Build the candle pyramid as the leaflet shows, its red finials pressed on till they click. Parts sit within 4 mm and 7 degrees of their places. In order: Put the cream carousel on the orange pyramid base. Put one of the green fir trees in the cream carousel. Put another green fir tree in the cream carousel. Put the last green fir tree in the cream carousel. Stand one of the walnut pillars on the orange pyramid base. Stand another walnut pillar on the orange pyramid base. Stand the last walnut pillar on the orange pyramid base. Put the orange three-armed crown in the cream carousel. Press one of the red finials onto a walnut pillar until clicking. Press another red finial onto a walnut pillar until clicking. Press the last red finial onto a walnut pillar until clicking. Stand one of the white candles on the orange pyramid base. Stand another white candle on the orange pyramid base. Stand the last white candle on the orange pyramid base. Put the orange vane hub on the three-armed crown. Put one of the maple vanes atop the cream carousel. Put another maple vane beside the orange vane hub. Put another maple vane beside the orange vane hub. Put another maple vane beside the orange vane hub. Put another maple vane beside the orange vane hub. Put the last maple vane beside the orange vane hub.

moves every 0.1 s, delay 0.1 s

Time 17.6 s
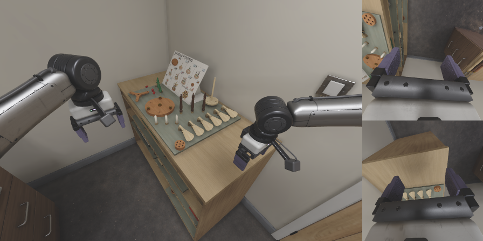C541 R556603320500600500418500443094e631539294 L442580327500600500418500443094e426546248 E466541

hold
R500498500 L500498500
R500492500e500492500 L500492500e500492500
R500485500e500484500 L500485500e500484500
R500478501e500479500 L500478501e500479500
R500474500e500477499 L500474500e501477500
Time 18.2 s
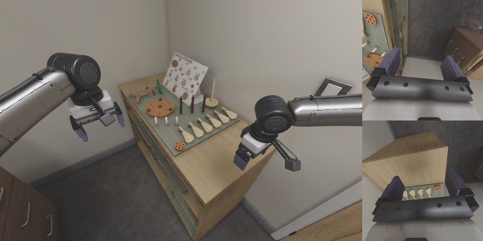C542 R556602321500600500417500445094e631539293 L442578329500600500417500445094e425546251 E466541

R500474500e500476499 L500474500e501476500
R500477500e500477500 L500476500e501477500
R500478500e500478500 L500478500e500478500
R500479500e500478500 L500479500e500479500
R500479500e500479500 L500480500e500479500
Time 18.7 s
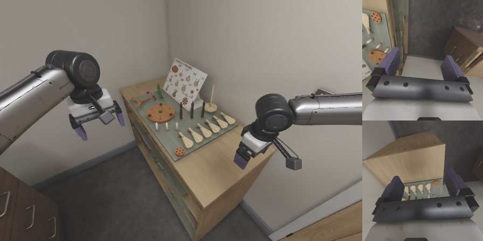C542 R555604321500600500417500444094e630543293 L441580328500600500417500444094e424549249 E466541

R500480500e500480500 L500480500e500480500
R500480500e500480500 L500480500e500480500
R500481500e500480500 L500481500e499481500
R500485500e500482502 L500485500e498482500
R500492500e500488502 L500492500e498488500
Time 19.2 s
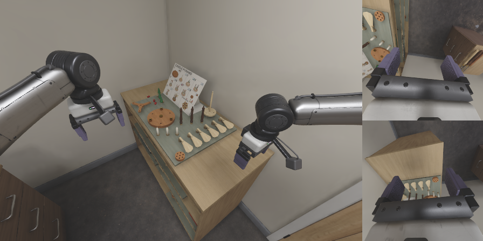C541 R558603321500600500417500445094e633541293 L444579330500600500417500445094e427547251 E466541

hold
hold
hold
R500499500
L500499500
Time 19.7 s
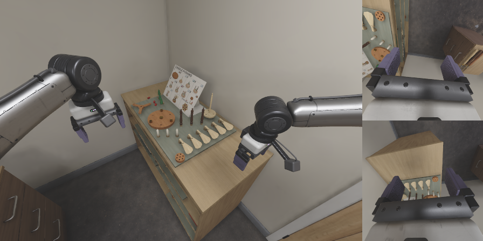C541 R555603326500600500417500445094e630539298 L441579335500600500417500445094e423546256 E466541

B501500499
B504500495
B508500489
B513500483
B518500478
B522501473
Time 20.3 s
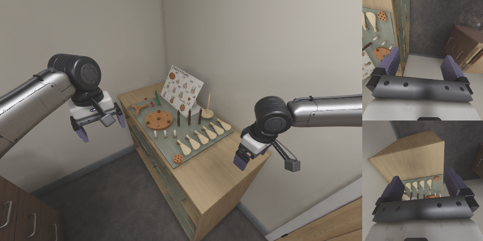C541 R555603326500600500416500446094e630539298 L441579336500600500416500446094e423545258 E466541

B526502468
B530502463
B535503458
B540505454
B544507450
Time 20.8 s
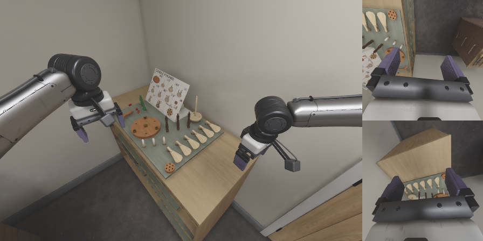C541 R555601323500600500416500445094e630537295 L441577333500600500416500445094e423543254 E466541

B548509446
B552512442
B556515439
B558519436
B561523433
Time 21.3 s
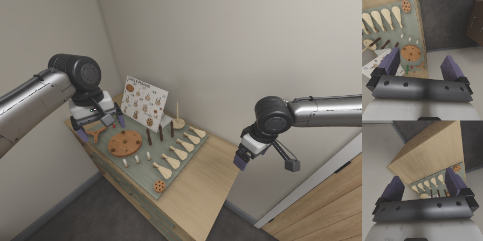C542 R557605321500600500416500446094e631542293 L443582332500600500416500446094e424548254 E466541

B562527431
B563532430
B563536429
B563540427
B561543426
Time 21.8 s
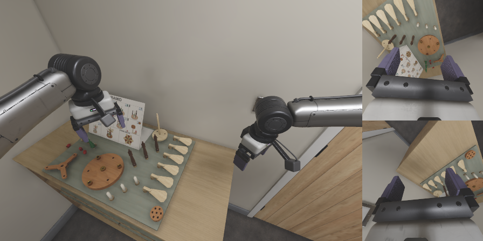C542 R558610323500600500416500446094e633546294 L444586333500600500416500446094e425553255 E466541

B559547426
B556550427
B552553427
B548554428
B544554429
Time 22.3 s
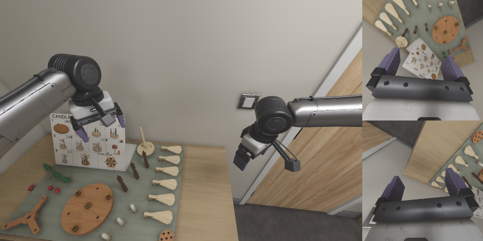C541 R555601320500600500416500446094e630538291 L441577331500600500416500446094e423544252 E466541

B539555431
B534554434
B530552437
B526550439
B521548442
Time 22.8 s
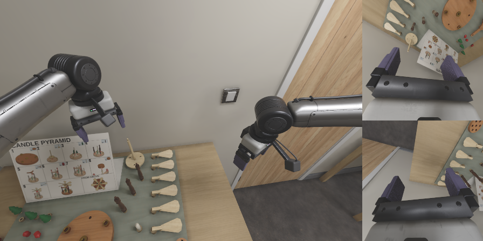C541 R557604321500600500416500446094e632540292 L443580331500600500416500446094e425547253 E466541

B517545446
B514541450
B512537455
B509533459
B506529463
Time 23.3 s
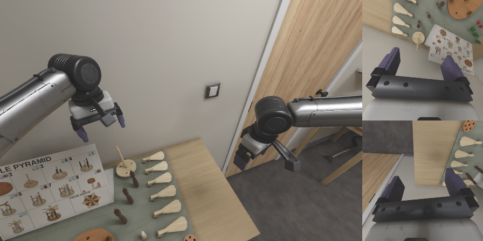C541 R557604321500600500417500444094e632540293 L443580329500600500417500444094e425546251 E466541

B505525468
B504521473
B502516479
B501512484
B501508490
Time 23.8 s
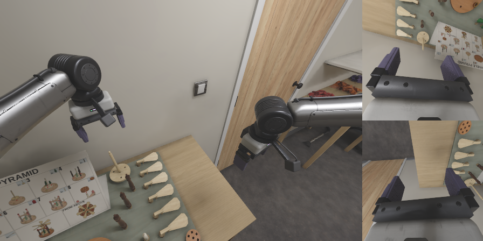C541 R551602319500600500417500445094e626538292 L437578328500600500417500445094e420545249 E466541

B501503495
hold
hold
hold
hold
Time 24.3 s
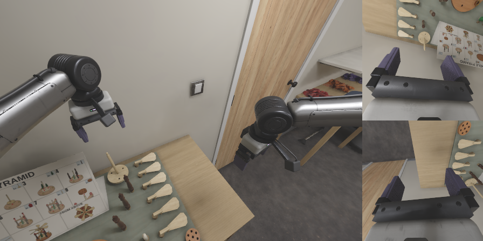C541 R551602320500600500417500444094e626538293 L437578328500600500417500444094e420545249 E466541

hold
E504502
E522510
E552523
E586538
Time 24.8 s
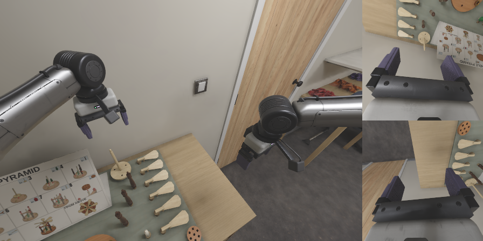C542 R553602318500600500416500446094e628538290 L439578329500600500416500446094e420545251 E469542

E615550
E632558
E635559
E623554
E596542
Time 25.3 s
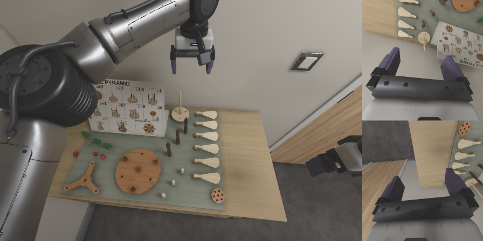C556 R598599275500600500400500501094e645535210 L509575346500600500400500501094e450542291 E504558

E560527
hold
hold
hold
hold
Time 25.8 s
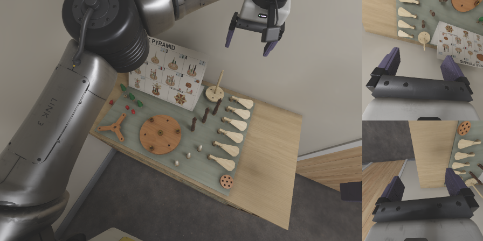C565 R606595241500600500406500535094e628531164 L547571339500600500406500535094e473538307 E520565

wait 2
L500507503502501499460
L499515508505503498460
L498529514509505496460
L497539520513507494500
L496549525516509493500e475519514
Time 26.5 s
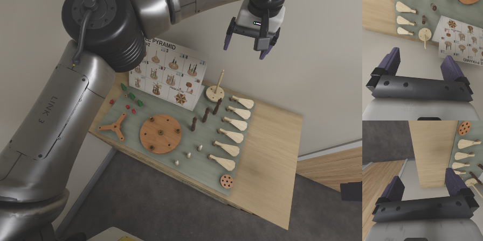C565 R607596244500600500405500533094e631532168 L545578343503600507407500537094e469541308 E520565

L497553528518510491500
L497555528518510490500
L497555527517510489500
L498554527517510489460e480532509
L499552526516509489460e485530506
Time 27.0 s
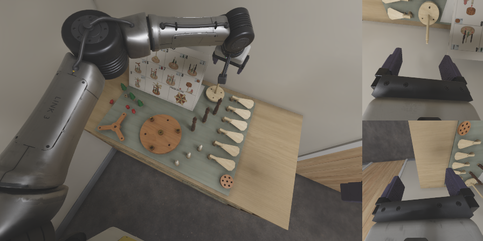C565 R607596244500600500405500533094e631532167 L543606357522591535415500552081e456555315 E520565

L500544523513508490462
L500536518510506492500
L501522513506503495500
L502512508503501498500
hold
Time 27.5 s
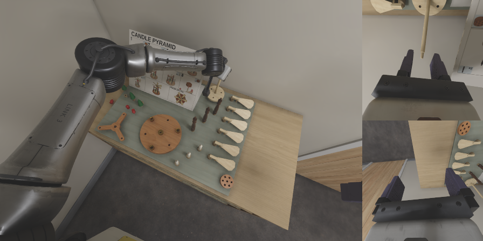C565 R607596244500600500405500533094e631532167 L543628368540577549422500563036e451569317 E520565

L501501501
hold
hold
hold
L501502502
L503505504
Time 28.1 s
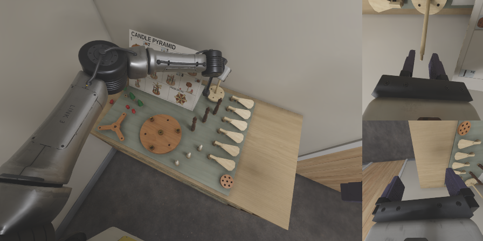C565 R607596244500600500405500533094e631532167 L543629369540576550422500563034e452570317 E520565

L506509507
L508512510
L509514511
L509515511
L509515510
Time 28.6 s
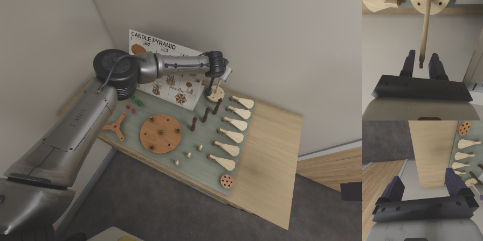C565 R607596244500600500405500533094e631532167 L547634374541577550422500563034e457575315 E520565

L508513509
L505510507
L503506504
hold
L501501501
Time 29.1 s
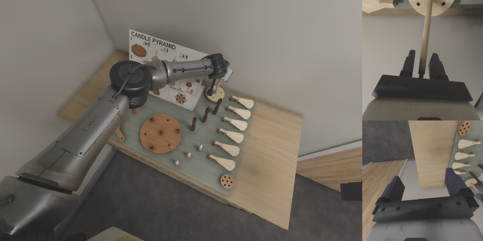C565 R607596244500600500405500533094e631532167 L550640377540577550422500563034e465581312 E520565

hold
L500500500
hold
hold
L500500500500500500466
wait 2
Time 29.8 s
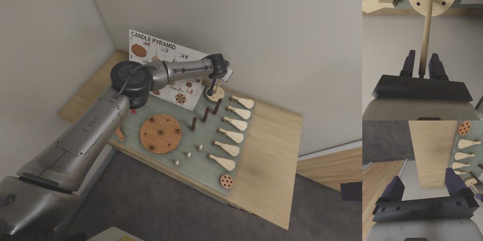C565 R607596244500600500405500533094e631532167 L550640377540577550422500563034e465581312 E520565

hold
hold
hold
hold
hold
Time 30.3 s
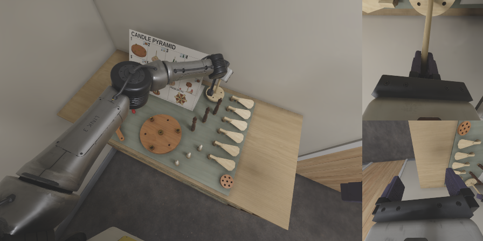C565 R607596244500600500405500533094e631532167 L550640377540577550422500563011e465581312 E520565

hold
hold
hold
hold
hold
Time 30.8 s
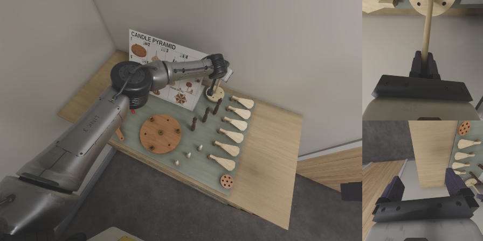C565 R607596244500600500405500533094e631532167 L550640377540577550422500563011e465581312 E520565

hold
hold
L501499500
L501496500
L500492500
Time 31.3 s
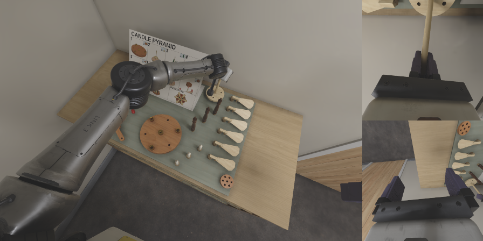C565 R607596244500600500405500533094e631532167 L550640377540577550422500563011e465581312 E520565

L499485500e496488503
L500479499500501500500e496484504
L500471497500504500500e490480505
L500465493500507500500
L499457488500513500500
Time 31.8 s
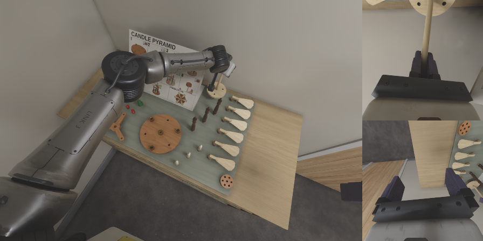C565 R607596244500600500405500533094e631532168 L550629376542576549425500566011e463575314 E520565

L499452482500520500500
L498448478500524500500
L496447475500527500500e474480505
L492453472500528499500e472484504
L485466471499528499500e471494504
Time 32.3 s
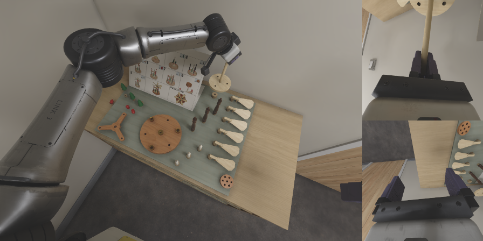C565 R607596244500600500405500533094e631532167 L549603365558576529456499590011e450563317 E520565

L475485469499529500500e464505503
L465501467500529500500e459513503
L457514466500529500500e454520501
L453521466500528500500e455523498
L452523465500528500500e456524495
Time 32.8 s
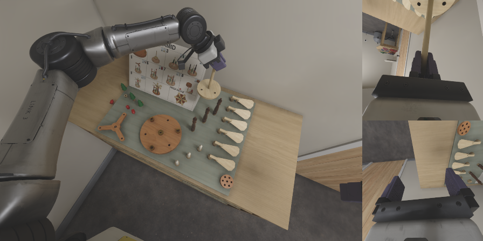C565 R607596244500600500405500533094e631532167 L532600348564576496507499600011e430566318 E520565

L451523465499529500500e459519493
L450524465499529501500
L450523466500528500500
L450524466500528500500
L450524466499529500500
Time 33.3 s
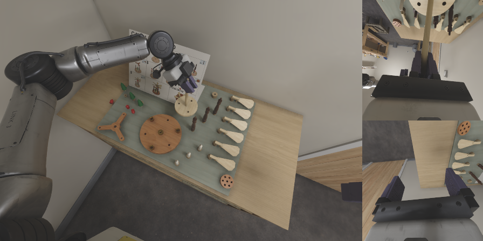C565 R607595244500600500405500533094e631532167 L506611329554577466555499584011e408576314 E520565

L449523466499529501500e472509488
L449524467500528501500e472506487
L453523470500526500500e477507488
L460523473499523500500e480507489
L471521481499516501500
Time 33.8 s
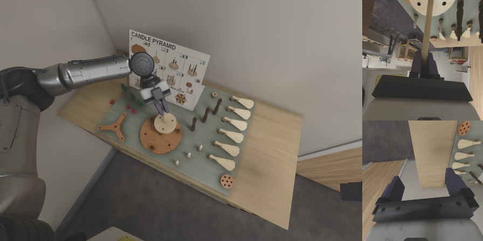C565 R607596244500600500405500533094e631532168 L481623312531577444588499547011e393581307 E520565

L481518488500510501500
L491513495500505500500
L497508498500502500500
L500504500
hold
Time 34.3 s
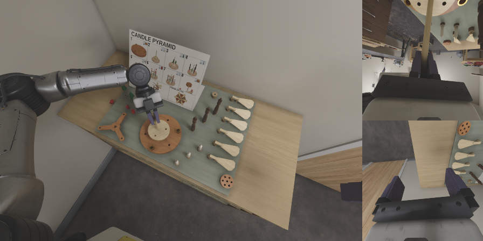C565 R607596244500600500405500533094e631532168 L474630307523577440594500535011e389584304 E520565

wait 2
L500500501
L501502502
L501503502
L502503502
L501504502
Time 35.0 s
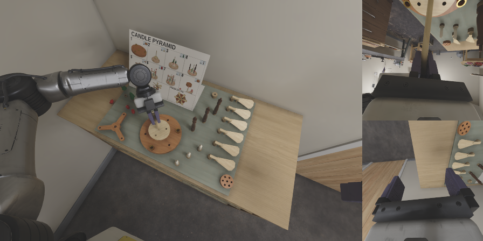C565 R607596244500600500405500533094e631532167 L475631308523577440594500535011e389585305 E520565

L501505501
L500505500
L500505500
L500505500
L500506501
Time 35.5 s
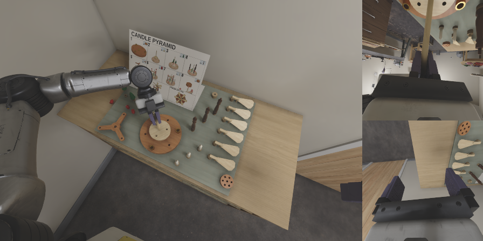C565 R607596244500600500405500533094e631532168 L475634308523576439594500535011e390586305 E520565

L500505501
L500505501
L500505501
L500505501
L500505501
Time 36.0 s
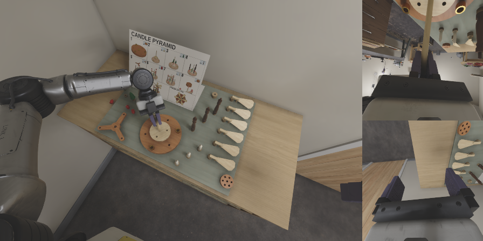C565 R607596244500600500405500533094e631532168 L475637308523576439594500535011e391587305 E520565

L500504501
L500503500
hold
hold
L500501501500500500515
L500500501
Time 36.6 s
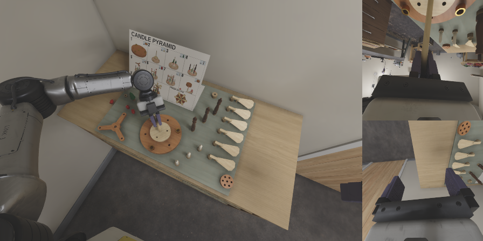C565 R607596244500600500405500533094e631532167 L475638308523576439594500535011e391588305 E520565

hold
hold
hold
hold
hold
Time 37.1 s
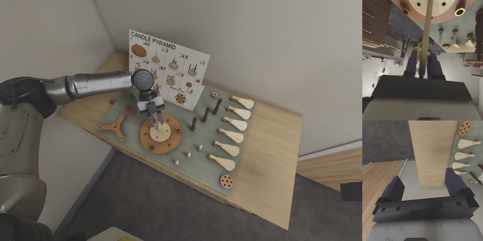C565 R607596244500600500405500533094e631532167 L475638309523576439594500535026e391588305 E520565

hold
L499497502500500500520
L498494505
L497488510
L495484514
L491486519501498500500
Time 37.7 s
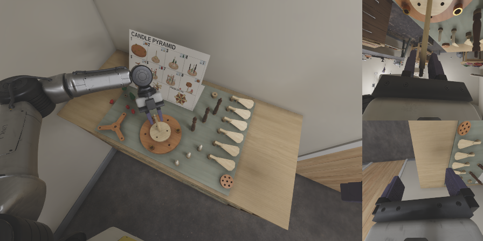C565 R607596244500600500405500533094e631532168 L474634311523576439594500535034e391587305 E520565

L486492524501496501500
L480504530502493501500e492494497
L475515535504490502500
L469524540505487503500
L466530542506485503500
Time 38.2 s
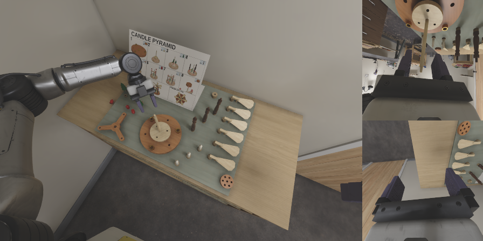C565 R607596244500600500405500533094e631532167 L464636327528579446588501547046e387584304 E520565

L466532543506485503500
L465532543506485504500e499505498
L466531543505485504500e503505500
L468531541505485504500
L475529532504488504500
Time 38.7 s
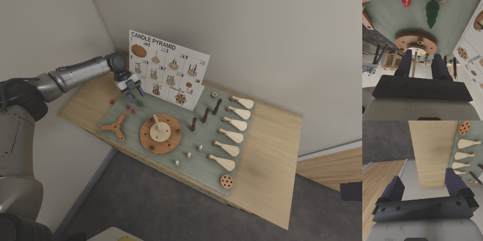C565 R607596244500600500405500533094e631532168 L445652349536585462572500569046e386587302 E520565

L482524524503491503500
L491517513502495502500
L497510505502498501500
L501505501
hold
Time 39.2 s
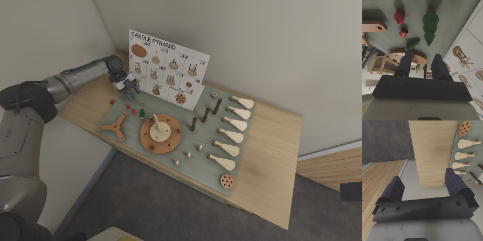C565 R607596244500600500405500533094e631532168 L438662358536588470564500577046e389592302 E520565

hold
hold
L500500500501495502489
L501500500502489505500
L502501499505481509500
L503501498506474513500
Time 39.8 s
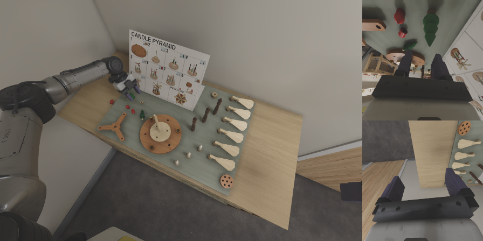C565 R607596244500600500405500533094e631532168 L438662358535590474558501582046e388591302 E520565

L503501497506468516500e488486496
L503501497505464518500
L503500497503463519500
L502501495500462519500
L502500494498462519500e517494512
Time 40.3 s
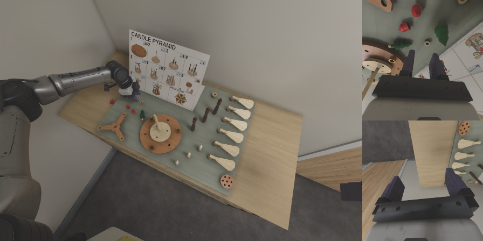C565 R607596244500600500405500533094e631532168 L440663357514599498503502600035e384586301 E520565

L502500493495463519500
L502501493492463519500
L502503492489463517500
L502504492487462515500
L502504493486462514500
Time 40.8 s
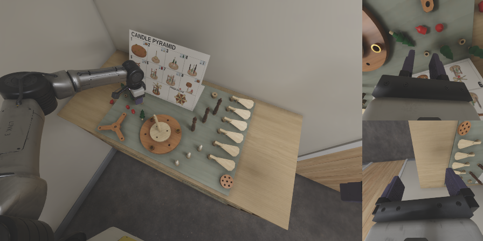C565 R607596244500600500405500533094e631532168 L441663353483597485438502578035e395586307 E520565

L503505493484463512500e529511508
L505506492482464509500e528514506
L505506493481464506500e525517503
L506506492482465504500
L505506492485471502500
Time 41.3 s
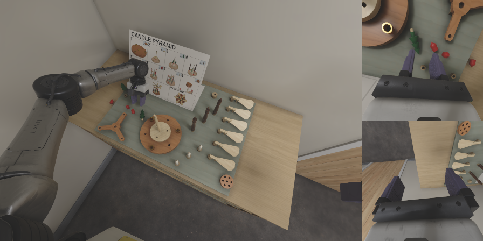C565 R607596244500600500405500533094e631532167 L443666349490583445402501520035e410593311 E520565

L505507492489479501500
L503506494493487500500
L502505496497494500500
hold
L500501499
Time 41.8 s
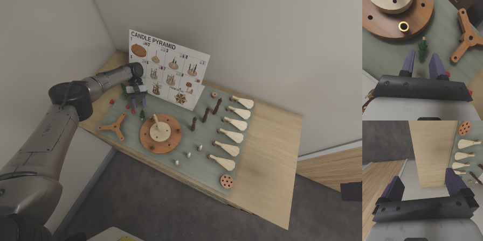C565 R607596244500600500405500533094e631532168 L445669346511571430401500485035e413599310 E520565

hold
L500500500
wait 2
L500502498
L501505495
L501509491
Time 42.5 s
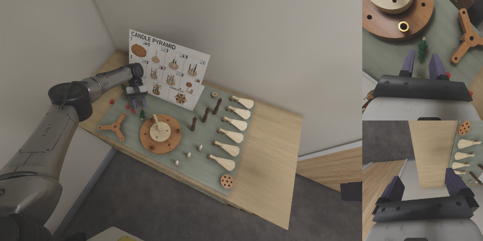C565 R607596244500600500405500533094e631532167 L445669345510571431401500485035e413600310 E520565

L501512488
L501514486500501500500
L501513487
L501509491
L501505495
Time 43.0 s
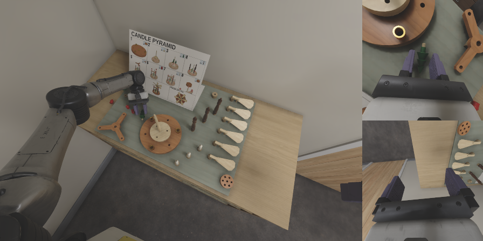C565 R607596244500600500405500533094e631532167 L446675339510571431401500486035e410602308 E520565

L501503497
hold
hold
hold
L500500501500500500477
hold
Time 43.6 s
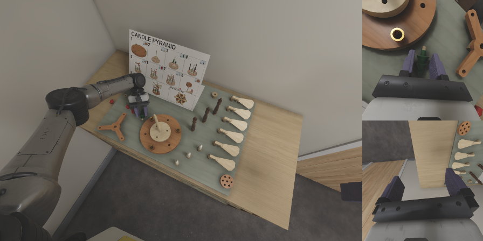C565 R607596244500600500405500533094e631532167 L446677338510571431401500486035e409603307 E520565

L500500500
hold
hold
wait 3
L500497500
L500492499
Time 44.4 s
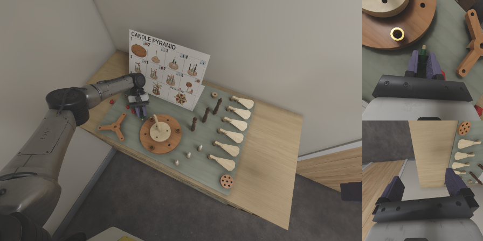C565 R607596244500600500405500533094e631532167 L446677338510571431401500486022e409603307 E520565

L501486499502504499500
L501483499505510499500
L503482499509519499500e492480505
L505483498512527498500e493477505
L506485497515533497500
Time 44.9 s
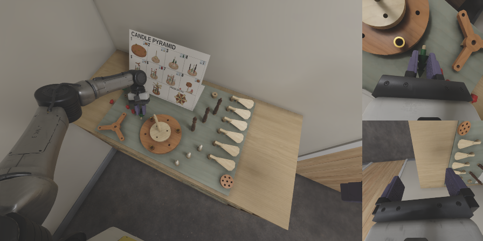C565 R607596244500600500405500533094e631532167 L447670337500576435400501501022e405597308 E520565

L507486497516536495500
L508486497516537493500
L510486498515537491500
L512488498513537488500e486484498
L514489499512537487500
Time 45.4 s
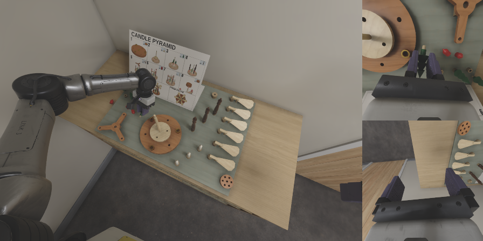C565 R607596244500600500405500533094e631532168 L451663336477592469422501563022e399588308 E520565

L516492499509537485500
L520496498507537484500
L522499499505537483500
L523500498503537482500
L523500498500537482500
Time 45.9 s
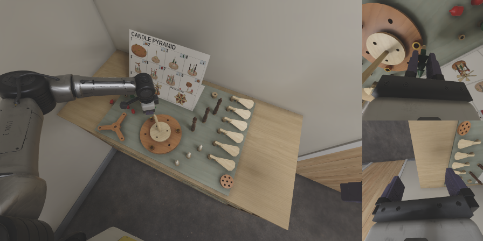C565 R607596244500600500405500533094e631532167 L461659335494600497481502598022e393585307 E520565

L523499497497537482500e499502499
L523499496495537482500e503503501
L522499495493537483500
L521499493491538485500
L520499493490538486500
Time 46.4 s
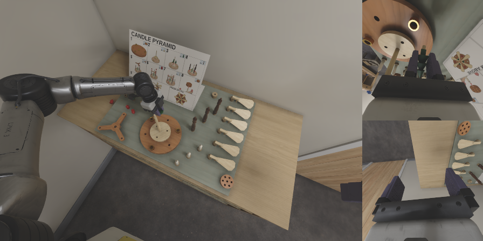C565 R607596244500600500405500533094e631532167 L473658333522596485548502588022e393587306 E520565

L516499489488538487500
L512499485485538489500
L508498481484537492500e531509508
L506498479483538495500
L503498478483538497500
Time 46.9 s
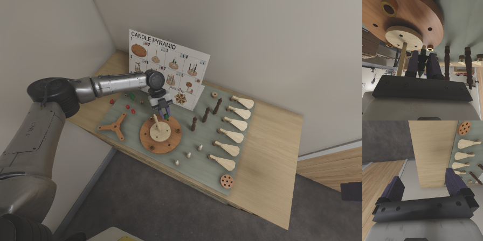C565 R607595244500600500405500533094e631531168 L481658327519583447593502536022e406594310 E520565

L502498479483537499500
L501499481484534501500
L501502484486531502500e539505503
L500506488490523502500e532500503
L500508494494514502500e523497502
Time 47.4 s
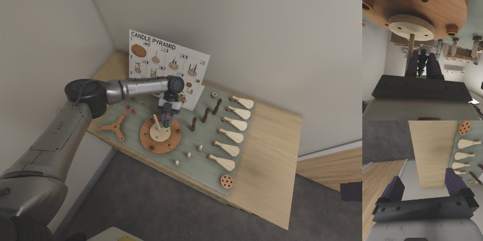C565 R607596244500600500405500533094e631532168 L482658316477562425596501471022e427598313 E520565

L499507498497506501500e513499501
L500506499499502500500
hold
L500502500
hold
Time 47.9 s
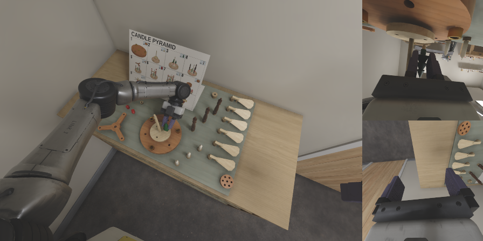C565 R607596244500600500405500533094e631532167 L482661314466557425591500459022e434598313 E520565

hold
hold
L500500500503500499500
L500500500505500498500
L500499500505500498500
L500500500505500498500
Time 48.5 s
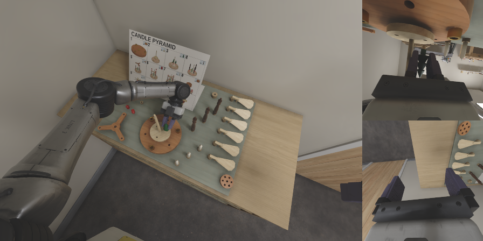C565 R607596244500600500405500533094e631532167 L482661314467560427591500459022e432597313 E520565

hold
hold
L500499501501500500500
hold
hold
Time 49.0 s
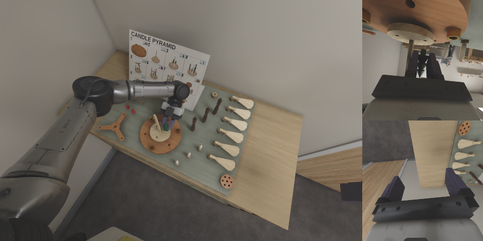C565 R607596244500600500405500533094e631532167 L482661314468564430591501459022e430596313 E520565

hold
hold
L500502500
L500504500
L501505500501500499500
L501505500
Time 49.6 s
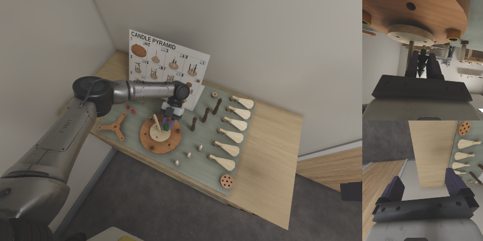C565 R607596244500600500405500533094e631532167 L482662315468565431591501459022e431597313 E520565

L500506500
L500506500
L500506500
L500505500
L500505500
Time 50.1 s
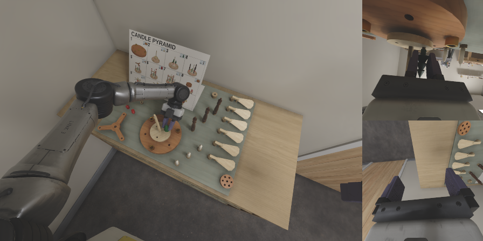C565 R607596244500600500405500533094e631532167 L482665315469566431591500459022e431598313 E520565

L500504500
hold
hold
L500501500500500500514
L500500500
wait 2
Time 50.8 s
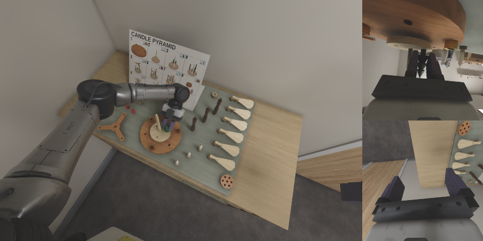C565 R607596244500600500405500533094e631532168 L482666315469565431591500459022e432599312 E520565

hold
L500500500
hold
hold
hold
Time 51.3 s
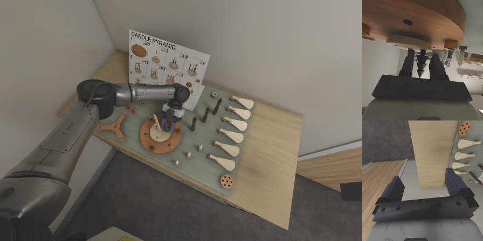C565 R607596244500600500405500533094e631532167 L482666315469565431591500459036e432599313 E520565

hold
L500500500500500500510
L501498501
L502496503
L504494507
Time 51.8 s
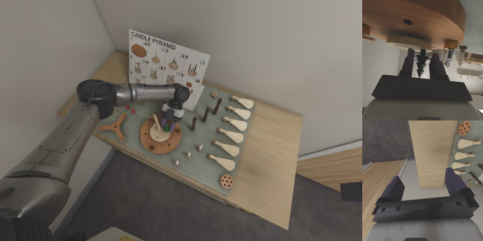C565 R607596244500600500405500533094e631532167 L482666315469565431591500459039e432599313 E520565

L504491510
L502488513500497499500
L497486516501493499500
L487485520503485500500e479487503
L478484523505477499500e463485502
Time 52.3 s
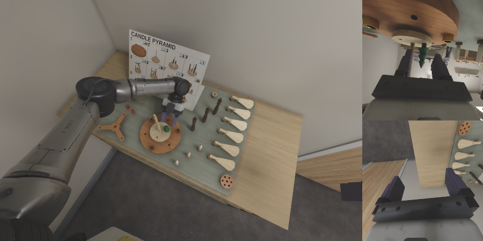C565 R607596244500600500405500533094e631532167 L483660321473566430593500463046e432597313 E520565

L468484528506469499500e449486498
L461487530507464500500e442488493
L457492533507461501500e442488488
L456496534507461501500e447490485
L455499535507461502500e453491484
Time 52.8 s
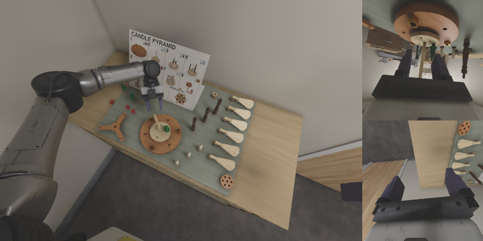C565 R607596244500600500405500533094e631532167 L466653335513574434598501520046e407589311 E520565

L454501535507461504500
L453503536507462505500
L454506536506462506500
L455509535505462506500
L458512532504465506500e483498489
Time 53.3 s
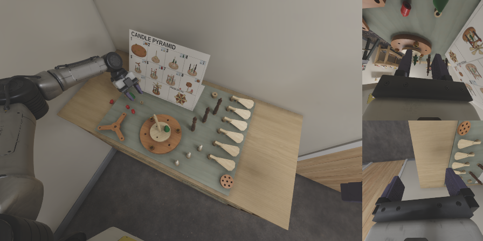C565 R607596244500600500405500533094e631532167 L441654354544583466560501580046e386586302 E520565

L466513526503472505500e491499494
L477513519502479504500
L489511510501488503500
L496507504500495502500
L500503502
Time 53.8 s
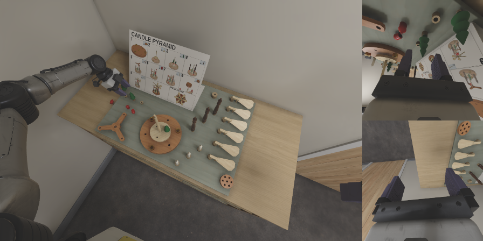C565 R607596244500600500405500533094e631532168 L425661366547588491518500598046e381587299 E520565

L501502500500500500500
hold
L500500500
hold
hold
L502503499
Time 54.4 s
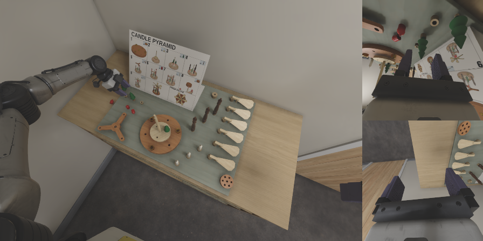C565 R607596244500600500405500533094e631532168 L425661367546588492517500599046e382587299 E520565

L504507499
L507513498
L509518497
L510519498501499500500
L510518498
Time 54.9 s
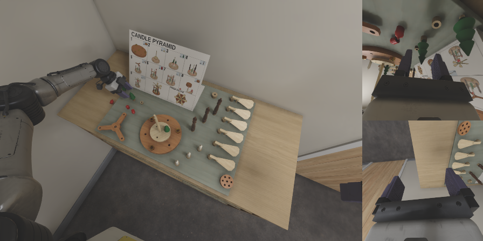C565 R607596244500600500405500533094e631532168 L427667366546588492517500599046e384590299 E520565

L507513499500500500500
L504508499
L502503500
L501501500
hold
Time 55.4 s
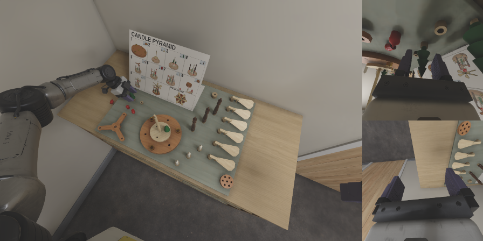C565 R607596244500600500405500533094e631532168 L431673365546588492516500599046e386594300 E520565

hold
L500500500500500500466
hold
hold
hold
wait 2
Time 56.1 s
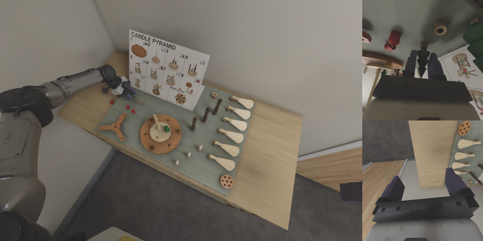C565 R607596244500600500405500533094e631532168 L431673365546588492516500599024e387594300 E520565

hold
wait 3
L500496500
L500492500
L500486499e494489500
L503481496500502500500
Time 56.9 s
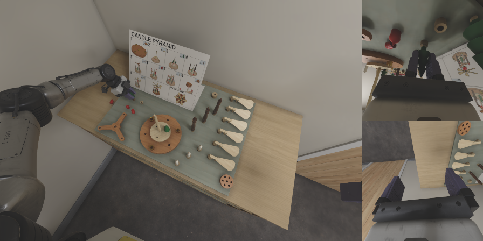C565 R607596244500600500405500533094e631532168 L431671365546588493516500599022e386593300 E520565

L509479488500506500500
L517482479500510500500
L526486467500516500500
L533489459499520500500
L537492454499522500500e499493501
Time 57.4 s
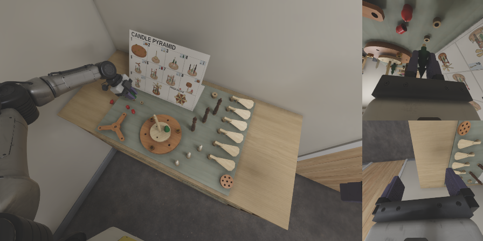C565 R607596244500600500405500533094e631532168 L438662357545588486530499595022e381587298 E520565

L538493452499523499500e503494504
L539492452500523499500e507496506
L538493452500523500500
L535495456500521500500
L530498462499519500500
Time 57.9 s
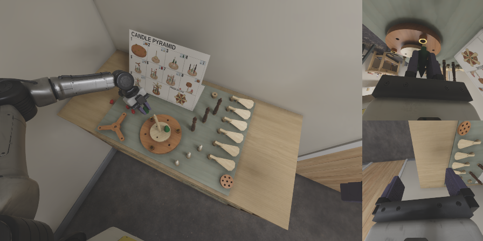C565 R607596244500600500405500533094e631532168 L458657332535588469566499575022e383584300 E520565

L522503473499514500500
L514507483500508500500
L506507492500504500500
L501505498
L500503501
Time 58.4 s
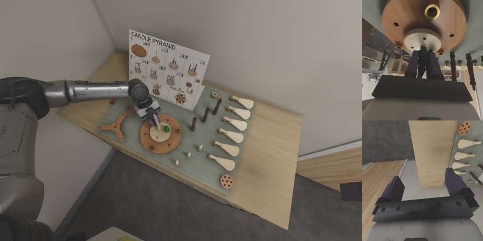C565 R607596244500600500405500533094e631532168 L469659319527588462581500558022e388587304 E520565

L500502500
hold
hold
hold
L500501500
L500502500
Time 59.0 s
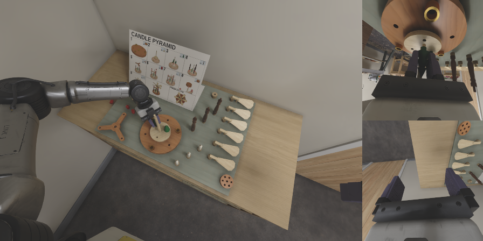C565 R607596244500600500405500533094e631532168 L469660319527588462581500558022e389587304 E520565

L500504500
L500505500
L500505500
L500505500e501499501
L500506500
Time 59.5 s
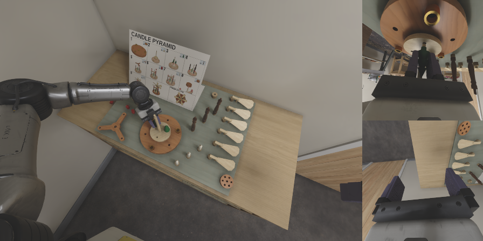C565 R607596244500600500405500533094e631532168 L469662319527588462581500558022e389588303 E520565

L500505500
L500505500
L500505500
hold
L500501500
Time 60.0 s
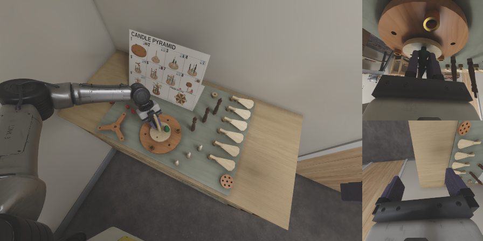C565 R607596244500600500405500533094e631532167 L469665319527588462581500558022e390589304 E520565

hold
hold
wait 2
L500500500500500500514
hold
hold
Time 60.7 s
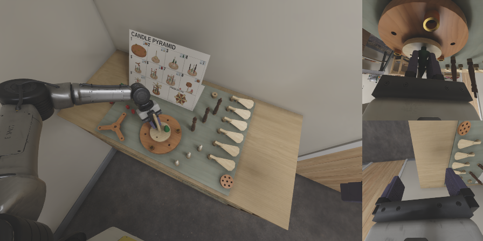C565 R607596244500600500405500533094e631532167 L469665319527588462581500558022e390589304 E520565

hold
hold
hold
hold
hold
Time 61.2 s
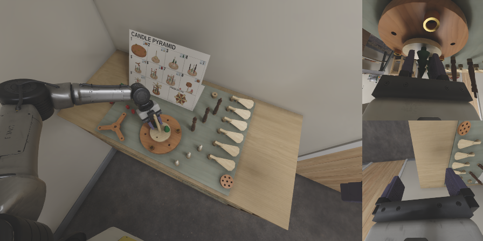C565 R607596244500600500405500533094e631532167 L469665319527588462581500558036e390589304 E520565

hold
hold
hold
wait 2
L499496502500500500510
L498493503
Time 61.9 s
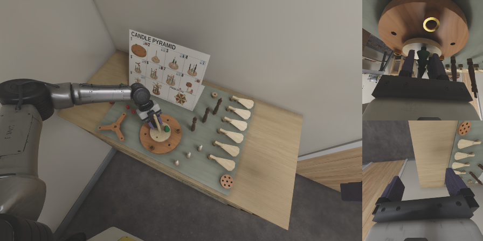C565 R607596244500600500405500533094e631532167 L469665319527588462581500558036e390589304 E520565

L496487506500499500500
L493483509500498500500
L486483516500493500500
L479486522500487500500
L471492531500478500500e480491489
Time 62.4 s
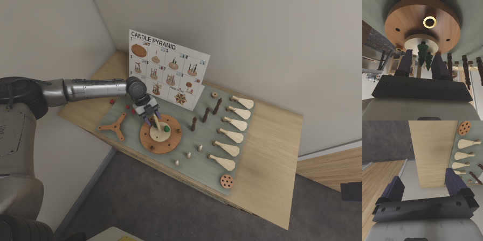C565 R607596244500600500405500533094e631532167 L465658323529588463579500562046e387586303 E520565

L464498538500471500500e478491487
L459501541500467500500
L457503543500465500500
L457503544500464500500
L456503544500464500500
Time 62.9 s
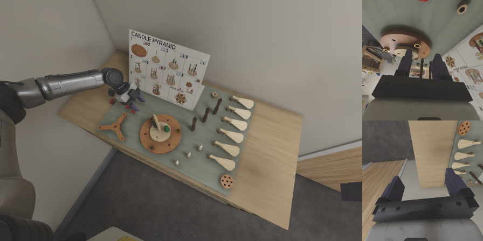C565 R607596244500600500405500533094e631532167 L446656343544588483537500593046e376582295 E520565

L455503544500464500500e492496494
L455504544500464500500
L456503544501465500500
L458505541501467500500
L467506535500472501500
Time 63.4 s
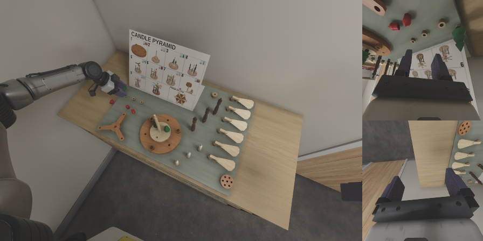C565 R607596244500600500405500533094e631532167 L422658366546588513471501596046e372582292 E520565

L477507527500479501500
L489507516500488500500
L496506507500495500500
L500504503
hold
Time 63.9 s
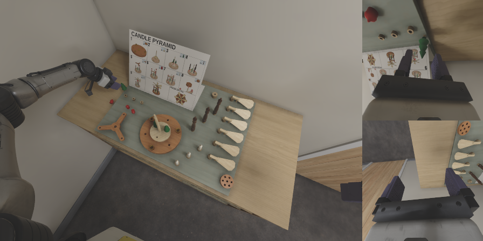C565 R607596244500600500405500533094e631532167 L410661378539588527442501581046e375585294 E520565

hold
hold
hold
L502503501
L504507502
L507513503501500500500
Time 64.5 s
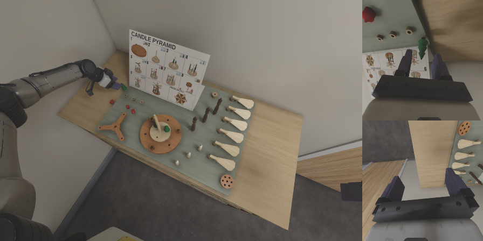C565 R607596244500600500405500533094e631532167 L411662379539588527442501581046e376585295 E520565

L508517504501500501500
L509519505
L508518506e516509509
L506514504
L504508503
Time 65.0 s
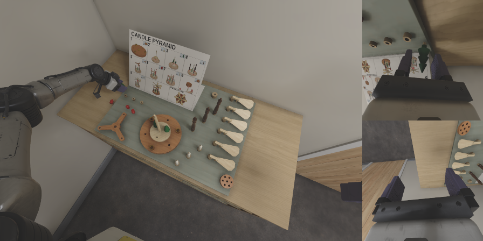C565 R607596244500600500405500533094e631532168 L415671381538588527442500581046e382590298 E520565

hold
hold
hold
L500500501500500500466
hold
L500500501
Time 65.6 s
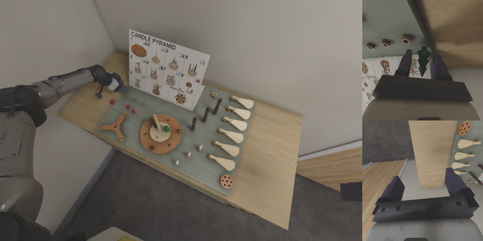C565 R607596244500600500405500533094e631532168 L416673382538588528442499581046e384592299 E520565

hold
hold
hold
hold
hold
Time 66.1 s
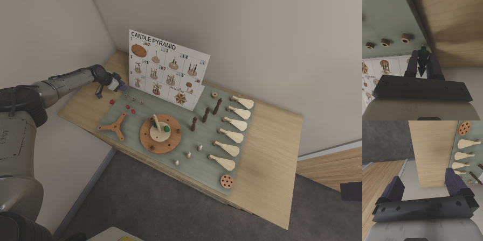C565 R607596244500600500405500533094e631532168 L416673382538588528442500581022e384592299 E520565

L500497500
L500493499
L503488494500499500500
L507485487500498500500
L514485474500496500500
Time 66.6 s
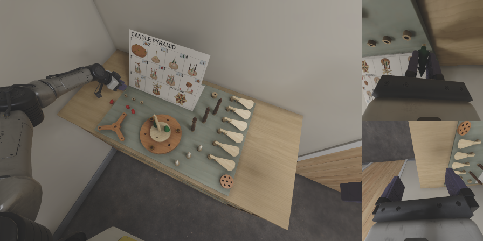C565 R607596244500600500405500533094e631532167 L416670381538588528441499581022e382590298 E520565

L520487463500494500500
L526490454500493499500
L529492449499492499500
L530493447499491500500
L530494447499491500500
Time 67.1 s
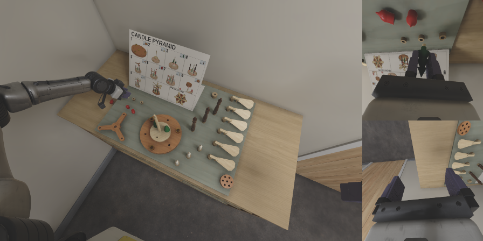C565 R607596244500600500405500533094e631532167 L427664361534588532433499574022e370579291 E520565

L529494447499491500500
L529493448500491499500
L530493448500491499500
L530493448500491500500e502507501
L529493448500492500500e507507506
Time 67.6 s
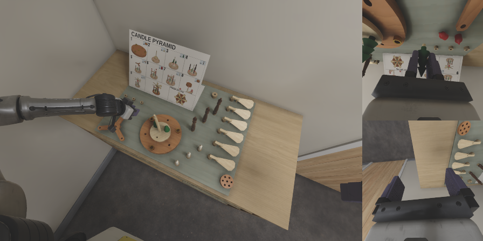C565 R607596244500600500405500533094e631532168 L444660333529588537421500562022e365580286 E520565

L529493449500492500500
L530494453499491500500
L532494459499491500500
L532497473500492499500
L529501488500493500500
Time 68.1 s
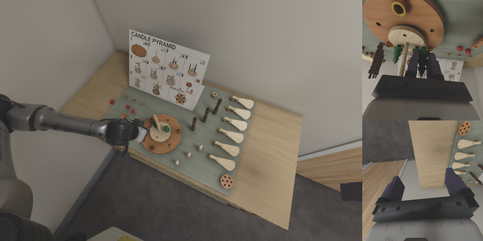C565 R607596244500600500405500533094e631532168 L460656308522588541412500548022e373587292 E520565

L523506500500495500500
L516509505500497500500
L507509504
L502506502
L500503501
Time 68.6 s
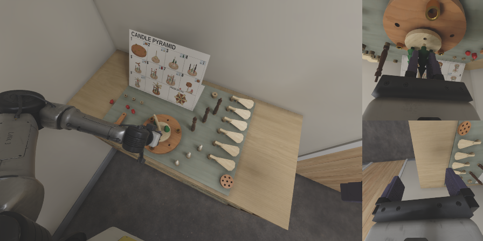C565 R607596244500600500405500533094e631532168 L471659306519588543409500541022e384594299 E520565

hold
hold
hold
L499501500
L499503500e502497502
L499504500e502498502
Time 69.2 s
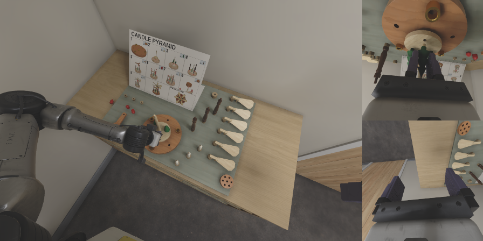C565 R607596244500600500405500533094e631532167 L470660306519588543409500541022e384595298 E520565

L500504501499500500500e501501500
L500506500
L500506500
L500505500
L500505500
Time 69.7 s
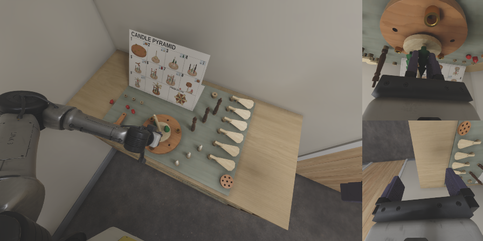C565 R607596244500600500405500533094e631532167 L470663306519589542409500541022e385595299 E520565

L500505500
L500505500
L500504500
hold
hold
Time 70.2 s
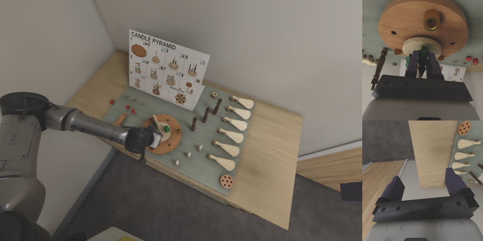C565 R607596244500600500405500533094e631532167 L470665306519588542409500541022e385596298 E520565

hold
L500501500500500501514
L500501500500500500500
L500500500
hold
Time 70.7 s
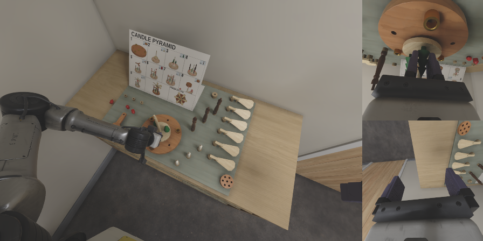C565 R607596244500600500405500533094e631532168 L470665306519588543409500541027e385596298 E520565

hold
hold
hold
hold
hold
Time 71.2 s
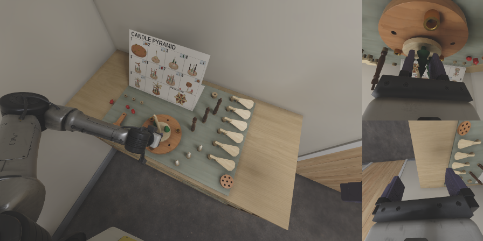C565 R607596244500600500405500533094e631532167 L470665306519588543409500541036e385596298 E520565

hold
hold
hold
hold
L499497498500500500505
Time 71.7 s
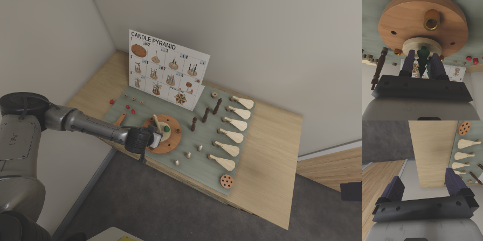C565 R607596244500600500405500533094e631532167 L470664306519588543409500541036e385596298 E520565

L498493496
L497486494499500500500
L498479491499501500500
L505472487498503502500e504487507
L515468483495506503500e515486514
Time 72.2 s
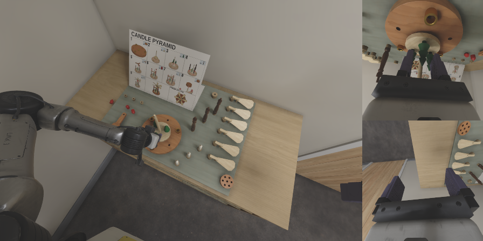C565 R607596244500600500405500533094e631532167 L469657303520589541409500542041e383594298 E520565

L527463482492509504500e528484521
L535462482491512506500e538482527
L541466490490514507500
L543473502489514508500
L544483518490514508500
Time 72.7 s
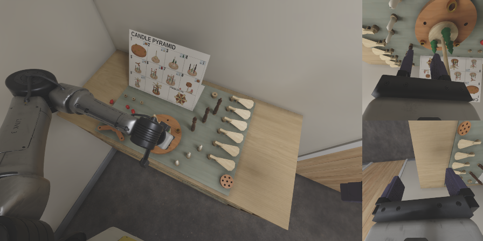C565 R607596244500600500405500533094e631532168 L486639296517596523420500559041e399585309 E520565

L544492530491514508500
L544498537491513509500
L542500539492513509500
L534504534493511507500
L525506526495508506500e533499502
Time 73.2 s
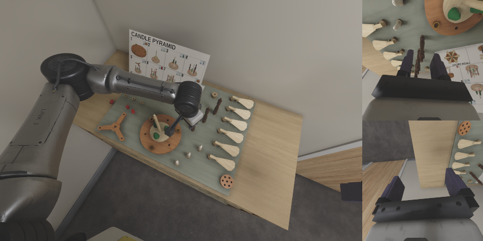C565 R607596244500600500405500533094e631531168 L509636313504600504437500577041e424579317 E520565

L514507515498505504500e521498501
L507506507
L501505502
L500502501500500500500
hold
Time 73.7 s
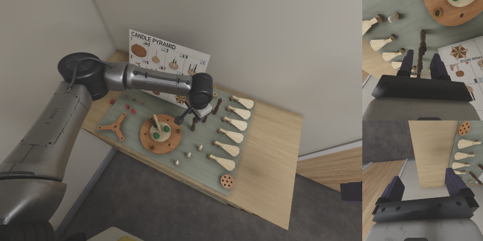C565 R607596244500600500405500533094e631532168 L515639319500600500442500581041e434579318 E520565

hold
hold
L499503500
L499507500
L499513500
L500518500
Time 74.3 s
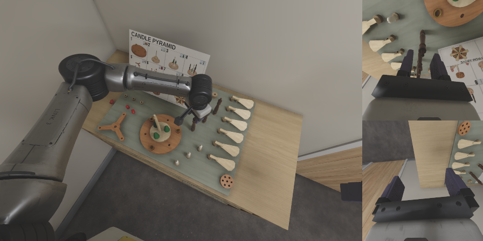C565 R607596244500600500405500533094e631532167 L514641319500600500442500581041e434580317 E520565

L500521500
L500521500
L500519500
L500517500
L500512500
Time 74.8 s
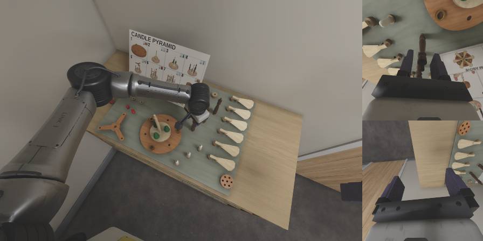C565 R607596244500600500405500533094e631532168 L514651319500600500442500581041e435586316 E520565

L500508499
L500504500
hold
hold
hold
L500500500500500500468
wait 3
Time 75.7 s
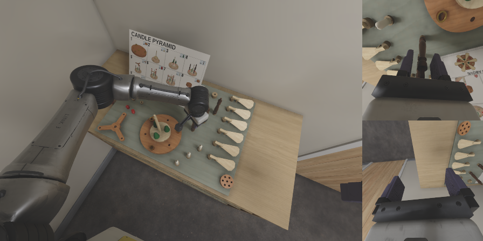C565 R607596244500600500405500533094e631532168 L514654319500600500442500581041e435588316 E520565

hold
hold
hold
hold
hold
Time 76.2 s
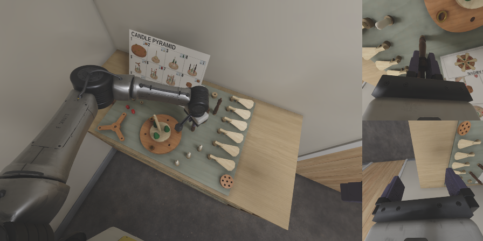C565 R607596244500600500405500533094e631532167 L514654319500600500442500581018e435588316 E520565

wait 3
L500496500
L500491500
L499484500
L497478501500501500500
L488475504500502500500e486482503
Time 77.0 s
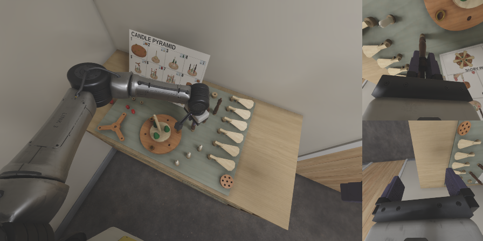C565 R607596244500600500405500533094e631532167 L514649319500600500442500581018e434586316 E520565

L477475509500504500500
L463477514500506500500
L453479517500508500500
L448483518500510500500
L451489518500510500500
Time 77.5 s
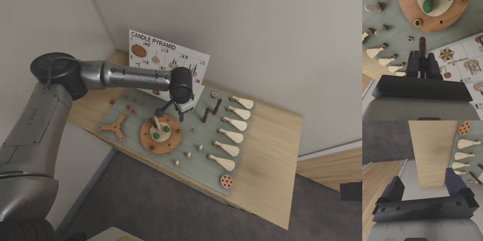C565 R607596244500600500405500533094e631532168 L496637325500600501451500587018e419578316 E520565

L461503514500509500500e466497491
L473517510500508501500e481501494
L487525505500506501500
L496526502500504500500
L499520500
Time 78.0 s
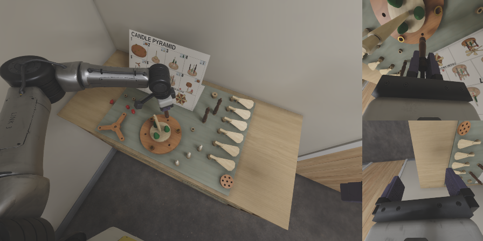C565 R607596244500600500405500533094e631532167 L481643331500600500464500593018e403577312 E520565

L500511500
hold
hold
L500500500
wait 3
L501502500
L501504500
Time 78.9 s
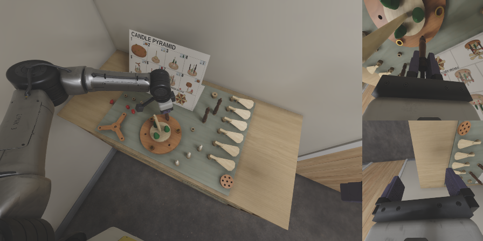C565 R607596244500600500405500533094e631532168 L481647331500600500465500594018e404580312 E520565

L501505500
L500505500
L500505500
L500505500
L500505500
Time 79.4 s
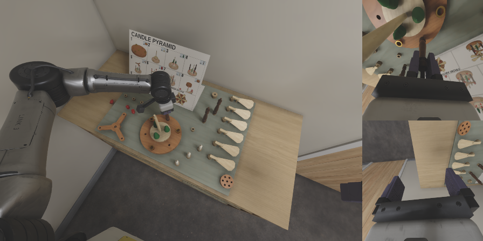C565 R607596244500600500405500533094e631532168 L481650331500600500465500594018e405582312 E520565

L500506500
L500505500
L500505500
L500504500
L500503500
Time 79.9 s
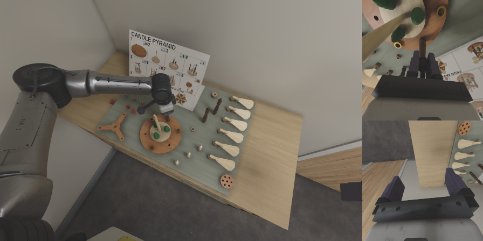C565 R607596244500600500405500533094e631532168 L481652331500600500465500594018e405583312 E520565

hold
hold
L500501500500500500515
L500500500
hold
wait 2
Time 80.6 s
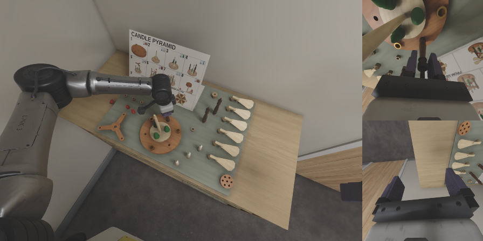C565 R607596244500600500405500533094e631532168 L481653331500600500465500594030e405583312 E520565

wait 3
L500497500500500500508
L500493500
L500486500
L500481500
L502476500
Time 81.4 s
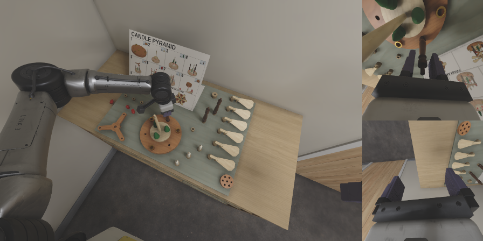C565 R607596244500600500405500533094e631532168 L481650331500600500465500594036e405582312 E520565

L505474500
L514475500
L525481500e522489508
L539488500
L549494501
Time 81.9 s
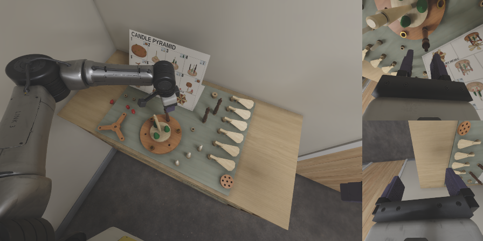C565 R607596244500600500405500533094e631532168 L487637331500600500465500594041e408576314 E520565

L556497500
L557499500
L556501500e556500502
L552503499e551502498
L542504499e541504496
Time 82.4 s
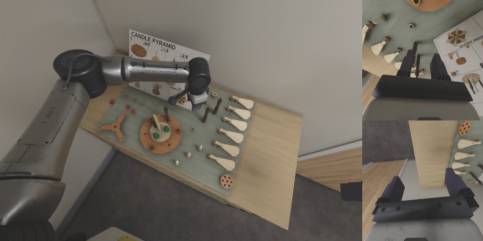C565 R607596244500600500405500533094e631532168 L515636331500600500465500594041e436577318 E520565

L530505500
L516506501
L507505500
hold
L500502500
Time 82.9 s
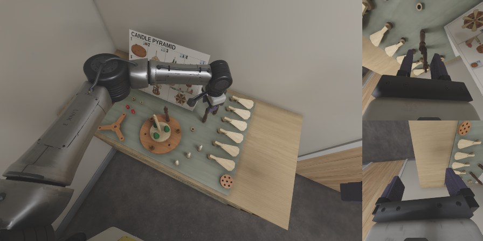C565 R607596244500600500405500533094e631532168 L530638331500600500465500594041e450579316 E520565

hold
L500500500
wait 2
L500503500
L500507500
L500513500
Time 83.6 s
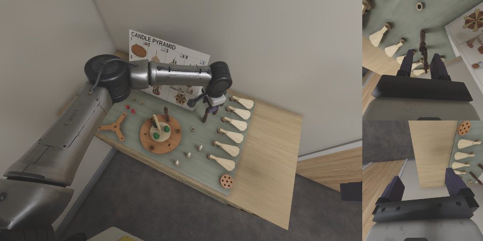C565 R607596244500600500405500533094e631532167 L530640331500600500465500594041e450579316 E520565

L500517501
L499520501
L499521500
L500520500
L500517500
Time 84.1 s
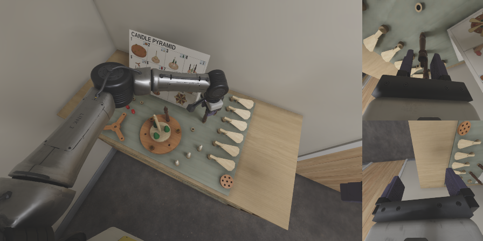C565 R607596244500600500405500533094e631532168 L530649332500600500465500594041e451585315 E520565

L500512500
L500507500
L500504500
hold
hold
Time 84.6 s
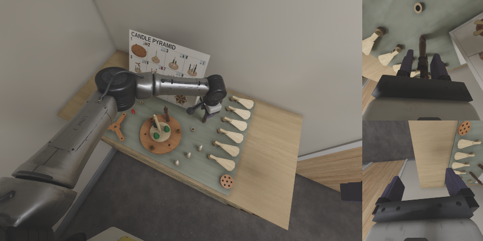C565 R607596244500600500405500533094e631532168 L530654332500600500465500594041e452588314 E520565

hold
L500500500500500500468
hold
hold
hold
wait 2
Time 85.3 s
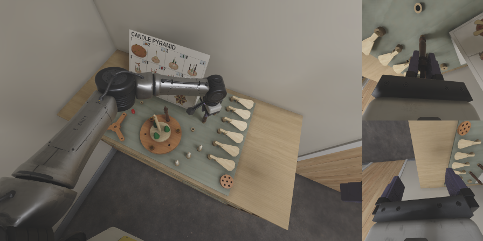C565 R607596244500600500405500533094e631532168 L530654332500600500465500594018e452588314 E520565

hold
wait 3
L500496500
L500492500
L500485500e498488503
L498479498
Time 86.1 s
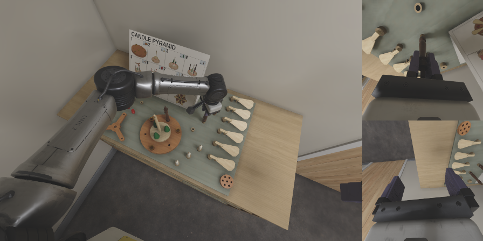C565 R607596244500600500405500533094e631532168 L530652332500600500465500594018e452587315 E520565

L491475494
L483474488
L471478479
L462484471
L454490466e452492502
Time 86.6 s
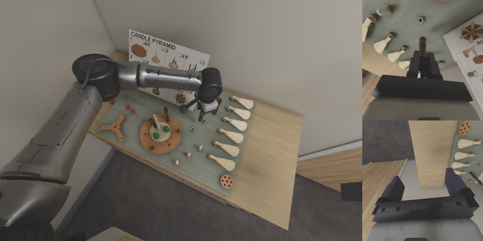C565 R607595244500600500405500533094e631532167 L520639325500600501465500594018e442580317 E520565

L451495464e452492500
L451501464e452497497
L451506463
L456510466
L461515471
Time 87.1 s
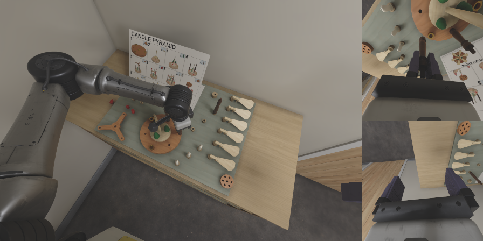C565 R607595244500600500405500533094e631532167 L495638305501600501465500594018e418577316 E520565

L472517478
L482516487
L492512494
L498507498
L500504500
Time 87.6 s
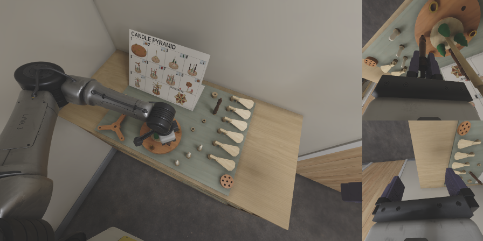C565 R607595244500600500405500533094e631532167 L484646297500600500465500594018e406582312 E520565

hold
hold
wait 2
L500502500
L500503500
L500504500501500499500
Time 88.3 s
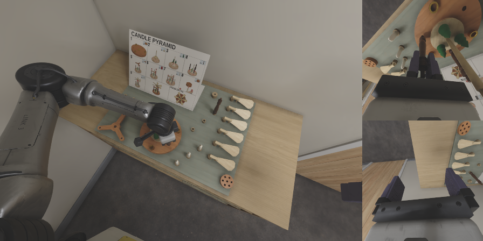C565 R607595244500600500405500533094e631532167 L484647297500600500465500594018e406583312 E520565

L500505501
L500506500
L500505500
L500505500
L500506500
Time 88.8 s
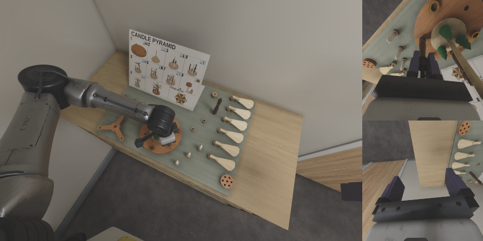C565 R607595244500600500405500533094e631532167 L485649297501600501465500594018e406584312 E520565

L501505500
L501505500
L500504500
L500503500
L500502500
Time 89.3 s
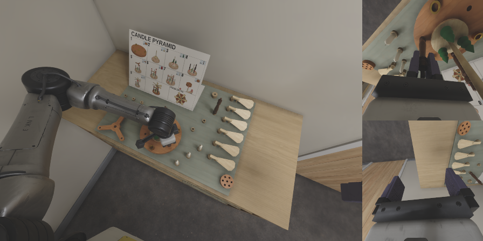C565 R607595244500600500405500533094e631532167 L485652297501600501465499594018e406586312 E520565

hold
hold
L500501500500500500515
L501500500
hold
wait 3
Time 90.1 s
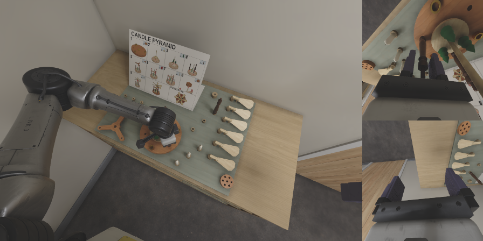C565 R607595244500600500405500533094e631532167 L485652297501600501465500594033e407586312 E520565

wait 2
L500497500500500500508
L500493500
L499486500e498488502
L500481500
L503476503
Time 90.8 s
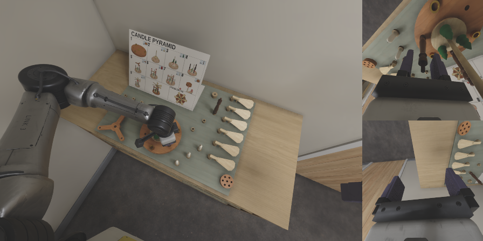C565 R607595244500600500405500533094e631531167 L485648297501600501465500594041e406584312 E520565

L507474505500501500500
L515474511500502500500
L525475518500503500500
L534478526500504500500
L541483531500505500500
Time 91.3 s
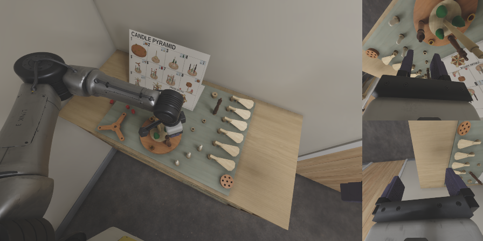C565 R607596244500600500405500533094e631532168 L493635303501600501468500595041e411577315 E520565

L545489534500506500500
L546494534500506500500e544494505
L546497535500506500500
L547499536500505500500
L547503535500505500500
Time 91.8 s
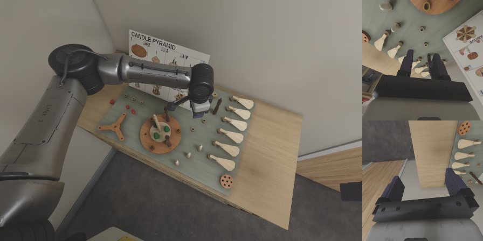C565 R607596244500600500405500533094e631532168 L517631322500600500478500598041e433573318 E520565

L546505535501506500500
L544509534501506500500
L541512531501505500500
L533514525501504500500
L525514519501503499500
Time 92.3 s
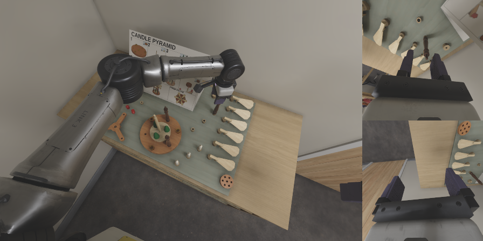C565 R607596244500600500405500533094e631532168 L540634339500600499488501599041e460577314 E520565

L514512511
L506509505
L501505502
hold
hold
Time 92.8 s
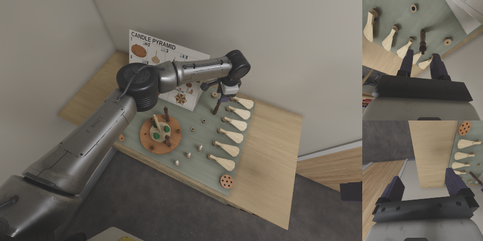C565 R607596244500600500405500533094e631532168 L545639344501600500490500599041e471580310 E520565

hold
L500504501
L500508501500501501500
L499513500e503503498
L499518500
L499520500
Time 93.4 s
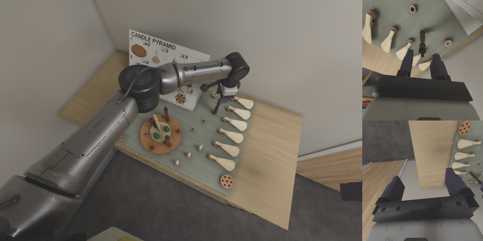C565 R607596244500600500405500533094e631532168 L545642344500600500490500600041e472581310 E520565

L500521499
L501519500
L500518500
L500513500
L500508500
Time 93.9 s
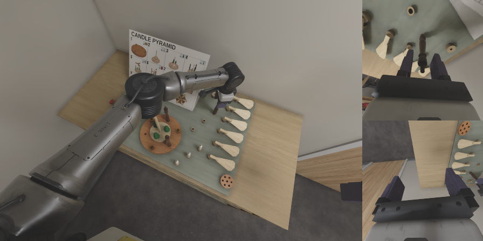C565 R607596244500600500405500533094e631532168 L545652344500600500490500600041e474587307 E520565

hold
L500501500
hold
hold
L500500500500500500468
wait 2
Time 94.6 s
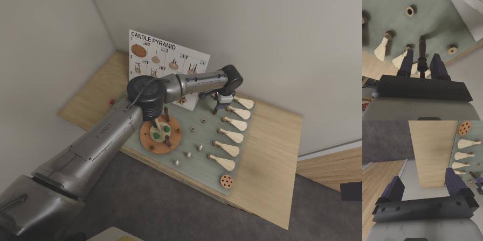C565 R607596244500600500405500533094e631532168 L545654344500600500490500600040e474589307 E520565

hold
hold
hold
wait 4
L500496500
L500492500
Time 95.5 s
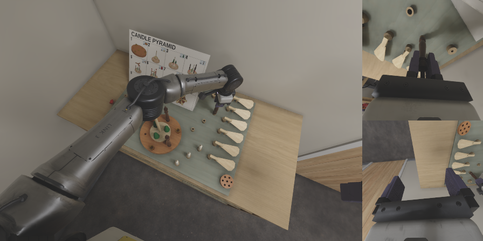C565 R607596244500600500405500533094e631532168 L545654344500600500490500600018e474589307 E520565

L499485500
L498479499
L491475495
L482474489e470481516
L469475482
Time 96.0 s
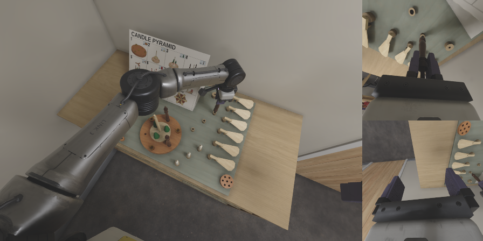C565 R607596244500600500405500533094e631532167 L543646343500600500490500600018e470584310 E520565

L459476477
L453477472
L450478470
L450478470e446483506
L449478470
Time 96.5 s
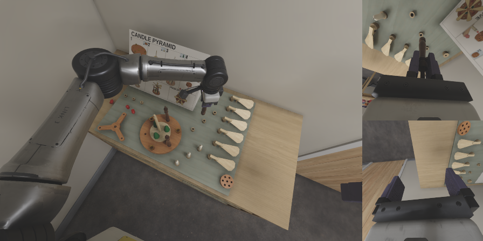C565 R607595244500600500405500533094e631532167 L522632330500600501490499600018e442575318 E520565

L450478470
L449478470
L448480471
L447483472
L446489474
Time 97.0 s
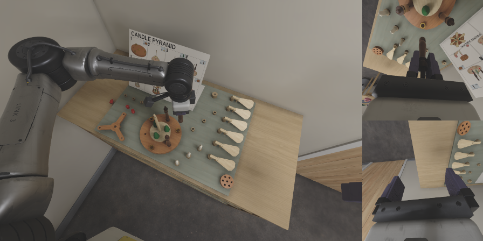C565 R607595244500600500405500533094e631532167 L496621314500600501490499600018e414567316 E520565

L444494476e446495480
L442497478e442496474
L442500481e443499469
L448508486e448504468
L458515494
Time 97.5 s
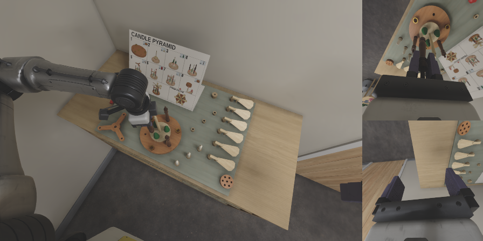C565 R607596244500600500405500533094e631532167 L466618301500600501490499600018e384566303 E520565

L473528506
L485538517
L496544523
L501544524
L502538518
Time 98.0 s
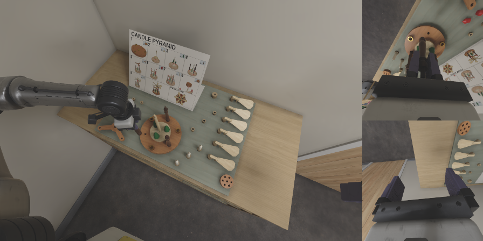C565 R607596244500600500405500533094e631532167 L453633305500600500490500600018e373573295 E520565

L501528512
L501518506e504505503
L501509502e503501502
Le501499501
L500501500
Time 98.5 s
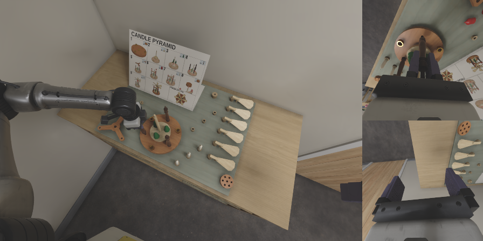C565 R607596244500600500405500533094e631531168 L454647311500600500491500600018e377577297 E520565

hold
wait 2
L500501500
L500503500
L500505499
L500505499
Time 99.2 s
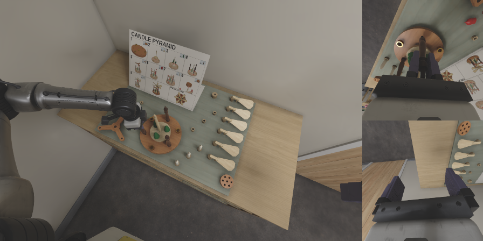C565 R607596244500600500405500533094e631532168 L454648311500600500490500600018e377578297 E520565

L500505500500499499500
L500505500
L500505500
L500505500
L500505500
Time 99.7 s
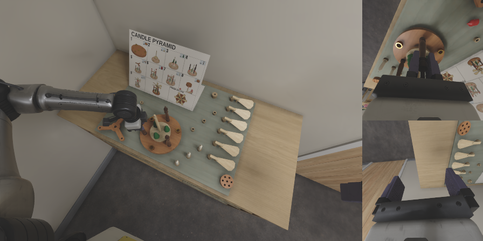C565 R607596244500600500405500533094e631532168 L453651311501600500490500599018e377579297 E520565

L500505500
L500505500
L500504500
hold
hold
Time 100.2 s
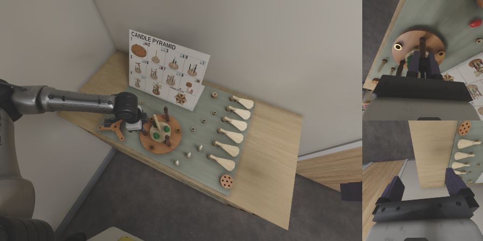C565 R607596244500600500405500533094e631532168 L454653311500600500490500599018e377580297 E520565

L500501500500500500515
L500500500
hold
hold
hold
hold
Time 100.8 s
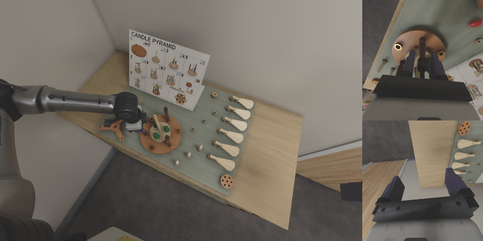C565 R607596244500600500405500533094e631532168 L454653311500600500490500599033e377580297 E520565

hold
hold
L500496500500500500511
L500492500
L500487500
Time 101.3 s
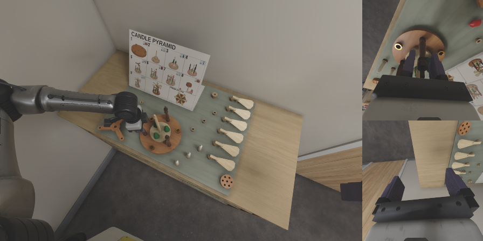C565 R607596244500600500405500533094e631532168 L454652311501600500490500599033e377580297 E520565

L499482500
L496478500500500499500
L491478500
L481485500500500498500
L470494501501500496500
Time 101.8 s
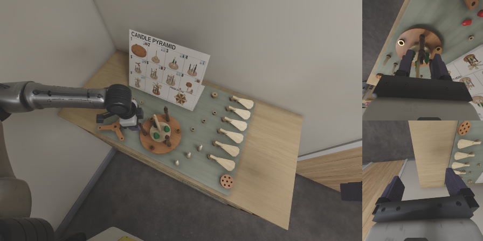C565 R607596244500600500405500533094e631532168 L451642311502600500490500599044e374576295 E520565

L459506502501500495500
L453516505500500494500
L451523508500500494500
L451526509501500494500
L452527510501500493500
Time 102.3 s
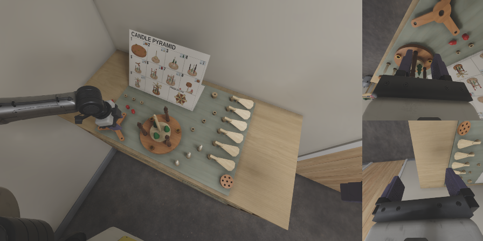C565 R607596244500600500405500533094e631532167 L428648313512599501490500599044e357574276 E520565

L451527510501500493500
L453527510501500494500
L456527510501500495500
L466524508501500496500
L476519506500500497500
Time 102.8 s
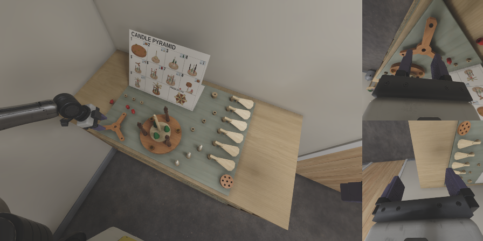C565 R607596244500600500405500533094e631532167 L403663318523597503490500599044e350572264 E520565

L488513503500500498500
L496508502
L499504500
L500501500
hold
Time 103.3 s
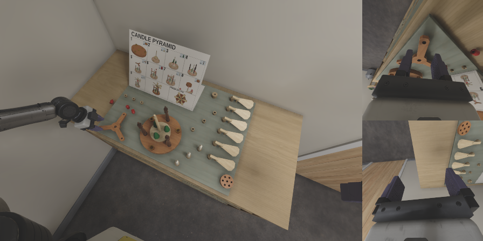C565 R607596244500600500405500533094e631532168 L398668319526597503490500599044e350573264 E520565

hold
L501503500
L502507500
L504513500
L506517500500501500500
L506518500
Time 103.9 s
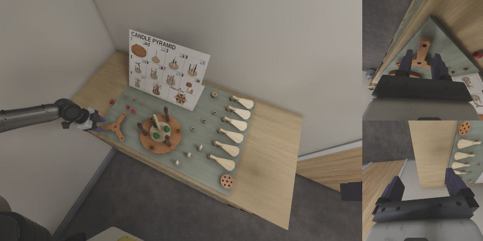C565 R607596244500600500405500533094e631532168 L400672319526597503490500599044e351575266 E520565

L505517500e507505512
L503513500
L502507501
hold
L500501500
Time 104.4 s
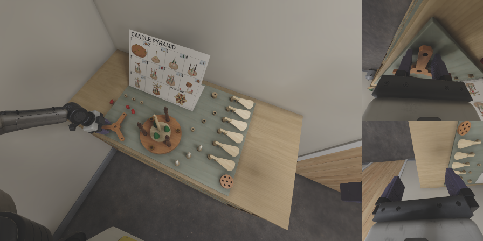C565 R607596244500600500405500533094e631532168 L402679319526597503491500600044e354577271 E520565

hold
hold
L500500500500500500466
hold
hold
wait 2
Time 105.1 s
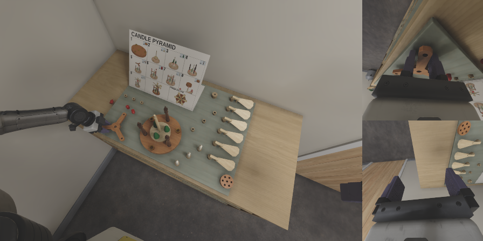C565 R607596244500600500405500533094e631532168 L402679319526597503491500600028e354578271 E520565

hold
hold
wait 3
L500497499
L501492499
L504483499
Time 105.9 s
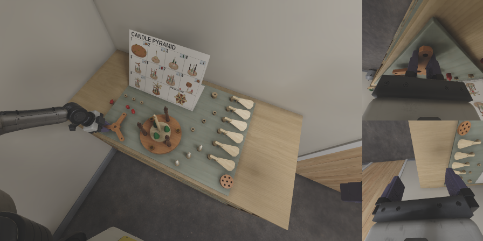C565 R607596244500600500405500533094e631532168 L402678319526597503490500600021e354577271 E520565

L509474499
L518466497
L528461495
L537458494
L542456493
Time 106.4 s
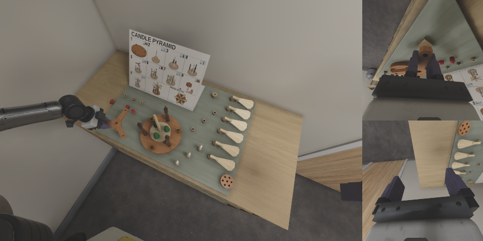C565 R607596244500600500405500533094e631532168 L411662318525597503490500600021e352574267 E520565

L543455492
L544455492
L543455492
L544455492
L544457492e516494526
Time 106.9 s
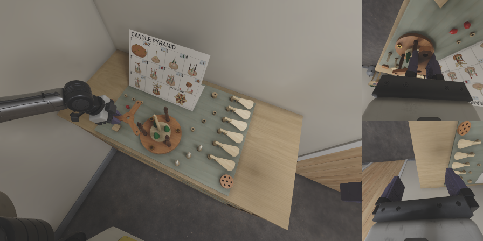C565 R607596244500600500405500533094e631532168 L434637314525597503490499600021e354572271 E520565

L545460493e520492530
L543470496e525492533
L541482498
L533495499
L522504500
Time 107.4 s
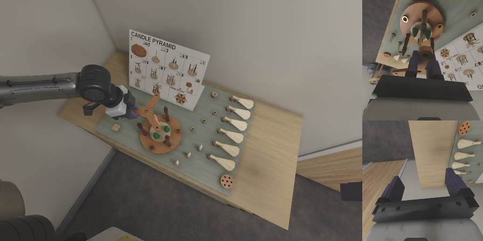C565 R607596244500600500405500533094e631532168 L457621312525597503491500600021e365568287 E520565

L511508501
L503507501
hold
L499501500
hold
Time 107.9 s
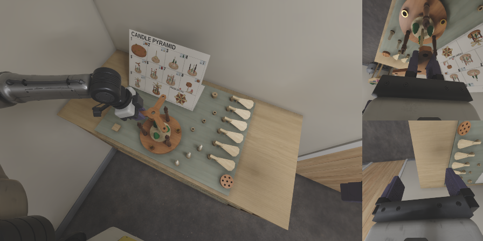C565 R607596244500600500405500533094e631532168 L461624312526597503490500600021e370570292 E520565

hold
L500501500
L501503500500499500500
L501504500
L501505500
L500505500
L500506500
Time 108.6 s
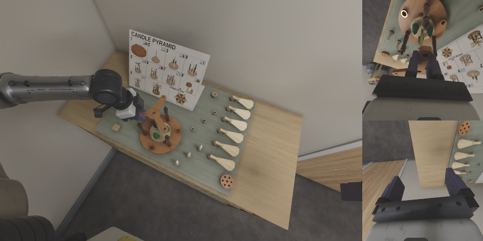C565 R607596244500600500405500533094e631532167 L461626312525597503490500599021e370570292 E520565

L500506500
L500506500
L500505500
L500505500
L500505500
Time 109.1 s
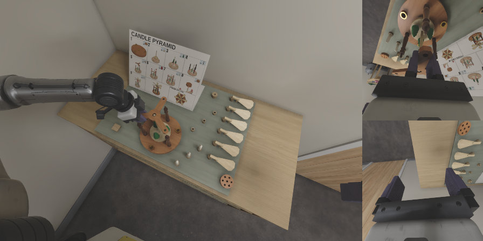C565 R607596244500600500405500533094e631532168 L461629312525597503490500599021e371572293 E520565

L500506500
L500506500
L500505500
L500505500
L500506500
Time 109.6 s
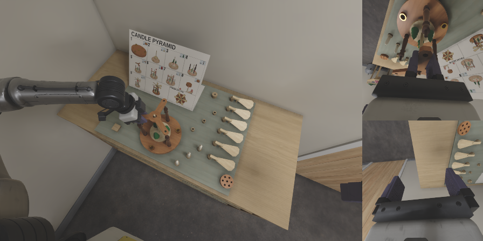C565 R607596244500600500405500533094e631532168 L461632312525597503490500599021e371573293 E520565

L500506500
L500505500
L500505500
L500506500
L500506500
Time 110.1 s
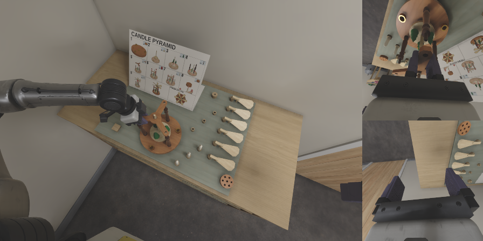C565 R607596244500600500405500533094e631532168 L461635312525597503490500599021e371574293 E520565

L500505500
L500505500
L500506500
L500506500
L500505500
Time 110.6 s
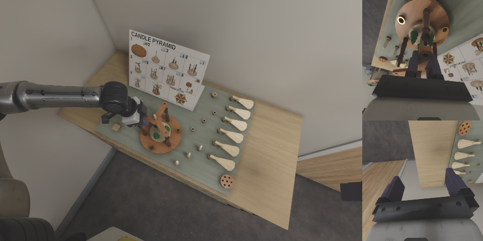C565 R607596244500600500405500533094e631532168 L461638312525597503490500599021e372575293 E520565

hold
L500501500
hold
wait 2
L500501500
L500502500
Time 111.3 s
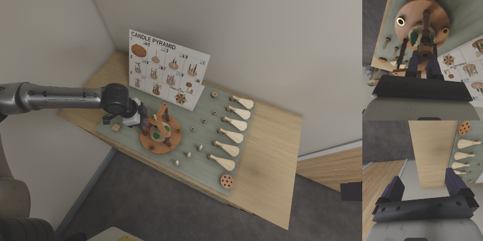C565 R607596244500600500405500533094e631532168 L461640312525597503490500599021e372576293 E520565

L500504500
L500505500
L500506500
L500506500
L500506500
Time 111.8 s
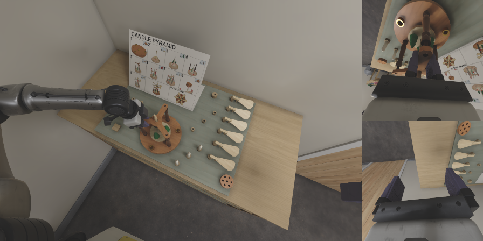C565 R607596244500600500405500533094e631532168 L461642312525597503490500599021e372577293 E520565

L500505500e501500501
L500505500e500498501
L500505500
L500506500
L500505500
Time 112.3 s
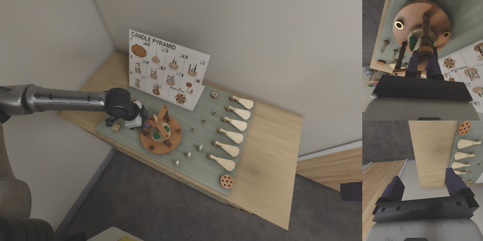C565 R607596244500600500405500533094e631532168 L461645312525597503490500599021e373577294 E520565

L500504500
hold
hold
L500501500499500500515
L500500500
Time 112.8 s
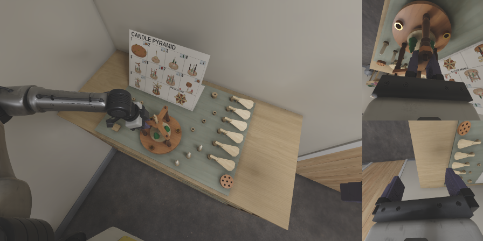C565 R607596244500600500405500533094e631532168 L461647312526597503490500599021e373578294 E520565

L500500500500500500500
hold
hold
hold
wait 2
L499497500500500500494
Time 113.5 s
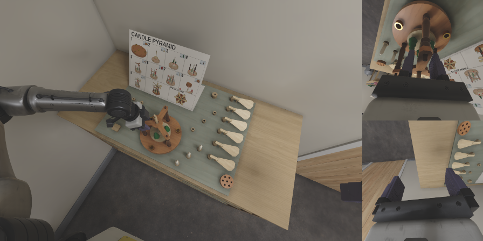C565 R607596244500600500405500533094e631532168 L461646312526597503490500599036e373578294 E520565

L498493500
L496486500500501500500
L495480501500503500500
L491477505500508501500
L487478511500514503500
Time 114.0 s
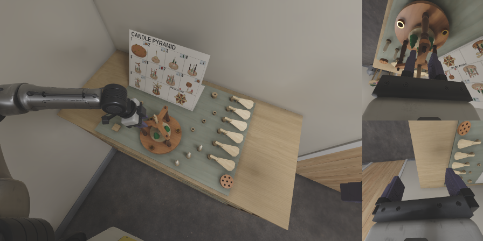C565 R607596244500600500405500533094e631532168 L459640312526597502493500600030e371576292 E520565

L481485521501522504500
L476496528501528505500
L473512531501532506500
L474526532502533506500
L476538530503534505500e509507508
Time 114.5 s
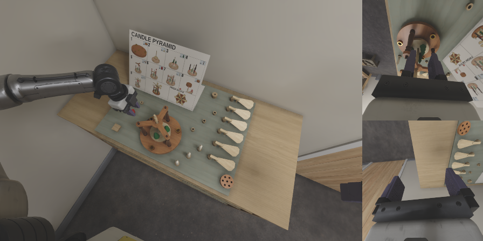C565 R607596244500600500405500533094e631532167 L448638325516598493539500592030e369573291 E520565

L478545527504534505500e512508510
L480547525505533505500
L482546524505530504500
L485540519504525503500
L489532514504518502500
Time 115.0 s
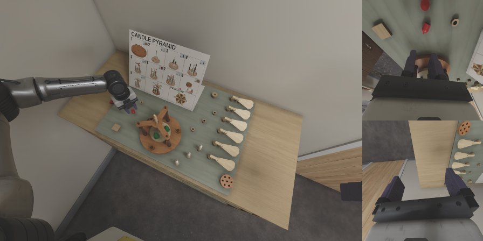C565 R607596244500600500405500533094e631532168 L436661339504600494583500555030e376578296 E520565

L494521508503511501500
L497512503
L499505501
L500502500500500500500
hold
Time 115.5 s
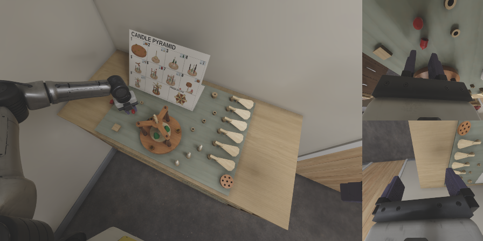C565 R607596244500600500405500533094e631532168 L434669342502600496590500543030e379583298 E520565

hold
L500503500
L500507500
L500512500
L501517500
L501519499
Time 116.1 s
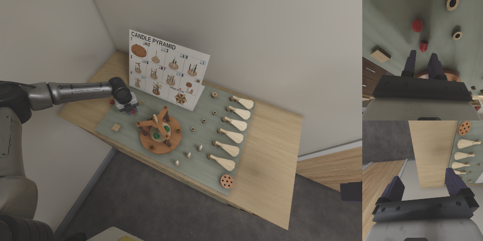C565 R607596244500600500405500533094e631532168 L434673342502600496590500543030e379584298 E520565

L500517499
L500513499
L500508500
hold
L500501500
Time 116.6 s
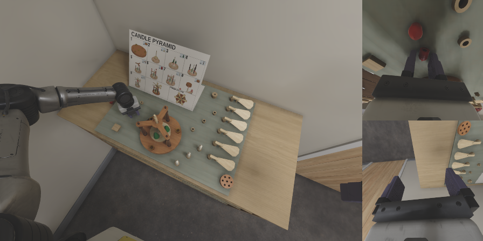C565 R607596244500600500405500533094e631532168 L434680341502600496590500543030e382588299 E520565

hold
hold
hold
L500500500500500500479
hold
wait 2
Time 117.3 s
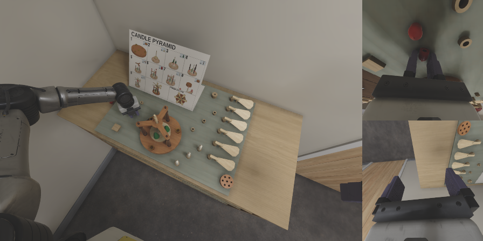C565 R607596244500600500405500533094e631532168 L434680341502600496590500543020e382588299 E520565

hold
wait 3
L500496500
L500491499
L502481496497497498500e494489499
L506472490493492496500e491486497
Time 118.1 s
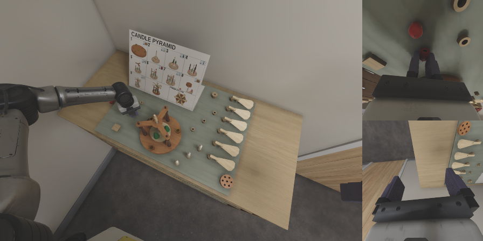C565 R607596244500600500405500533094e631532168 L434678341502600496590500543018e381587299 E520565

L511461483487486492500e486485493
L515454475483480488500e482486489
L518449470480476484500e477486484
L521446468479474480500
L523445468480473478500
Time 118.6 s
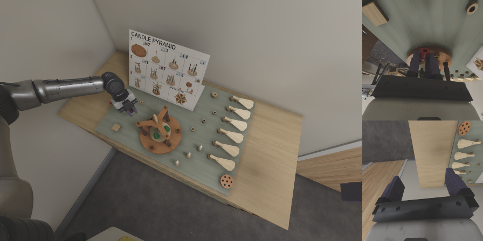C565 R607596244500600500405500533094e631532167 L441657331523594477574498568018e373579294 E520565

L523445469482473476500
L526449469485473474500
L529456468488473473500
L536468465491473472500
L538480465493474473500
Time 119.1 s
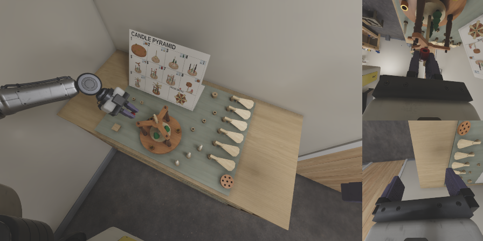C565 R607595244500600500405500533094e631532167 L454630314573565477532498595018e359575278 E520565

L529490475496481480500
L516496487499489489500
L510499493500493493500
L510500493500494494500
L510500493500494494500e501504501
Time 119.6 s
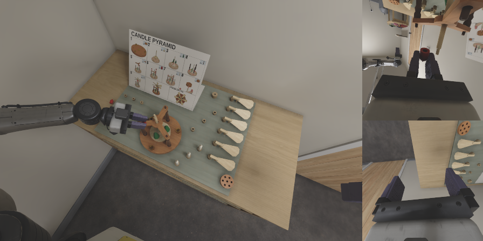C565 R607595244500600500405500533094e631531167 L467624303593538499502499600018e355577272 E520565

L510500494500495494500
L509500494500495494500
L509500492500495494500
L510500492500494495500
L511500494500494494500
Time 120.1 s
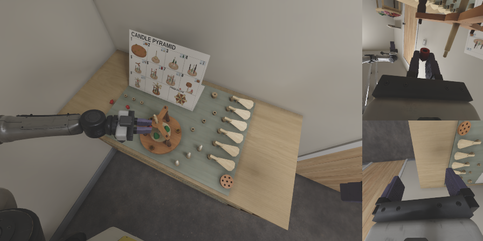C565 R607596244500600500405500533094e631532168 L473624299596527508492499600018e356583272 E520565

L512501495501493493500
L513504496501492492500
L514504497502492492500
L514504498502492492500
L513504498501492491500
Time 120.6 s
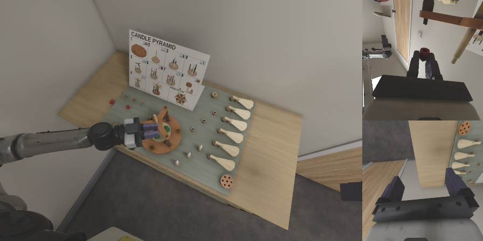C565 R607596244500600500405500533094e631532168 L479626297597515521479499598018e358602265 E520565

L513508500501492491500
L514514503502492492500
L510514503502494495500
L504509501
L500504501500499500500
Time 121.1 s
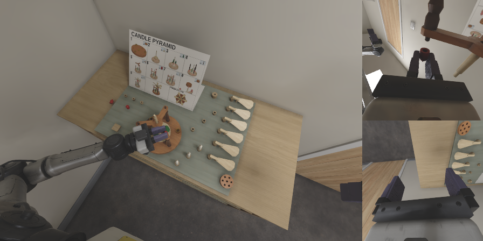C565 R607596244500600500405500533094e631532168 L486631298594500535465500594018e367625251 E520565

L500502500
hold
L500500500
hold
hold
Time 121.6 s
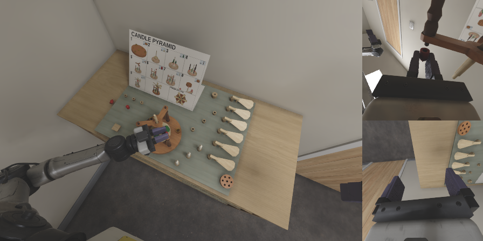C565 R607596244500600500405500533094e631532168 L486632298593500536464500593018e367627250 E520565

hold
L500501500
L500502500
L500504500500500499500
L500505500
L501506500
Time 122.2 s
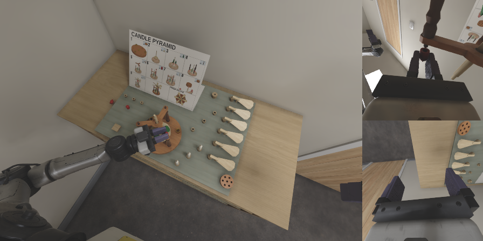C565 R607596244500600500405500533094e631532167 L486633298594500535465500594018e368627249 E520565

L500505500
L500505500
L500505500
L500505501
L500504500
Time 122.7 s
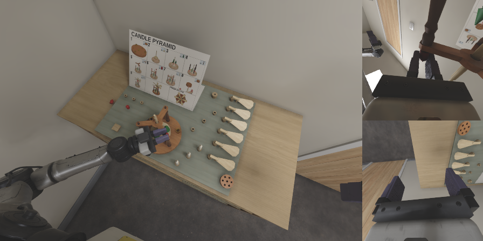C565 R607596244500600500405500533094e631532168 L486636298594499535465500594018e369629247 E520565

L500502500
L500501500
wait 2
L500503500
L500505500
L500507500
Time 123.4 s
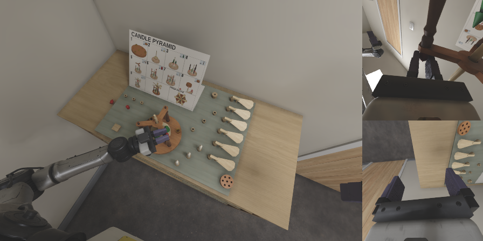C565 R607596244500600500405500533094e631532168 L486637298594499535465500594018e369630246 E520565

L500508499500500501500
hold
hold
hold
L500504500499500501516
L500501500500500500500
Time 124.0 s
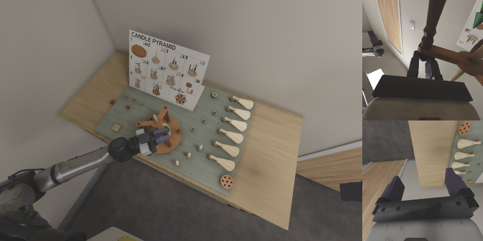C565 R606595241500600500407500536094e628531164 L487636299595498532468499595018e369631250 E520565

L500500500
hold
hold
hold
hold
hold
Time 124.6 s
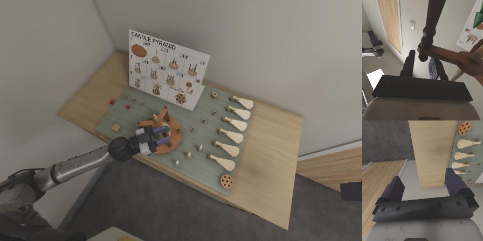C565 R607596244500600500405500533094e631532168 L486637298594498535465499594034e370631246 E520565

L496500498500500500508
L492500497
L485499496500501501500e490494488
L479497497499502503500e483484491
L471492503497504509500e470459513
L467486511496507514500
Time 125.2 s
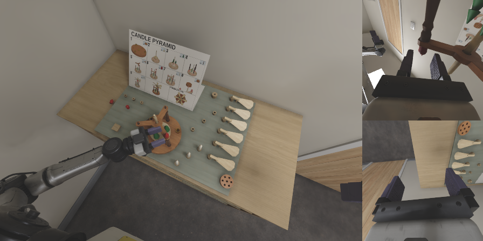C565 R607596244500600500405500533094e631532167 L480636297594500534466499594042e366628242 E520565

L467480518496510518500
L468479521495511521500e477407547
L467484525496512524500e488424531
L465494529496513527500
L465509534497513530500
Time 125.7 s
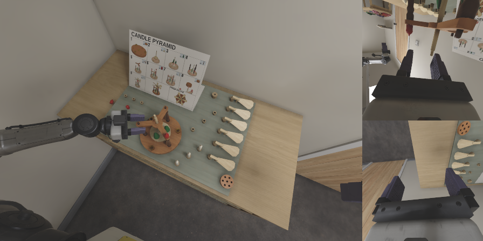C565 R607596244500600500405500533094e631532167 L463627305593534516484498599042e351587262 E520565

L466524538499513530500
L468536539500514530500
L470541540501514530500
L470542541503514530500
L470543541505514530500
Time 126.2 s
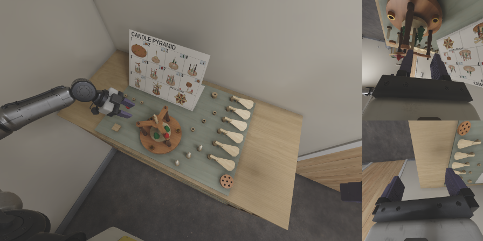C565 R607596244500600500405500533094e631532168 L444640325562578495510499599042e358592271 E520565

L471543540507515529500
L471542540508515528500
L474538536508513524500
L481533529507510519500
L488526519505507513500
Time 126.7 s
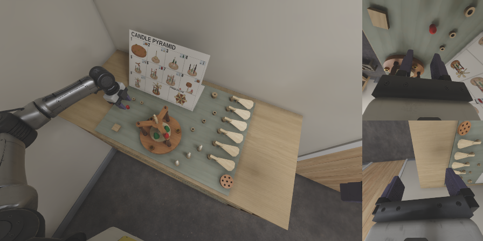C565 R607596244500600500405500533094e631532168 L427661347513599496535499594042e372603284 E520565

L495518509503505507500
L500510503
L501506500
hold
L501501499500500500500
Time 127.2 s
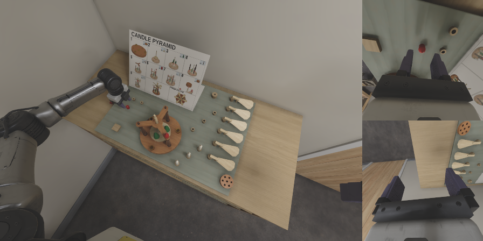C565 R607596244500600500405500533094e631532168 L423669352500600500541500591042e377606287 E520565

hold
hold
hold
L501503500
L501507500
L501513499
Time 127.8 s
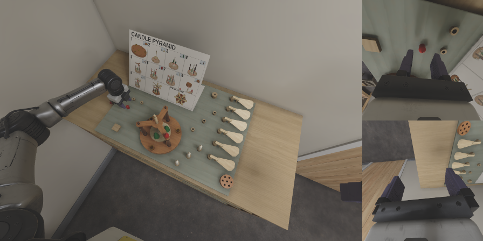C565 R607596244500600500405500533094e631532168 L424669352500600500541500591042e377606287 E520565

L500518499
L500520499
L500518499
L500513500
L500508500
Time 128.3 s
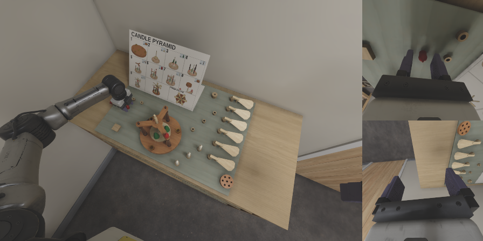C565 R607596244500600500405500533094e631532168 L424678352500600500541500591042e379610287 E520565

hold
L500501500
hold
hold
L500500500500500501467
hold
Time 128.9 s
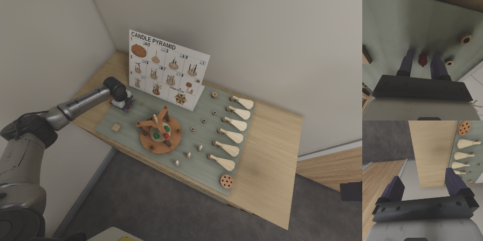C565 R607596244500600500405500533094e631532168 L424680352500600500541500591042e380611287 E520565

hold
hold
hold
hold
hold
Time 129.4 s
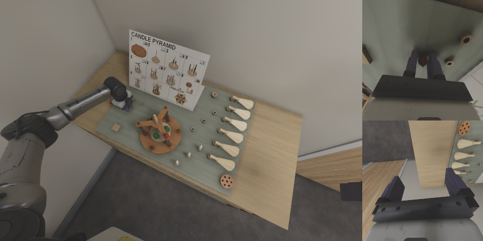C565 R607596244500600500405500533094e631532168 L424680352499600500541500591021e380611287 E520565

hold
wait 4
L500497500
L501492500
L505483499
L510475496
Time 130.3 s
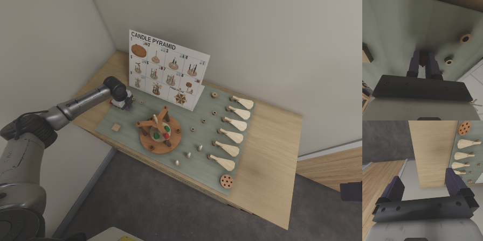C565 R607596244500600500405500533094e631532168 L424679352499600500541500591018e380610287 E520565

L518467493
L526461490
L533457488e502488509
L537455486
L538455485
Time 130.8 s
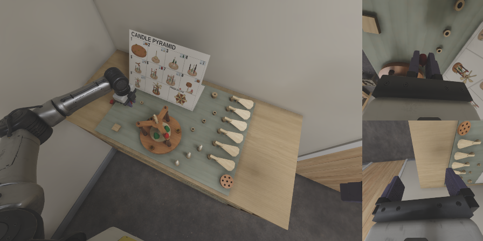C565 R607596244500600500405500533094e631532168 L435661348499600500541500591018e379605289 E520565

L539456485
L540458485
L541463485
L545473483
L549483482e532500518
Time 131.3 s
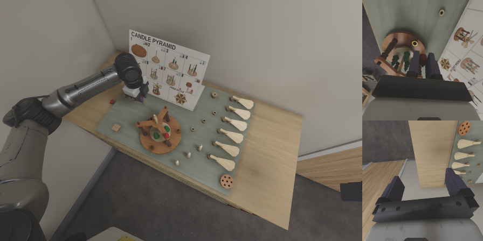C565 R607596244500600500405500533094e631532168 L456638340499600500541500591018e388602297 E520565

L548494482e531497517
L543501484e530501513
L532507487
L520510492
L508509496
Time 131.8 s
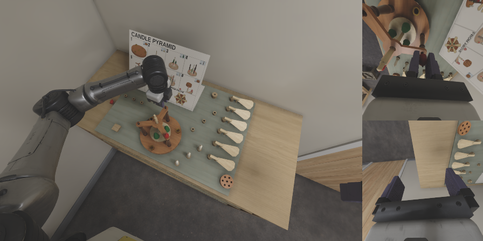C565 R607596244500600500405500533094e631532168 L479635331499600500541500591018e404604305 E520565

L502506499
L500503500
hold
hold
hold
L500501501
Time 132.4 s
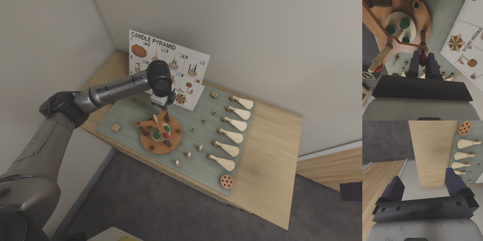C565 R607596244500600500405500533094e631532168 L482638330499600500541500591018e405605305 E520565

L500503501
L500504500
L500504500
L500505500500500499500
L501506500
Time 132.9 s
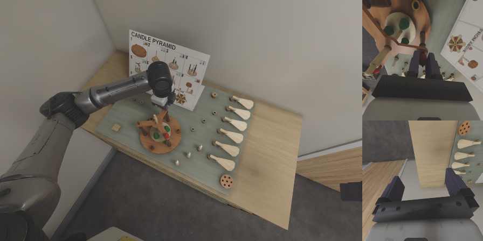C565 R607596244500600500405500533094e631532168 L482639331500600500541500591018e405606305 E520565

L500505500
L500505500
L500505500
L500504500
L500503500
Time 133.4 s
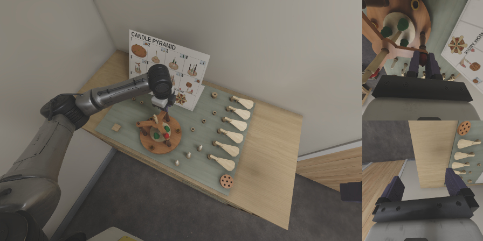C565 R607596244500600500405500533094e631532168 L482642331500600500541500591018e405607304 E520565

hold
hold
L500504499
L500505500
L500507499
L500507499
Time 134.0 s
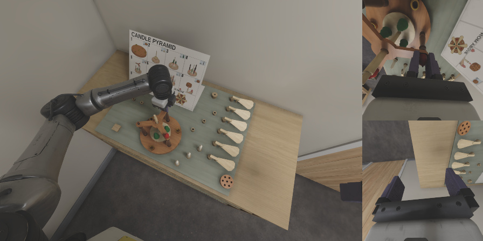C565 R607596244500600500405500533094e631532168 L482642331500600500541500591018e405607304 E520565

hold
hold
L500504500500500500516
L500501500
L500500500
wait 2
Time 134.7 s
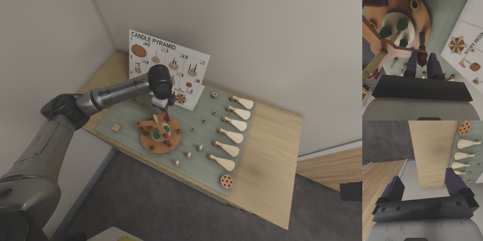C565 R607596244500600500405500533094e631532168 L482643331500600500541500591029e405607304 E520565

hold
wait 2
L500497500500500500497
L500493500
L498486501500499500500
L494482502500497500500
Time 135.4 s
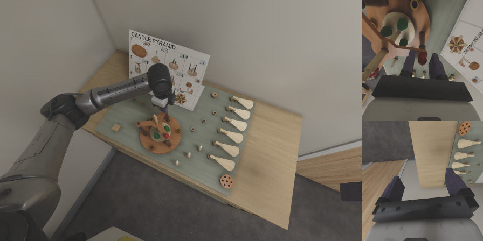C565 R607596244500600500405500533094e631532168 L482641331501600500541500591034e405607304 E520565

L485483506500491500500
L474487511499485500500
L461492517498478500500
L451497521498473499500
L447501523498471499500
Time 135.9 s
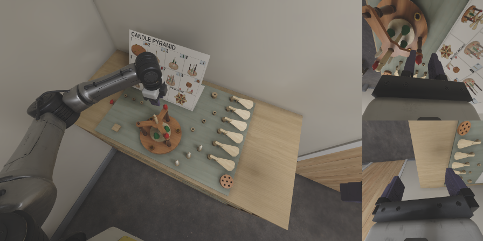C565 R607596244500600500405500533094e631532168 L471633335501600499521501598031e398603303 E520565

L446504522498470499500
L448510522498469499500
L449517521498469499500
L452525521498469499500
L454530521498469499500
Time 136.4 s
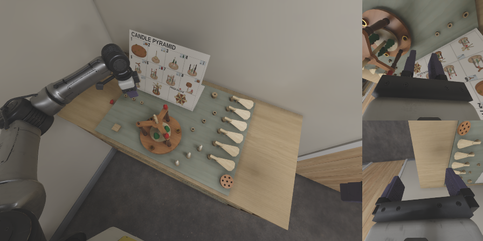C565 R607596244500600500405500533094e631532167 L443637347504600497465505594031e381600294 E520565

L454532520499469499500
L454532520499469498500
L454533520499469498500e492502492
L455533521500470498500
L456532520500470498500
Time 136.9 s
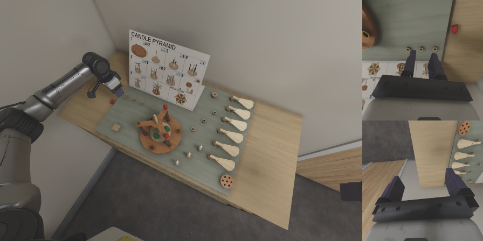C565 R607596244500600500405500533094e631532168 L418654358509600497420509559031e375602287 E520565

L459532519500472498500
L467529516500477499500
L476524512500483499500
L487516507501490500500
L496510503501496500500
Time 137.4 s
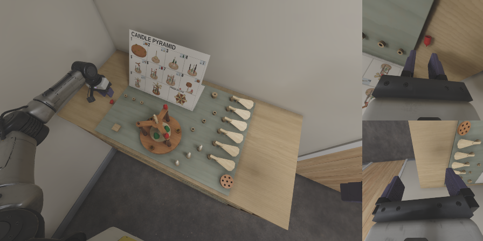C565 R607596244500600500405500533094e631532167 L398670366513599502402513517031e377606287 E520565

L500504501
L501502500
hold
hold
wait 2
L501498501498500503495
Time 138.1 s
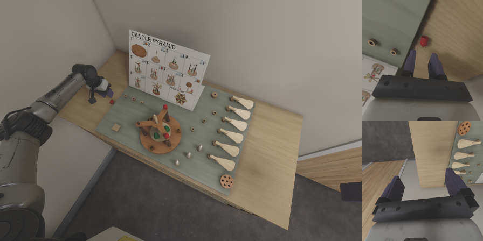C565 R607596244500600500405500533094e631532168 L396672367513599503402512513031e378607287 E520565

L503497501495500506500
L504498502494500508500
L503500501494500509500
L502502500496500507500
L501503500497500504500
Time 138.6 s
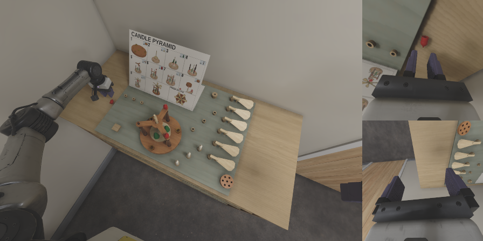C565 R607596244500600500405500533094e631532168 L398672367503600495401503513026e383607291 E520565

hold
L501501500
hold
hold
hold
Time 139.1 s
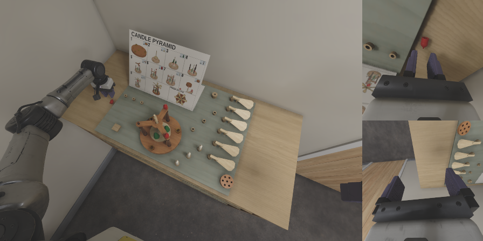C565 R607596244500600500405500533094e631532168 L398673367499600492401500513026e385607293 E520565

L499503500
L499508499
L499514499
L499517498
L499518498
L499518499501501500500
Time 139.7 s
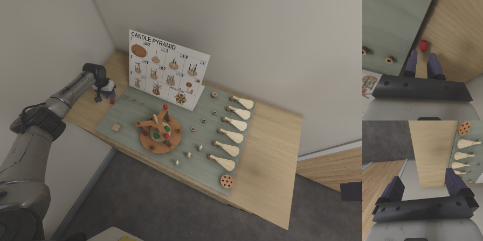C565 R607596244500600500405500533094e631532168 L397678367499600492401500513026e386609293 E520565

L500514499
L500508499
L500504500
hold
hold
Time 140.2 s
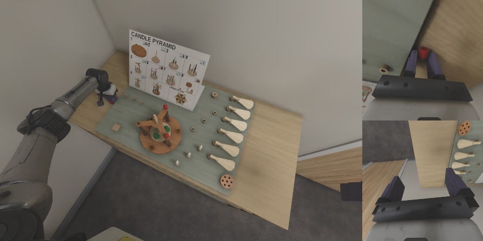C565 R607596244500600500405500533094e631532168 L397684366499600493401500514026e389612293 E520565

hold
L500500500500500500483
L501500500
hold
hold
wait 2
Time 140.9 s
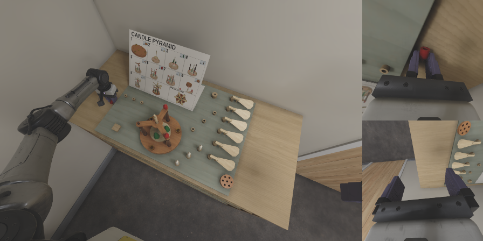C565 R607596244500600500405500533094e631532168 L398684366499600493401500514018e389612293 E520565

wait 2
L500496500
L500492499
L503486496503501500500
L508481492507503499500
L515476486512507497500
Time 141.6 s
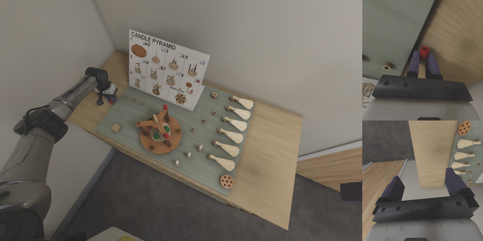C565 R607596244500600500405500533094e631532167 L398681366499600495401500514018e386611291 E520565

L521474481516509495500e457482471
L527473474521512493500
L533471469525514492500
L537469465527515490500
L539467465526516487500
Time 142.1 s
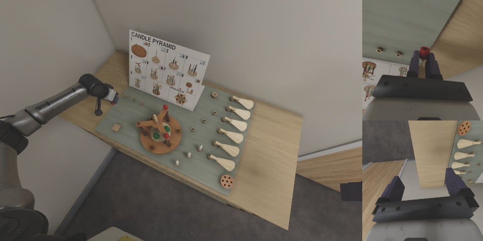C565 R607596244500600500405500533094e631532167 L411667355509596528405499532018e364601276 E520565

L539466465526516486500
L539466465525516485500
L537469465523515484500
L534471468520514484500
L531473470518513485500
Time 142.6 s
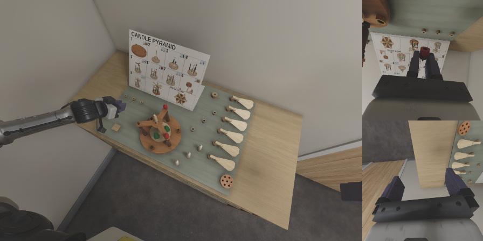C565 R607596244500600500405500533094e631532168 L431649336541568560418500557018e352586263 E520565

L530473471516512485500
L530474471515512484500
L529475471515512484500
L527477471515511484500
L523482475513509485500
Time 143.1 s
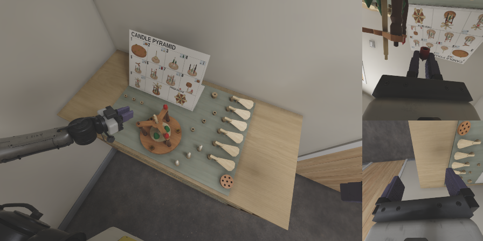C565 R607596244500600500405500533094e631532167 L448635320570534563433501574018e349592252 E520565

L516492482510506489500
L509500490506504494500
L503504497502502497500
L500504500
hold
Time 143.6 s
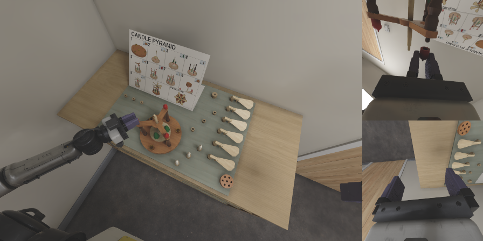C565 R607596244500600500405500533094e631532168 L455631312581512558442500581018e354612237 E520565

L500501500
hold
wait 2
L500501501
L501503501
L501504500
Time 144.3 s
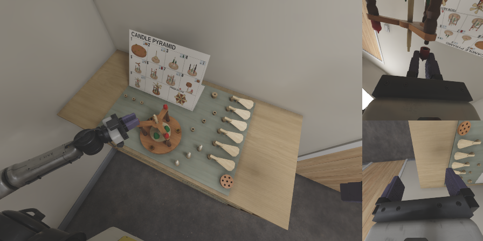C565 R607596244500600500405500533094e631532168 L455632312581512558442500581018e354613236 E520565

L500505500
L500505500500500501500
L500505500
L500505500
L500505500
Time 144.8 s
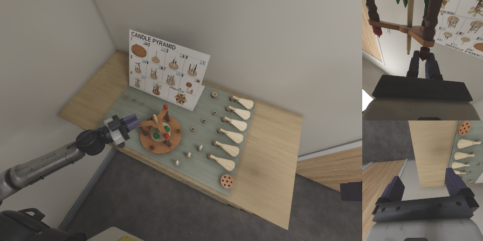C565 R607596244500600500405500533094e631532168 L455635312581512558442500581018e355614236 E520565

L500504500
L500503500
L500503500
hold
hold
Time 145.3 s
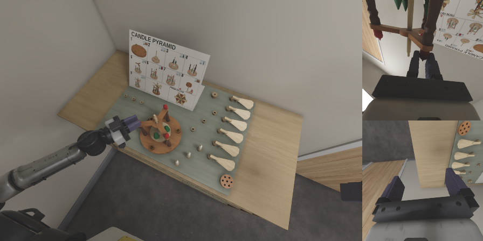C565 R607596244500600500405500533094e631532168 L456636312581512558442499581018e356616235 E520565

hold
L500503500
L500504500
L500506500
L499508499
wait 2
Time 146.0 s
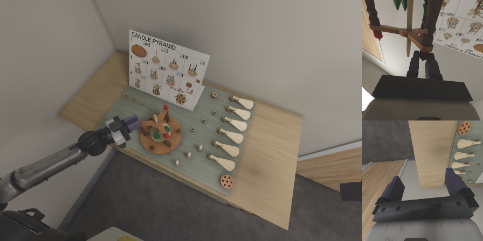C565 R607596244500600500405500533094e631532167 L456637312581511558442499581018e356617234 E520565

L500507499
hold
L500506499498500501516
L499503500499500501500
L499501500500500500500
L500500500
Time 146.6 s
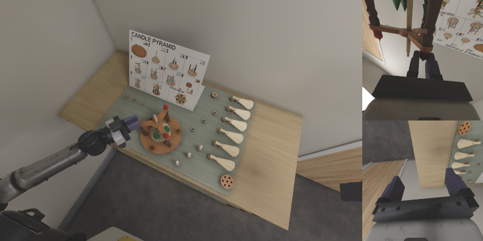C565 R606595241500600500407500536094e628531164 L457636314583511555445499583018e355617239 E520565

hold
hold
hold
hold
hold
L497500498500500500503
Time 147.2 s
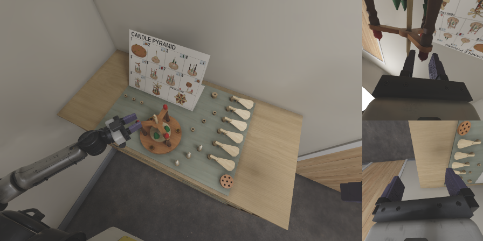C565 R607596244500600500405500533094e631532168 L455637313581511558442499581034e356617234 E520565

L494499496
L490497492
L490494490
L497486490
L507478492
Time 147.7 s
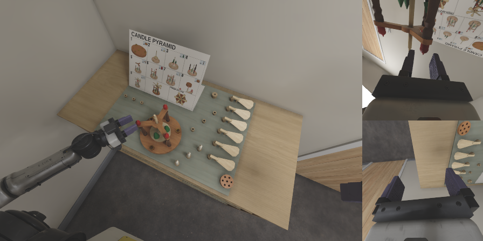C565 R607596244500600500405500533094e631532168 L452635309581511558442499581037e355615229 E520565

L520472494
L529473494499500501500
L529488491497500506500
L522510485493500511500
L514532479488502517500
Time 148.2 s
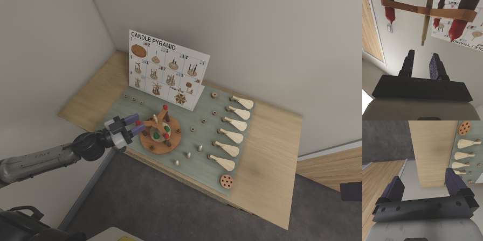C565 R606595241500600500407500536094e628531164 L464624306582517555444498583037e351605249 E520565

L509547476485503522500e508492532
L508555473483505527500e514506528
L511555469482507529500
L518546469482509530500
L526535468482509530500
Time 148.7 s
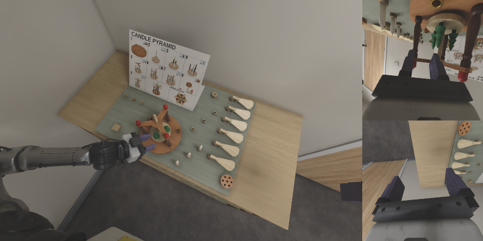C565 R607596244500600500405500533094e631531168 L470650291565565540449498586037e358606261 E520565

L537522468484509529500
L543512470487509525500
L540506476492507518500
L531506483495505511500
L519507490497502506500
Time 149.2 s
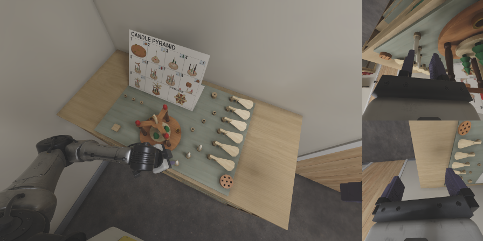C565 R607596244500600500405500533094e631531168 L489659276534593514463499593037e390630277 E520565

L509506497499501502500
L503503500
hold
L501500500
hold
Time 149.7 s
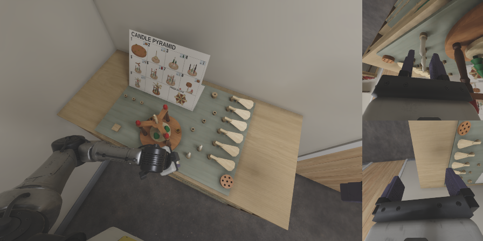C565 R607596244500600500405500533094e631532168 L493661275532594512465500594037e399634279 E520565

hold
L501504500
L502509501
L504515502
L506519502500500499500
L507520502
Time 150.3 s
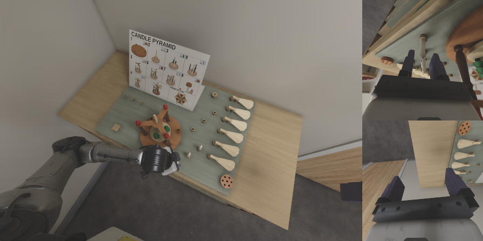C565 R607596244500600500405500533094e631532168 L494664276532594512465500594037e399635278 E520565

L506519502
L505514502
L503509501
L501504500
L500502500
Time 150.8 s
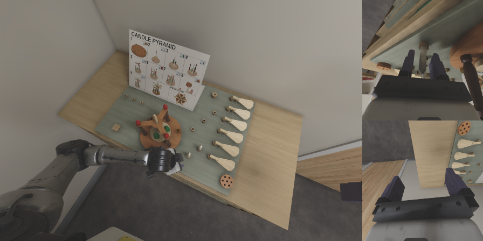C565 R607596244500600500405500533094e631532168 L497673276532594512465500594037e400638275 E520565

hold
hold
hold
L500499500500500500470
hold
L500500500
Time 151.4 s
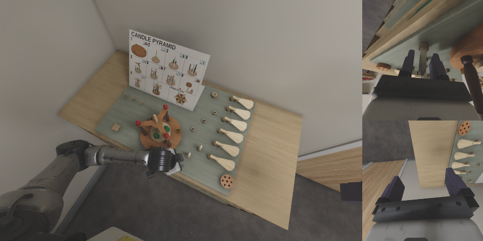C565 R607596244500600500405500533094e631532168 L497673276532594512465500594037e400638275 E520565

hold
hold
hold
hold
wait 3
L500497500
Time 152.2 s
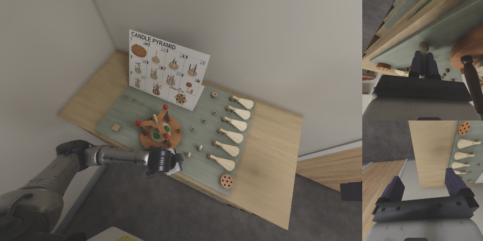C565 R607596244500600500405500533094e631532168 L497673276532594512465500594013e400638275 E520565

L500492500
L500484501
L499477501500502500500
L495468503500507500500e498485517
L490460505500512500500e494477523
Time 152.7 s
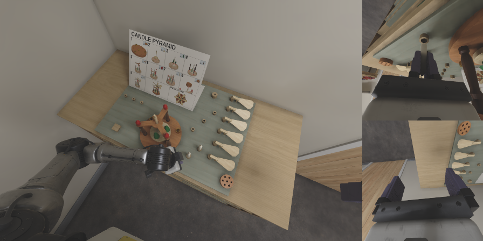C565 R607596244500600500405500533094e631532168 L496666277533594511467500594013e401637277 E520565

L485453508500517500500
L483448509500522500500
L481445510500525501500
L480445511500526500500
L479446511500526500500
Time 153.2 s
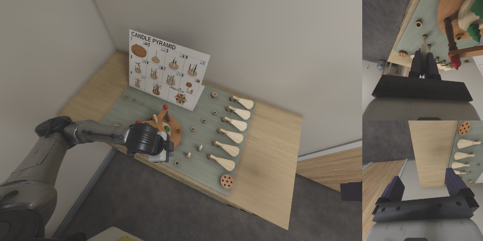C565 R607596244500600500405500533094e631532167 L488639281534594499503500600013e395620291 E520565

L479448514500526500500
L480457521499526500500
L480469530499525500500
L480482541500525500500
L480492550500525500500
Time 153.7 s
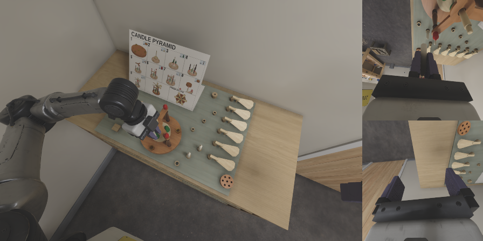C565 R607596244500600500405500533094e631532167 L476616292530594483549500587013e385600297 E520565

L480498554500524500500
L480502554501523500500
L482511548501518501500
L485522540501513501500
L490537529
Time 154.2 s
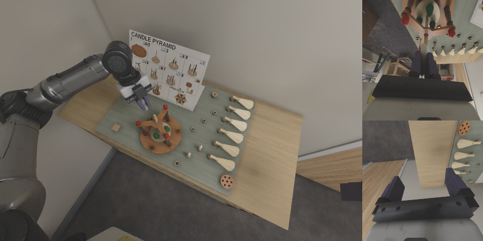C565 R607596244500600500405500533094e631532167 L466618319522594472578500562013e384595298 E520565

L493549519501502500500
L495557512
L496560509
L497558507
L497553505
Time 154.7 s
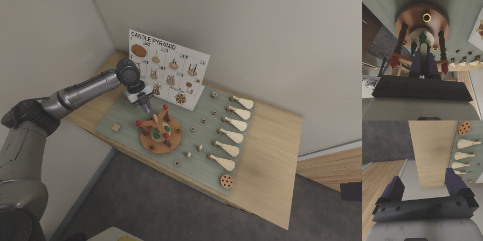C565 R607596244500600500405500533094e631532168 L462644328521594472581500559013e385603295 E520565

L498542504
L499530503
L500517501
L500509500
L500504500
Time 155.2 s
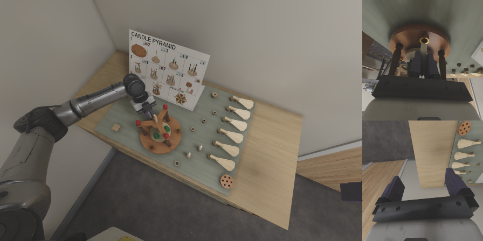C565 R607596244500600500405500533094e631532168 L461661329521594472581500559013e387610293 E520565

hold
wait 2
L500500500
L500502500499501501500
L500504500
L501505500
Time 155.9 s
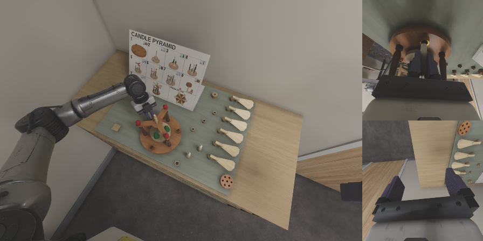C565 R607596244500600500405500533094e631532168 L461663329520594471581501558013e388611293 E520565

L501505500
L500506500
L500506500
L500505500
L500506500
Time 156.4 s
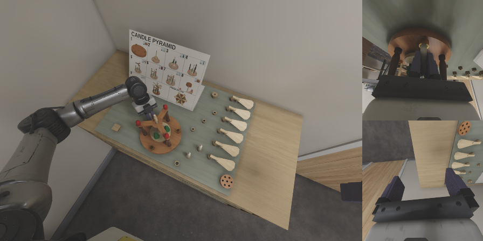C565 R607596244500600500405500533094e631532168 L461666329520594471581501558013e389612292 E520565

L500507500
L500507500
L500506500
L500505500
L500504500
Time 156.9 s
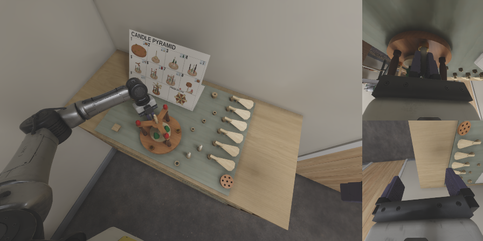C565 R607596244500600500405500533094e631532168 L462668329520594471581501558013e389613292 E520565

hold
hold
L500501500500500500515
L500500500
hold
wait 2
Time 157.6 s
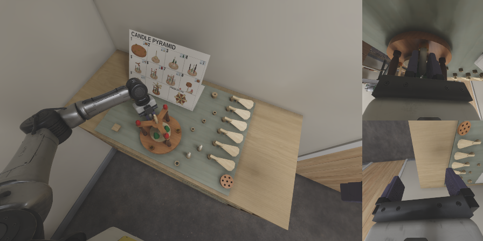C565 R607596244500600500405500533094e631532168 L461668329520594471581501558027e389613292 E520565

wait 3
L499496501500501500508
L498492502
L497486505
L497480506
L499472506500504500500
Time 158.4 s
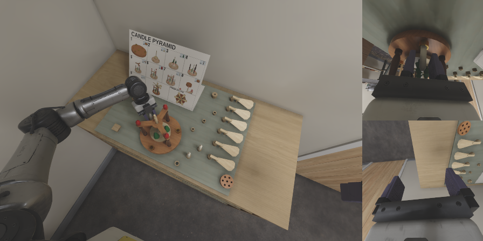C565 R607596244500600500405500533094e631532168 L461665330519594471582501557036e389612293 E520565

L502465504500510500500
L508457501500518500500
L513450499500525500500
L517447497500529500500e520475523
L520448494500532500500e520462526
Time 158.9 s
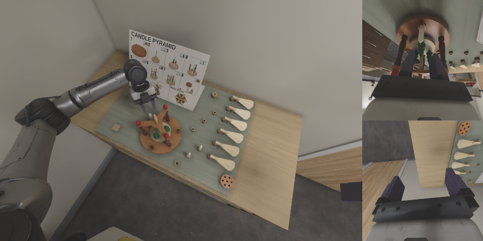C565 R607596244500600500405500533094e631532168 L463644332512594467593501536036e392605299 E520565

L524456489500533501500e523457526
L529467483500532500500e527460523
L537480475499532500500e532467520
L542491469499532500500e540474518
L545498466500532500500e545480515
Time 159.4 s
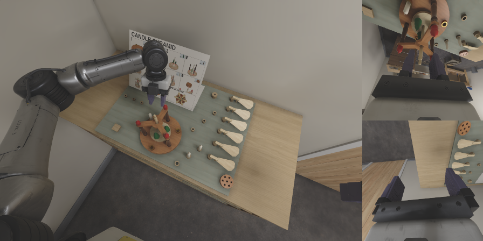C565 R607596244500600500405500533094e631532168 L478624325491594467597501477036e405585312 E520565

L546500466500532500500e552479513
L546502466500532500500e553484509
L544505467500532499500e556494504
L541515471499532499500e551503500
L537525476499532500500
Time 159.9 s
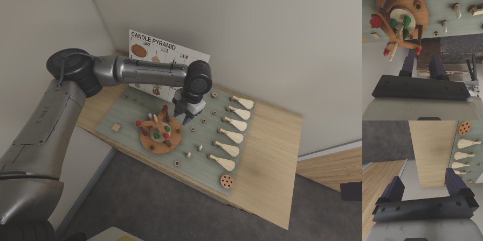C565 R607596244500600500405500533094e631531168 L502624307474594478567501426036e433576318 E520565

L531537480500532500500
L528546483500532499500
L525550485500531499500
L523549487500530499500
L518543490500525499500
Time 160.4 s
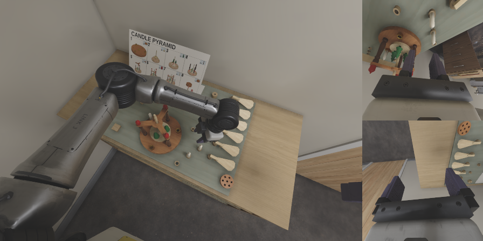C565 R607595244500600500405500533094e631531168 L519644296465594496513500401036e456586314 E520565

L512535493500518500500
L506522497500510500500
L502512499500504499500
L500505501500501499500
L499502500
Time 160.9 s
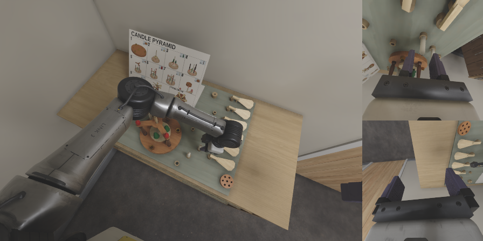C565 R607595244500600500405500533094e631531168 L525660293466594506484500401036e465593310 E520565

hold
hold
hold
L498503500
L496508500
L494514501
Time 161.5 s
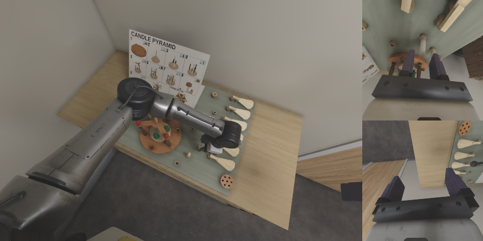C565 R607595244500600500405500533094e631531167 L524662293466594505484500401036e464594310 E520565

L493519501e496506499
L492521501
L493520501
L495515501
L497509501
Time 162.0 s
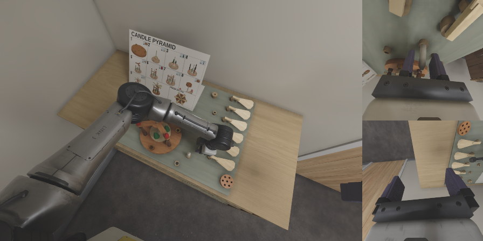C565 R607596244500600500405500533094e631531168 L521672294466594505484500401036e462598309 E520565

L498504501
hold
hold
hold
L500500500500500500470
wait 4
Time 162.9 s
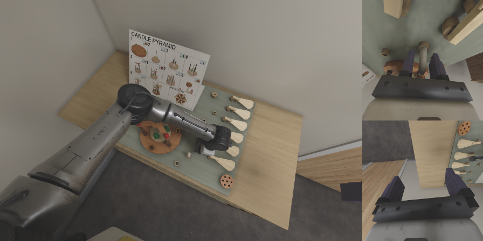C565 R607596244500600500405500533094e631532168 L520673294466594505484500401036e462599308 E520565

hold
hold
hold
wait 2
L500496500
L500492500
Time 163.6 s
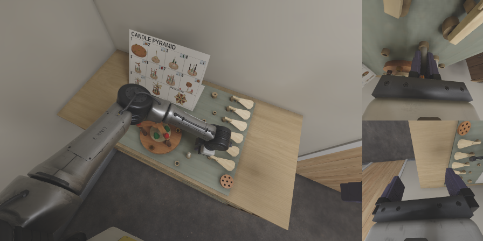C565 R607596244500600500405500533094e631532168 L520673294466594505484500401013e462599308 E520565

L499485501
L496481504500498500500
L487479511500493500500
L477481518500487500500
L465484526500481500500
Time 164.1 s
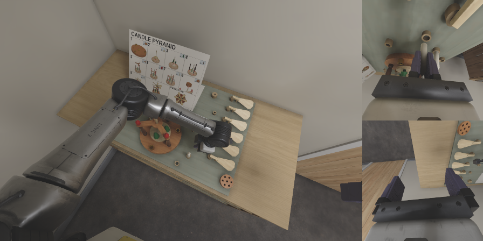C565 R607596244500600500405500533094e631532167 L518665296466594504488500401013e458595311 E520565

L459488531500477501500
L458491532500477501500
L463495529500479500500
L473501522500485500500
L483505513500490500500
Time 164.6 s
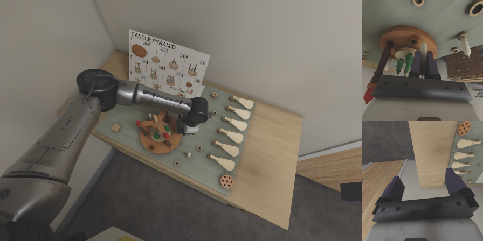C565 R607596244500600500405500533094e631532167 L497659311467594491527500404013e435591315 E520565

L493506506
L498506502
hold
hold
L500501500
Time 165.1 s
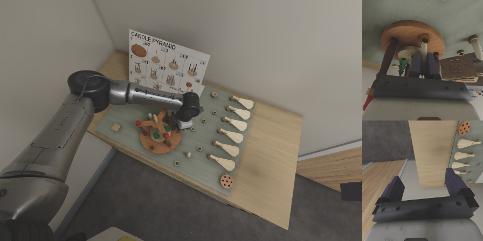C565 R607596244500600500405500533094e631532167 L493662314468594488535500406013e430592315 E520565

Le502497501
hold
L500499500
hold
L500501500
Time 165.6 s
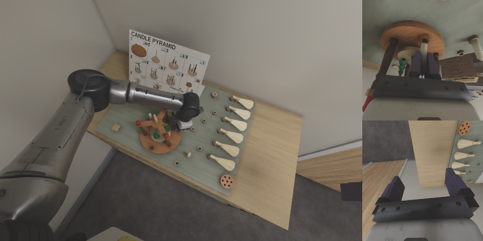C565 R607596244500600500405500533094e631531168 L493662314468594488535500406013e431591315 E520565

L501503500
L501505500500500501500
L501505500
L500505500
L500506500
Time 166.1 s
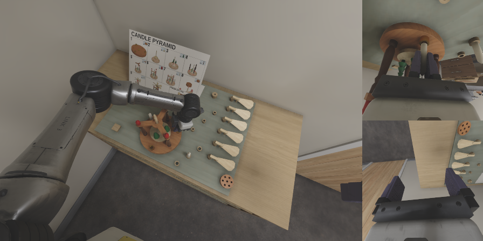C565 R607596244500600500405500533094e631531167 L493664314467594488535500406013e432592315 E520565

L500506500
L500506500
L500506500
L500507500
L500507500
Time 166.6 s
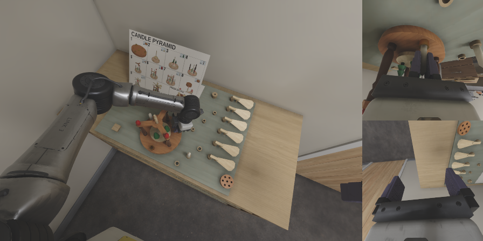C565 R607596244500600500405500533094e631531167 L493666314467594488535500406013e432594314 E520565

L500506500
L500505500
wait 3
L500501500500500500515
L500500500
L500499500
hold
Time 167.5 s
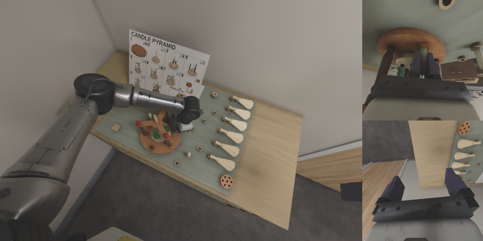C565 R607596244500600500405500533094e631532167 L493668314467594488535500406013e433595314 E520565

hold
hold
hold
hold
L501497500500500500508
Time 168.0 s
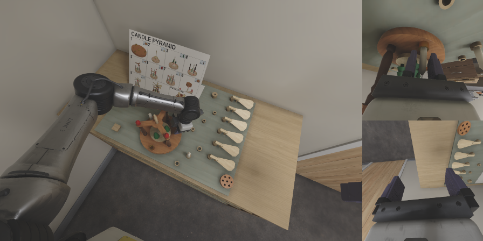C565 R607596244500600500405500533094e631531167 L493668314467594488535500406028e432595314 E520565

L503493501
L505486502
L507480502500499499500
L508472498502497496500
L509466492504495492500
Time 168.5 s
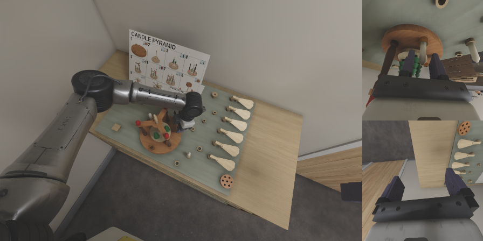C565 R607596244500600500405500533094e631531167 L496661315468594488536500407036e433592315 E520565

L509461484506492486500
L508461475508489482500
L508468465511487478500
L508479457513486477500
L508497454515486478500
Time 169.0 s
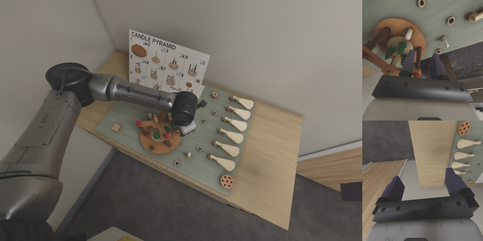C565 R607596244500600500405500533094e631532167 L500642302500600502553501415036e422586315 E520565

L508513456516486478500
L508529463516486479500
L506538471516486480500
L506538481514489484500
L505533489511492488500
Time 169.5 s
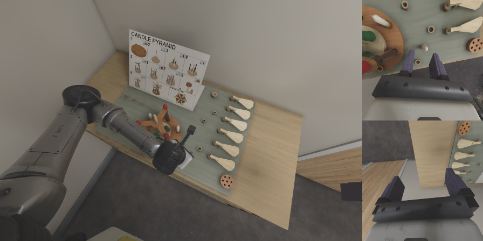C565 R607596244500600500405500533094e631531167 L504653283532588534573500432036e420603310 E520565

L504522497507495494500
L502512500504497497500
L501505502
hold
hold
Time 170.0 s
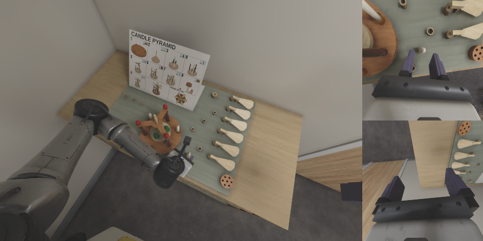C565 R607596244500600500405500533094e631531168 L506662281536582545578500437036e421614304 E520565

hold
L502503502
L503507504
L505513507
L507517509
L508518510
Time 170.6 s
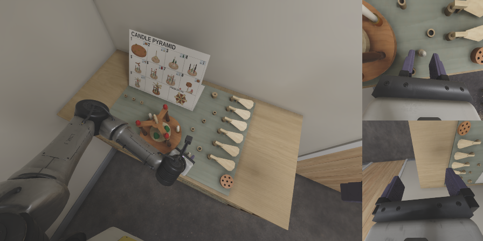C565 R607596244500600500405500533094e631531167 L507666283536582545578500437036e421615304 E520565

L508516509499501500500
L506512507
L504508504500500500500
L501504502
hold
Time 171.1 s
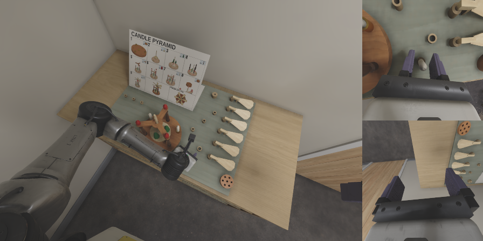C565 R607596244500600500405500533094e631531167 L511673287536582544577500436036e423616303 E520565

L500500501
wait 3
L500500500500500500470
hold
L500500499
hold
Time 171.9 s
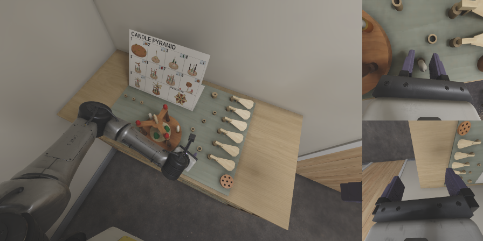C565 R607596244500600500405500533094e631531167 L511673287536582544577500437036e423617303 E520565

hold
hold
hold
hold
hold
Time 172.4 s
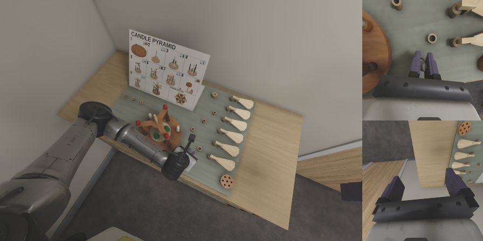C565 R607596244500600500405500533094e631531167 L511673287536582544577500437013e423617303 E520565

hold
L500497500
L500493500
L499487500
L496483499500502500500
L489481494500506500500
L480482489500510500500
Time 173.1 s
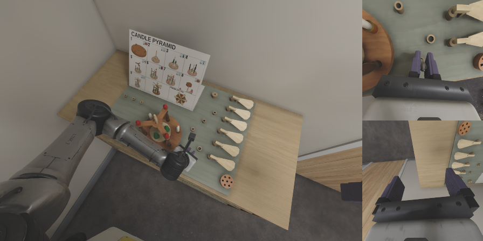C565 R607596244500600500405500533094e631531168 L510668287537582544577500436013e422614304 E520565

L467485484500515500500
L458489483500520500500
L454492489500523500500
L454493500500524500500
L455494514500524501500
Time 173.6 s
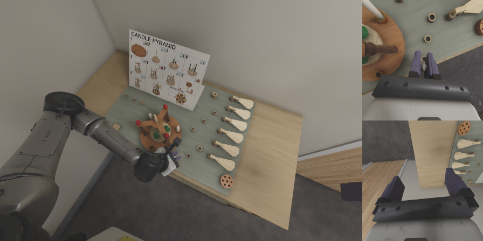C565 R607596244500600500405500533094e631532167 L492660280548582531554500416013e401603304 E520565

L457495524499524501500
L462497529499521500500
L469499526500517500500e472464486
L479503519500512500500e486478492
L488506511500508500500
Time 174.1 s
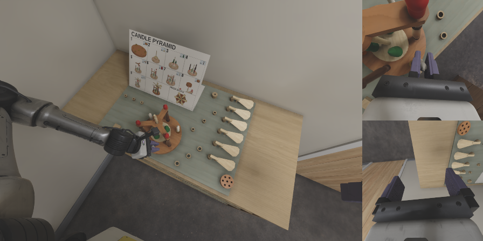C565 R607596244500600500405500533094e631532167 L471658290556582510517500401013e375578296 E520565

L494507506
L498506501500501500500
hold
L501501500
hold
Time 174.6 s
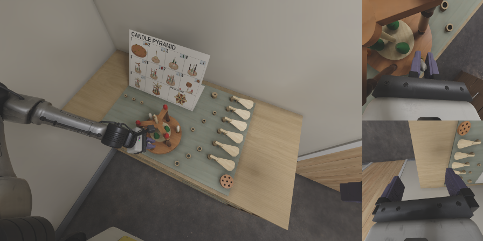C565 R607596244500600500405500533094e631532168 L467661293557582506510500400013e374576296 E520565

hold
hold
L500501500
L500503500
L500505500
L500505500
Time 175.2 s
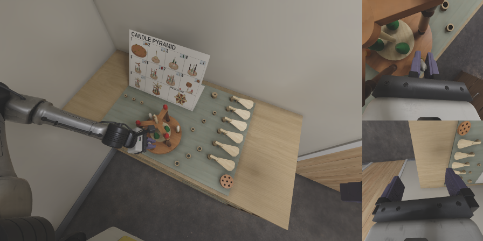C565 R607596244500600500405500533094e631532168 L467662293557582506510500401013e375577296 E520565

L500505500
L500505500
L500506500
L500506500
L500506500
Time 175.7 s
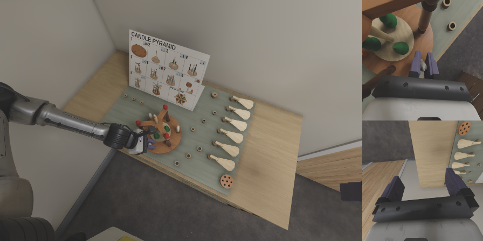C565 R607596244500600500405500533094e631532168 L467665293557582506510500400013e375579296 E520565

L500506500
L500506500
L500506500
L500505500
hold
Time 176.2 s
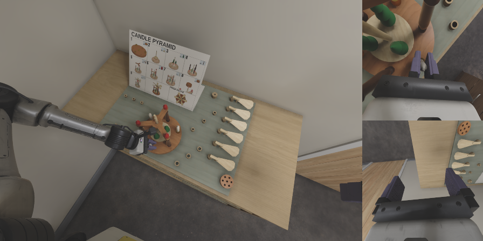C565 R607596244500600500405500533094e631532168 L467667293557582506510500401013e376580296 E520565

hold
L500502500500500500515
L500501500
hold
L500500500
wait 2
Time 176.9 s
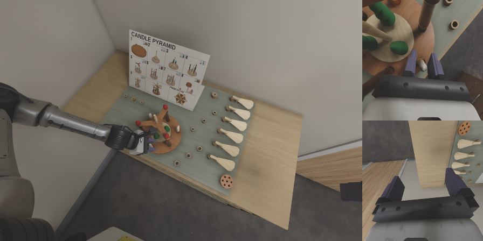C565 R607596244500600500405500533094e631532168 L467668293557582506510500401028e376581296 E520565

hold
hold
L497496499
L493491499
L488485499
L486481500
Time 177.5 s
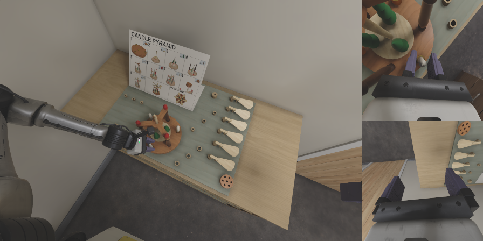C565 R607596244500600500405500533094e631532168 L465665293557582506510500401028e374579295 E520565

L488483499
L492488499
L497494499
L499498500
hold
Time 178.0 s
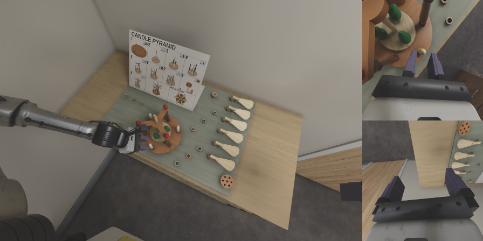C565 R607596244500600500405500533094e631532168 L461658293557582506510500401028e369572291 E520565

hold
L500497501500495501540
L501493501499489502540
L504491499499479504540e494516493
L508490499498470505540e502524498
L514493496497463506539e517528512
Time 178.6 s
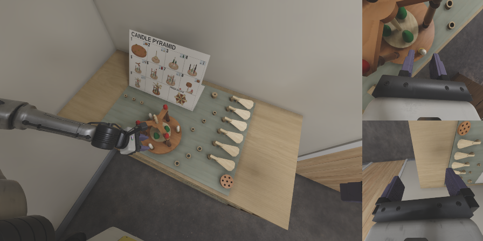C565 R607596244500600500405500533094e631532168 L461656293552584514526499404041e367575289 E520565

L519496495496460506500e535529526
L523499493496458505500
L523500491495458505500
L524501489494458504500
L524501490493457503500e561528521
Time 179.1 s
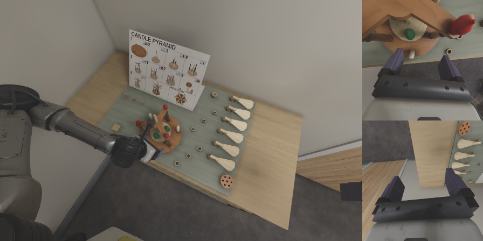C565 R607596244500600500405500533094e631531168 L471654289524590536584499446080e386591301 E520565

L524501489493458502500e557524515
L524500489493458501500e551525507
L524501487492458500500e544526501
L524501487492458499500e542514503
L525501488493458498500e542496509
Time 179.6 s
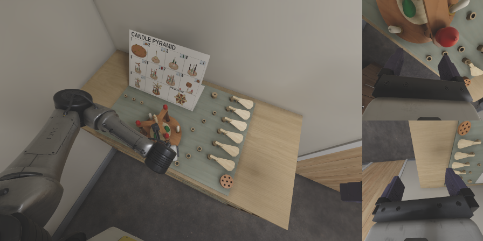C565 R607596244500600500405500533094e631531168 L485654283495595530598499521080e415606307 E520565

L526501488494458497500e539488510
L527503487495458495500e530499503
L527504487495458494500e520515494
L527505487496458493500
L527506488497458493500
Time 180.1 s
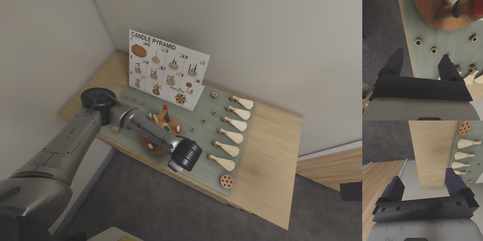C565 R607596244500600500405500533094e631531168 L499655277486598510555499583080e432607309 E520565

L528506488498459492500
L529506488499460492500
L532507487500464493500
L537508486501470495500
L544509483501480496500
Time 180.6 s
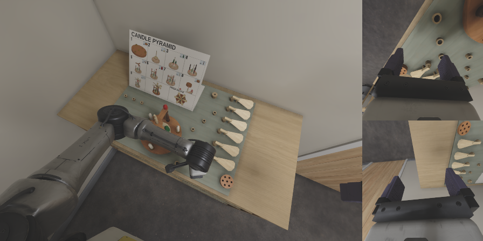C565 R607596244500600500405500533094e631531168 L514659270496600500484500599080e441621301 E520565

L550510480500489497500
L554511479
L554512479
L545513482e543499481
L534513486
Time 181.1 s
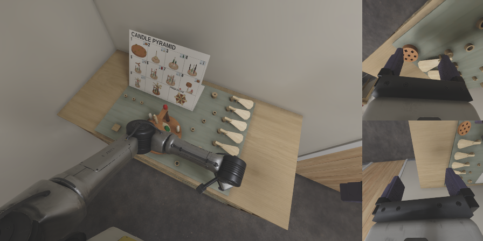C565 R607596244500600500405500533094e631531168 L541664261500600500464500593080e465627290 E520565

L519510493
L508507497
L502504499
hold
hold
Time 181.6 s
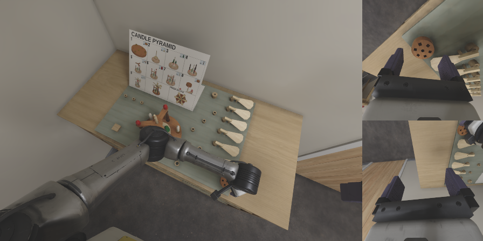C565 R607596244500600500405500533094e631531168 L551669257500600500465500594080e475627285 E520565

hold
hold
R500498500 L500501500
R500495500e500495500 Le500496499
R500491500e500490500 Le499493497
R500487500e500487500 Le499490496
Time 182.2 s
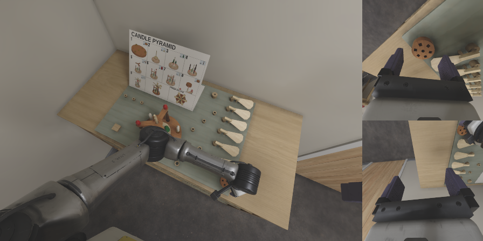C565 R607595244500600500405500533094e631531167 L551669256500600500465500594080e474626285 E520565

R500485500e500485500 Le498489496
R500483500e500482500 Le498488495
R500481500e500481500 L500501501e498487494
R500480500e500480500 Le499485494
R500480500e500480500 Le499485494
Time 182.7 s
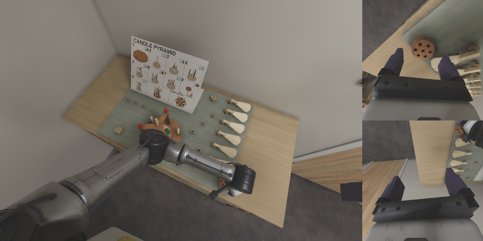C565 R606595242500600500406500535094e628531165 L550678256500600500467500594080e473629284 E520565

R500481500e500480500 Le500486494
R500482500e500482500 Le500487495
R500484500e500484500 L500499500e500488495
R500487500e500487500 Le500490496
R500491500e500490500 Le500493497
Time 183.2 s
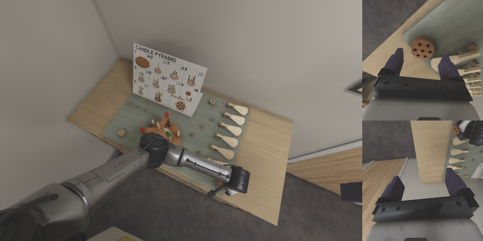C565 R609595244500600500406500534094e632531167 L553688258500600500466500594080e476632282 E520565

R500494500e500494500
hold
hold
hold
L500502500
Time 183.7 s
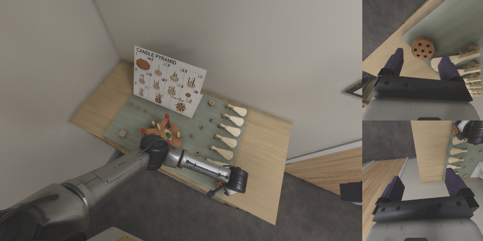C565 R612598244500600500406500534094e634534167 L556694257500600500466500594080e478635280 E520565

L500506500
L500512500
L500517500500499500500
L499519500
L500517500
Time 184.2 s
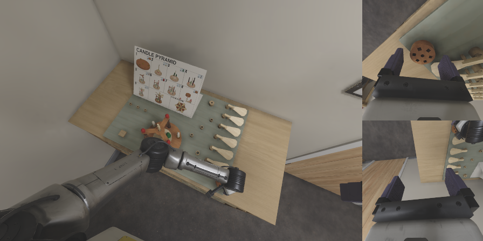C565 R612598244500600500406500534094e634534167 L556700257500600500466500594080e478637279 E520565

L500512500
L500507500
L500503500
L500501500
hold
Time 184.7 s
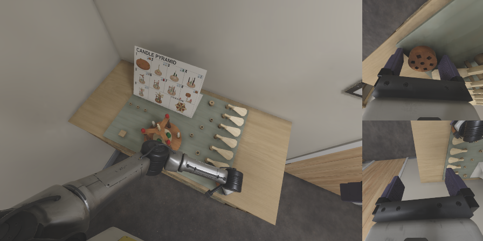C565 R612598244500600500406500534094e634534167 L556704257500600500465500594080e479638276 E520565

hold
hold
L500500500501500500466
hold
hold
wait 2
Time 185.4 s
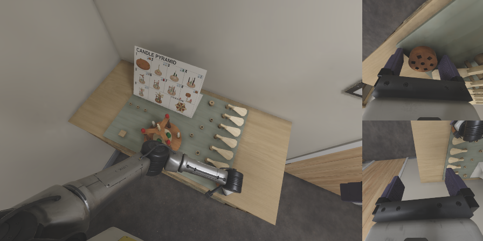C565 R612598244500600500406500534094e634534167 L555705257500600501465499594080e479638276 E520565

hold
hold
hold
hold
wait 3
L500497500
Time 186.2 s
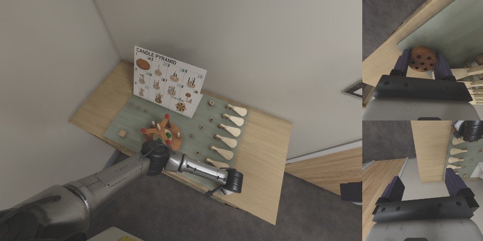C565 R612598244500600500406500534094e634534167 L555705257500600501465499594056e479638276 E520565

L499492501500501500500
L496484504500504500500
L491476507499509501500
L483468513499517501500
L476463519500524500500e479478537
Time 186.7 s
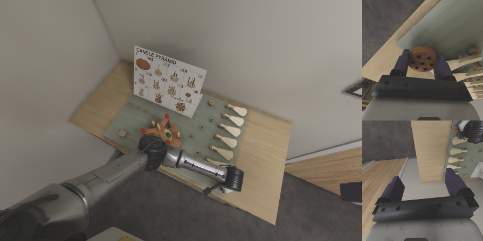C565 R612598244500600500406500534094e634534167 L553696259500600500475500597056e476636280 E520565

L470460523500530500500
L467458525500533501500
L465458526500535501500
L465458526500535501500
L464458526500535501500
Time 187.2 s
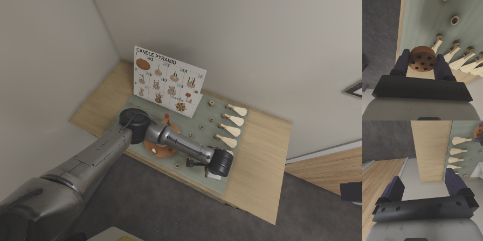C565 R612598244500600500406500534094e634534167 L536674272500600501532499595056e463622301 E520565

L465457526499535501500
L465458527499535500500
L465458527500535500500
L464462527500535501500
L463466528500535501500
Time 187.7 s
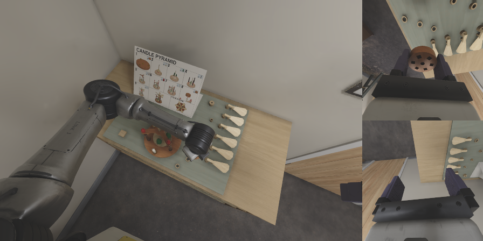C565 R612598244500600500406500534094e634534167 L517652286500600501583499556056e443601315 E520565

L460475531500535501500
L456484533500535500500
L454493534499534500500
L453498535500534501500e448479491
L456502533500532501500
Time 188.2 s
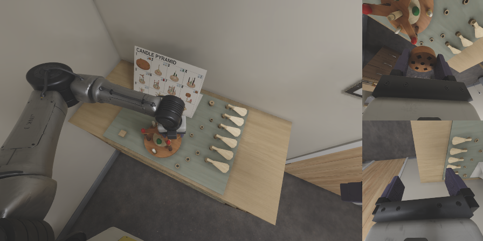C565 R612598244500600500406500534094e634534167 L494642303500600500600500495056e417586316 E520565

L462503529500528500500
L473507521500520500500
L484509513500512500500
L492509506500506500500
L497506502
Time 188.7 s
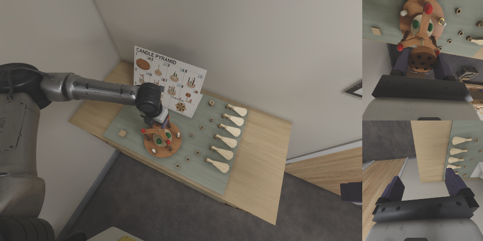C565 R612598244500600500406500534094e634534167 L479645315500600500591500458056e400581311 E520565

L500503500
hold
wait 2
L500501500
L500502500
L501504500
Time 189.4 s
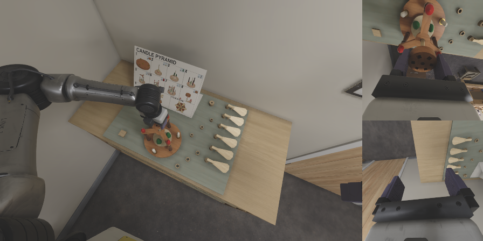C565 R612598244500600500406500534094e634534167 L479647315500600500591500458056e399582311 E520565

L501505500
L500505499
L500505499
L500505500
L500505500
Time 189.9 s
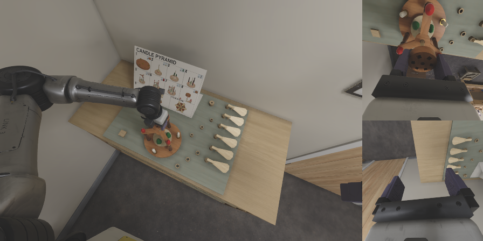C565 R612598244500600500406500534094e634534167 L479649314500600500591500458056e400583311 E520565

L500505500
L501505500
L500505500
L500505500
L500505500
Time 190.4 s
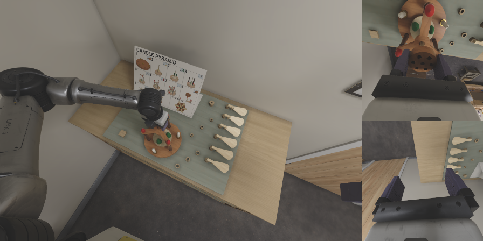C565 R612598244500600500406500534094e634534167 L479652315500600500591500458056e400585311 E520565

L500504500
L500503500
hold
L500502500500500501500
hold
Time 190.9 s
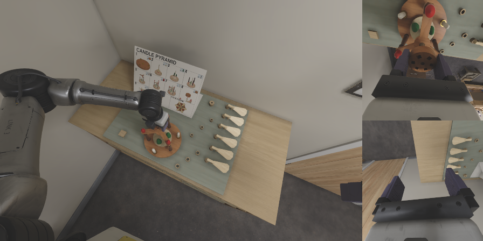C565 R612598244500600500406500534094e634534167 L479653315500600500591500458056e400585310 E520565

hold
L499501500500500500516
L500500500
hold
hold
hold
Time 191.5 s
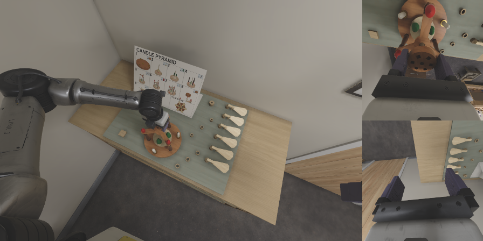C565 R612598244500600500406500534094e634534167 L479653315499600500591501458065e401585311 E520565

hold
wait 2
L500497500
L500492500
L499485500
L499478500500499500500
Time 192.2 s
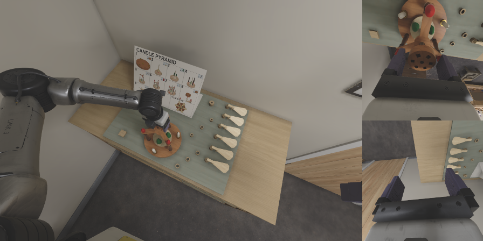C565 R612598244500600500406500534094e634534167 L479652315499600500591501458072e400585311 E520565

L497468501500497500500
L494459502500494500500
L490451503500491500500e487475496
L489446503500489500500e486472495
L488443503500488500500e486473494
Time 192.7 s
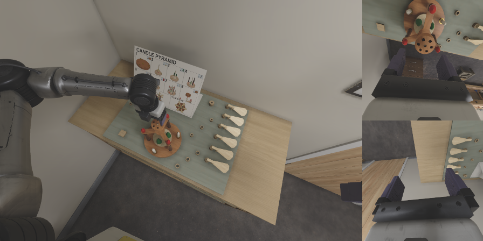C565 R612598244500600500406500534094e634534167 L476633315499600500594501466072e396576310 E520565

Re500500501 L487443503500487500500e487474492
L487443503500487500500e488473492
L487444503500488500500
L488448503500489500500
L489455502499490500500
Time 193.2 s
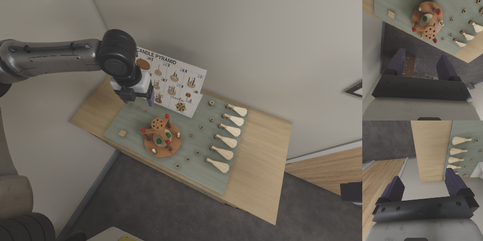C565 R612598244500600500406500534094e634534167 L470602317500600501599500488072e389561306 E520565

L493468502499492500500
L496480501500495501500
L498491500
L499497501500500500500
hold
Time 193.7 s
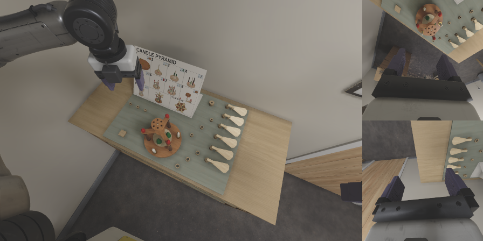C565 R612598244500600500406500534094e634534167 L466587318499600501600501500072e387556304 E520565

hold
hold
B499500504
B499500511
B500500520
B501500529
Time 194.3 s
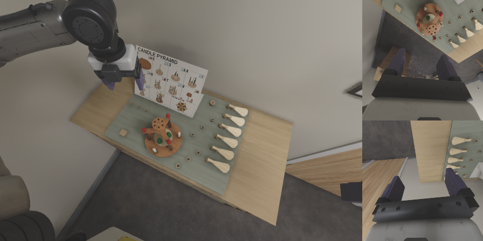C565 R611598244500600500406500533094e635534168 L465587318500600500600500500072e387556303 E520565

B500500537
B500500544
L500500499 B500500550
B500500557
B500500563
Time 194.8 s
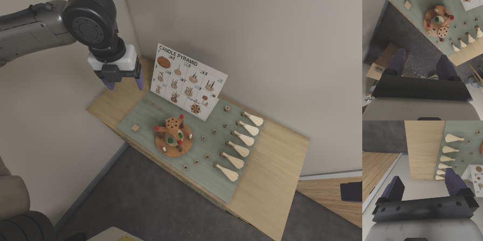C565 R607597248500600500405500531094e632533172 L459586317500600500600500503072e380555300 E520565

B500500569
B500500573
B500500577
B500500579
B500500582
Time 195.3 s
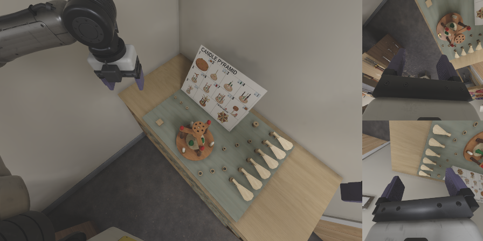C565 R605598246500600500405500531094e630534170 L457587316500600500600500503072e379556300 E520565

B500500584
B500500584
B500500583
B500500583
B500500581
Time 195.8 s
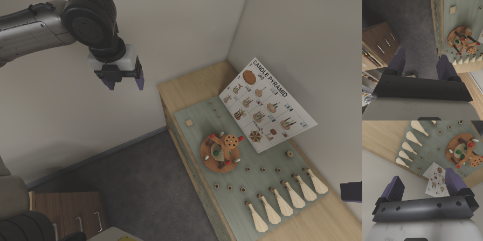C565 R606596249500600500405500531094e631531173 L458585319500600500600500503072e379554303 E520565

B500500578
B500500574
B500500570
B500500565
B500500559
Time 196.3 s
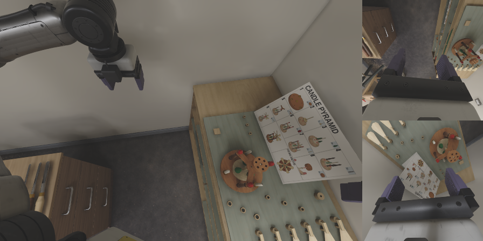C565 R605595247500600500405500531094e630531172 L457585318500600500600500503072e379554301 E520565

B500500552
B500500546
B500500539
B500500531
B500500522
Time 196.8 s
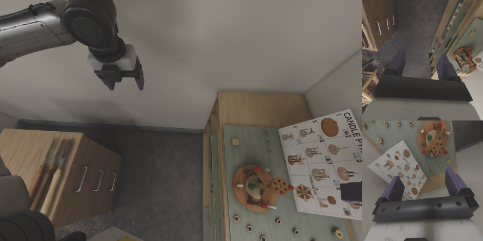C565 R608598248500600500406500533094e631534172 L461587322500600500600500501072e383556307 E520565

B500500514
B500500507
hold
hold
hold
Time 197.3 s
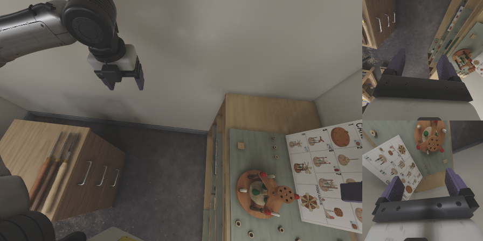C565 R604596243500600500406500534094e627532167 L458585317500600500600500500072e380554303 E520565

E487500
E462501
E430503
E398504
E371506
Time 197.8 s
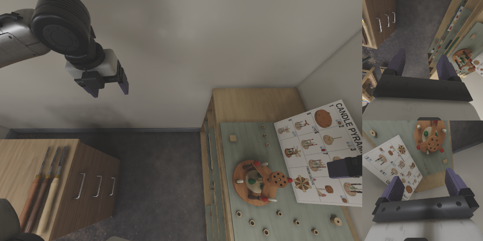C565 R606598260500600500403500522094e638534187 L453587316500600500599500512072e376556293 E510565

E355506
E349507
E355506
E372505
E398504
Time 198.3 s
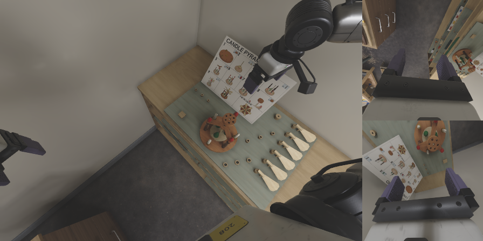C567 R562595323500600500413500450094e635531291 L411584261500600500565500576072e371553191 E466567

E433503
hold
hold
hold
hold
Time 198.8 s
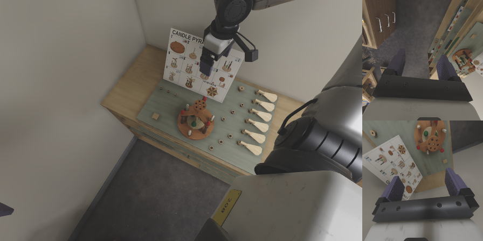C569 R528599337500600500438500422094e607535334 L410588223500600500532500595072e398557144 E449568

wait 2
R501501500500499500460
R503505499500495500460
R507510497500489501460
R514519494501479502500
R519528491502470503500e522527494
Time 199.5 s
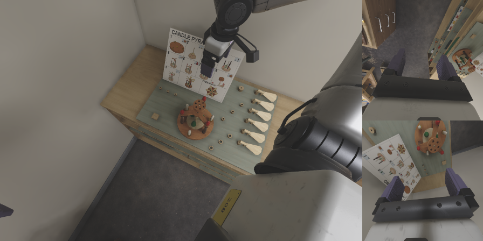C569 R528601337499600500444500417094e609538335 L410588223500600500532500595072e399557143 E449568

R523534489501463503460e520502486
R526537489501459503460e515484482
R528538489500458503460
R528539487500458503461
R528538487499457503500
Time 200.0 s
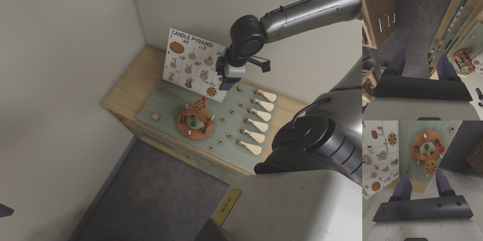C569 R541619332493600499509500400052e619540328 L410588223500600500532500595072e399557143 E449568

R528538487498457503500
R528538487498458503500e495494501
R528538487498458503500
R528538488497457502500
R528538488497457502500
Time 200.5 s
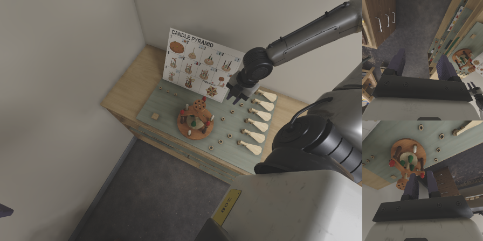C569 R556640325491599489577500436022e618537327 L410588223500600500532500595072e399557143 E449568

R528538487497458501500
R529538487496458500500
R529538488496457500500
R529538488496457500500
R530538488497457499500
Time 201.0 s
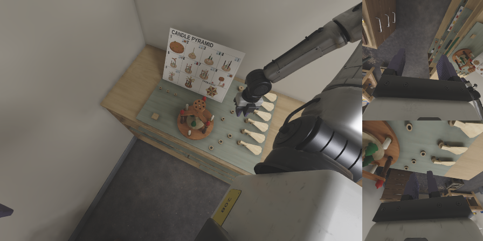C569 R571660318502598479600500509022e615547334 L410588223500600500532500595072e399557143 E449568

R530538489497458498500
R529538490497458497500
R527537490498460497500
R523532491498467498500
R519527493499475498500
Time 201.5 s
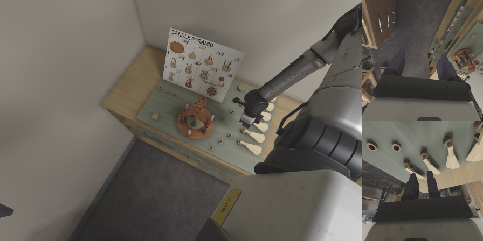C569 R587681313521596483565500576022e616566336 L410588223500600500532500595072e399557143 E449568

R512519496500485499500
R506511498500493500500
R502504501
R500501500
hold
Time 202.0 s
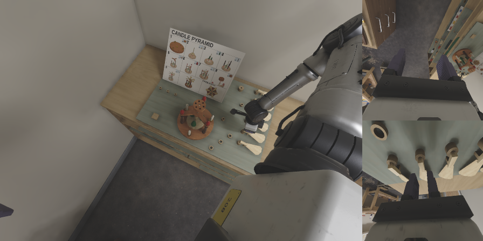C569 R593690311526596488543500591022e618575335 L410588223500600500532500595072e399557143 E449568

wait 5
R499500501
hold
R500500500
hold
hold
R501503499
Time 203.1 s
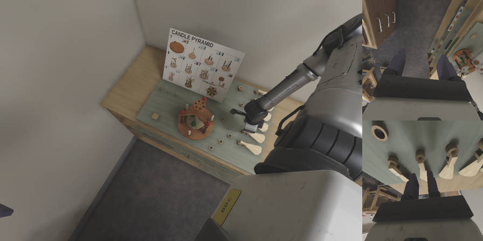C569 R592690311526596488543500590022e618575335 L410588223500600500532500595072e399557143 E449568

R502506499
R503511498499500499500
R505514498
R505516497
R505515498
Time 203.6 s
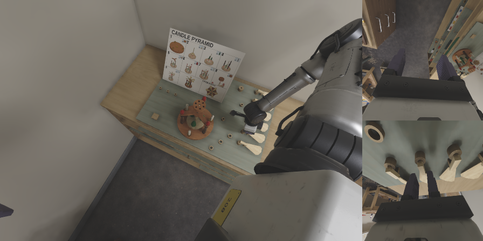C569 R594694310527595487543500590022e618579334 L410588223500600500532500595072e399557143 E449568

R503511498
R502507499
hold
hold
hold
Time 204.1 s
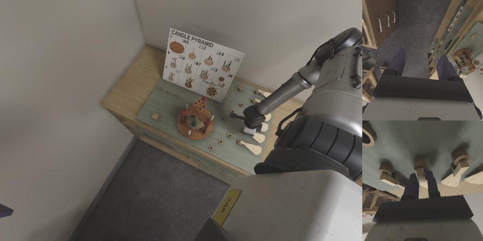C569 R595699309527595487543500590022e619584333 L410588223500600500532500595072e399557143 E449568

R500500500500500500478
hold
hold
hold
hold
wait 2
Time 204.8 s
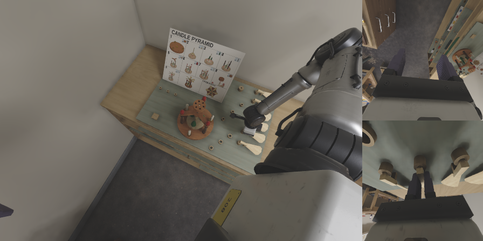C569 R595699309527595487543500590011e619584333 L410588223500600500532500595072e399557143 E449568

hold
R500497500
R500492500
R500485500
R499480500500501500500
R495474501500503500500
R488469502500505499500
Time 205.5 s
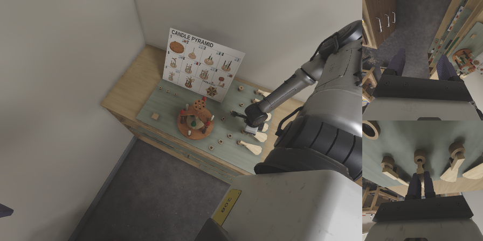C569 R595693309527595487543500590011e618578335 L410588223500600500532500595072e399557143 E449568

R477464504499510499500
R468462505499514498500
R462461506499517498500
R457460506498519498500
R456459507498520498500
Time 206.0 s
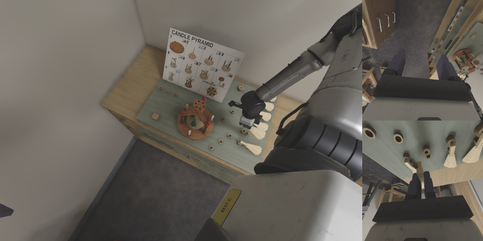C569 R582674311526595481561499580011e616565337 L410588223500600500532500595072e399557143 E449568

R455459507498520498500
R455459507497520499500
R455460506497520499500
R455461506498520499500
R453463506498520499500
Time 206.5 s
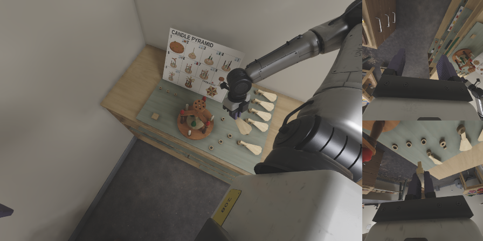C569 R558652314520593469585500552011e615562337 L410588223500600500532500595072e399557143 E449568

R450469505497520499500
R447478502497520500500
R448490499497518500500e477566507
R453499499498516500500e470559506
R465506499498511500500e474544503
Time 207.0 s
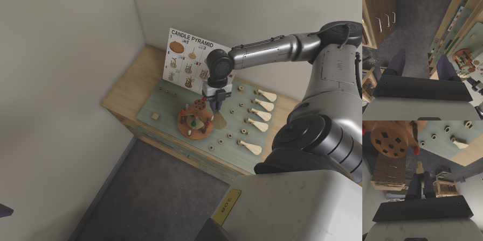C569 R532638316508591459598500520011e610585339 L410588223500600500532500595072e399557143 E449568

R478510498499507500500e483527501
R490509499
R497506500
hold
R500502500
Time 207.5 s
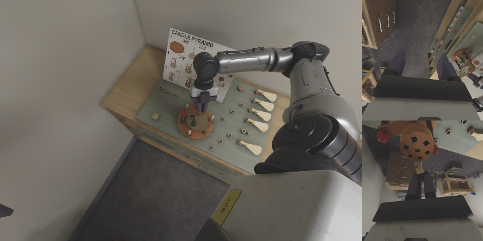C569 R522641315504590457600500508011e602599340 L410588223500600500532500595072e399557143 E449568

hold
hold
hold
R500501500
R500502501502500500500
R501504501503500500500
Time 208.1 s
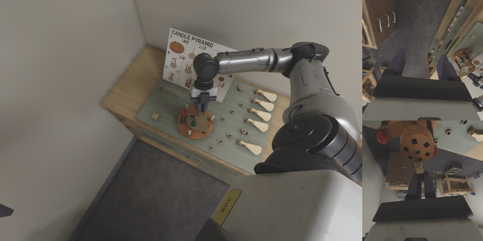C569 R522642315504591458600500508011e602599340 L410588223500600500532500595072e399557143 E449568

R501505500
R500506500
R500505500
R500505500
R500505500
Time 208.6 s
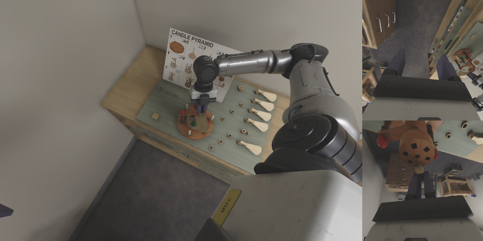C569 R522645315504591460600500508011e602599340 L410588223500600500532500595072e399557143 E449568

R500506500
R500506500
R500505500
R500504500
R500503500
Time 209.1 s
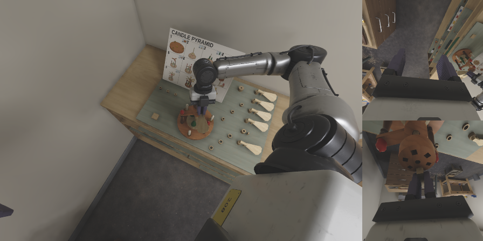C569 R522648315503591460600500508011e602601339 L410588223500600500532500595072e399557143 E449568

hold
hold
R500500500500500500511
hold
hold
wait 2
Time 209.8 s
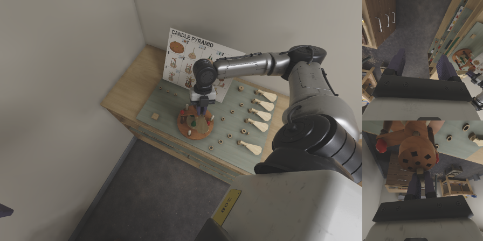C569 R522648315503592460600500508017e602601339 L410588223500600500532500595072e399557143 E449568

hold
hold
hold
R500498500
R500495500
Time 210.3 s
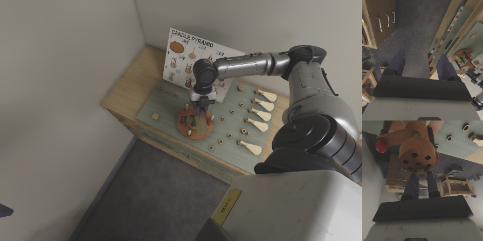C569 R522648315503592460600500508022e602601339 L410588223500600500532500595072e399557143 E449568

R501490500
R503487499501499500500
R511488497504497500500
R521493495507494501500
R534502497511490502500
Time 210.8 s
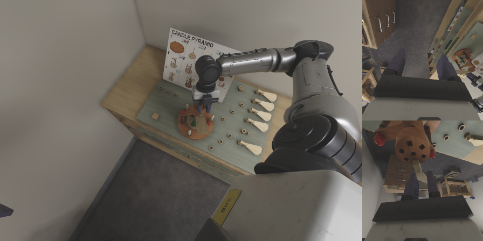C569 R525643314504593464599500511022e603597340 L410588223500600500532500595072e399557143 E449568

R543511501515487503500
R549520507517485504500
R550525513517485505500
R550527517517485506500
R549527518517484507500
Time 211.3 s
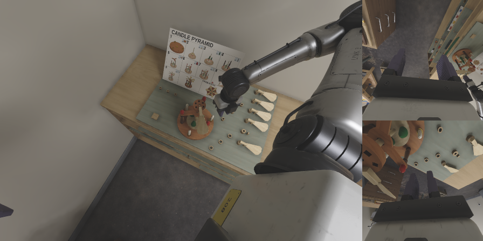C569 R549652318503600493594500535022e615566337 L410588223500600500532500595072e399557143 E449568

R547525516516485508500
R543523515514486508500
R540522514513487508500
R537521513512487508500
R535519512511488508500
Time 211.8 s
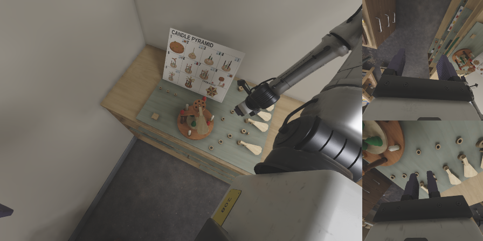C569 R573665326487598518581501558022e616549333 L410588223500600500532500595072e399557143 E449568

R533518511510489508500
R531517510509489508500
R530517509509489508500e518512487
R529516509508490508500e518515486
R529516508508490508500e512517491
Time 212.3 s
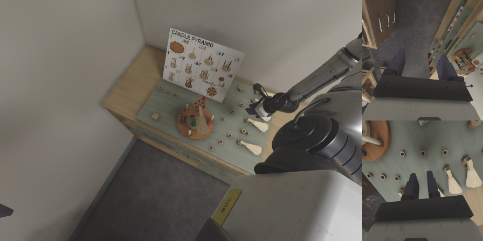C569 R590675332467590529568500574022e625554328 L410588223500600500532500595072e399557143 E449568

R530516508508490508500e501518502
R533518509508489510500e491523513
R538522511508487512500
R536523510507487513500
R526520508505489511500
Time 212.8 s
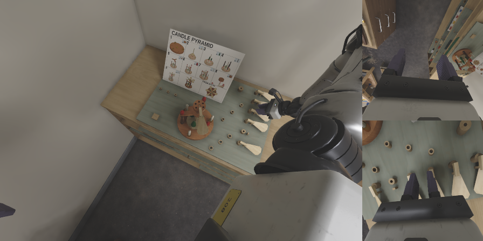C569 R608686338445577532551500586022e624567330 L410589223500600500532500595072e399557143 E449568

R515514507504493507500
R506509505
R501505502501500501500
R499503501501500500500
hold
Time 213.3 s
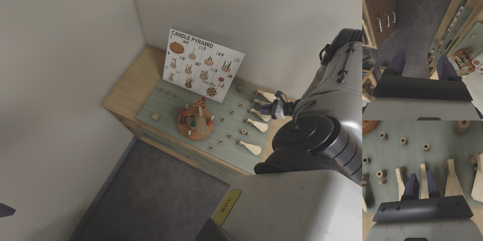C569 R614691341435570531543500590022e620581333 L410589223500600500532500595072e399557143 E449568

hold
hold
R498501501
R496504503
R493508504
R490511505
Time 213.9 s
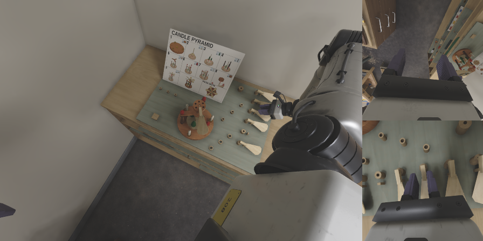C569 R612693341436570531543500590022e619582333 L410589223500600500532500595072e399557143 E449568

R489512505e500509499
R489511505e499508500
R494508503
R495504504
R498502501500499500500
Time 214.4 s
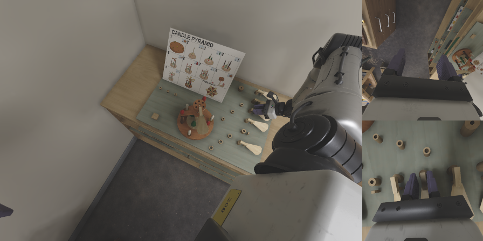C569 R607697344436570531543500590022e618585334 L410588223500600500532500595072e399557143 E449568

R499501500
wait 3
R500500500500500500478
hold
R500500501
hold
hold
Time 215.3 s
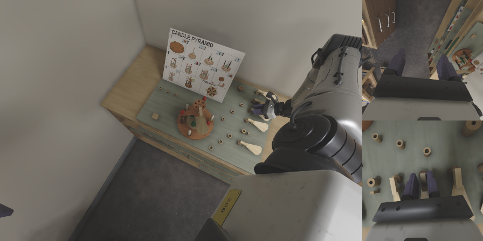C569 R607698344435570530542500591022e618586334 L410588223500600500532500595072e399557143 E449568

hold
hold
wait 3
R500496500
R500491500
R500484500
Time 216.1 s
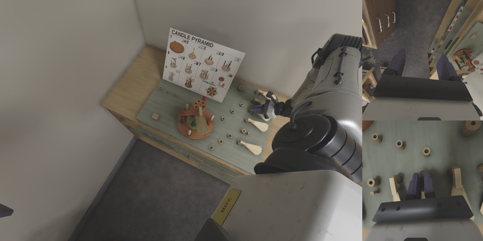C569 R607697344435570530542500591011e618585334 L410588223500600500532500595072e399557143 E449568

R499479500500502500500
R496474500500507500500
R492472501500514500500
R486472503500524500500
R481473503500532500500
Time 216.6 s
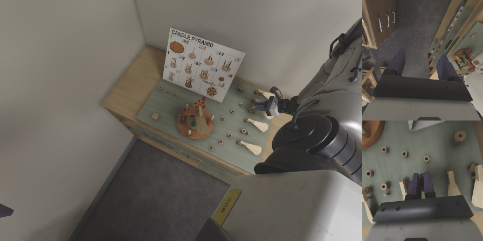C569 R605685344439570537552499585011e622572332 L410588223500600500532500595072e399557143 E449568

R478475502499537500500
R478476502499539500500
R478475501498541500500
R478475500498542499500
R478475499498543499500
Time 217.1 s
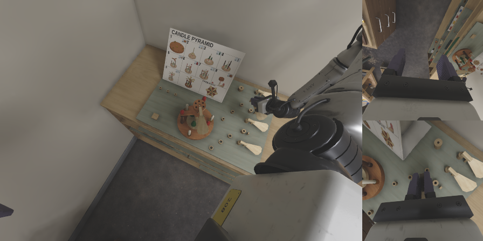C569 R594671345476571566594500534011e625560328 L410588223500600500532500595072e399557143 E449568

R479476498499543500500
R479476497499542500500
R478475495498542500500
R477475494498543501500
R477475494499543501500
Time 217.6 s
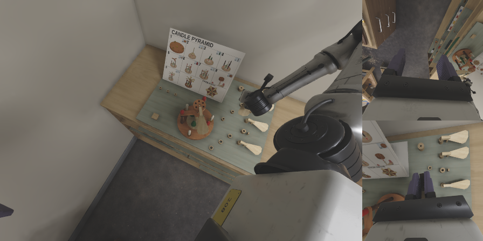C569 R582658344528573562591500458011e623565331 L410588223500600500532500595072e399557143 E449568

R476475494499543500500
R475475494499543500500
R474475494499543501500
R473476493499542501500
R471480493499542501500
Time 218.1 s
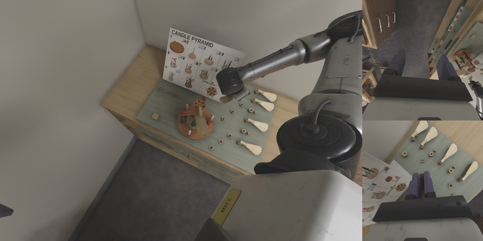C569 R569644340562575523534500406011e614575338 L410588223500600500532500595072e399557143 E449568

R469484493500542501500
R466490493500543501500e480507511
R462495492500543502500
R459498493501542502500
R459500493501542501500
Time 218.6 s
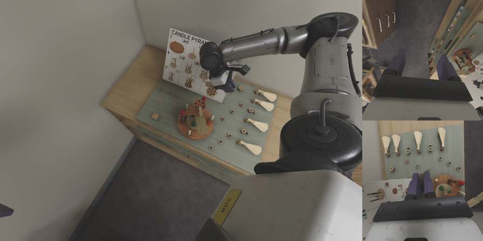C569 R551636337558577473458500409011e603580344 L410588223500600500532500595072e399557143 E449568

R458501494501543501500
R458501494501542501500
R461502495501539501500
R465504497501535501500
R474508498501527501500
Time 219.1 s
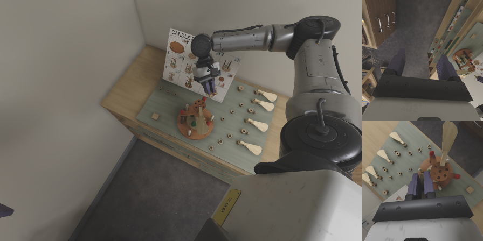C569 R529636333523578442407500464011e597583346 L410588223500600500532500595072e399557143 E449568

R483510499501518501500
R492510499501509500500
R498507500
R500505500
hold
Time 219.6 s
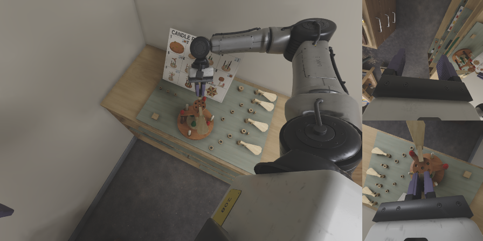C569 R520641333505579439400500492011e596585346 L410588223500600500532500595072e399557143 E449568

hold
hold
R501500499501500500500
R501501498503500501500
R501502498503499501500
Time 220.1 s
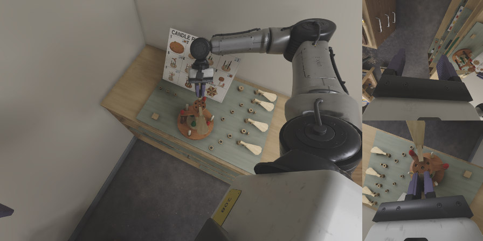C569 R521641332505580440400500492011e596585346 L410588223500600500532500595072e399557143 E449568

R500504498502499500500
R500505499502500500500
R500505499
R500505500e498499501
R500506501e498499501
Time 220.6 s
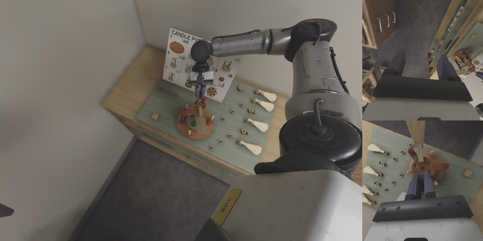C569 R521643332505582443400500491011e597585346 L410588223500600500532500595072e399557143 E449568

R500506501e498499501
R500506500e499502500
R500505500e499503500
R500505500e499502500
R500504500
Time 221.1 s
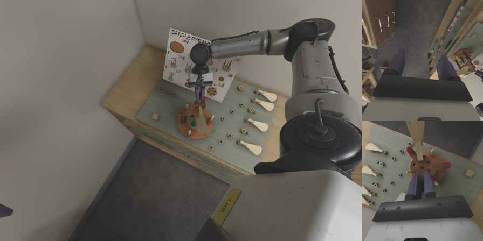C569 R521646332505582443400500491011e596585346 L410588223500600500532500595072e399557143 E449568

hold
hold
hold
R500500500500500500511
hold
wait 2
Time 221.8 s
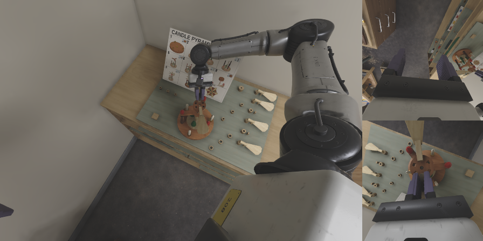C569 R521647332505581442400500491012e596585346 L410588223500600500532500595072e399557143 E449568

hold
hold
hold
hold
R501497500
R501494500
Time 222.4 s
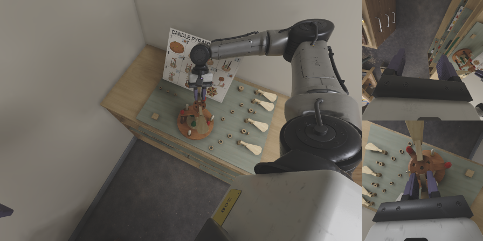C569 R521647332505582442400500491022e596585346 L410588223500600500532500595072e399557143 E449568

R501490500
R503487497500498500500
R512487492501495500500
R521490485503492501500
R533498478504487501500
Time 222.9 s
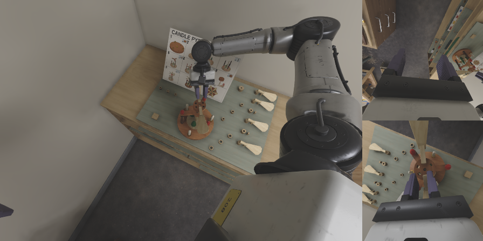C569 R523642330507582443401500488022e598583346 L410588223500600500532500595072e399557143 E449568

R541506473505483501500
R544516471505481501500
R543525473505480502500
R542534475505480502500
R541538477505480502500
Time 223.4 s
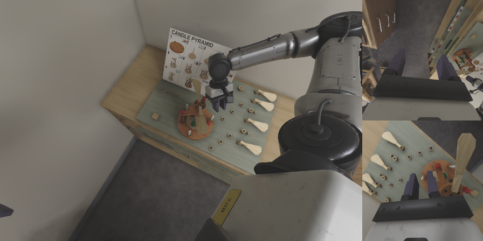C569 R544647317520587455409499459022e611577340 L410588223500600500532500595072e399557143 E449568

R540539477505480503500
R540539478505480504500
R540539478505480504500
R539539478505480504500
R538539478504481505500
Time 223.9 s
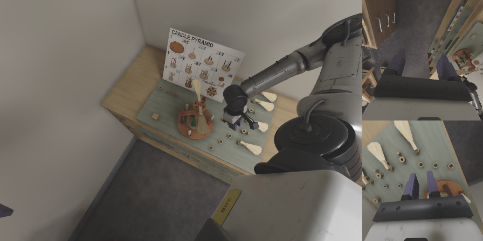C569 R566668305528592472430500428022e615576337 L410588223500600500532500595072e399557143 E449568

R536538479504482505500
R531533482503485504500
R523527486502488503500
R514518493501493501500
R506511497
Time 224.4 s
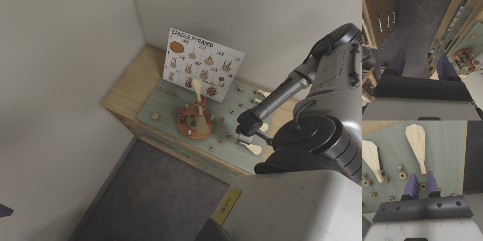C569 R583687295527595486455500411022e615583336 L410588223500600500532500595072e399557143 E449568

R502505500
R501501500501500500500
R500500500
hold
hold
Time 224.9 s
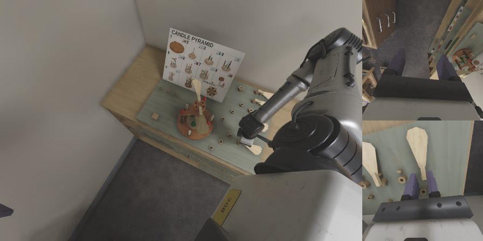C569 R585690294527595488457500410022e615586336 L410588223500600500532500595072e399557143 E449568

hold
R500502500
R501506499
R502511498500500501500
R503514498
R504516499e494510502
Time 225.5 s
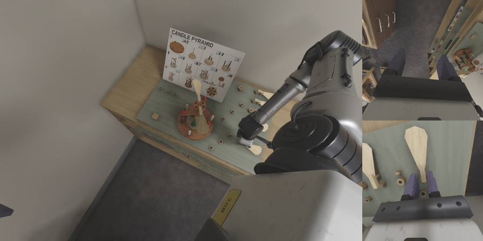C569 R586693293526596488457500410022e614588336 L410588223500600500532500595072e399557143 E449568

R504515498
R502511499
R502506499
R501503500
hold
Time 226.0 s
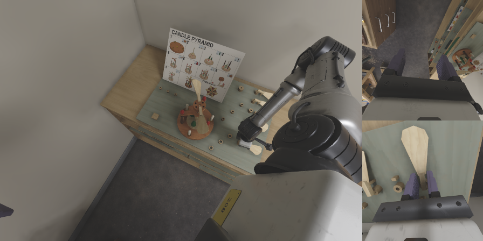C569 R587699293526596488457500410022e612592336 L410588223500600500532500595072e399557143 E449568

hold
hold
R500500500500500500478
hold
hold
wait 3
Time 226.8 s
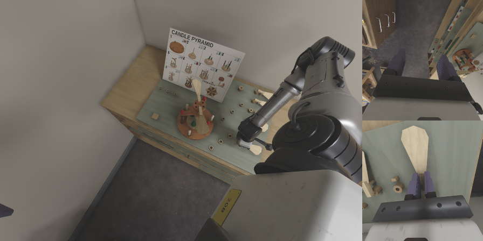C569 R587699293526596488457500410011e612592336 L410588223500600500532500595072e399557143 E449568

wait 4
R500496500
R500492500
R500485500
R499479500
R494474503
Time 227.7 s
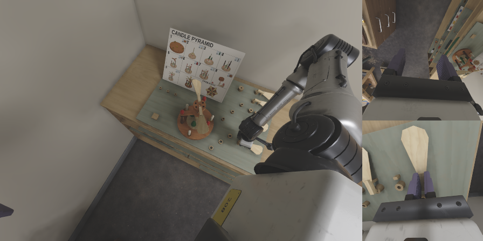C569 R587696293526596488457500410011e613590336 L410588223500600500532500595072e399557143 E449568

R487470507499499499500
R477467512
R469465516500500498500
R462464519500501497500
R458463521499500497500
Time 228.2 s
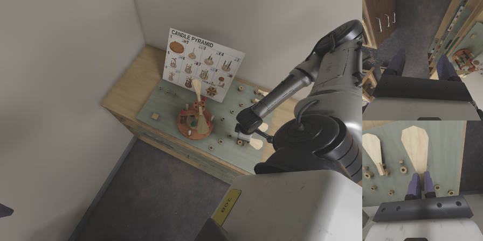C569 R578679297528595487458500409011e616580336 L410588223500600500532500595072e399557143 E449568

R457463522499500498500
R457463522500500498500
R457463522500500497500
R456463522500500497500
R456463522499500497500
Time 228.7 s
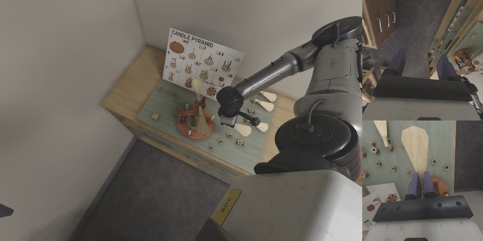C569 R556659309533594487457502410011e610581340 L410588223500600500532500595072e399557143 E449568

R457464522499500497500e469509515
R460468521e469506514
R465475518500500498500e469506512
R475487512e477504509
R484497508500500499500e484505505
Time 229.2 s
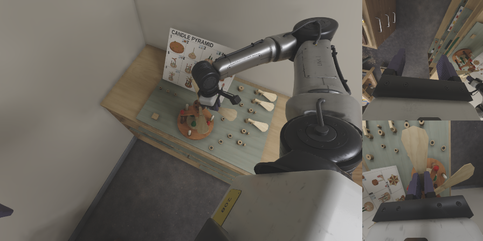C569 R535641319537592486458503409011e596585346 L410588223500600500532500595072e399557143 E449568

R493502504
R497504501
R500504500
hold
hold
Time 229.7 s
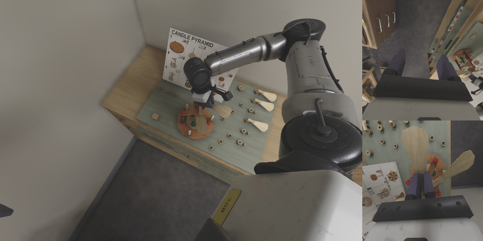C569 R530642321538592486458503409011e591586348 L410588223500600500532500595072e399557143 E449568

hold
R500501500
R501503500498500500500
R501504500497499500500
R500505500
R500506500499500500500
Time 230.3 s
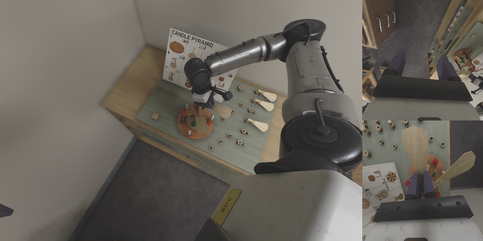C569 R531643321538591484458501409011e592587348 L410588223500600500532500595072e399557143 E449568

R500506500
R500505501
R500506500
R500506500
R500506500
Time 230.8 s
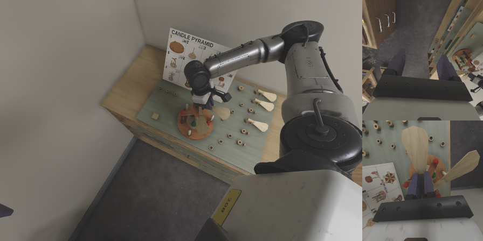C569 R531646321538591483458500409011e591588348 L410588223500600500532500595072e399557143 E449568

R500505500
R500505500
hold
R500502500
hold
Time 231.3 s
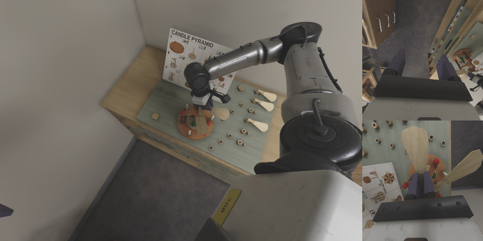C569 R531648321538591483458500409011e591589347 L410588223500600500532500595072e399557143 E449568

hold
R500501499500500499511
R500501500500500500500
hold
hold
hold
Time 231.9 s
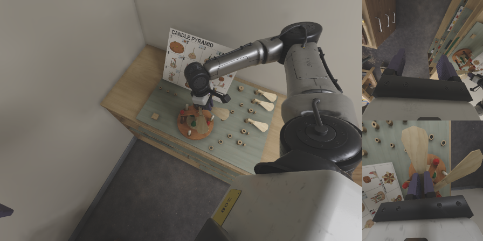C569 R531648322537591483458500409012e591588347 L410588223500600500532500595072e399557143 E449568

hold
hold
hold
R500497500
R500494500
R501490500
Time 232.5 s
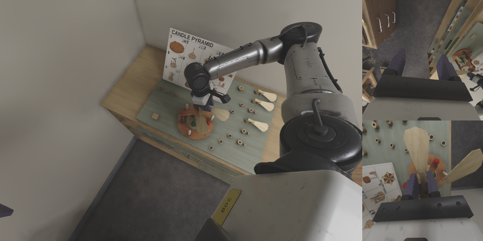C569 R531648321537591483458500409022e591588347 L410588223500600500532500595072e399557143 E449568

R502488502501502500500
R507487506501508501500
R514489511502516503500
R523493517504525504500
R529497523505532505500
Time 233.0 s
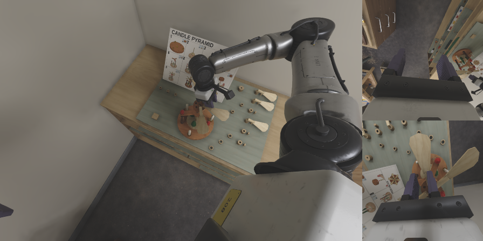C569 R534642324533592481447501415022e597584346 L410588223500600500532500595072e399557143 E449568

R533500527506536506500
R534502528507538506500
R534505526508539504500
R535509524509539503500
R535515520509538502500e524480476
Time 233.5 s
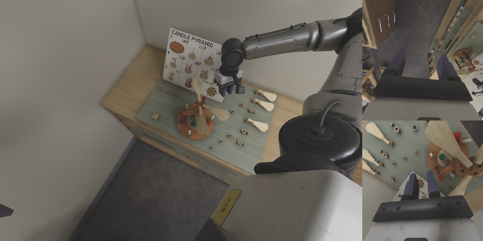C569 R550642338510597477406501465022e620567333 L410588223500600500532500595072e399557143 E449568

R536521517509538500500
R535525514509539499500
R536526513509539498500
R537527512508538496500
R537527513508538495500
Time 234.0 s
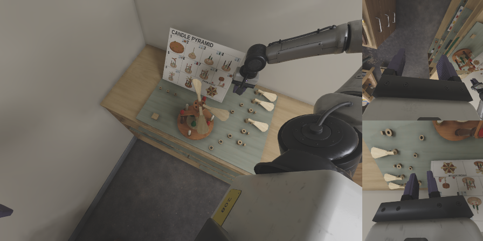C569 R569654347498600492407501536022e630558324 L410588223500600500532500595072e399557143 E449568

R537527512507539494500e503503498
R538527512506539493500
R538527512506539493500
R538527511505539492500
R538526510503539491500
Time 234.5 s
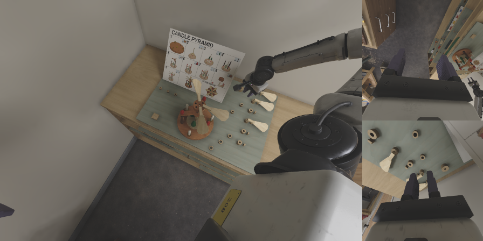C569 R590669354508600503454501589022e630560324 L410588223500600500532500595072e399557143 E449568

R537526510501538491500
R537527509500538491500
R535526508500536491500
R529523506499529493500
R522519504499521495500
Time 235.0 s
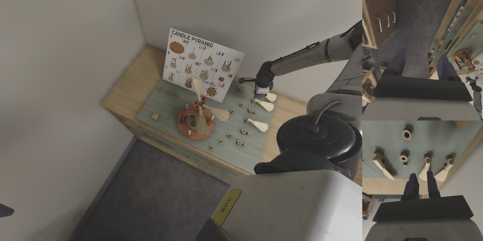C569 R609683359524597494523501597022e624568330 L410588223500600500532500595072e399557143 E449568

R513514502500512497500
R506508501500505499500
R502504500
hold
hold
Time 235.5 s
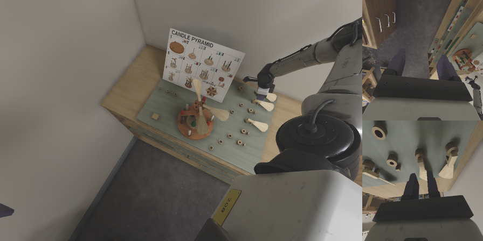C569 R616690360526596487543500590022e620573333 L410588223500600500532500595072e399557143 E449568

hold
R501502499
R502506499500500499500
R503511498
R503514498
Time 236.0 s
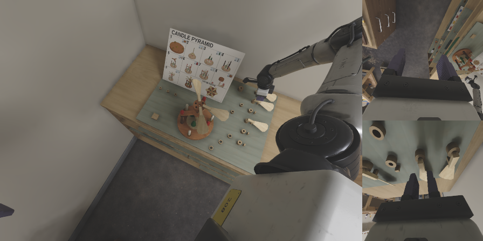C569 R617692360527595487543500590022e620573334 L410588223500600500532500595072e399557143 E449568

R504515497
R504515498
R503511498
R502507499
hold
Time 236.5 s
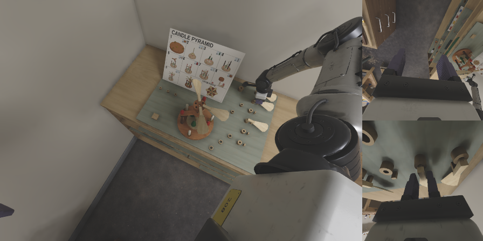C569 R618699359527595487543500590022e616579336 L410588223500600500532500595072e399557143 E449568

hold
R500500500
hold
hold
R500500500500500500478
R500500501
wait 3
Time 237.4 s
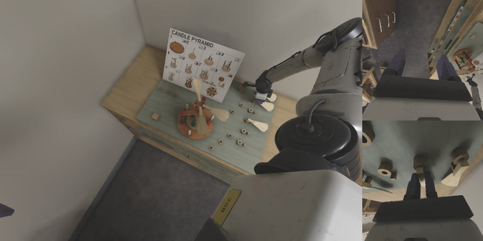C569 R619699359527595487543500590012e616579336 L410588223500600500532500595072e399557143 E449568

hold
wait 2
R500497500
R500492500
R500485500
R499479500500499500500
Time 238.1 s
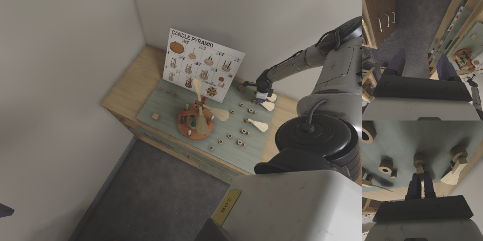C569 R619697359527595487543500590011e617578336 L410588223500600500532500595072e399557143 E449568

R493473499500494500500
R486469498500487500500
R475467497500478499500e515481487
R465466495499470498500e515485486
R457465494499463498500e509487490
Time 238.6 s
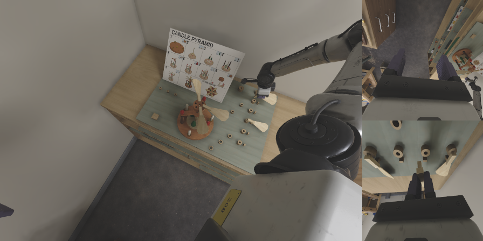C569 R611681358531595495519499598011e624567330 L410588223500600500532500595072e399557143 E449568

R454464494500459499500e507488492
R452465494500458498500
R451464494500459498500
R451465493500459498500
R451464493501458499500
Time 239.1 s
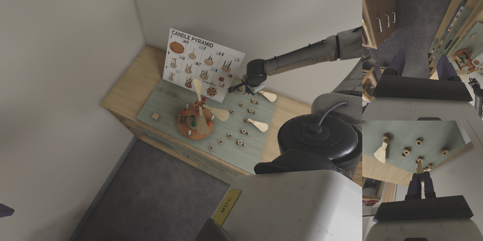C569 R586662354529594518448500585011e628562326 L410588223500600500532500595072e399557143 E449568

R451465493501458499500
R450465493501459499500
R450465493501459499500
R449465492501458499500
R449470490502459500500
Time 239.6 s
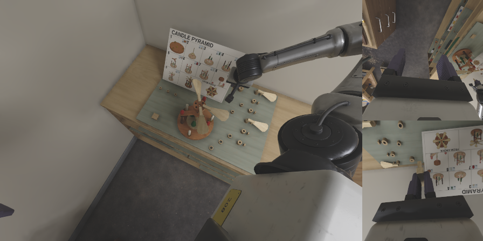C569 R560642350509593536403500525011e627560327 L410588223500600500532500595072e399557143 E449568

R447475487502459500500
R445483482502459500500
R444491478501459501500
R444498475501458501500
R446501474501459501500
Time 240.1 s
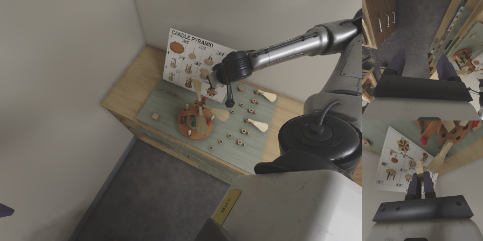C569 R531632341480592535413500451011e619567334 L410588223500600500532500595072e399557143 E449568

R454508476501462502500
R464513481501467502500
R478518488501476501500
R489519493500485500500
R497515497500493500500
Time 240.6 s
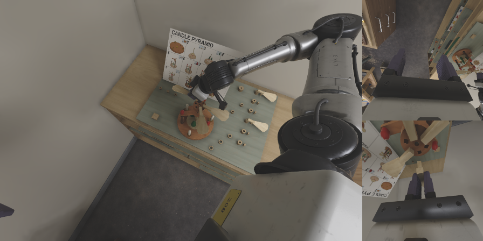C569 R512639330462590519455500411011e607579342 L410588223500600500532500595072e399557143 E449568

R499508500
R500503501
hold
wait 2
R501501500500501502500
R502502500501501503500
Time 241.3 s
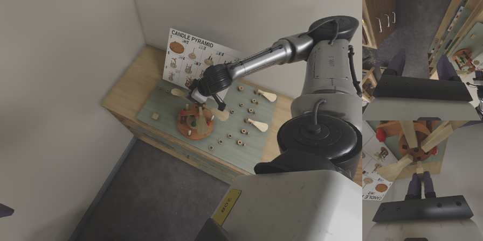C569 R511642330461590518458500409010e606581342 L410588223500600500532500595072e399557143 E449568

R503504500501501503500
R501505500
R500505500
R500506500
R500506500
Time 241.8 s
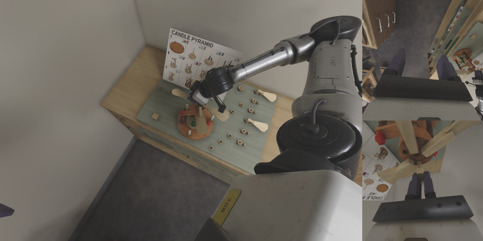C569 R512644330458589519457499410010e607581342 L410588223500600500532500595072e399557143 E449568

R500506500
R500505501
R500505501
R500505500
R500504499
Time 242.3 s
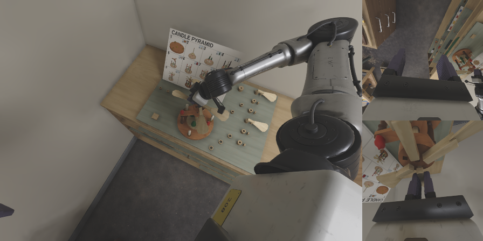C569 R512647330458589519457499410010e607582342 L410588223500600500532500595072e399557143 E449568

R500502500
R500501500
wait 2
R500501500500500500511
R500500500
hold
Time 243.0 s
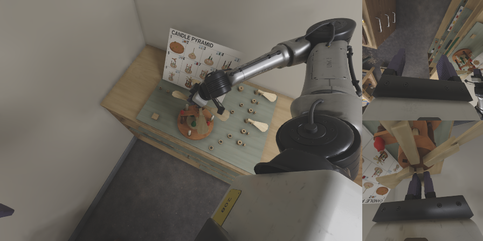C569 R512648330458589519457499410010e606582342 L410588223500600500532500595072e399557143 E449568

hold
hold
hold
hold
hold
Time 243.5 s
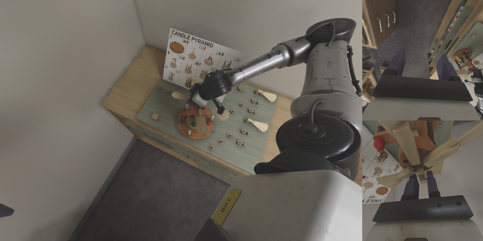C569 R512648330458589519457499410021e606582342 L410588223500600500532500595072e399557143 E449568

R500498500
R501495500
R502490501500501500500
R505486502500504500500
R514486507500511500500
R526490513499519499500
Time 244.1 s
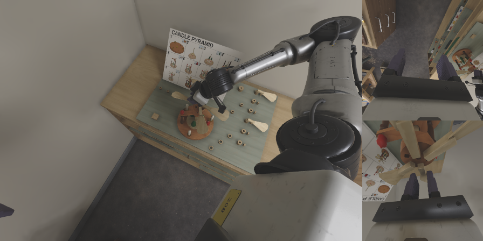C569 R513644331459589520454499411021e608580341 L410588223500600500532500595072e399557143 E449568

R540494519498528499500
R550497523498536499500
R557500525499540498500e527475480
R559501525498541498500
R558503525498542499500
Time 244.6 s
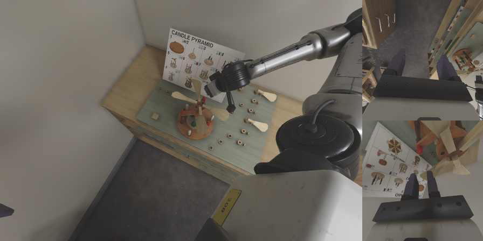C569 R535641341477590536415499447022e620567333 L410588223500600500532500595072e399557143 E449568

R558506524498542499500
R555514522498542500500
R553521521498542500500
R551528520497541500500
R550531519497542500500
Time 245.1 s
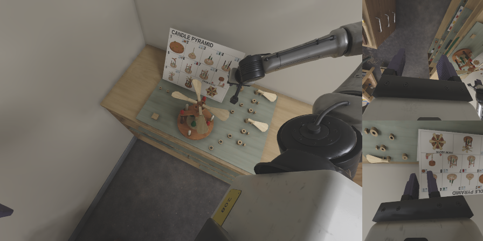C569 R565646354508592539403499522022e628558325 L410588223500600500532500595072e399557143 E449568

R549532518498542501500
R548533518499541501500
R548533518499541502500
R547533517499541502500
R547532517499541502500
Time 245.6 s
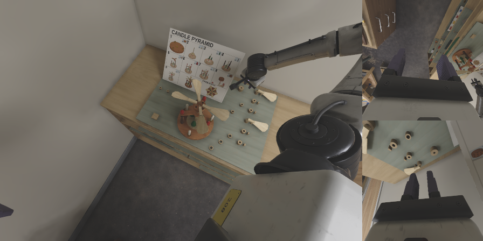C569 R591664364529594519446499584022e626561327 L410588223500600500532500595072e399557143 E449568

R546532517499541502500
R545532517500541502500
R543532517500539502500
R536528514501532502500
R528524510501524501500
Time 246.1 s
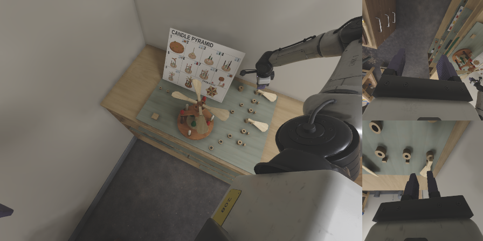C569 R616682373530595494520500598022e620571333 L410588223500600500532500595072e399557143 E449568

R517517505500514501500
R507510502500506500500
R502504501
R501502500
hold
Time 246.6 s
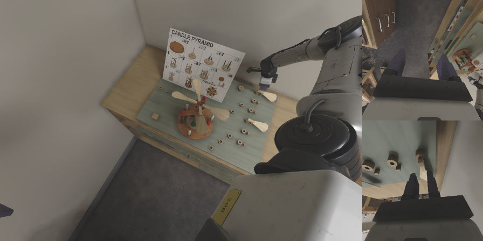C569 R624690377527595487543500590021e616578336 L410588223500600500532500595072e399557143 E449568

hold
hold
R501502499
R502506499
R503511498
R504514498
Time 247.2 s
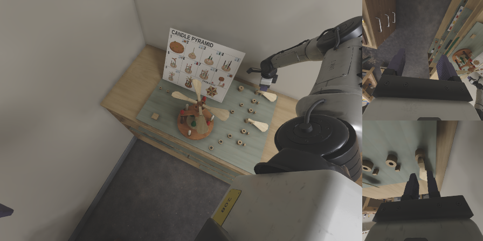C569 R625691376527595487543500590021e615579336 L410588223500600500532500595072e399557143 E449568

R504515497
R504514498
R502511498
R502507499
hold
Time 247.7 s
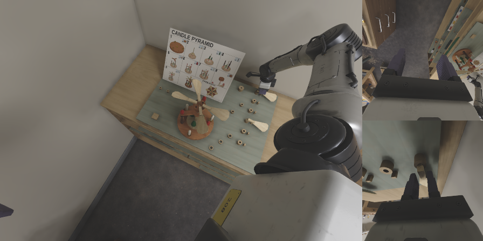C569 R626698375527595487543500590021e612585338 L410588223500600500532500595072e399557143 E449568

hold
hold
R501500501500500501478
hold
R501500501500500500500
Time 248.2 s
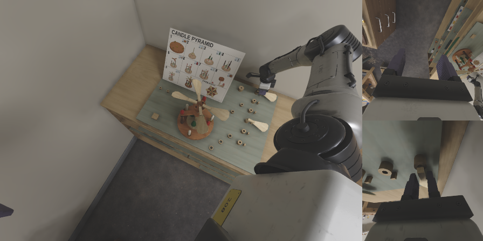C569 R627699375527596487543500590021e612585338 L410588223500600500532500595072e399557143 E449568

hold
hold
R500500500
hold
hold
R500496500
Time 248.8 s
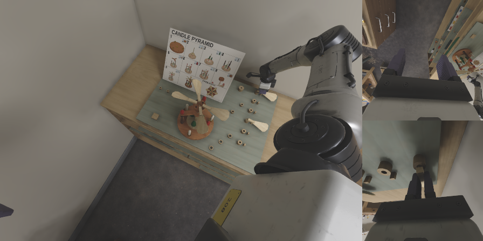C569 R627699375527596487543500590011e612586338 L410588223500600500532500595072e399557143 E449568

R500492500
R500485500
R498479500500498500500
R495473498500493500500
R489471495500487500500
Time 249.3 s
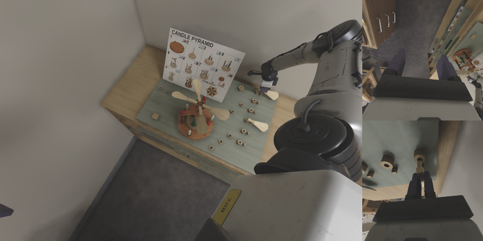C569 R627693375527596488541500591011e615580337 L410588223500600500532500595072e399557143 E449568

R480472491500477499500
R472473488499467499500e519476485
R467474486499462499500
R465473485500459498500
R464473485500458498500
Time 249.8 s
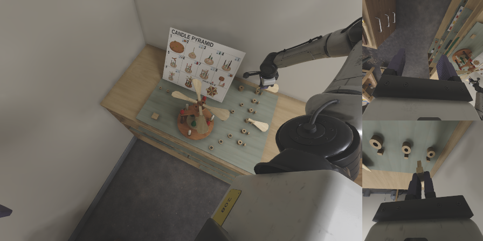C569 R615677370531595502495500600011e624566330 L410587223500600500532500595072e399557143 E449568

R463474485500458499500
R463474485500458499500e511485487
R463473485500458499500
R462474485501458499500
R462474484501458499500
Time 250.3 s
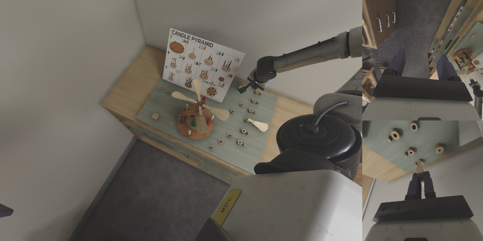C569 R595663362523594525426500567011e630557323 L410588223500600500532500595072e399557143 E449568

R461473484501458500500
R462474484501459500500
R461474483502459500500
R461474482502458500500
R461474482501458500500
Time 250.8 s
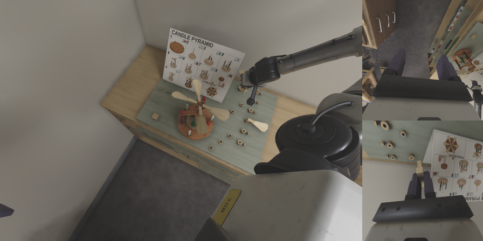C569 R575649353499593537400501496011e632549319 L410588223500600500532500595072e399557143 E449568

R461476482501458500500
R458481480501458501500
R457487479501458501500e492499509
R456493478501457501500
R455498477501457502500
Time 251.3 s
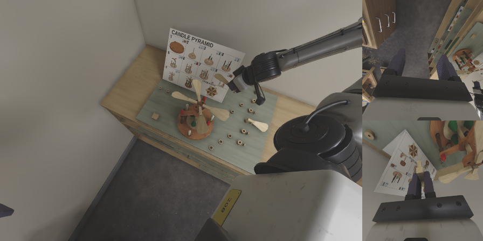C569 R553638342472592527432501427011e629544320 L410588223500600500532500595072e399557143 E449568

R455500476501458502500
R455500475501458502500
R456500475501458501500
R457500476500458501500
R460501477500460502500
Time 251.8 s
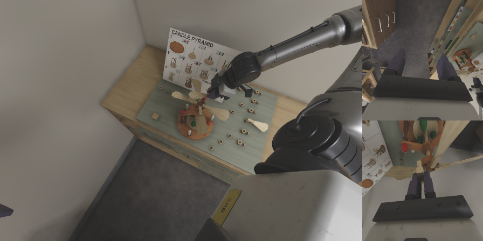C569 R529637329459591500504502400011e620555332 L410588223500600500532500595072e399557143 E449568

R465503480500465502500
R474507485500475501500
R484509491500484501500
R493509496500492501500
R498507499
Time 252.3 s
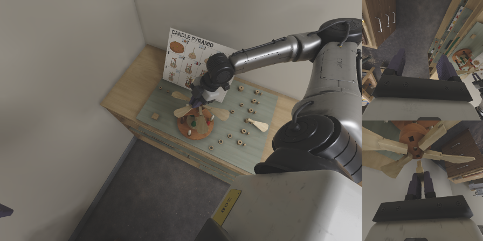C569 R513639319463590477555502417011e610581340 L410588223500600500532501595072e399557143 E449568

hold
R500501500
hold
hold
R500501501500500499500
R499502501501500498500
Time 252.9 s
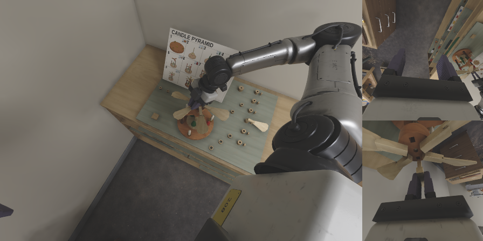C569 R513641319463590477557502418011e609583340 L410588223500600500532500595072e399557143 E449568

R498503501
R499504501501501499500
R499505501500501499500
R499505500
R500505500
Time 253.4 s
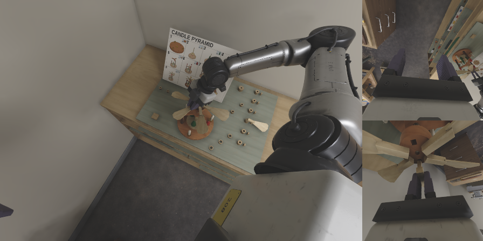C569 R512643319465591478556502417011e608586340 L410588223500600500532500595072e399557143 E449568

R501505500
R500505500
R499505500
R500505500
R500505500
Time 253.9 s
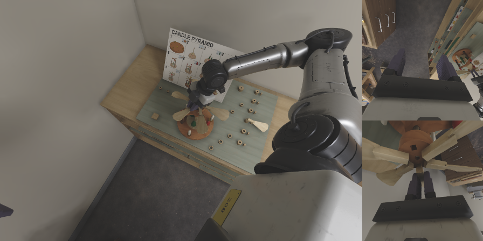C569 R512646320465591478556502417011e608587340 L410588223500600500532500595072e399557143 E449568

R500505500
R500505500
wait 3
R500501500500500500511
R500500500
hold
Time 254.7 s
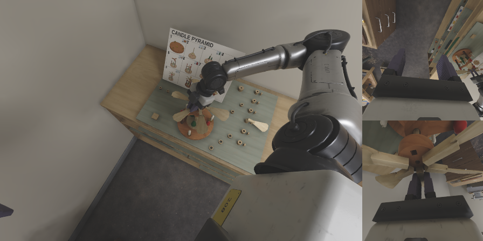C569 R512648320465591478556502417011e607589340 L410588223500600500532500595072e399557143 E449568

hold
hold
hold
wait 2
R500498501
R501495501
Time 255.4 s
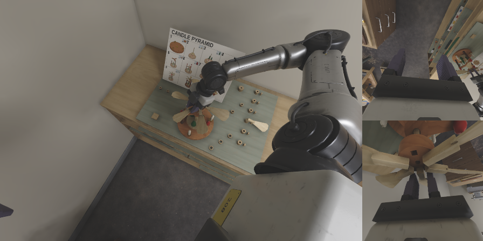C569 R512648320465591478556502417022e607589340 L410588223500600500532500595072e399557143 E449568

R502490501501500499500
R505487501501501499500
R514487505501504498500
R526489510502508495500
R540494516504512492500
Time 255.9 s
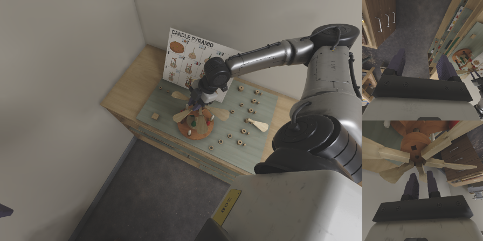C569 R515643321466592480554502416022e610583340 L410588223500600500532500595072e399557143 E449568

R551498520504515491500
R557500522504516490500e518437481
R559502521504517488500e514445480
R557509516503517488500e508459483
R555517511502518488500e504473488
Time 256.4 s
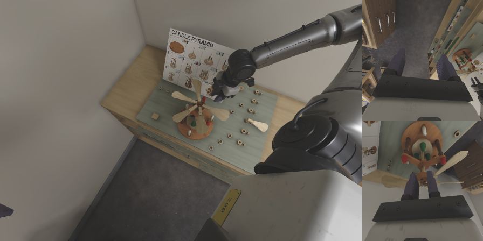C569 R541642331479598494530501405022e620553332 L410588223500600500532500595072e399557143 E449568

R551528504502518488500
R548535498501517488500
R546541494500517487500
R546542493499517487500
R546543492498517488500
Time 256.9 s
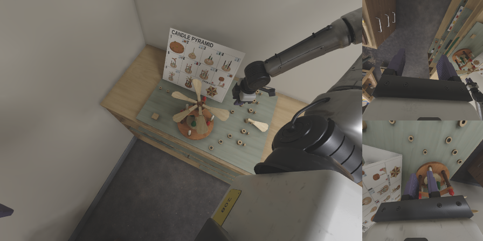C569 R568657333501600500498500400022e620548330 L411588223500600500532500595072e399557143 E449568

R546543492498517488500
R544543491497517488500
R542541491497516489500
R535535493497513491500
R527529494498510493500
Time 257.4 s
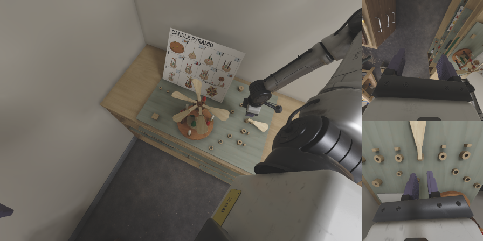C569 R592680329521597492467500406022e619562334 L410588223500600500532500595072e399557143 E449568

R516519496499506496500
R508511498499503498500
R503504500
hold
R500500500
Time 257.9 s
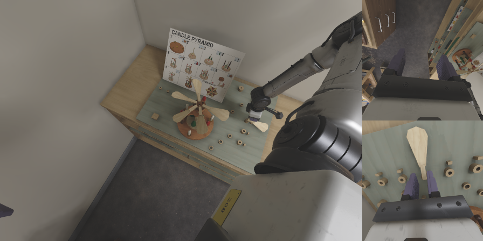C569 R601690327527595487457500410022e619570335 L410588223500600500532500595072e399557143 E449568

hold
hold
R500503500
R501506499
R502511498
R503514498
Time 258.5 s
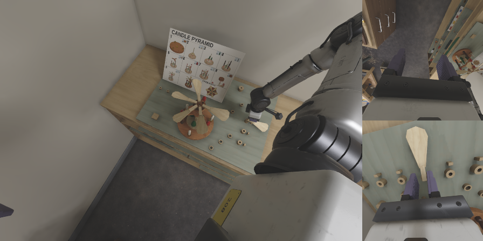C569 R601691327527595487457500410022e619571335 L410588223500600500532500595072e399557143 E449568

R504516497
R504515498
R503511499
R502507499
hold
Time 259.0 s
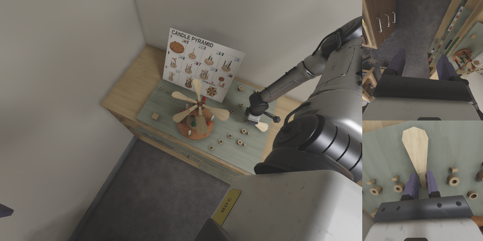C569 R603699326527595487457500410022e618577335 L410588223500600500532500595072e399557143 E449568

R500501500
hold
hold
hold
R500500500500500500478
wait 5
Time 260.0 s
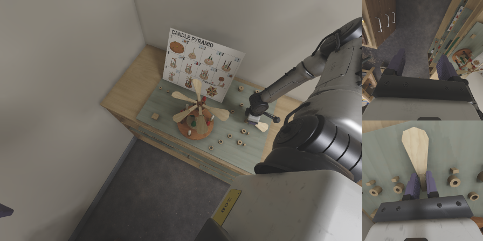C569 R603699326527595487457500410014e618578335 L410588223500600500532500595072e399557143 E449568

hold
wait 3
R500497500
R500492500
R500485500
R499479500500499500500
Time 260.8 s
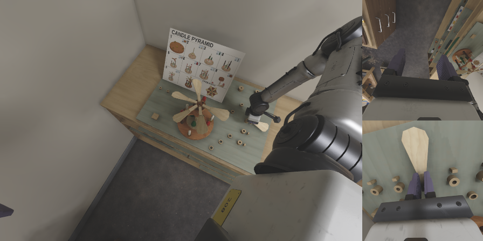C569 R603698326527595487457500410010e618576335 L410588223500600500532500595072e399557143 E449568

R494473501500497500500
R487469502500494500500
R477465504500490499500
R468462505499486498500
R461460506499483497500
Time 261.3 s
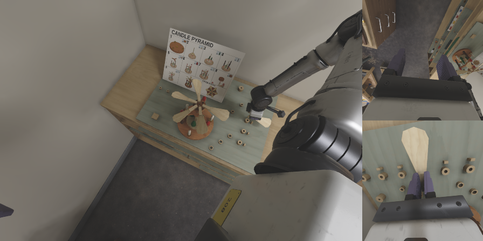C569 R598683327528595490465500406010e619565334 L411588223500600500532500595072e399557143 E449568

R458459507500482497500
R457459507500481497500
R457459507499480497500
R456459507500480497500
R455459508500481497500
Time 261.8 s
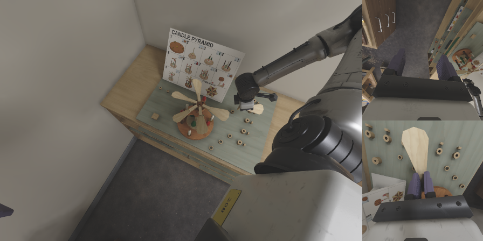C569 R576661330535594500499501400010e618561334 L410588223500600500532500595072e399557143 E449568

R455461507500481497500
R454463506500481498500
R451470504501481498500
R448478502501481497500e465558517
R448490499501482497500e455560516
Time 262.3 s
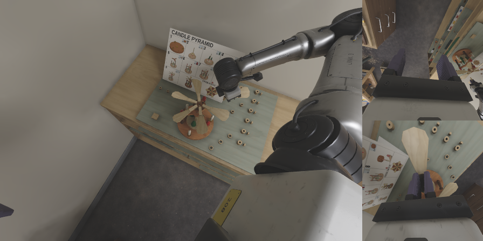C569 R552640333537592514533501406010e612576339 L411588223500600500532500595072e399557143 E449568

R453499498501484498500e453545514
R465506497501489499500e463526510
R478508498501493500500e477510507
R490509499e488504503
R497507500500499500500e496499502
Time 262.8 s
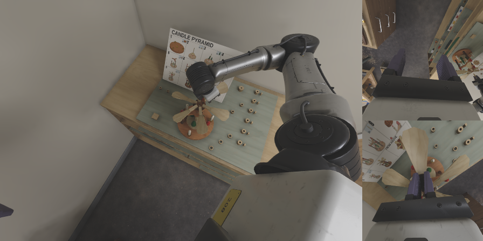C569 R531640332535590524555501417010e593596345 L410588223500600500532500595072e399557143 E449568

R500504500e498497501
Re499496501
hold
hold
hold
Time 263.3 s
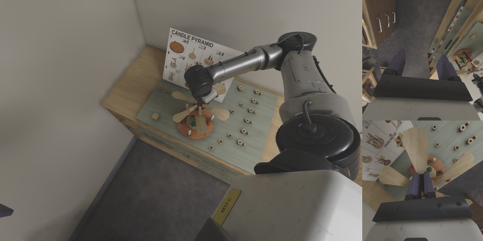C569 R530642332535590525556501417010e591595346 L410588223500600500532500595072e399557143 E449568

R499501500500500499500
R499501500501500497500e493501502
R498503499502499496500e490501503
R499504500502499497500
R500505500501500498500
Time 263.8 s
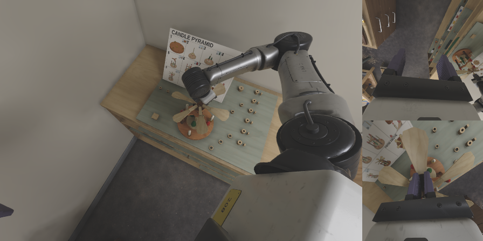C569 R529643332538588527557500418010e589595346 L410588223500600500532500595072e399557143 E449568

R500506500e498498502
R500506500
R500505501
R500506500
R500506500e499498501
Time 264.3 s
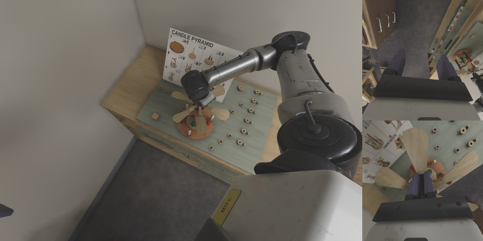C569 R530645332539588527556500417010e588595347 L410588223500600500532500595072e399557143 E449568

R500505500
R500504500
R500504500
R500502500
hold
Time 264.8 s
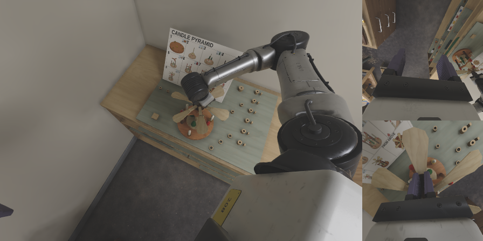C569 R529648332539588527557500418010e587595347 L410588223500600500532500595072e399557143 E449568

hold
R500501500500498500500
R499500501500497500500
R499500501500496500500
R499500501500496500500
hold
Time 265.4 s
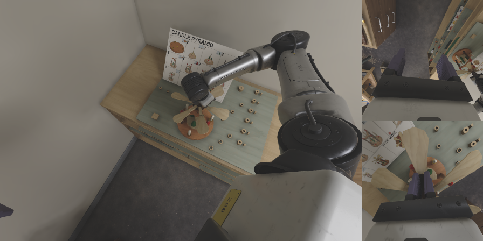C569 R529647332538588528560500420010e587595347 L410588223500600500532500595072e399557143 E449568

hold
hold
R500500500500500500511
hold
hold
hold
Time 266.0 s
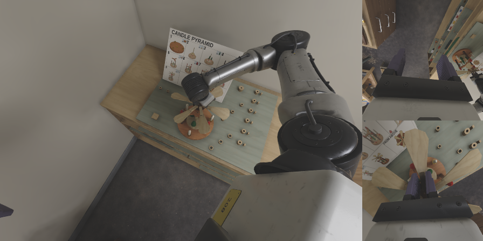C569 R529648332537588529561500421020e588595347 L410588223500600500532500595072e399557143 E449568

hold
hold
hold
hold
R500495500
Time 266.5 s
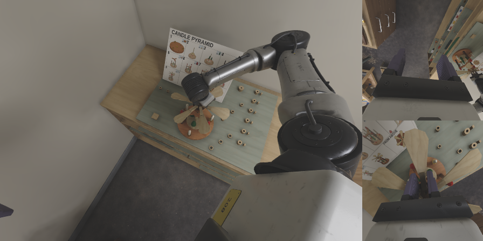C569 R529648332537588529561500421021e588595347 L410588223500600500532500595072e399557143 E449568

R500490500
R500484500
R500480499e500489503
R500480500e499486504
R500483501
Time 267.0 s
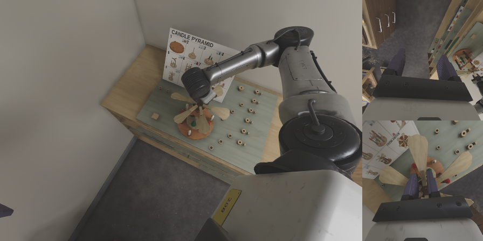C569 R529640332537588529561500421021e588592348 L410588223500600500532500595072e399557143 E449568

R500491500
R500497500
hold
R500500500
R500499500500500500540
R500493500500500500540e499494501
R500485500500500500540e499489502
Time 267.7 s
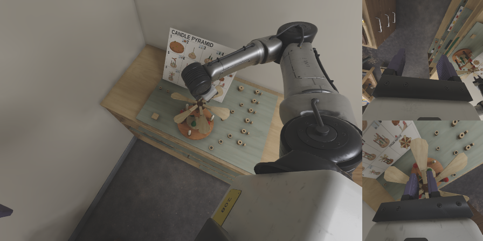C569 R529636332537588529561500421021e588589348 L410588223500600500532500595072e399557143 E449568

R500475500500500500540e499480504
R500470500500500500540e499473505
R500472501500500500540e497475503
R500480500500500500540e500482502
R500490499e500491501
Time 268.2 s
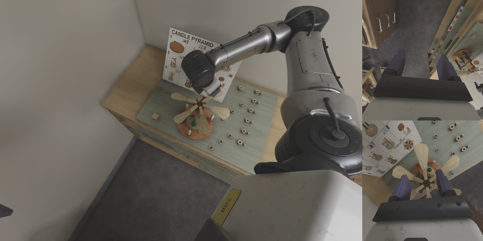C569 R529624332537588529561500421063e587578350 L410588223500600500532500595072e399557143 E449568

R500497500
hold
hold
hold
hold
R504504502
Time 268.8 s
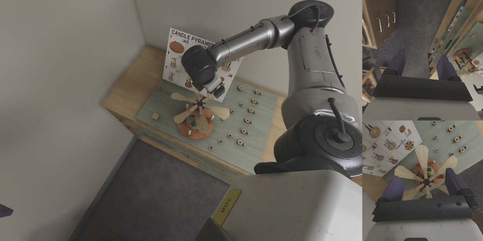C569 R529622332537588529561500421094e587576350 L410588223500600500532500595072e399557143 E449568

R509510504
R516518507
R522524510
R529531513
R531535515
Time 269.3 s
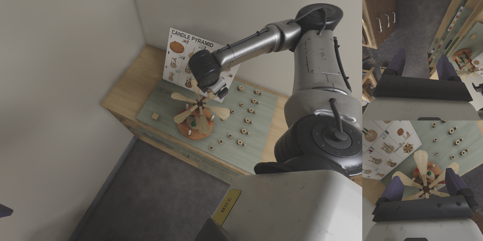C569 R535629335537588529561500421094e595577348 L410588223500600500532500595072e399557143 E449568

R527534513
R520530510
R512524506500500500500
R506518503
R501511501
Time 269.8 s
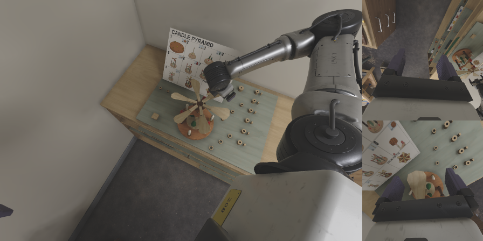C569 R548645341537588529561500421094e606577343 L410588223500600500532500595072e399557143 E449568

R500507500
hold
hold
hold
R501500498
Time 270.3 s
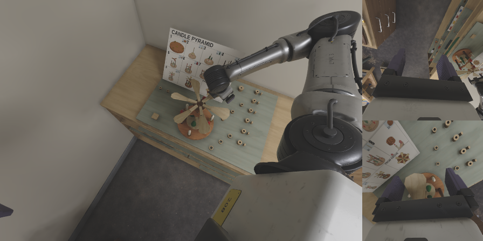C569 R548649341537588529561500421094e605578343 L410588223500600500532500595072e399557143 E449568

R502500497
R503500496
R503500497
R502500497
R502500498
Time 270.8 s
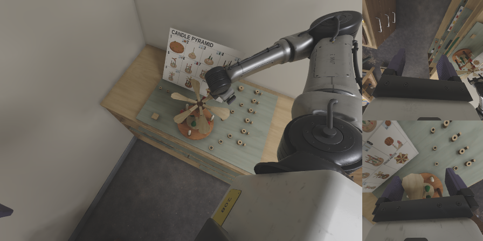C569 R549649340537588529561500421094e606578342 L410588223500600500532500595072e399557143 E449568

R502500498
R502500498
R501500498
hold
R500500499
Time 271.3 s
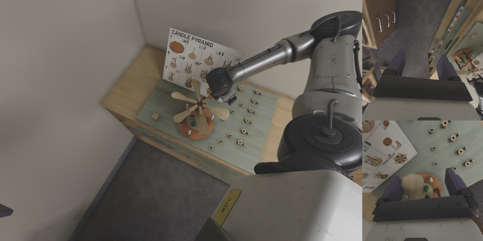C569 R550649339537588529561500421094e607578342 L410588223500600500532500595072e399557143 E449568

hold
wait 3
R499498501
R499494503
R498489503
R497482502
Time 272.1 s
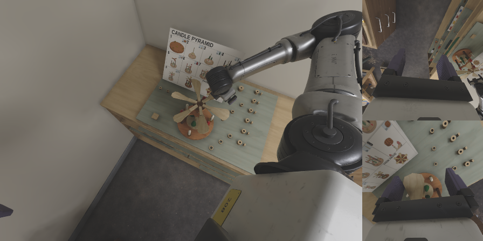C569 R550647339537588529561500421094e607578342 L410588223500600500532500595072e399557143 E449568

R495476502
R491468501
R486462499
R482460497
R481463497
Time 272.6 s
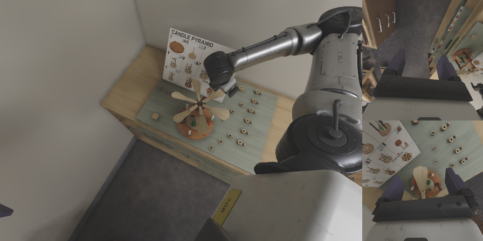C569 R545631339537588529561500421094e607575342 L410588223500600500532500595072e399557143 E449568

R485472498
R490482499
R495491499e493497503
Re497495502
hold
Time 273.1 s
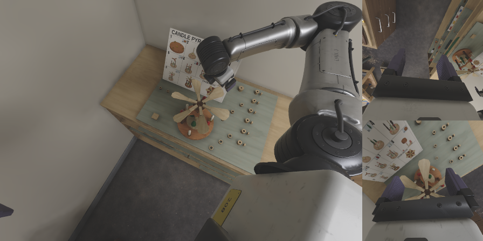C569 R539620338537588529561500421094e601574345 L410588223500600500532500595072e399557143 E449568

hold
hold
hold
hold
hold
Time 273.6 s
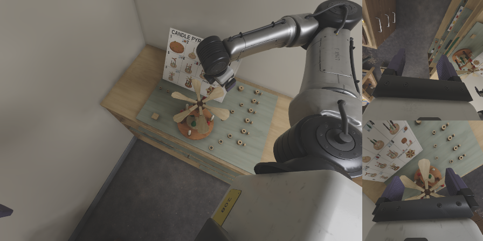C569 R539620338537588529561500421094e601573346 L410588223500600500532500595072e399557143 E449568

hold
hold
hold
hold
hold
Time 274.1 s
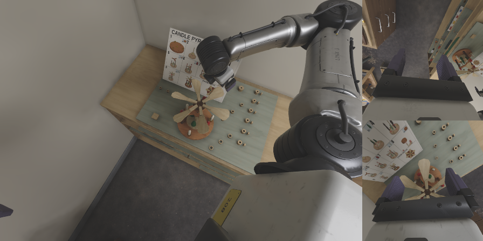C569 R539620338537588529561500421094e601573346 L410588223500600500532500595072e399557143 E449568

done
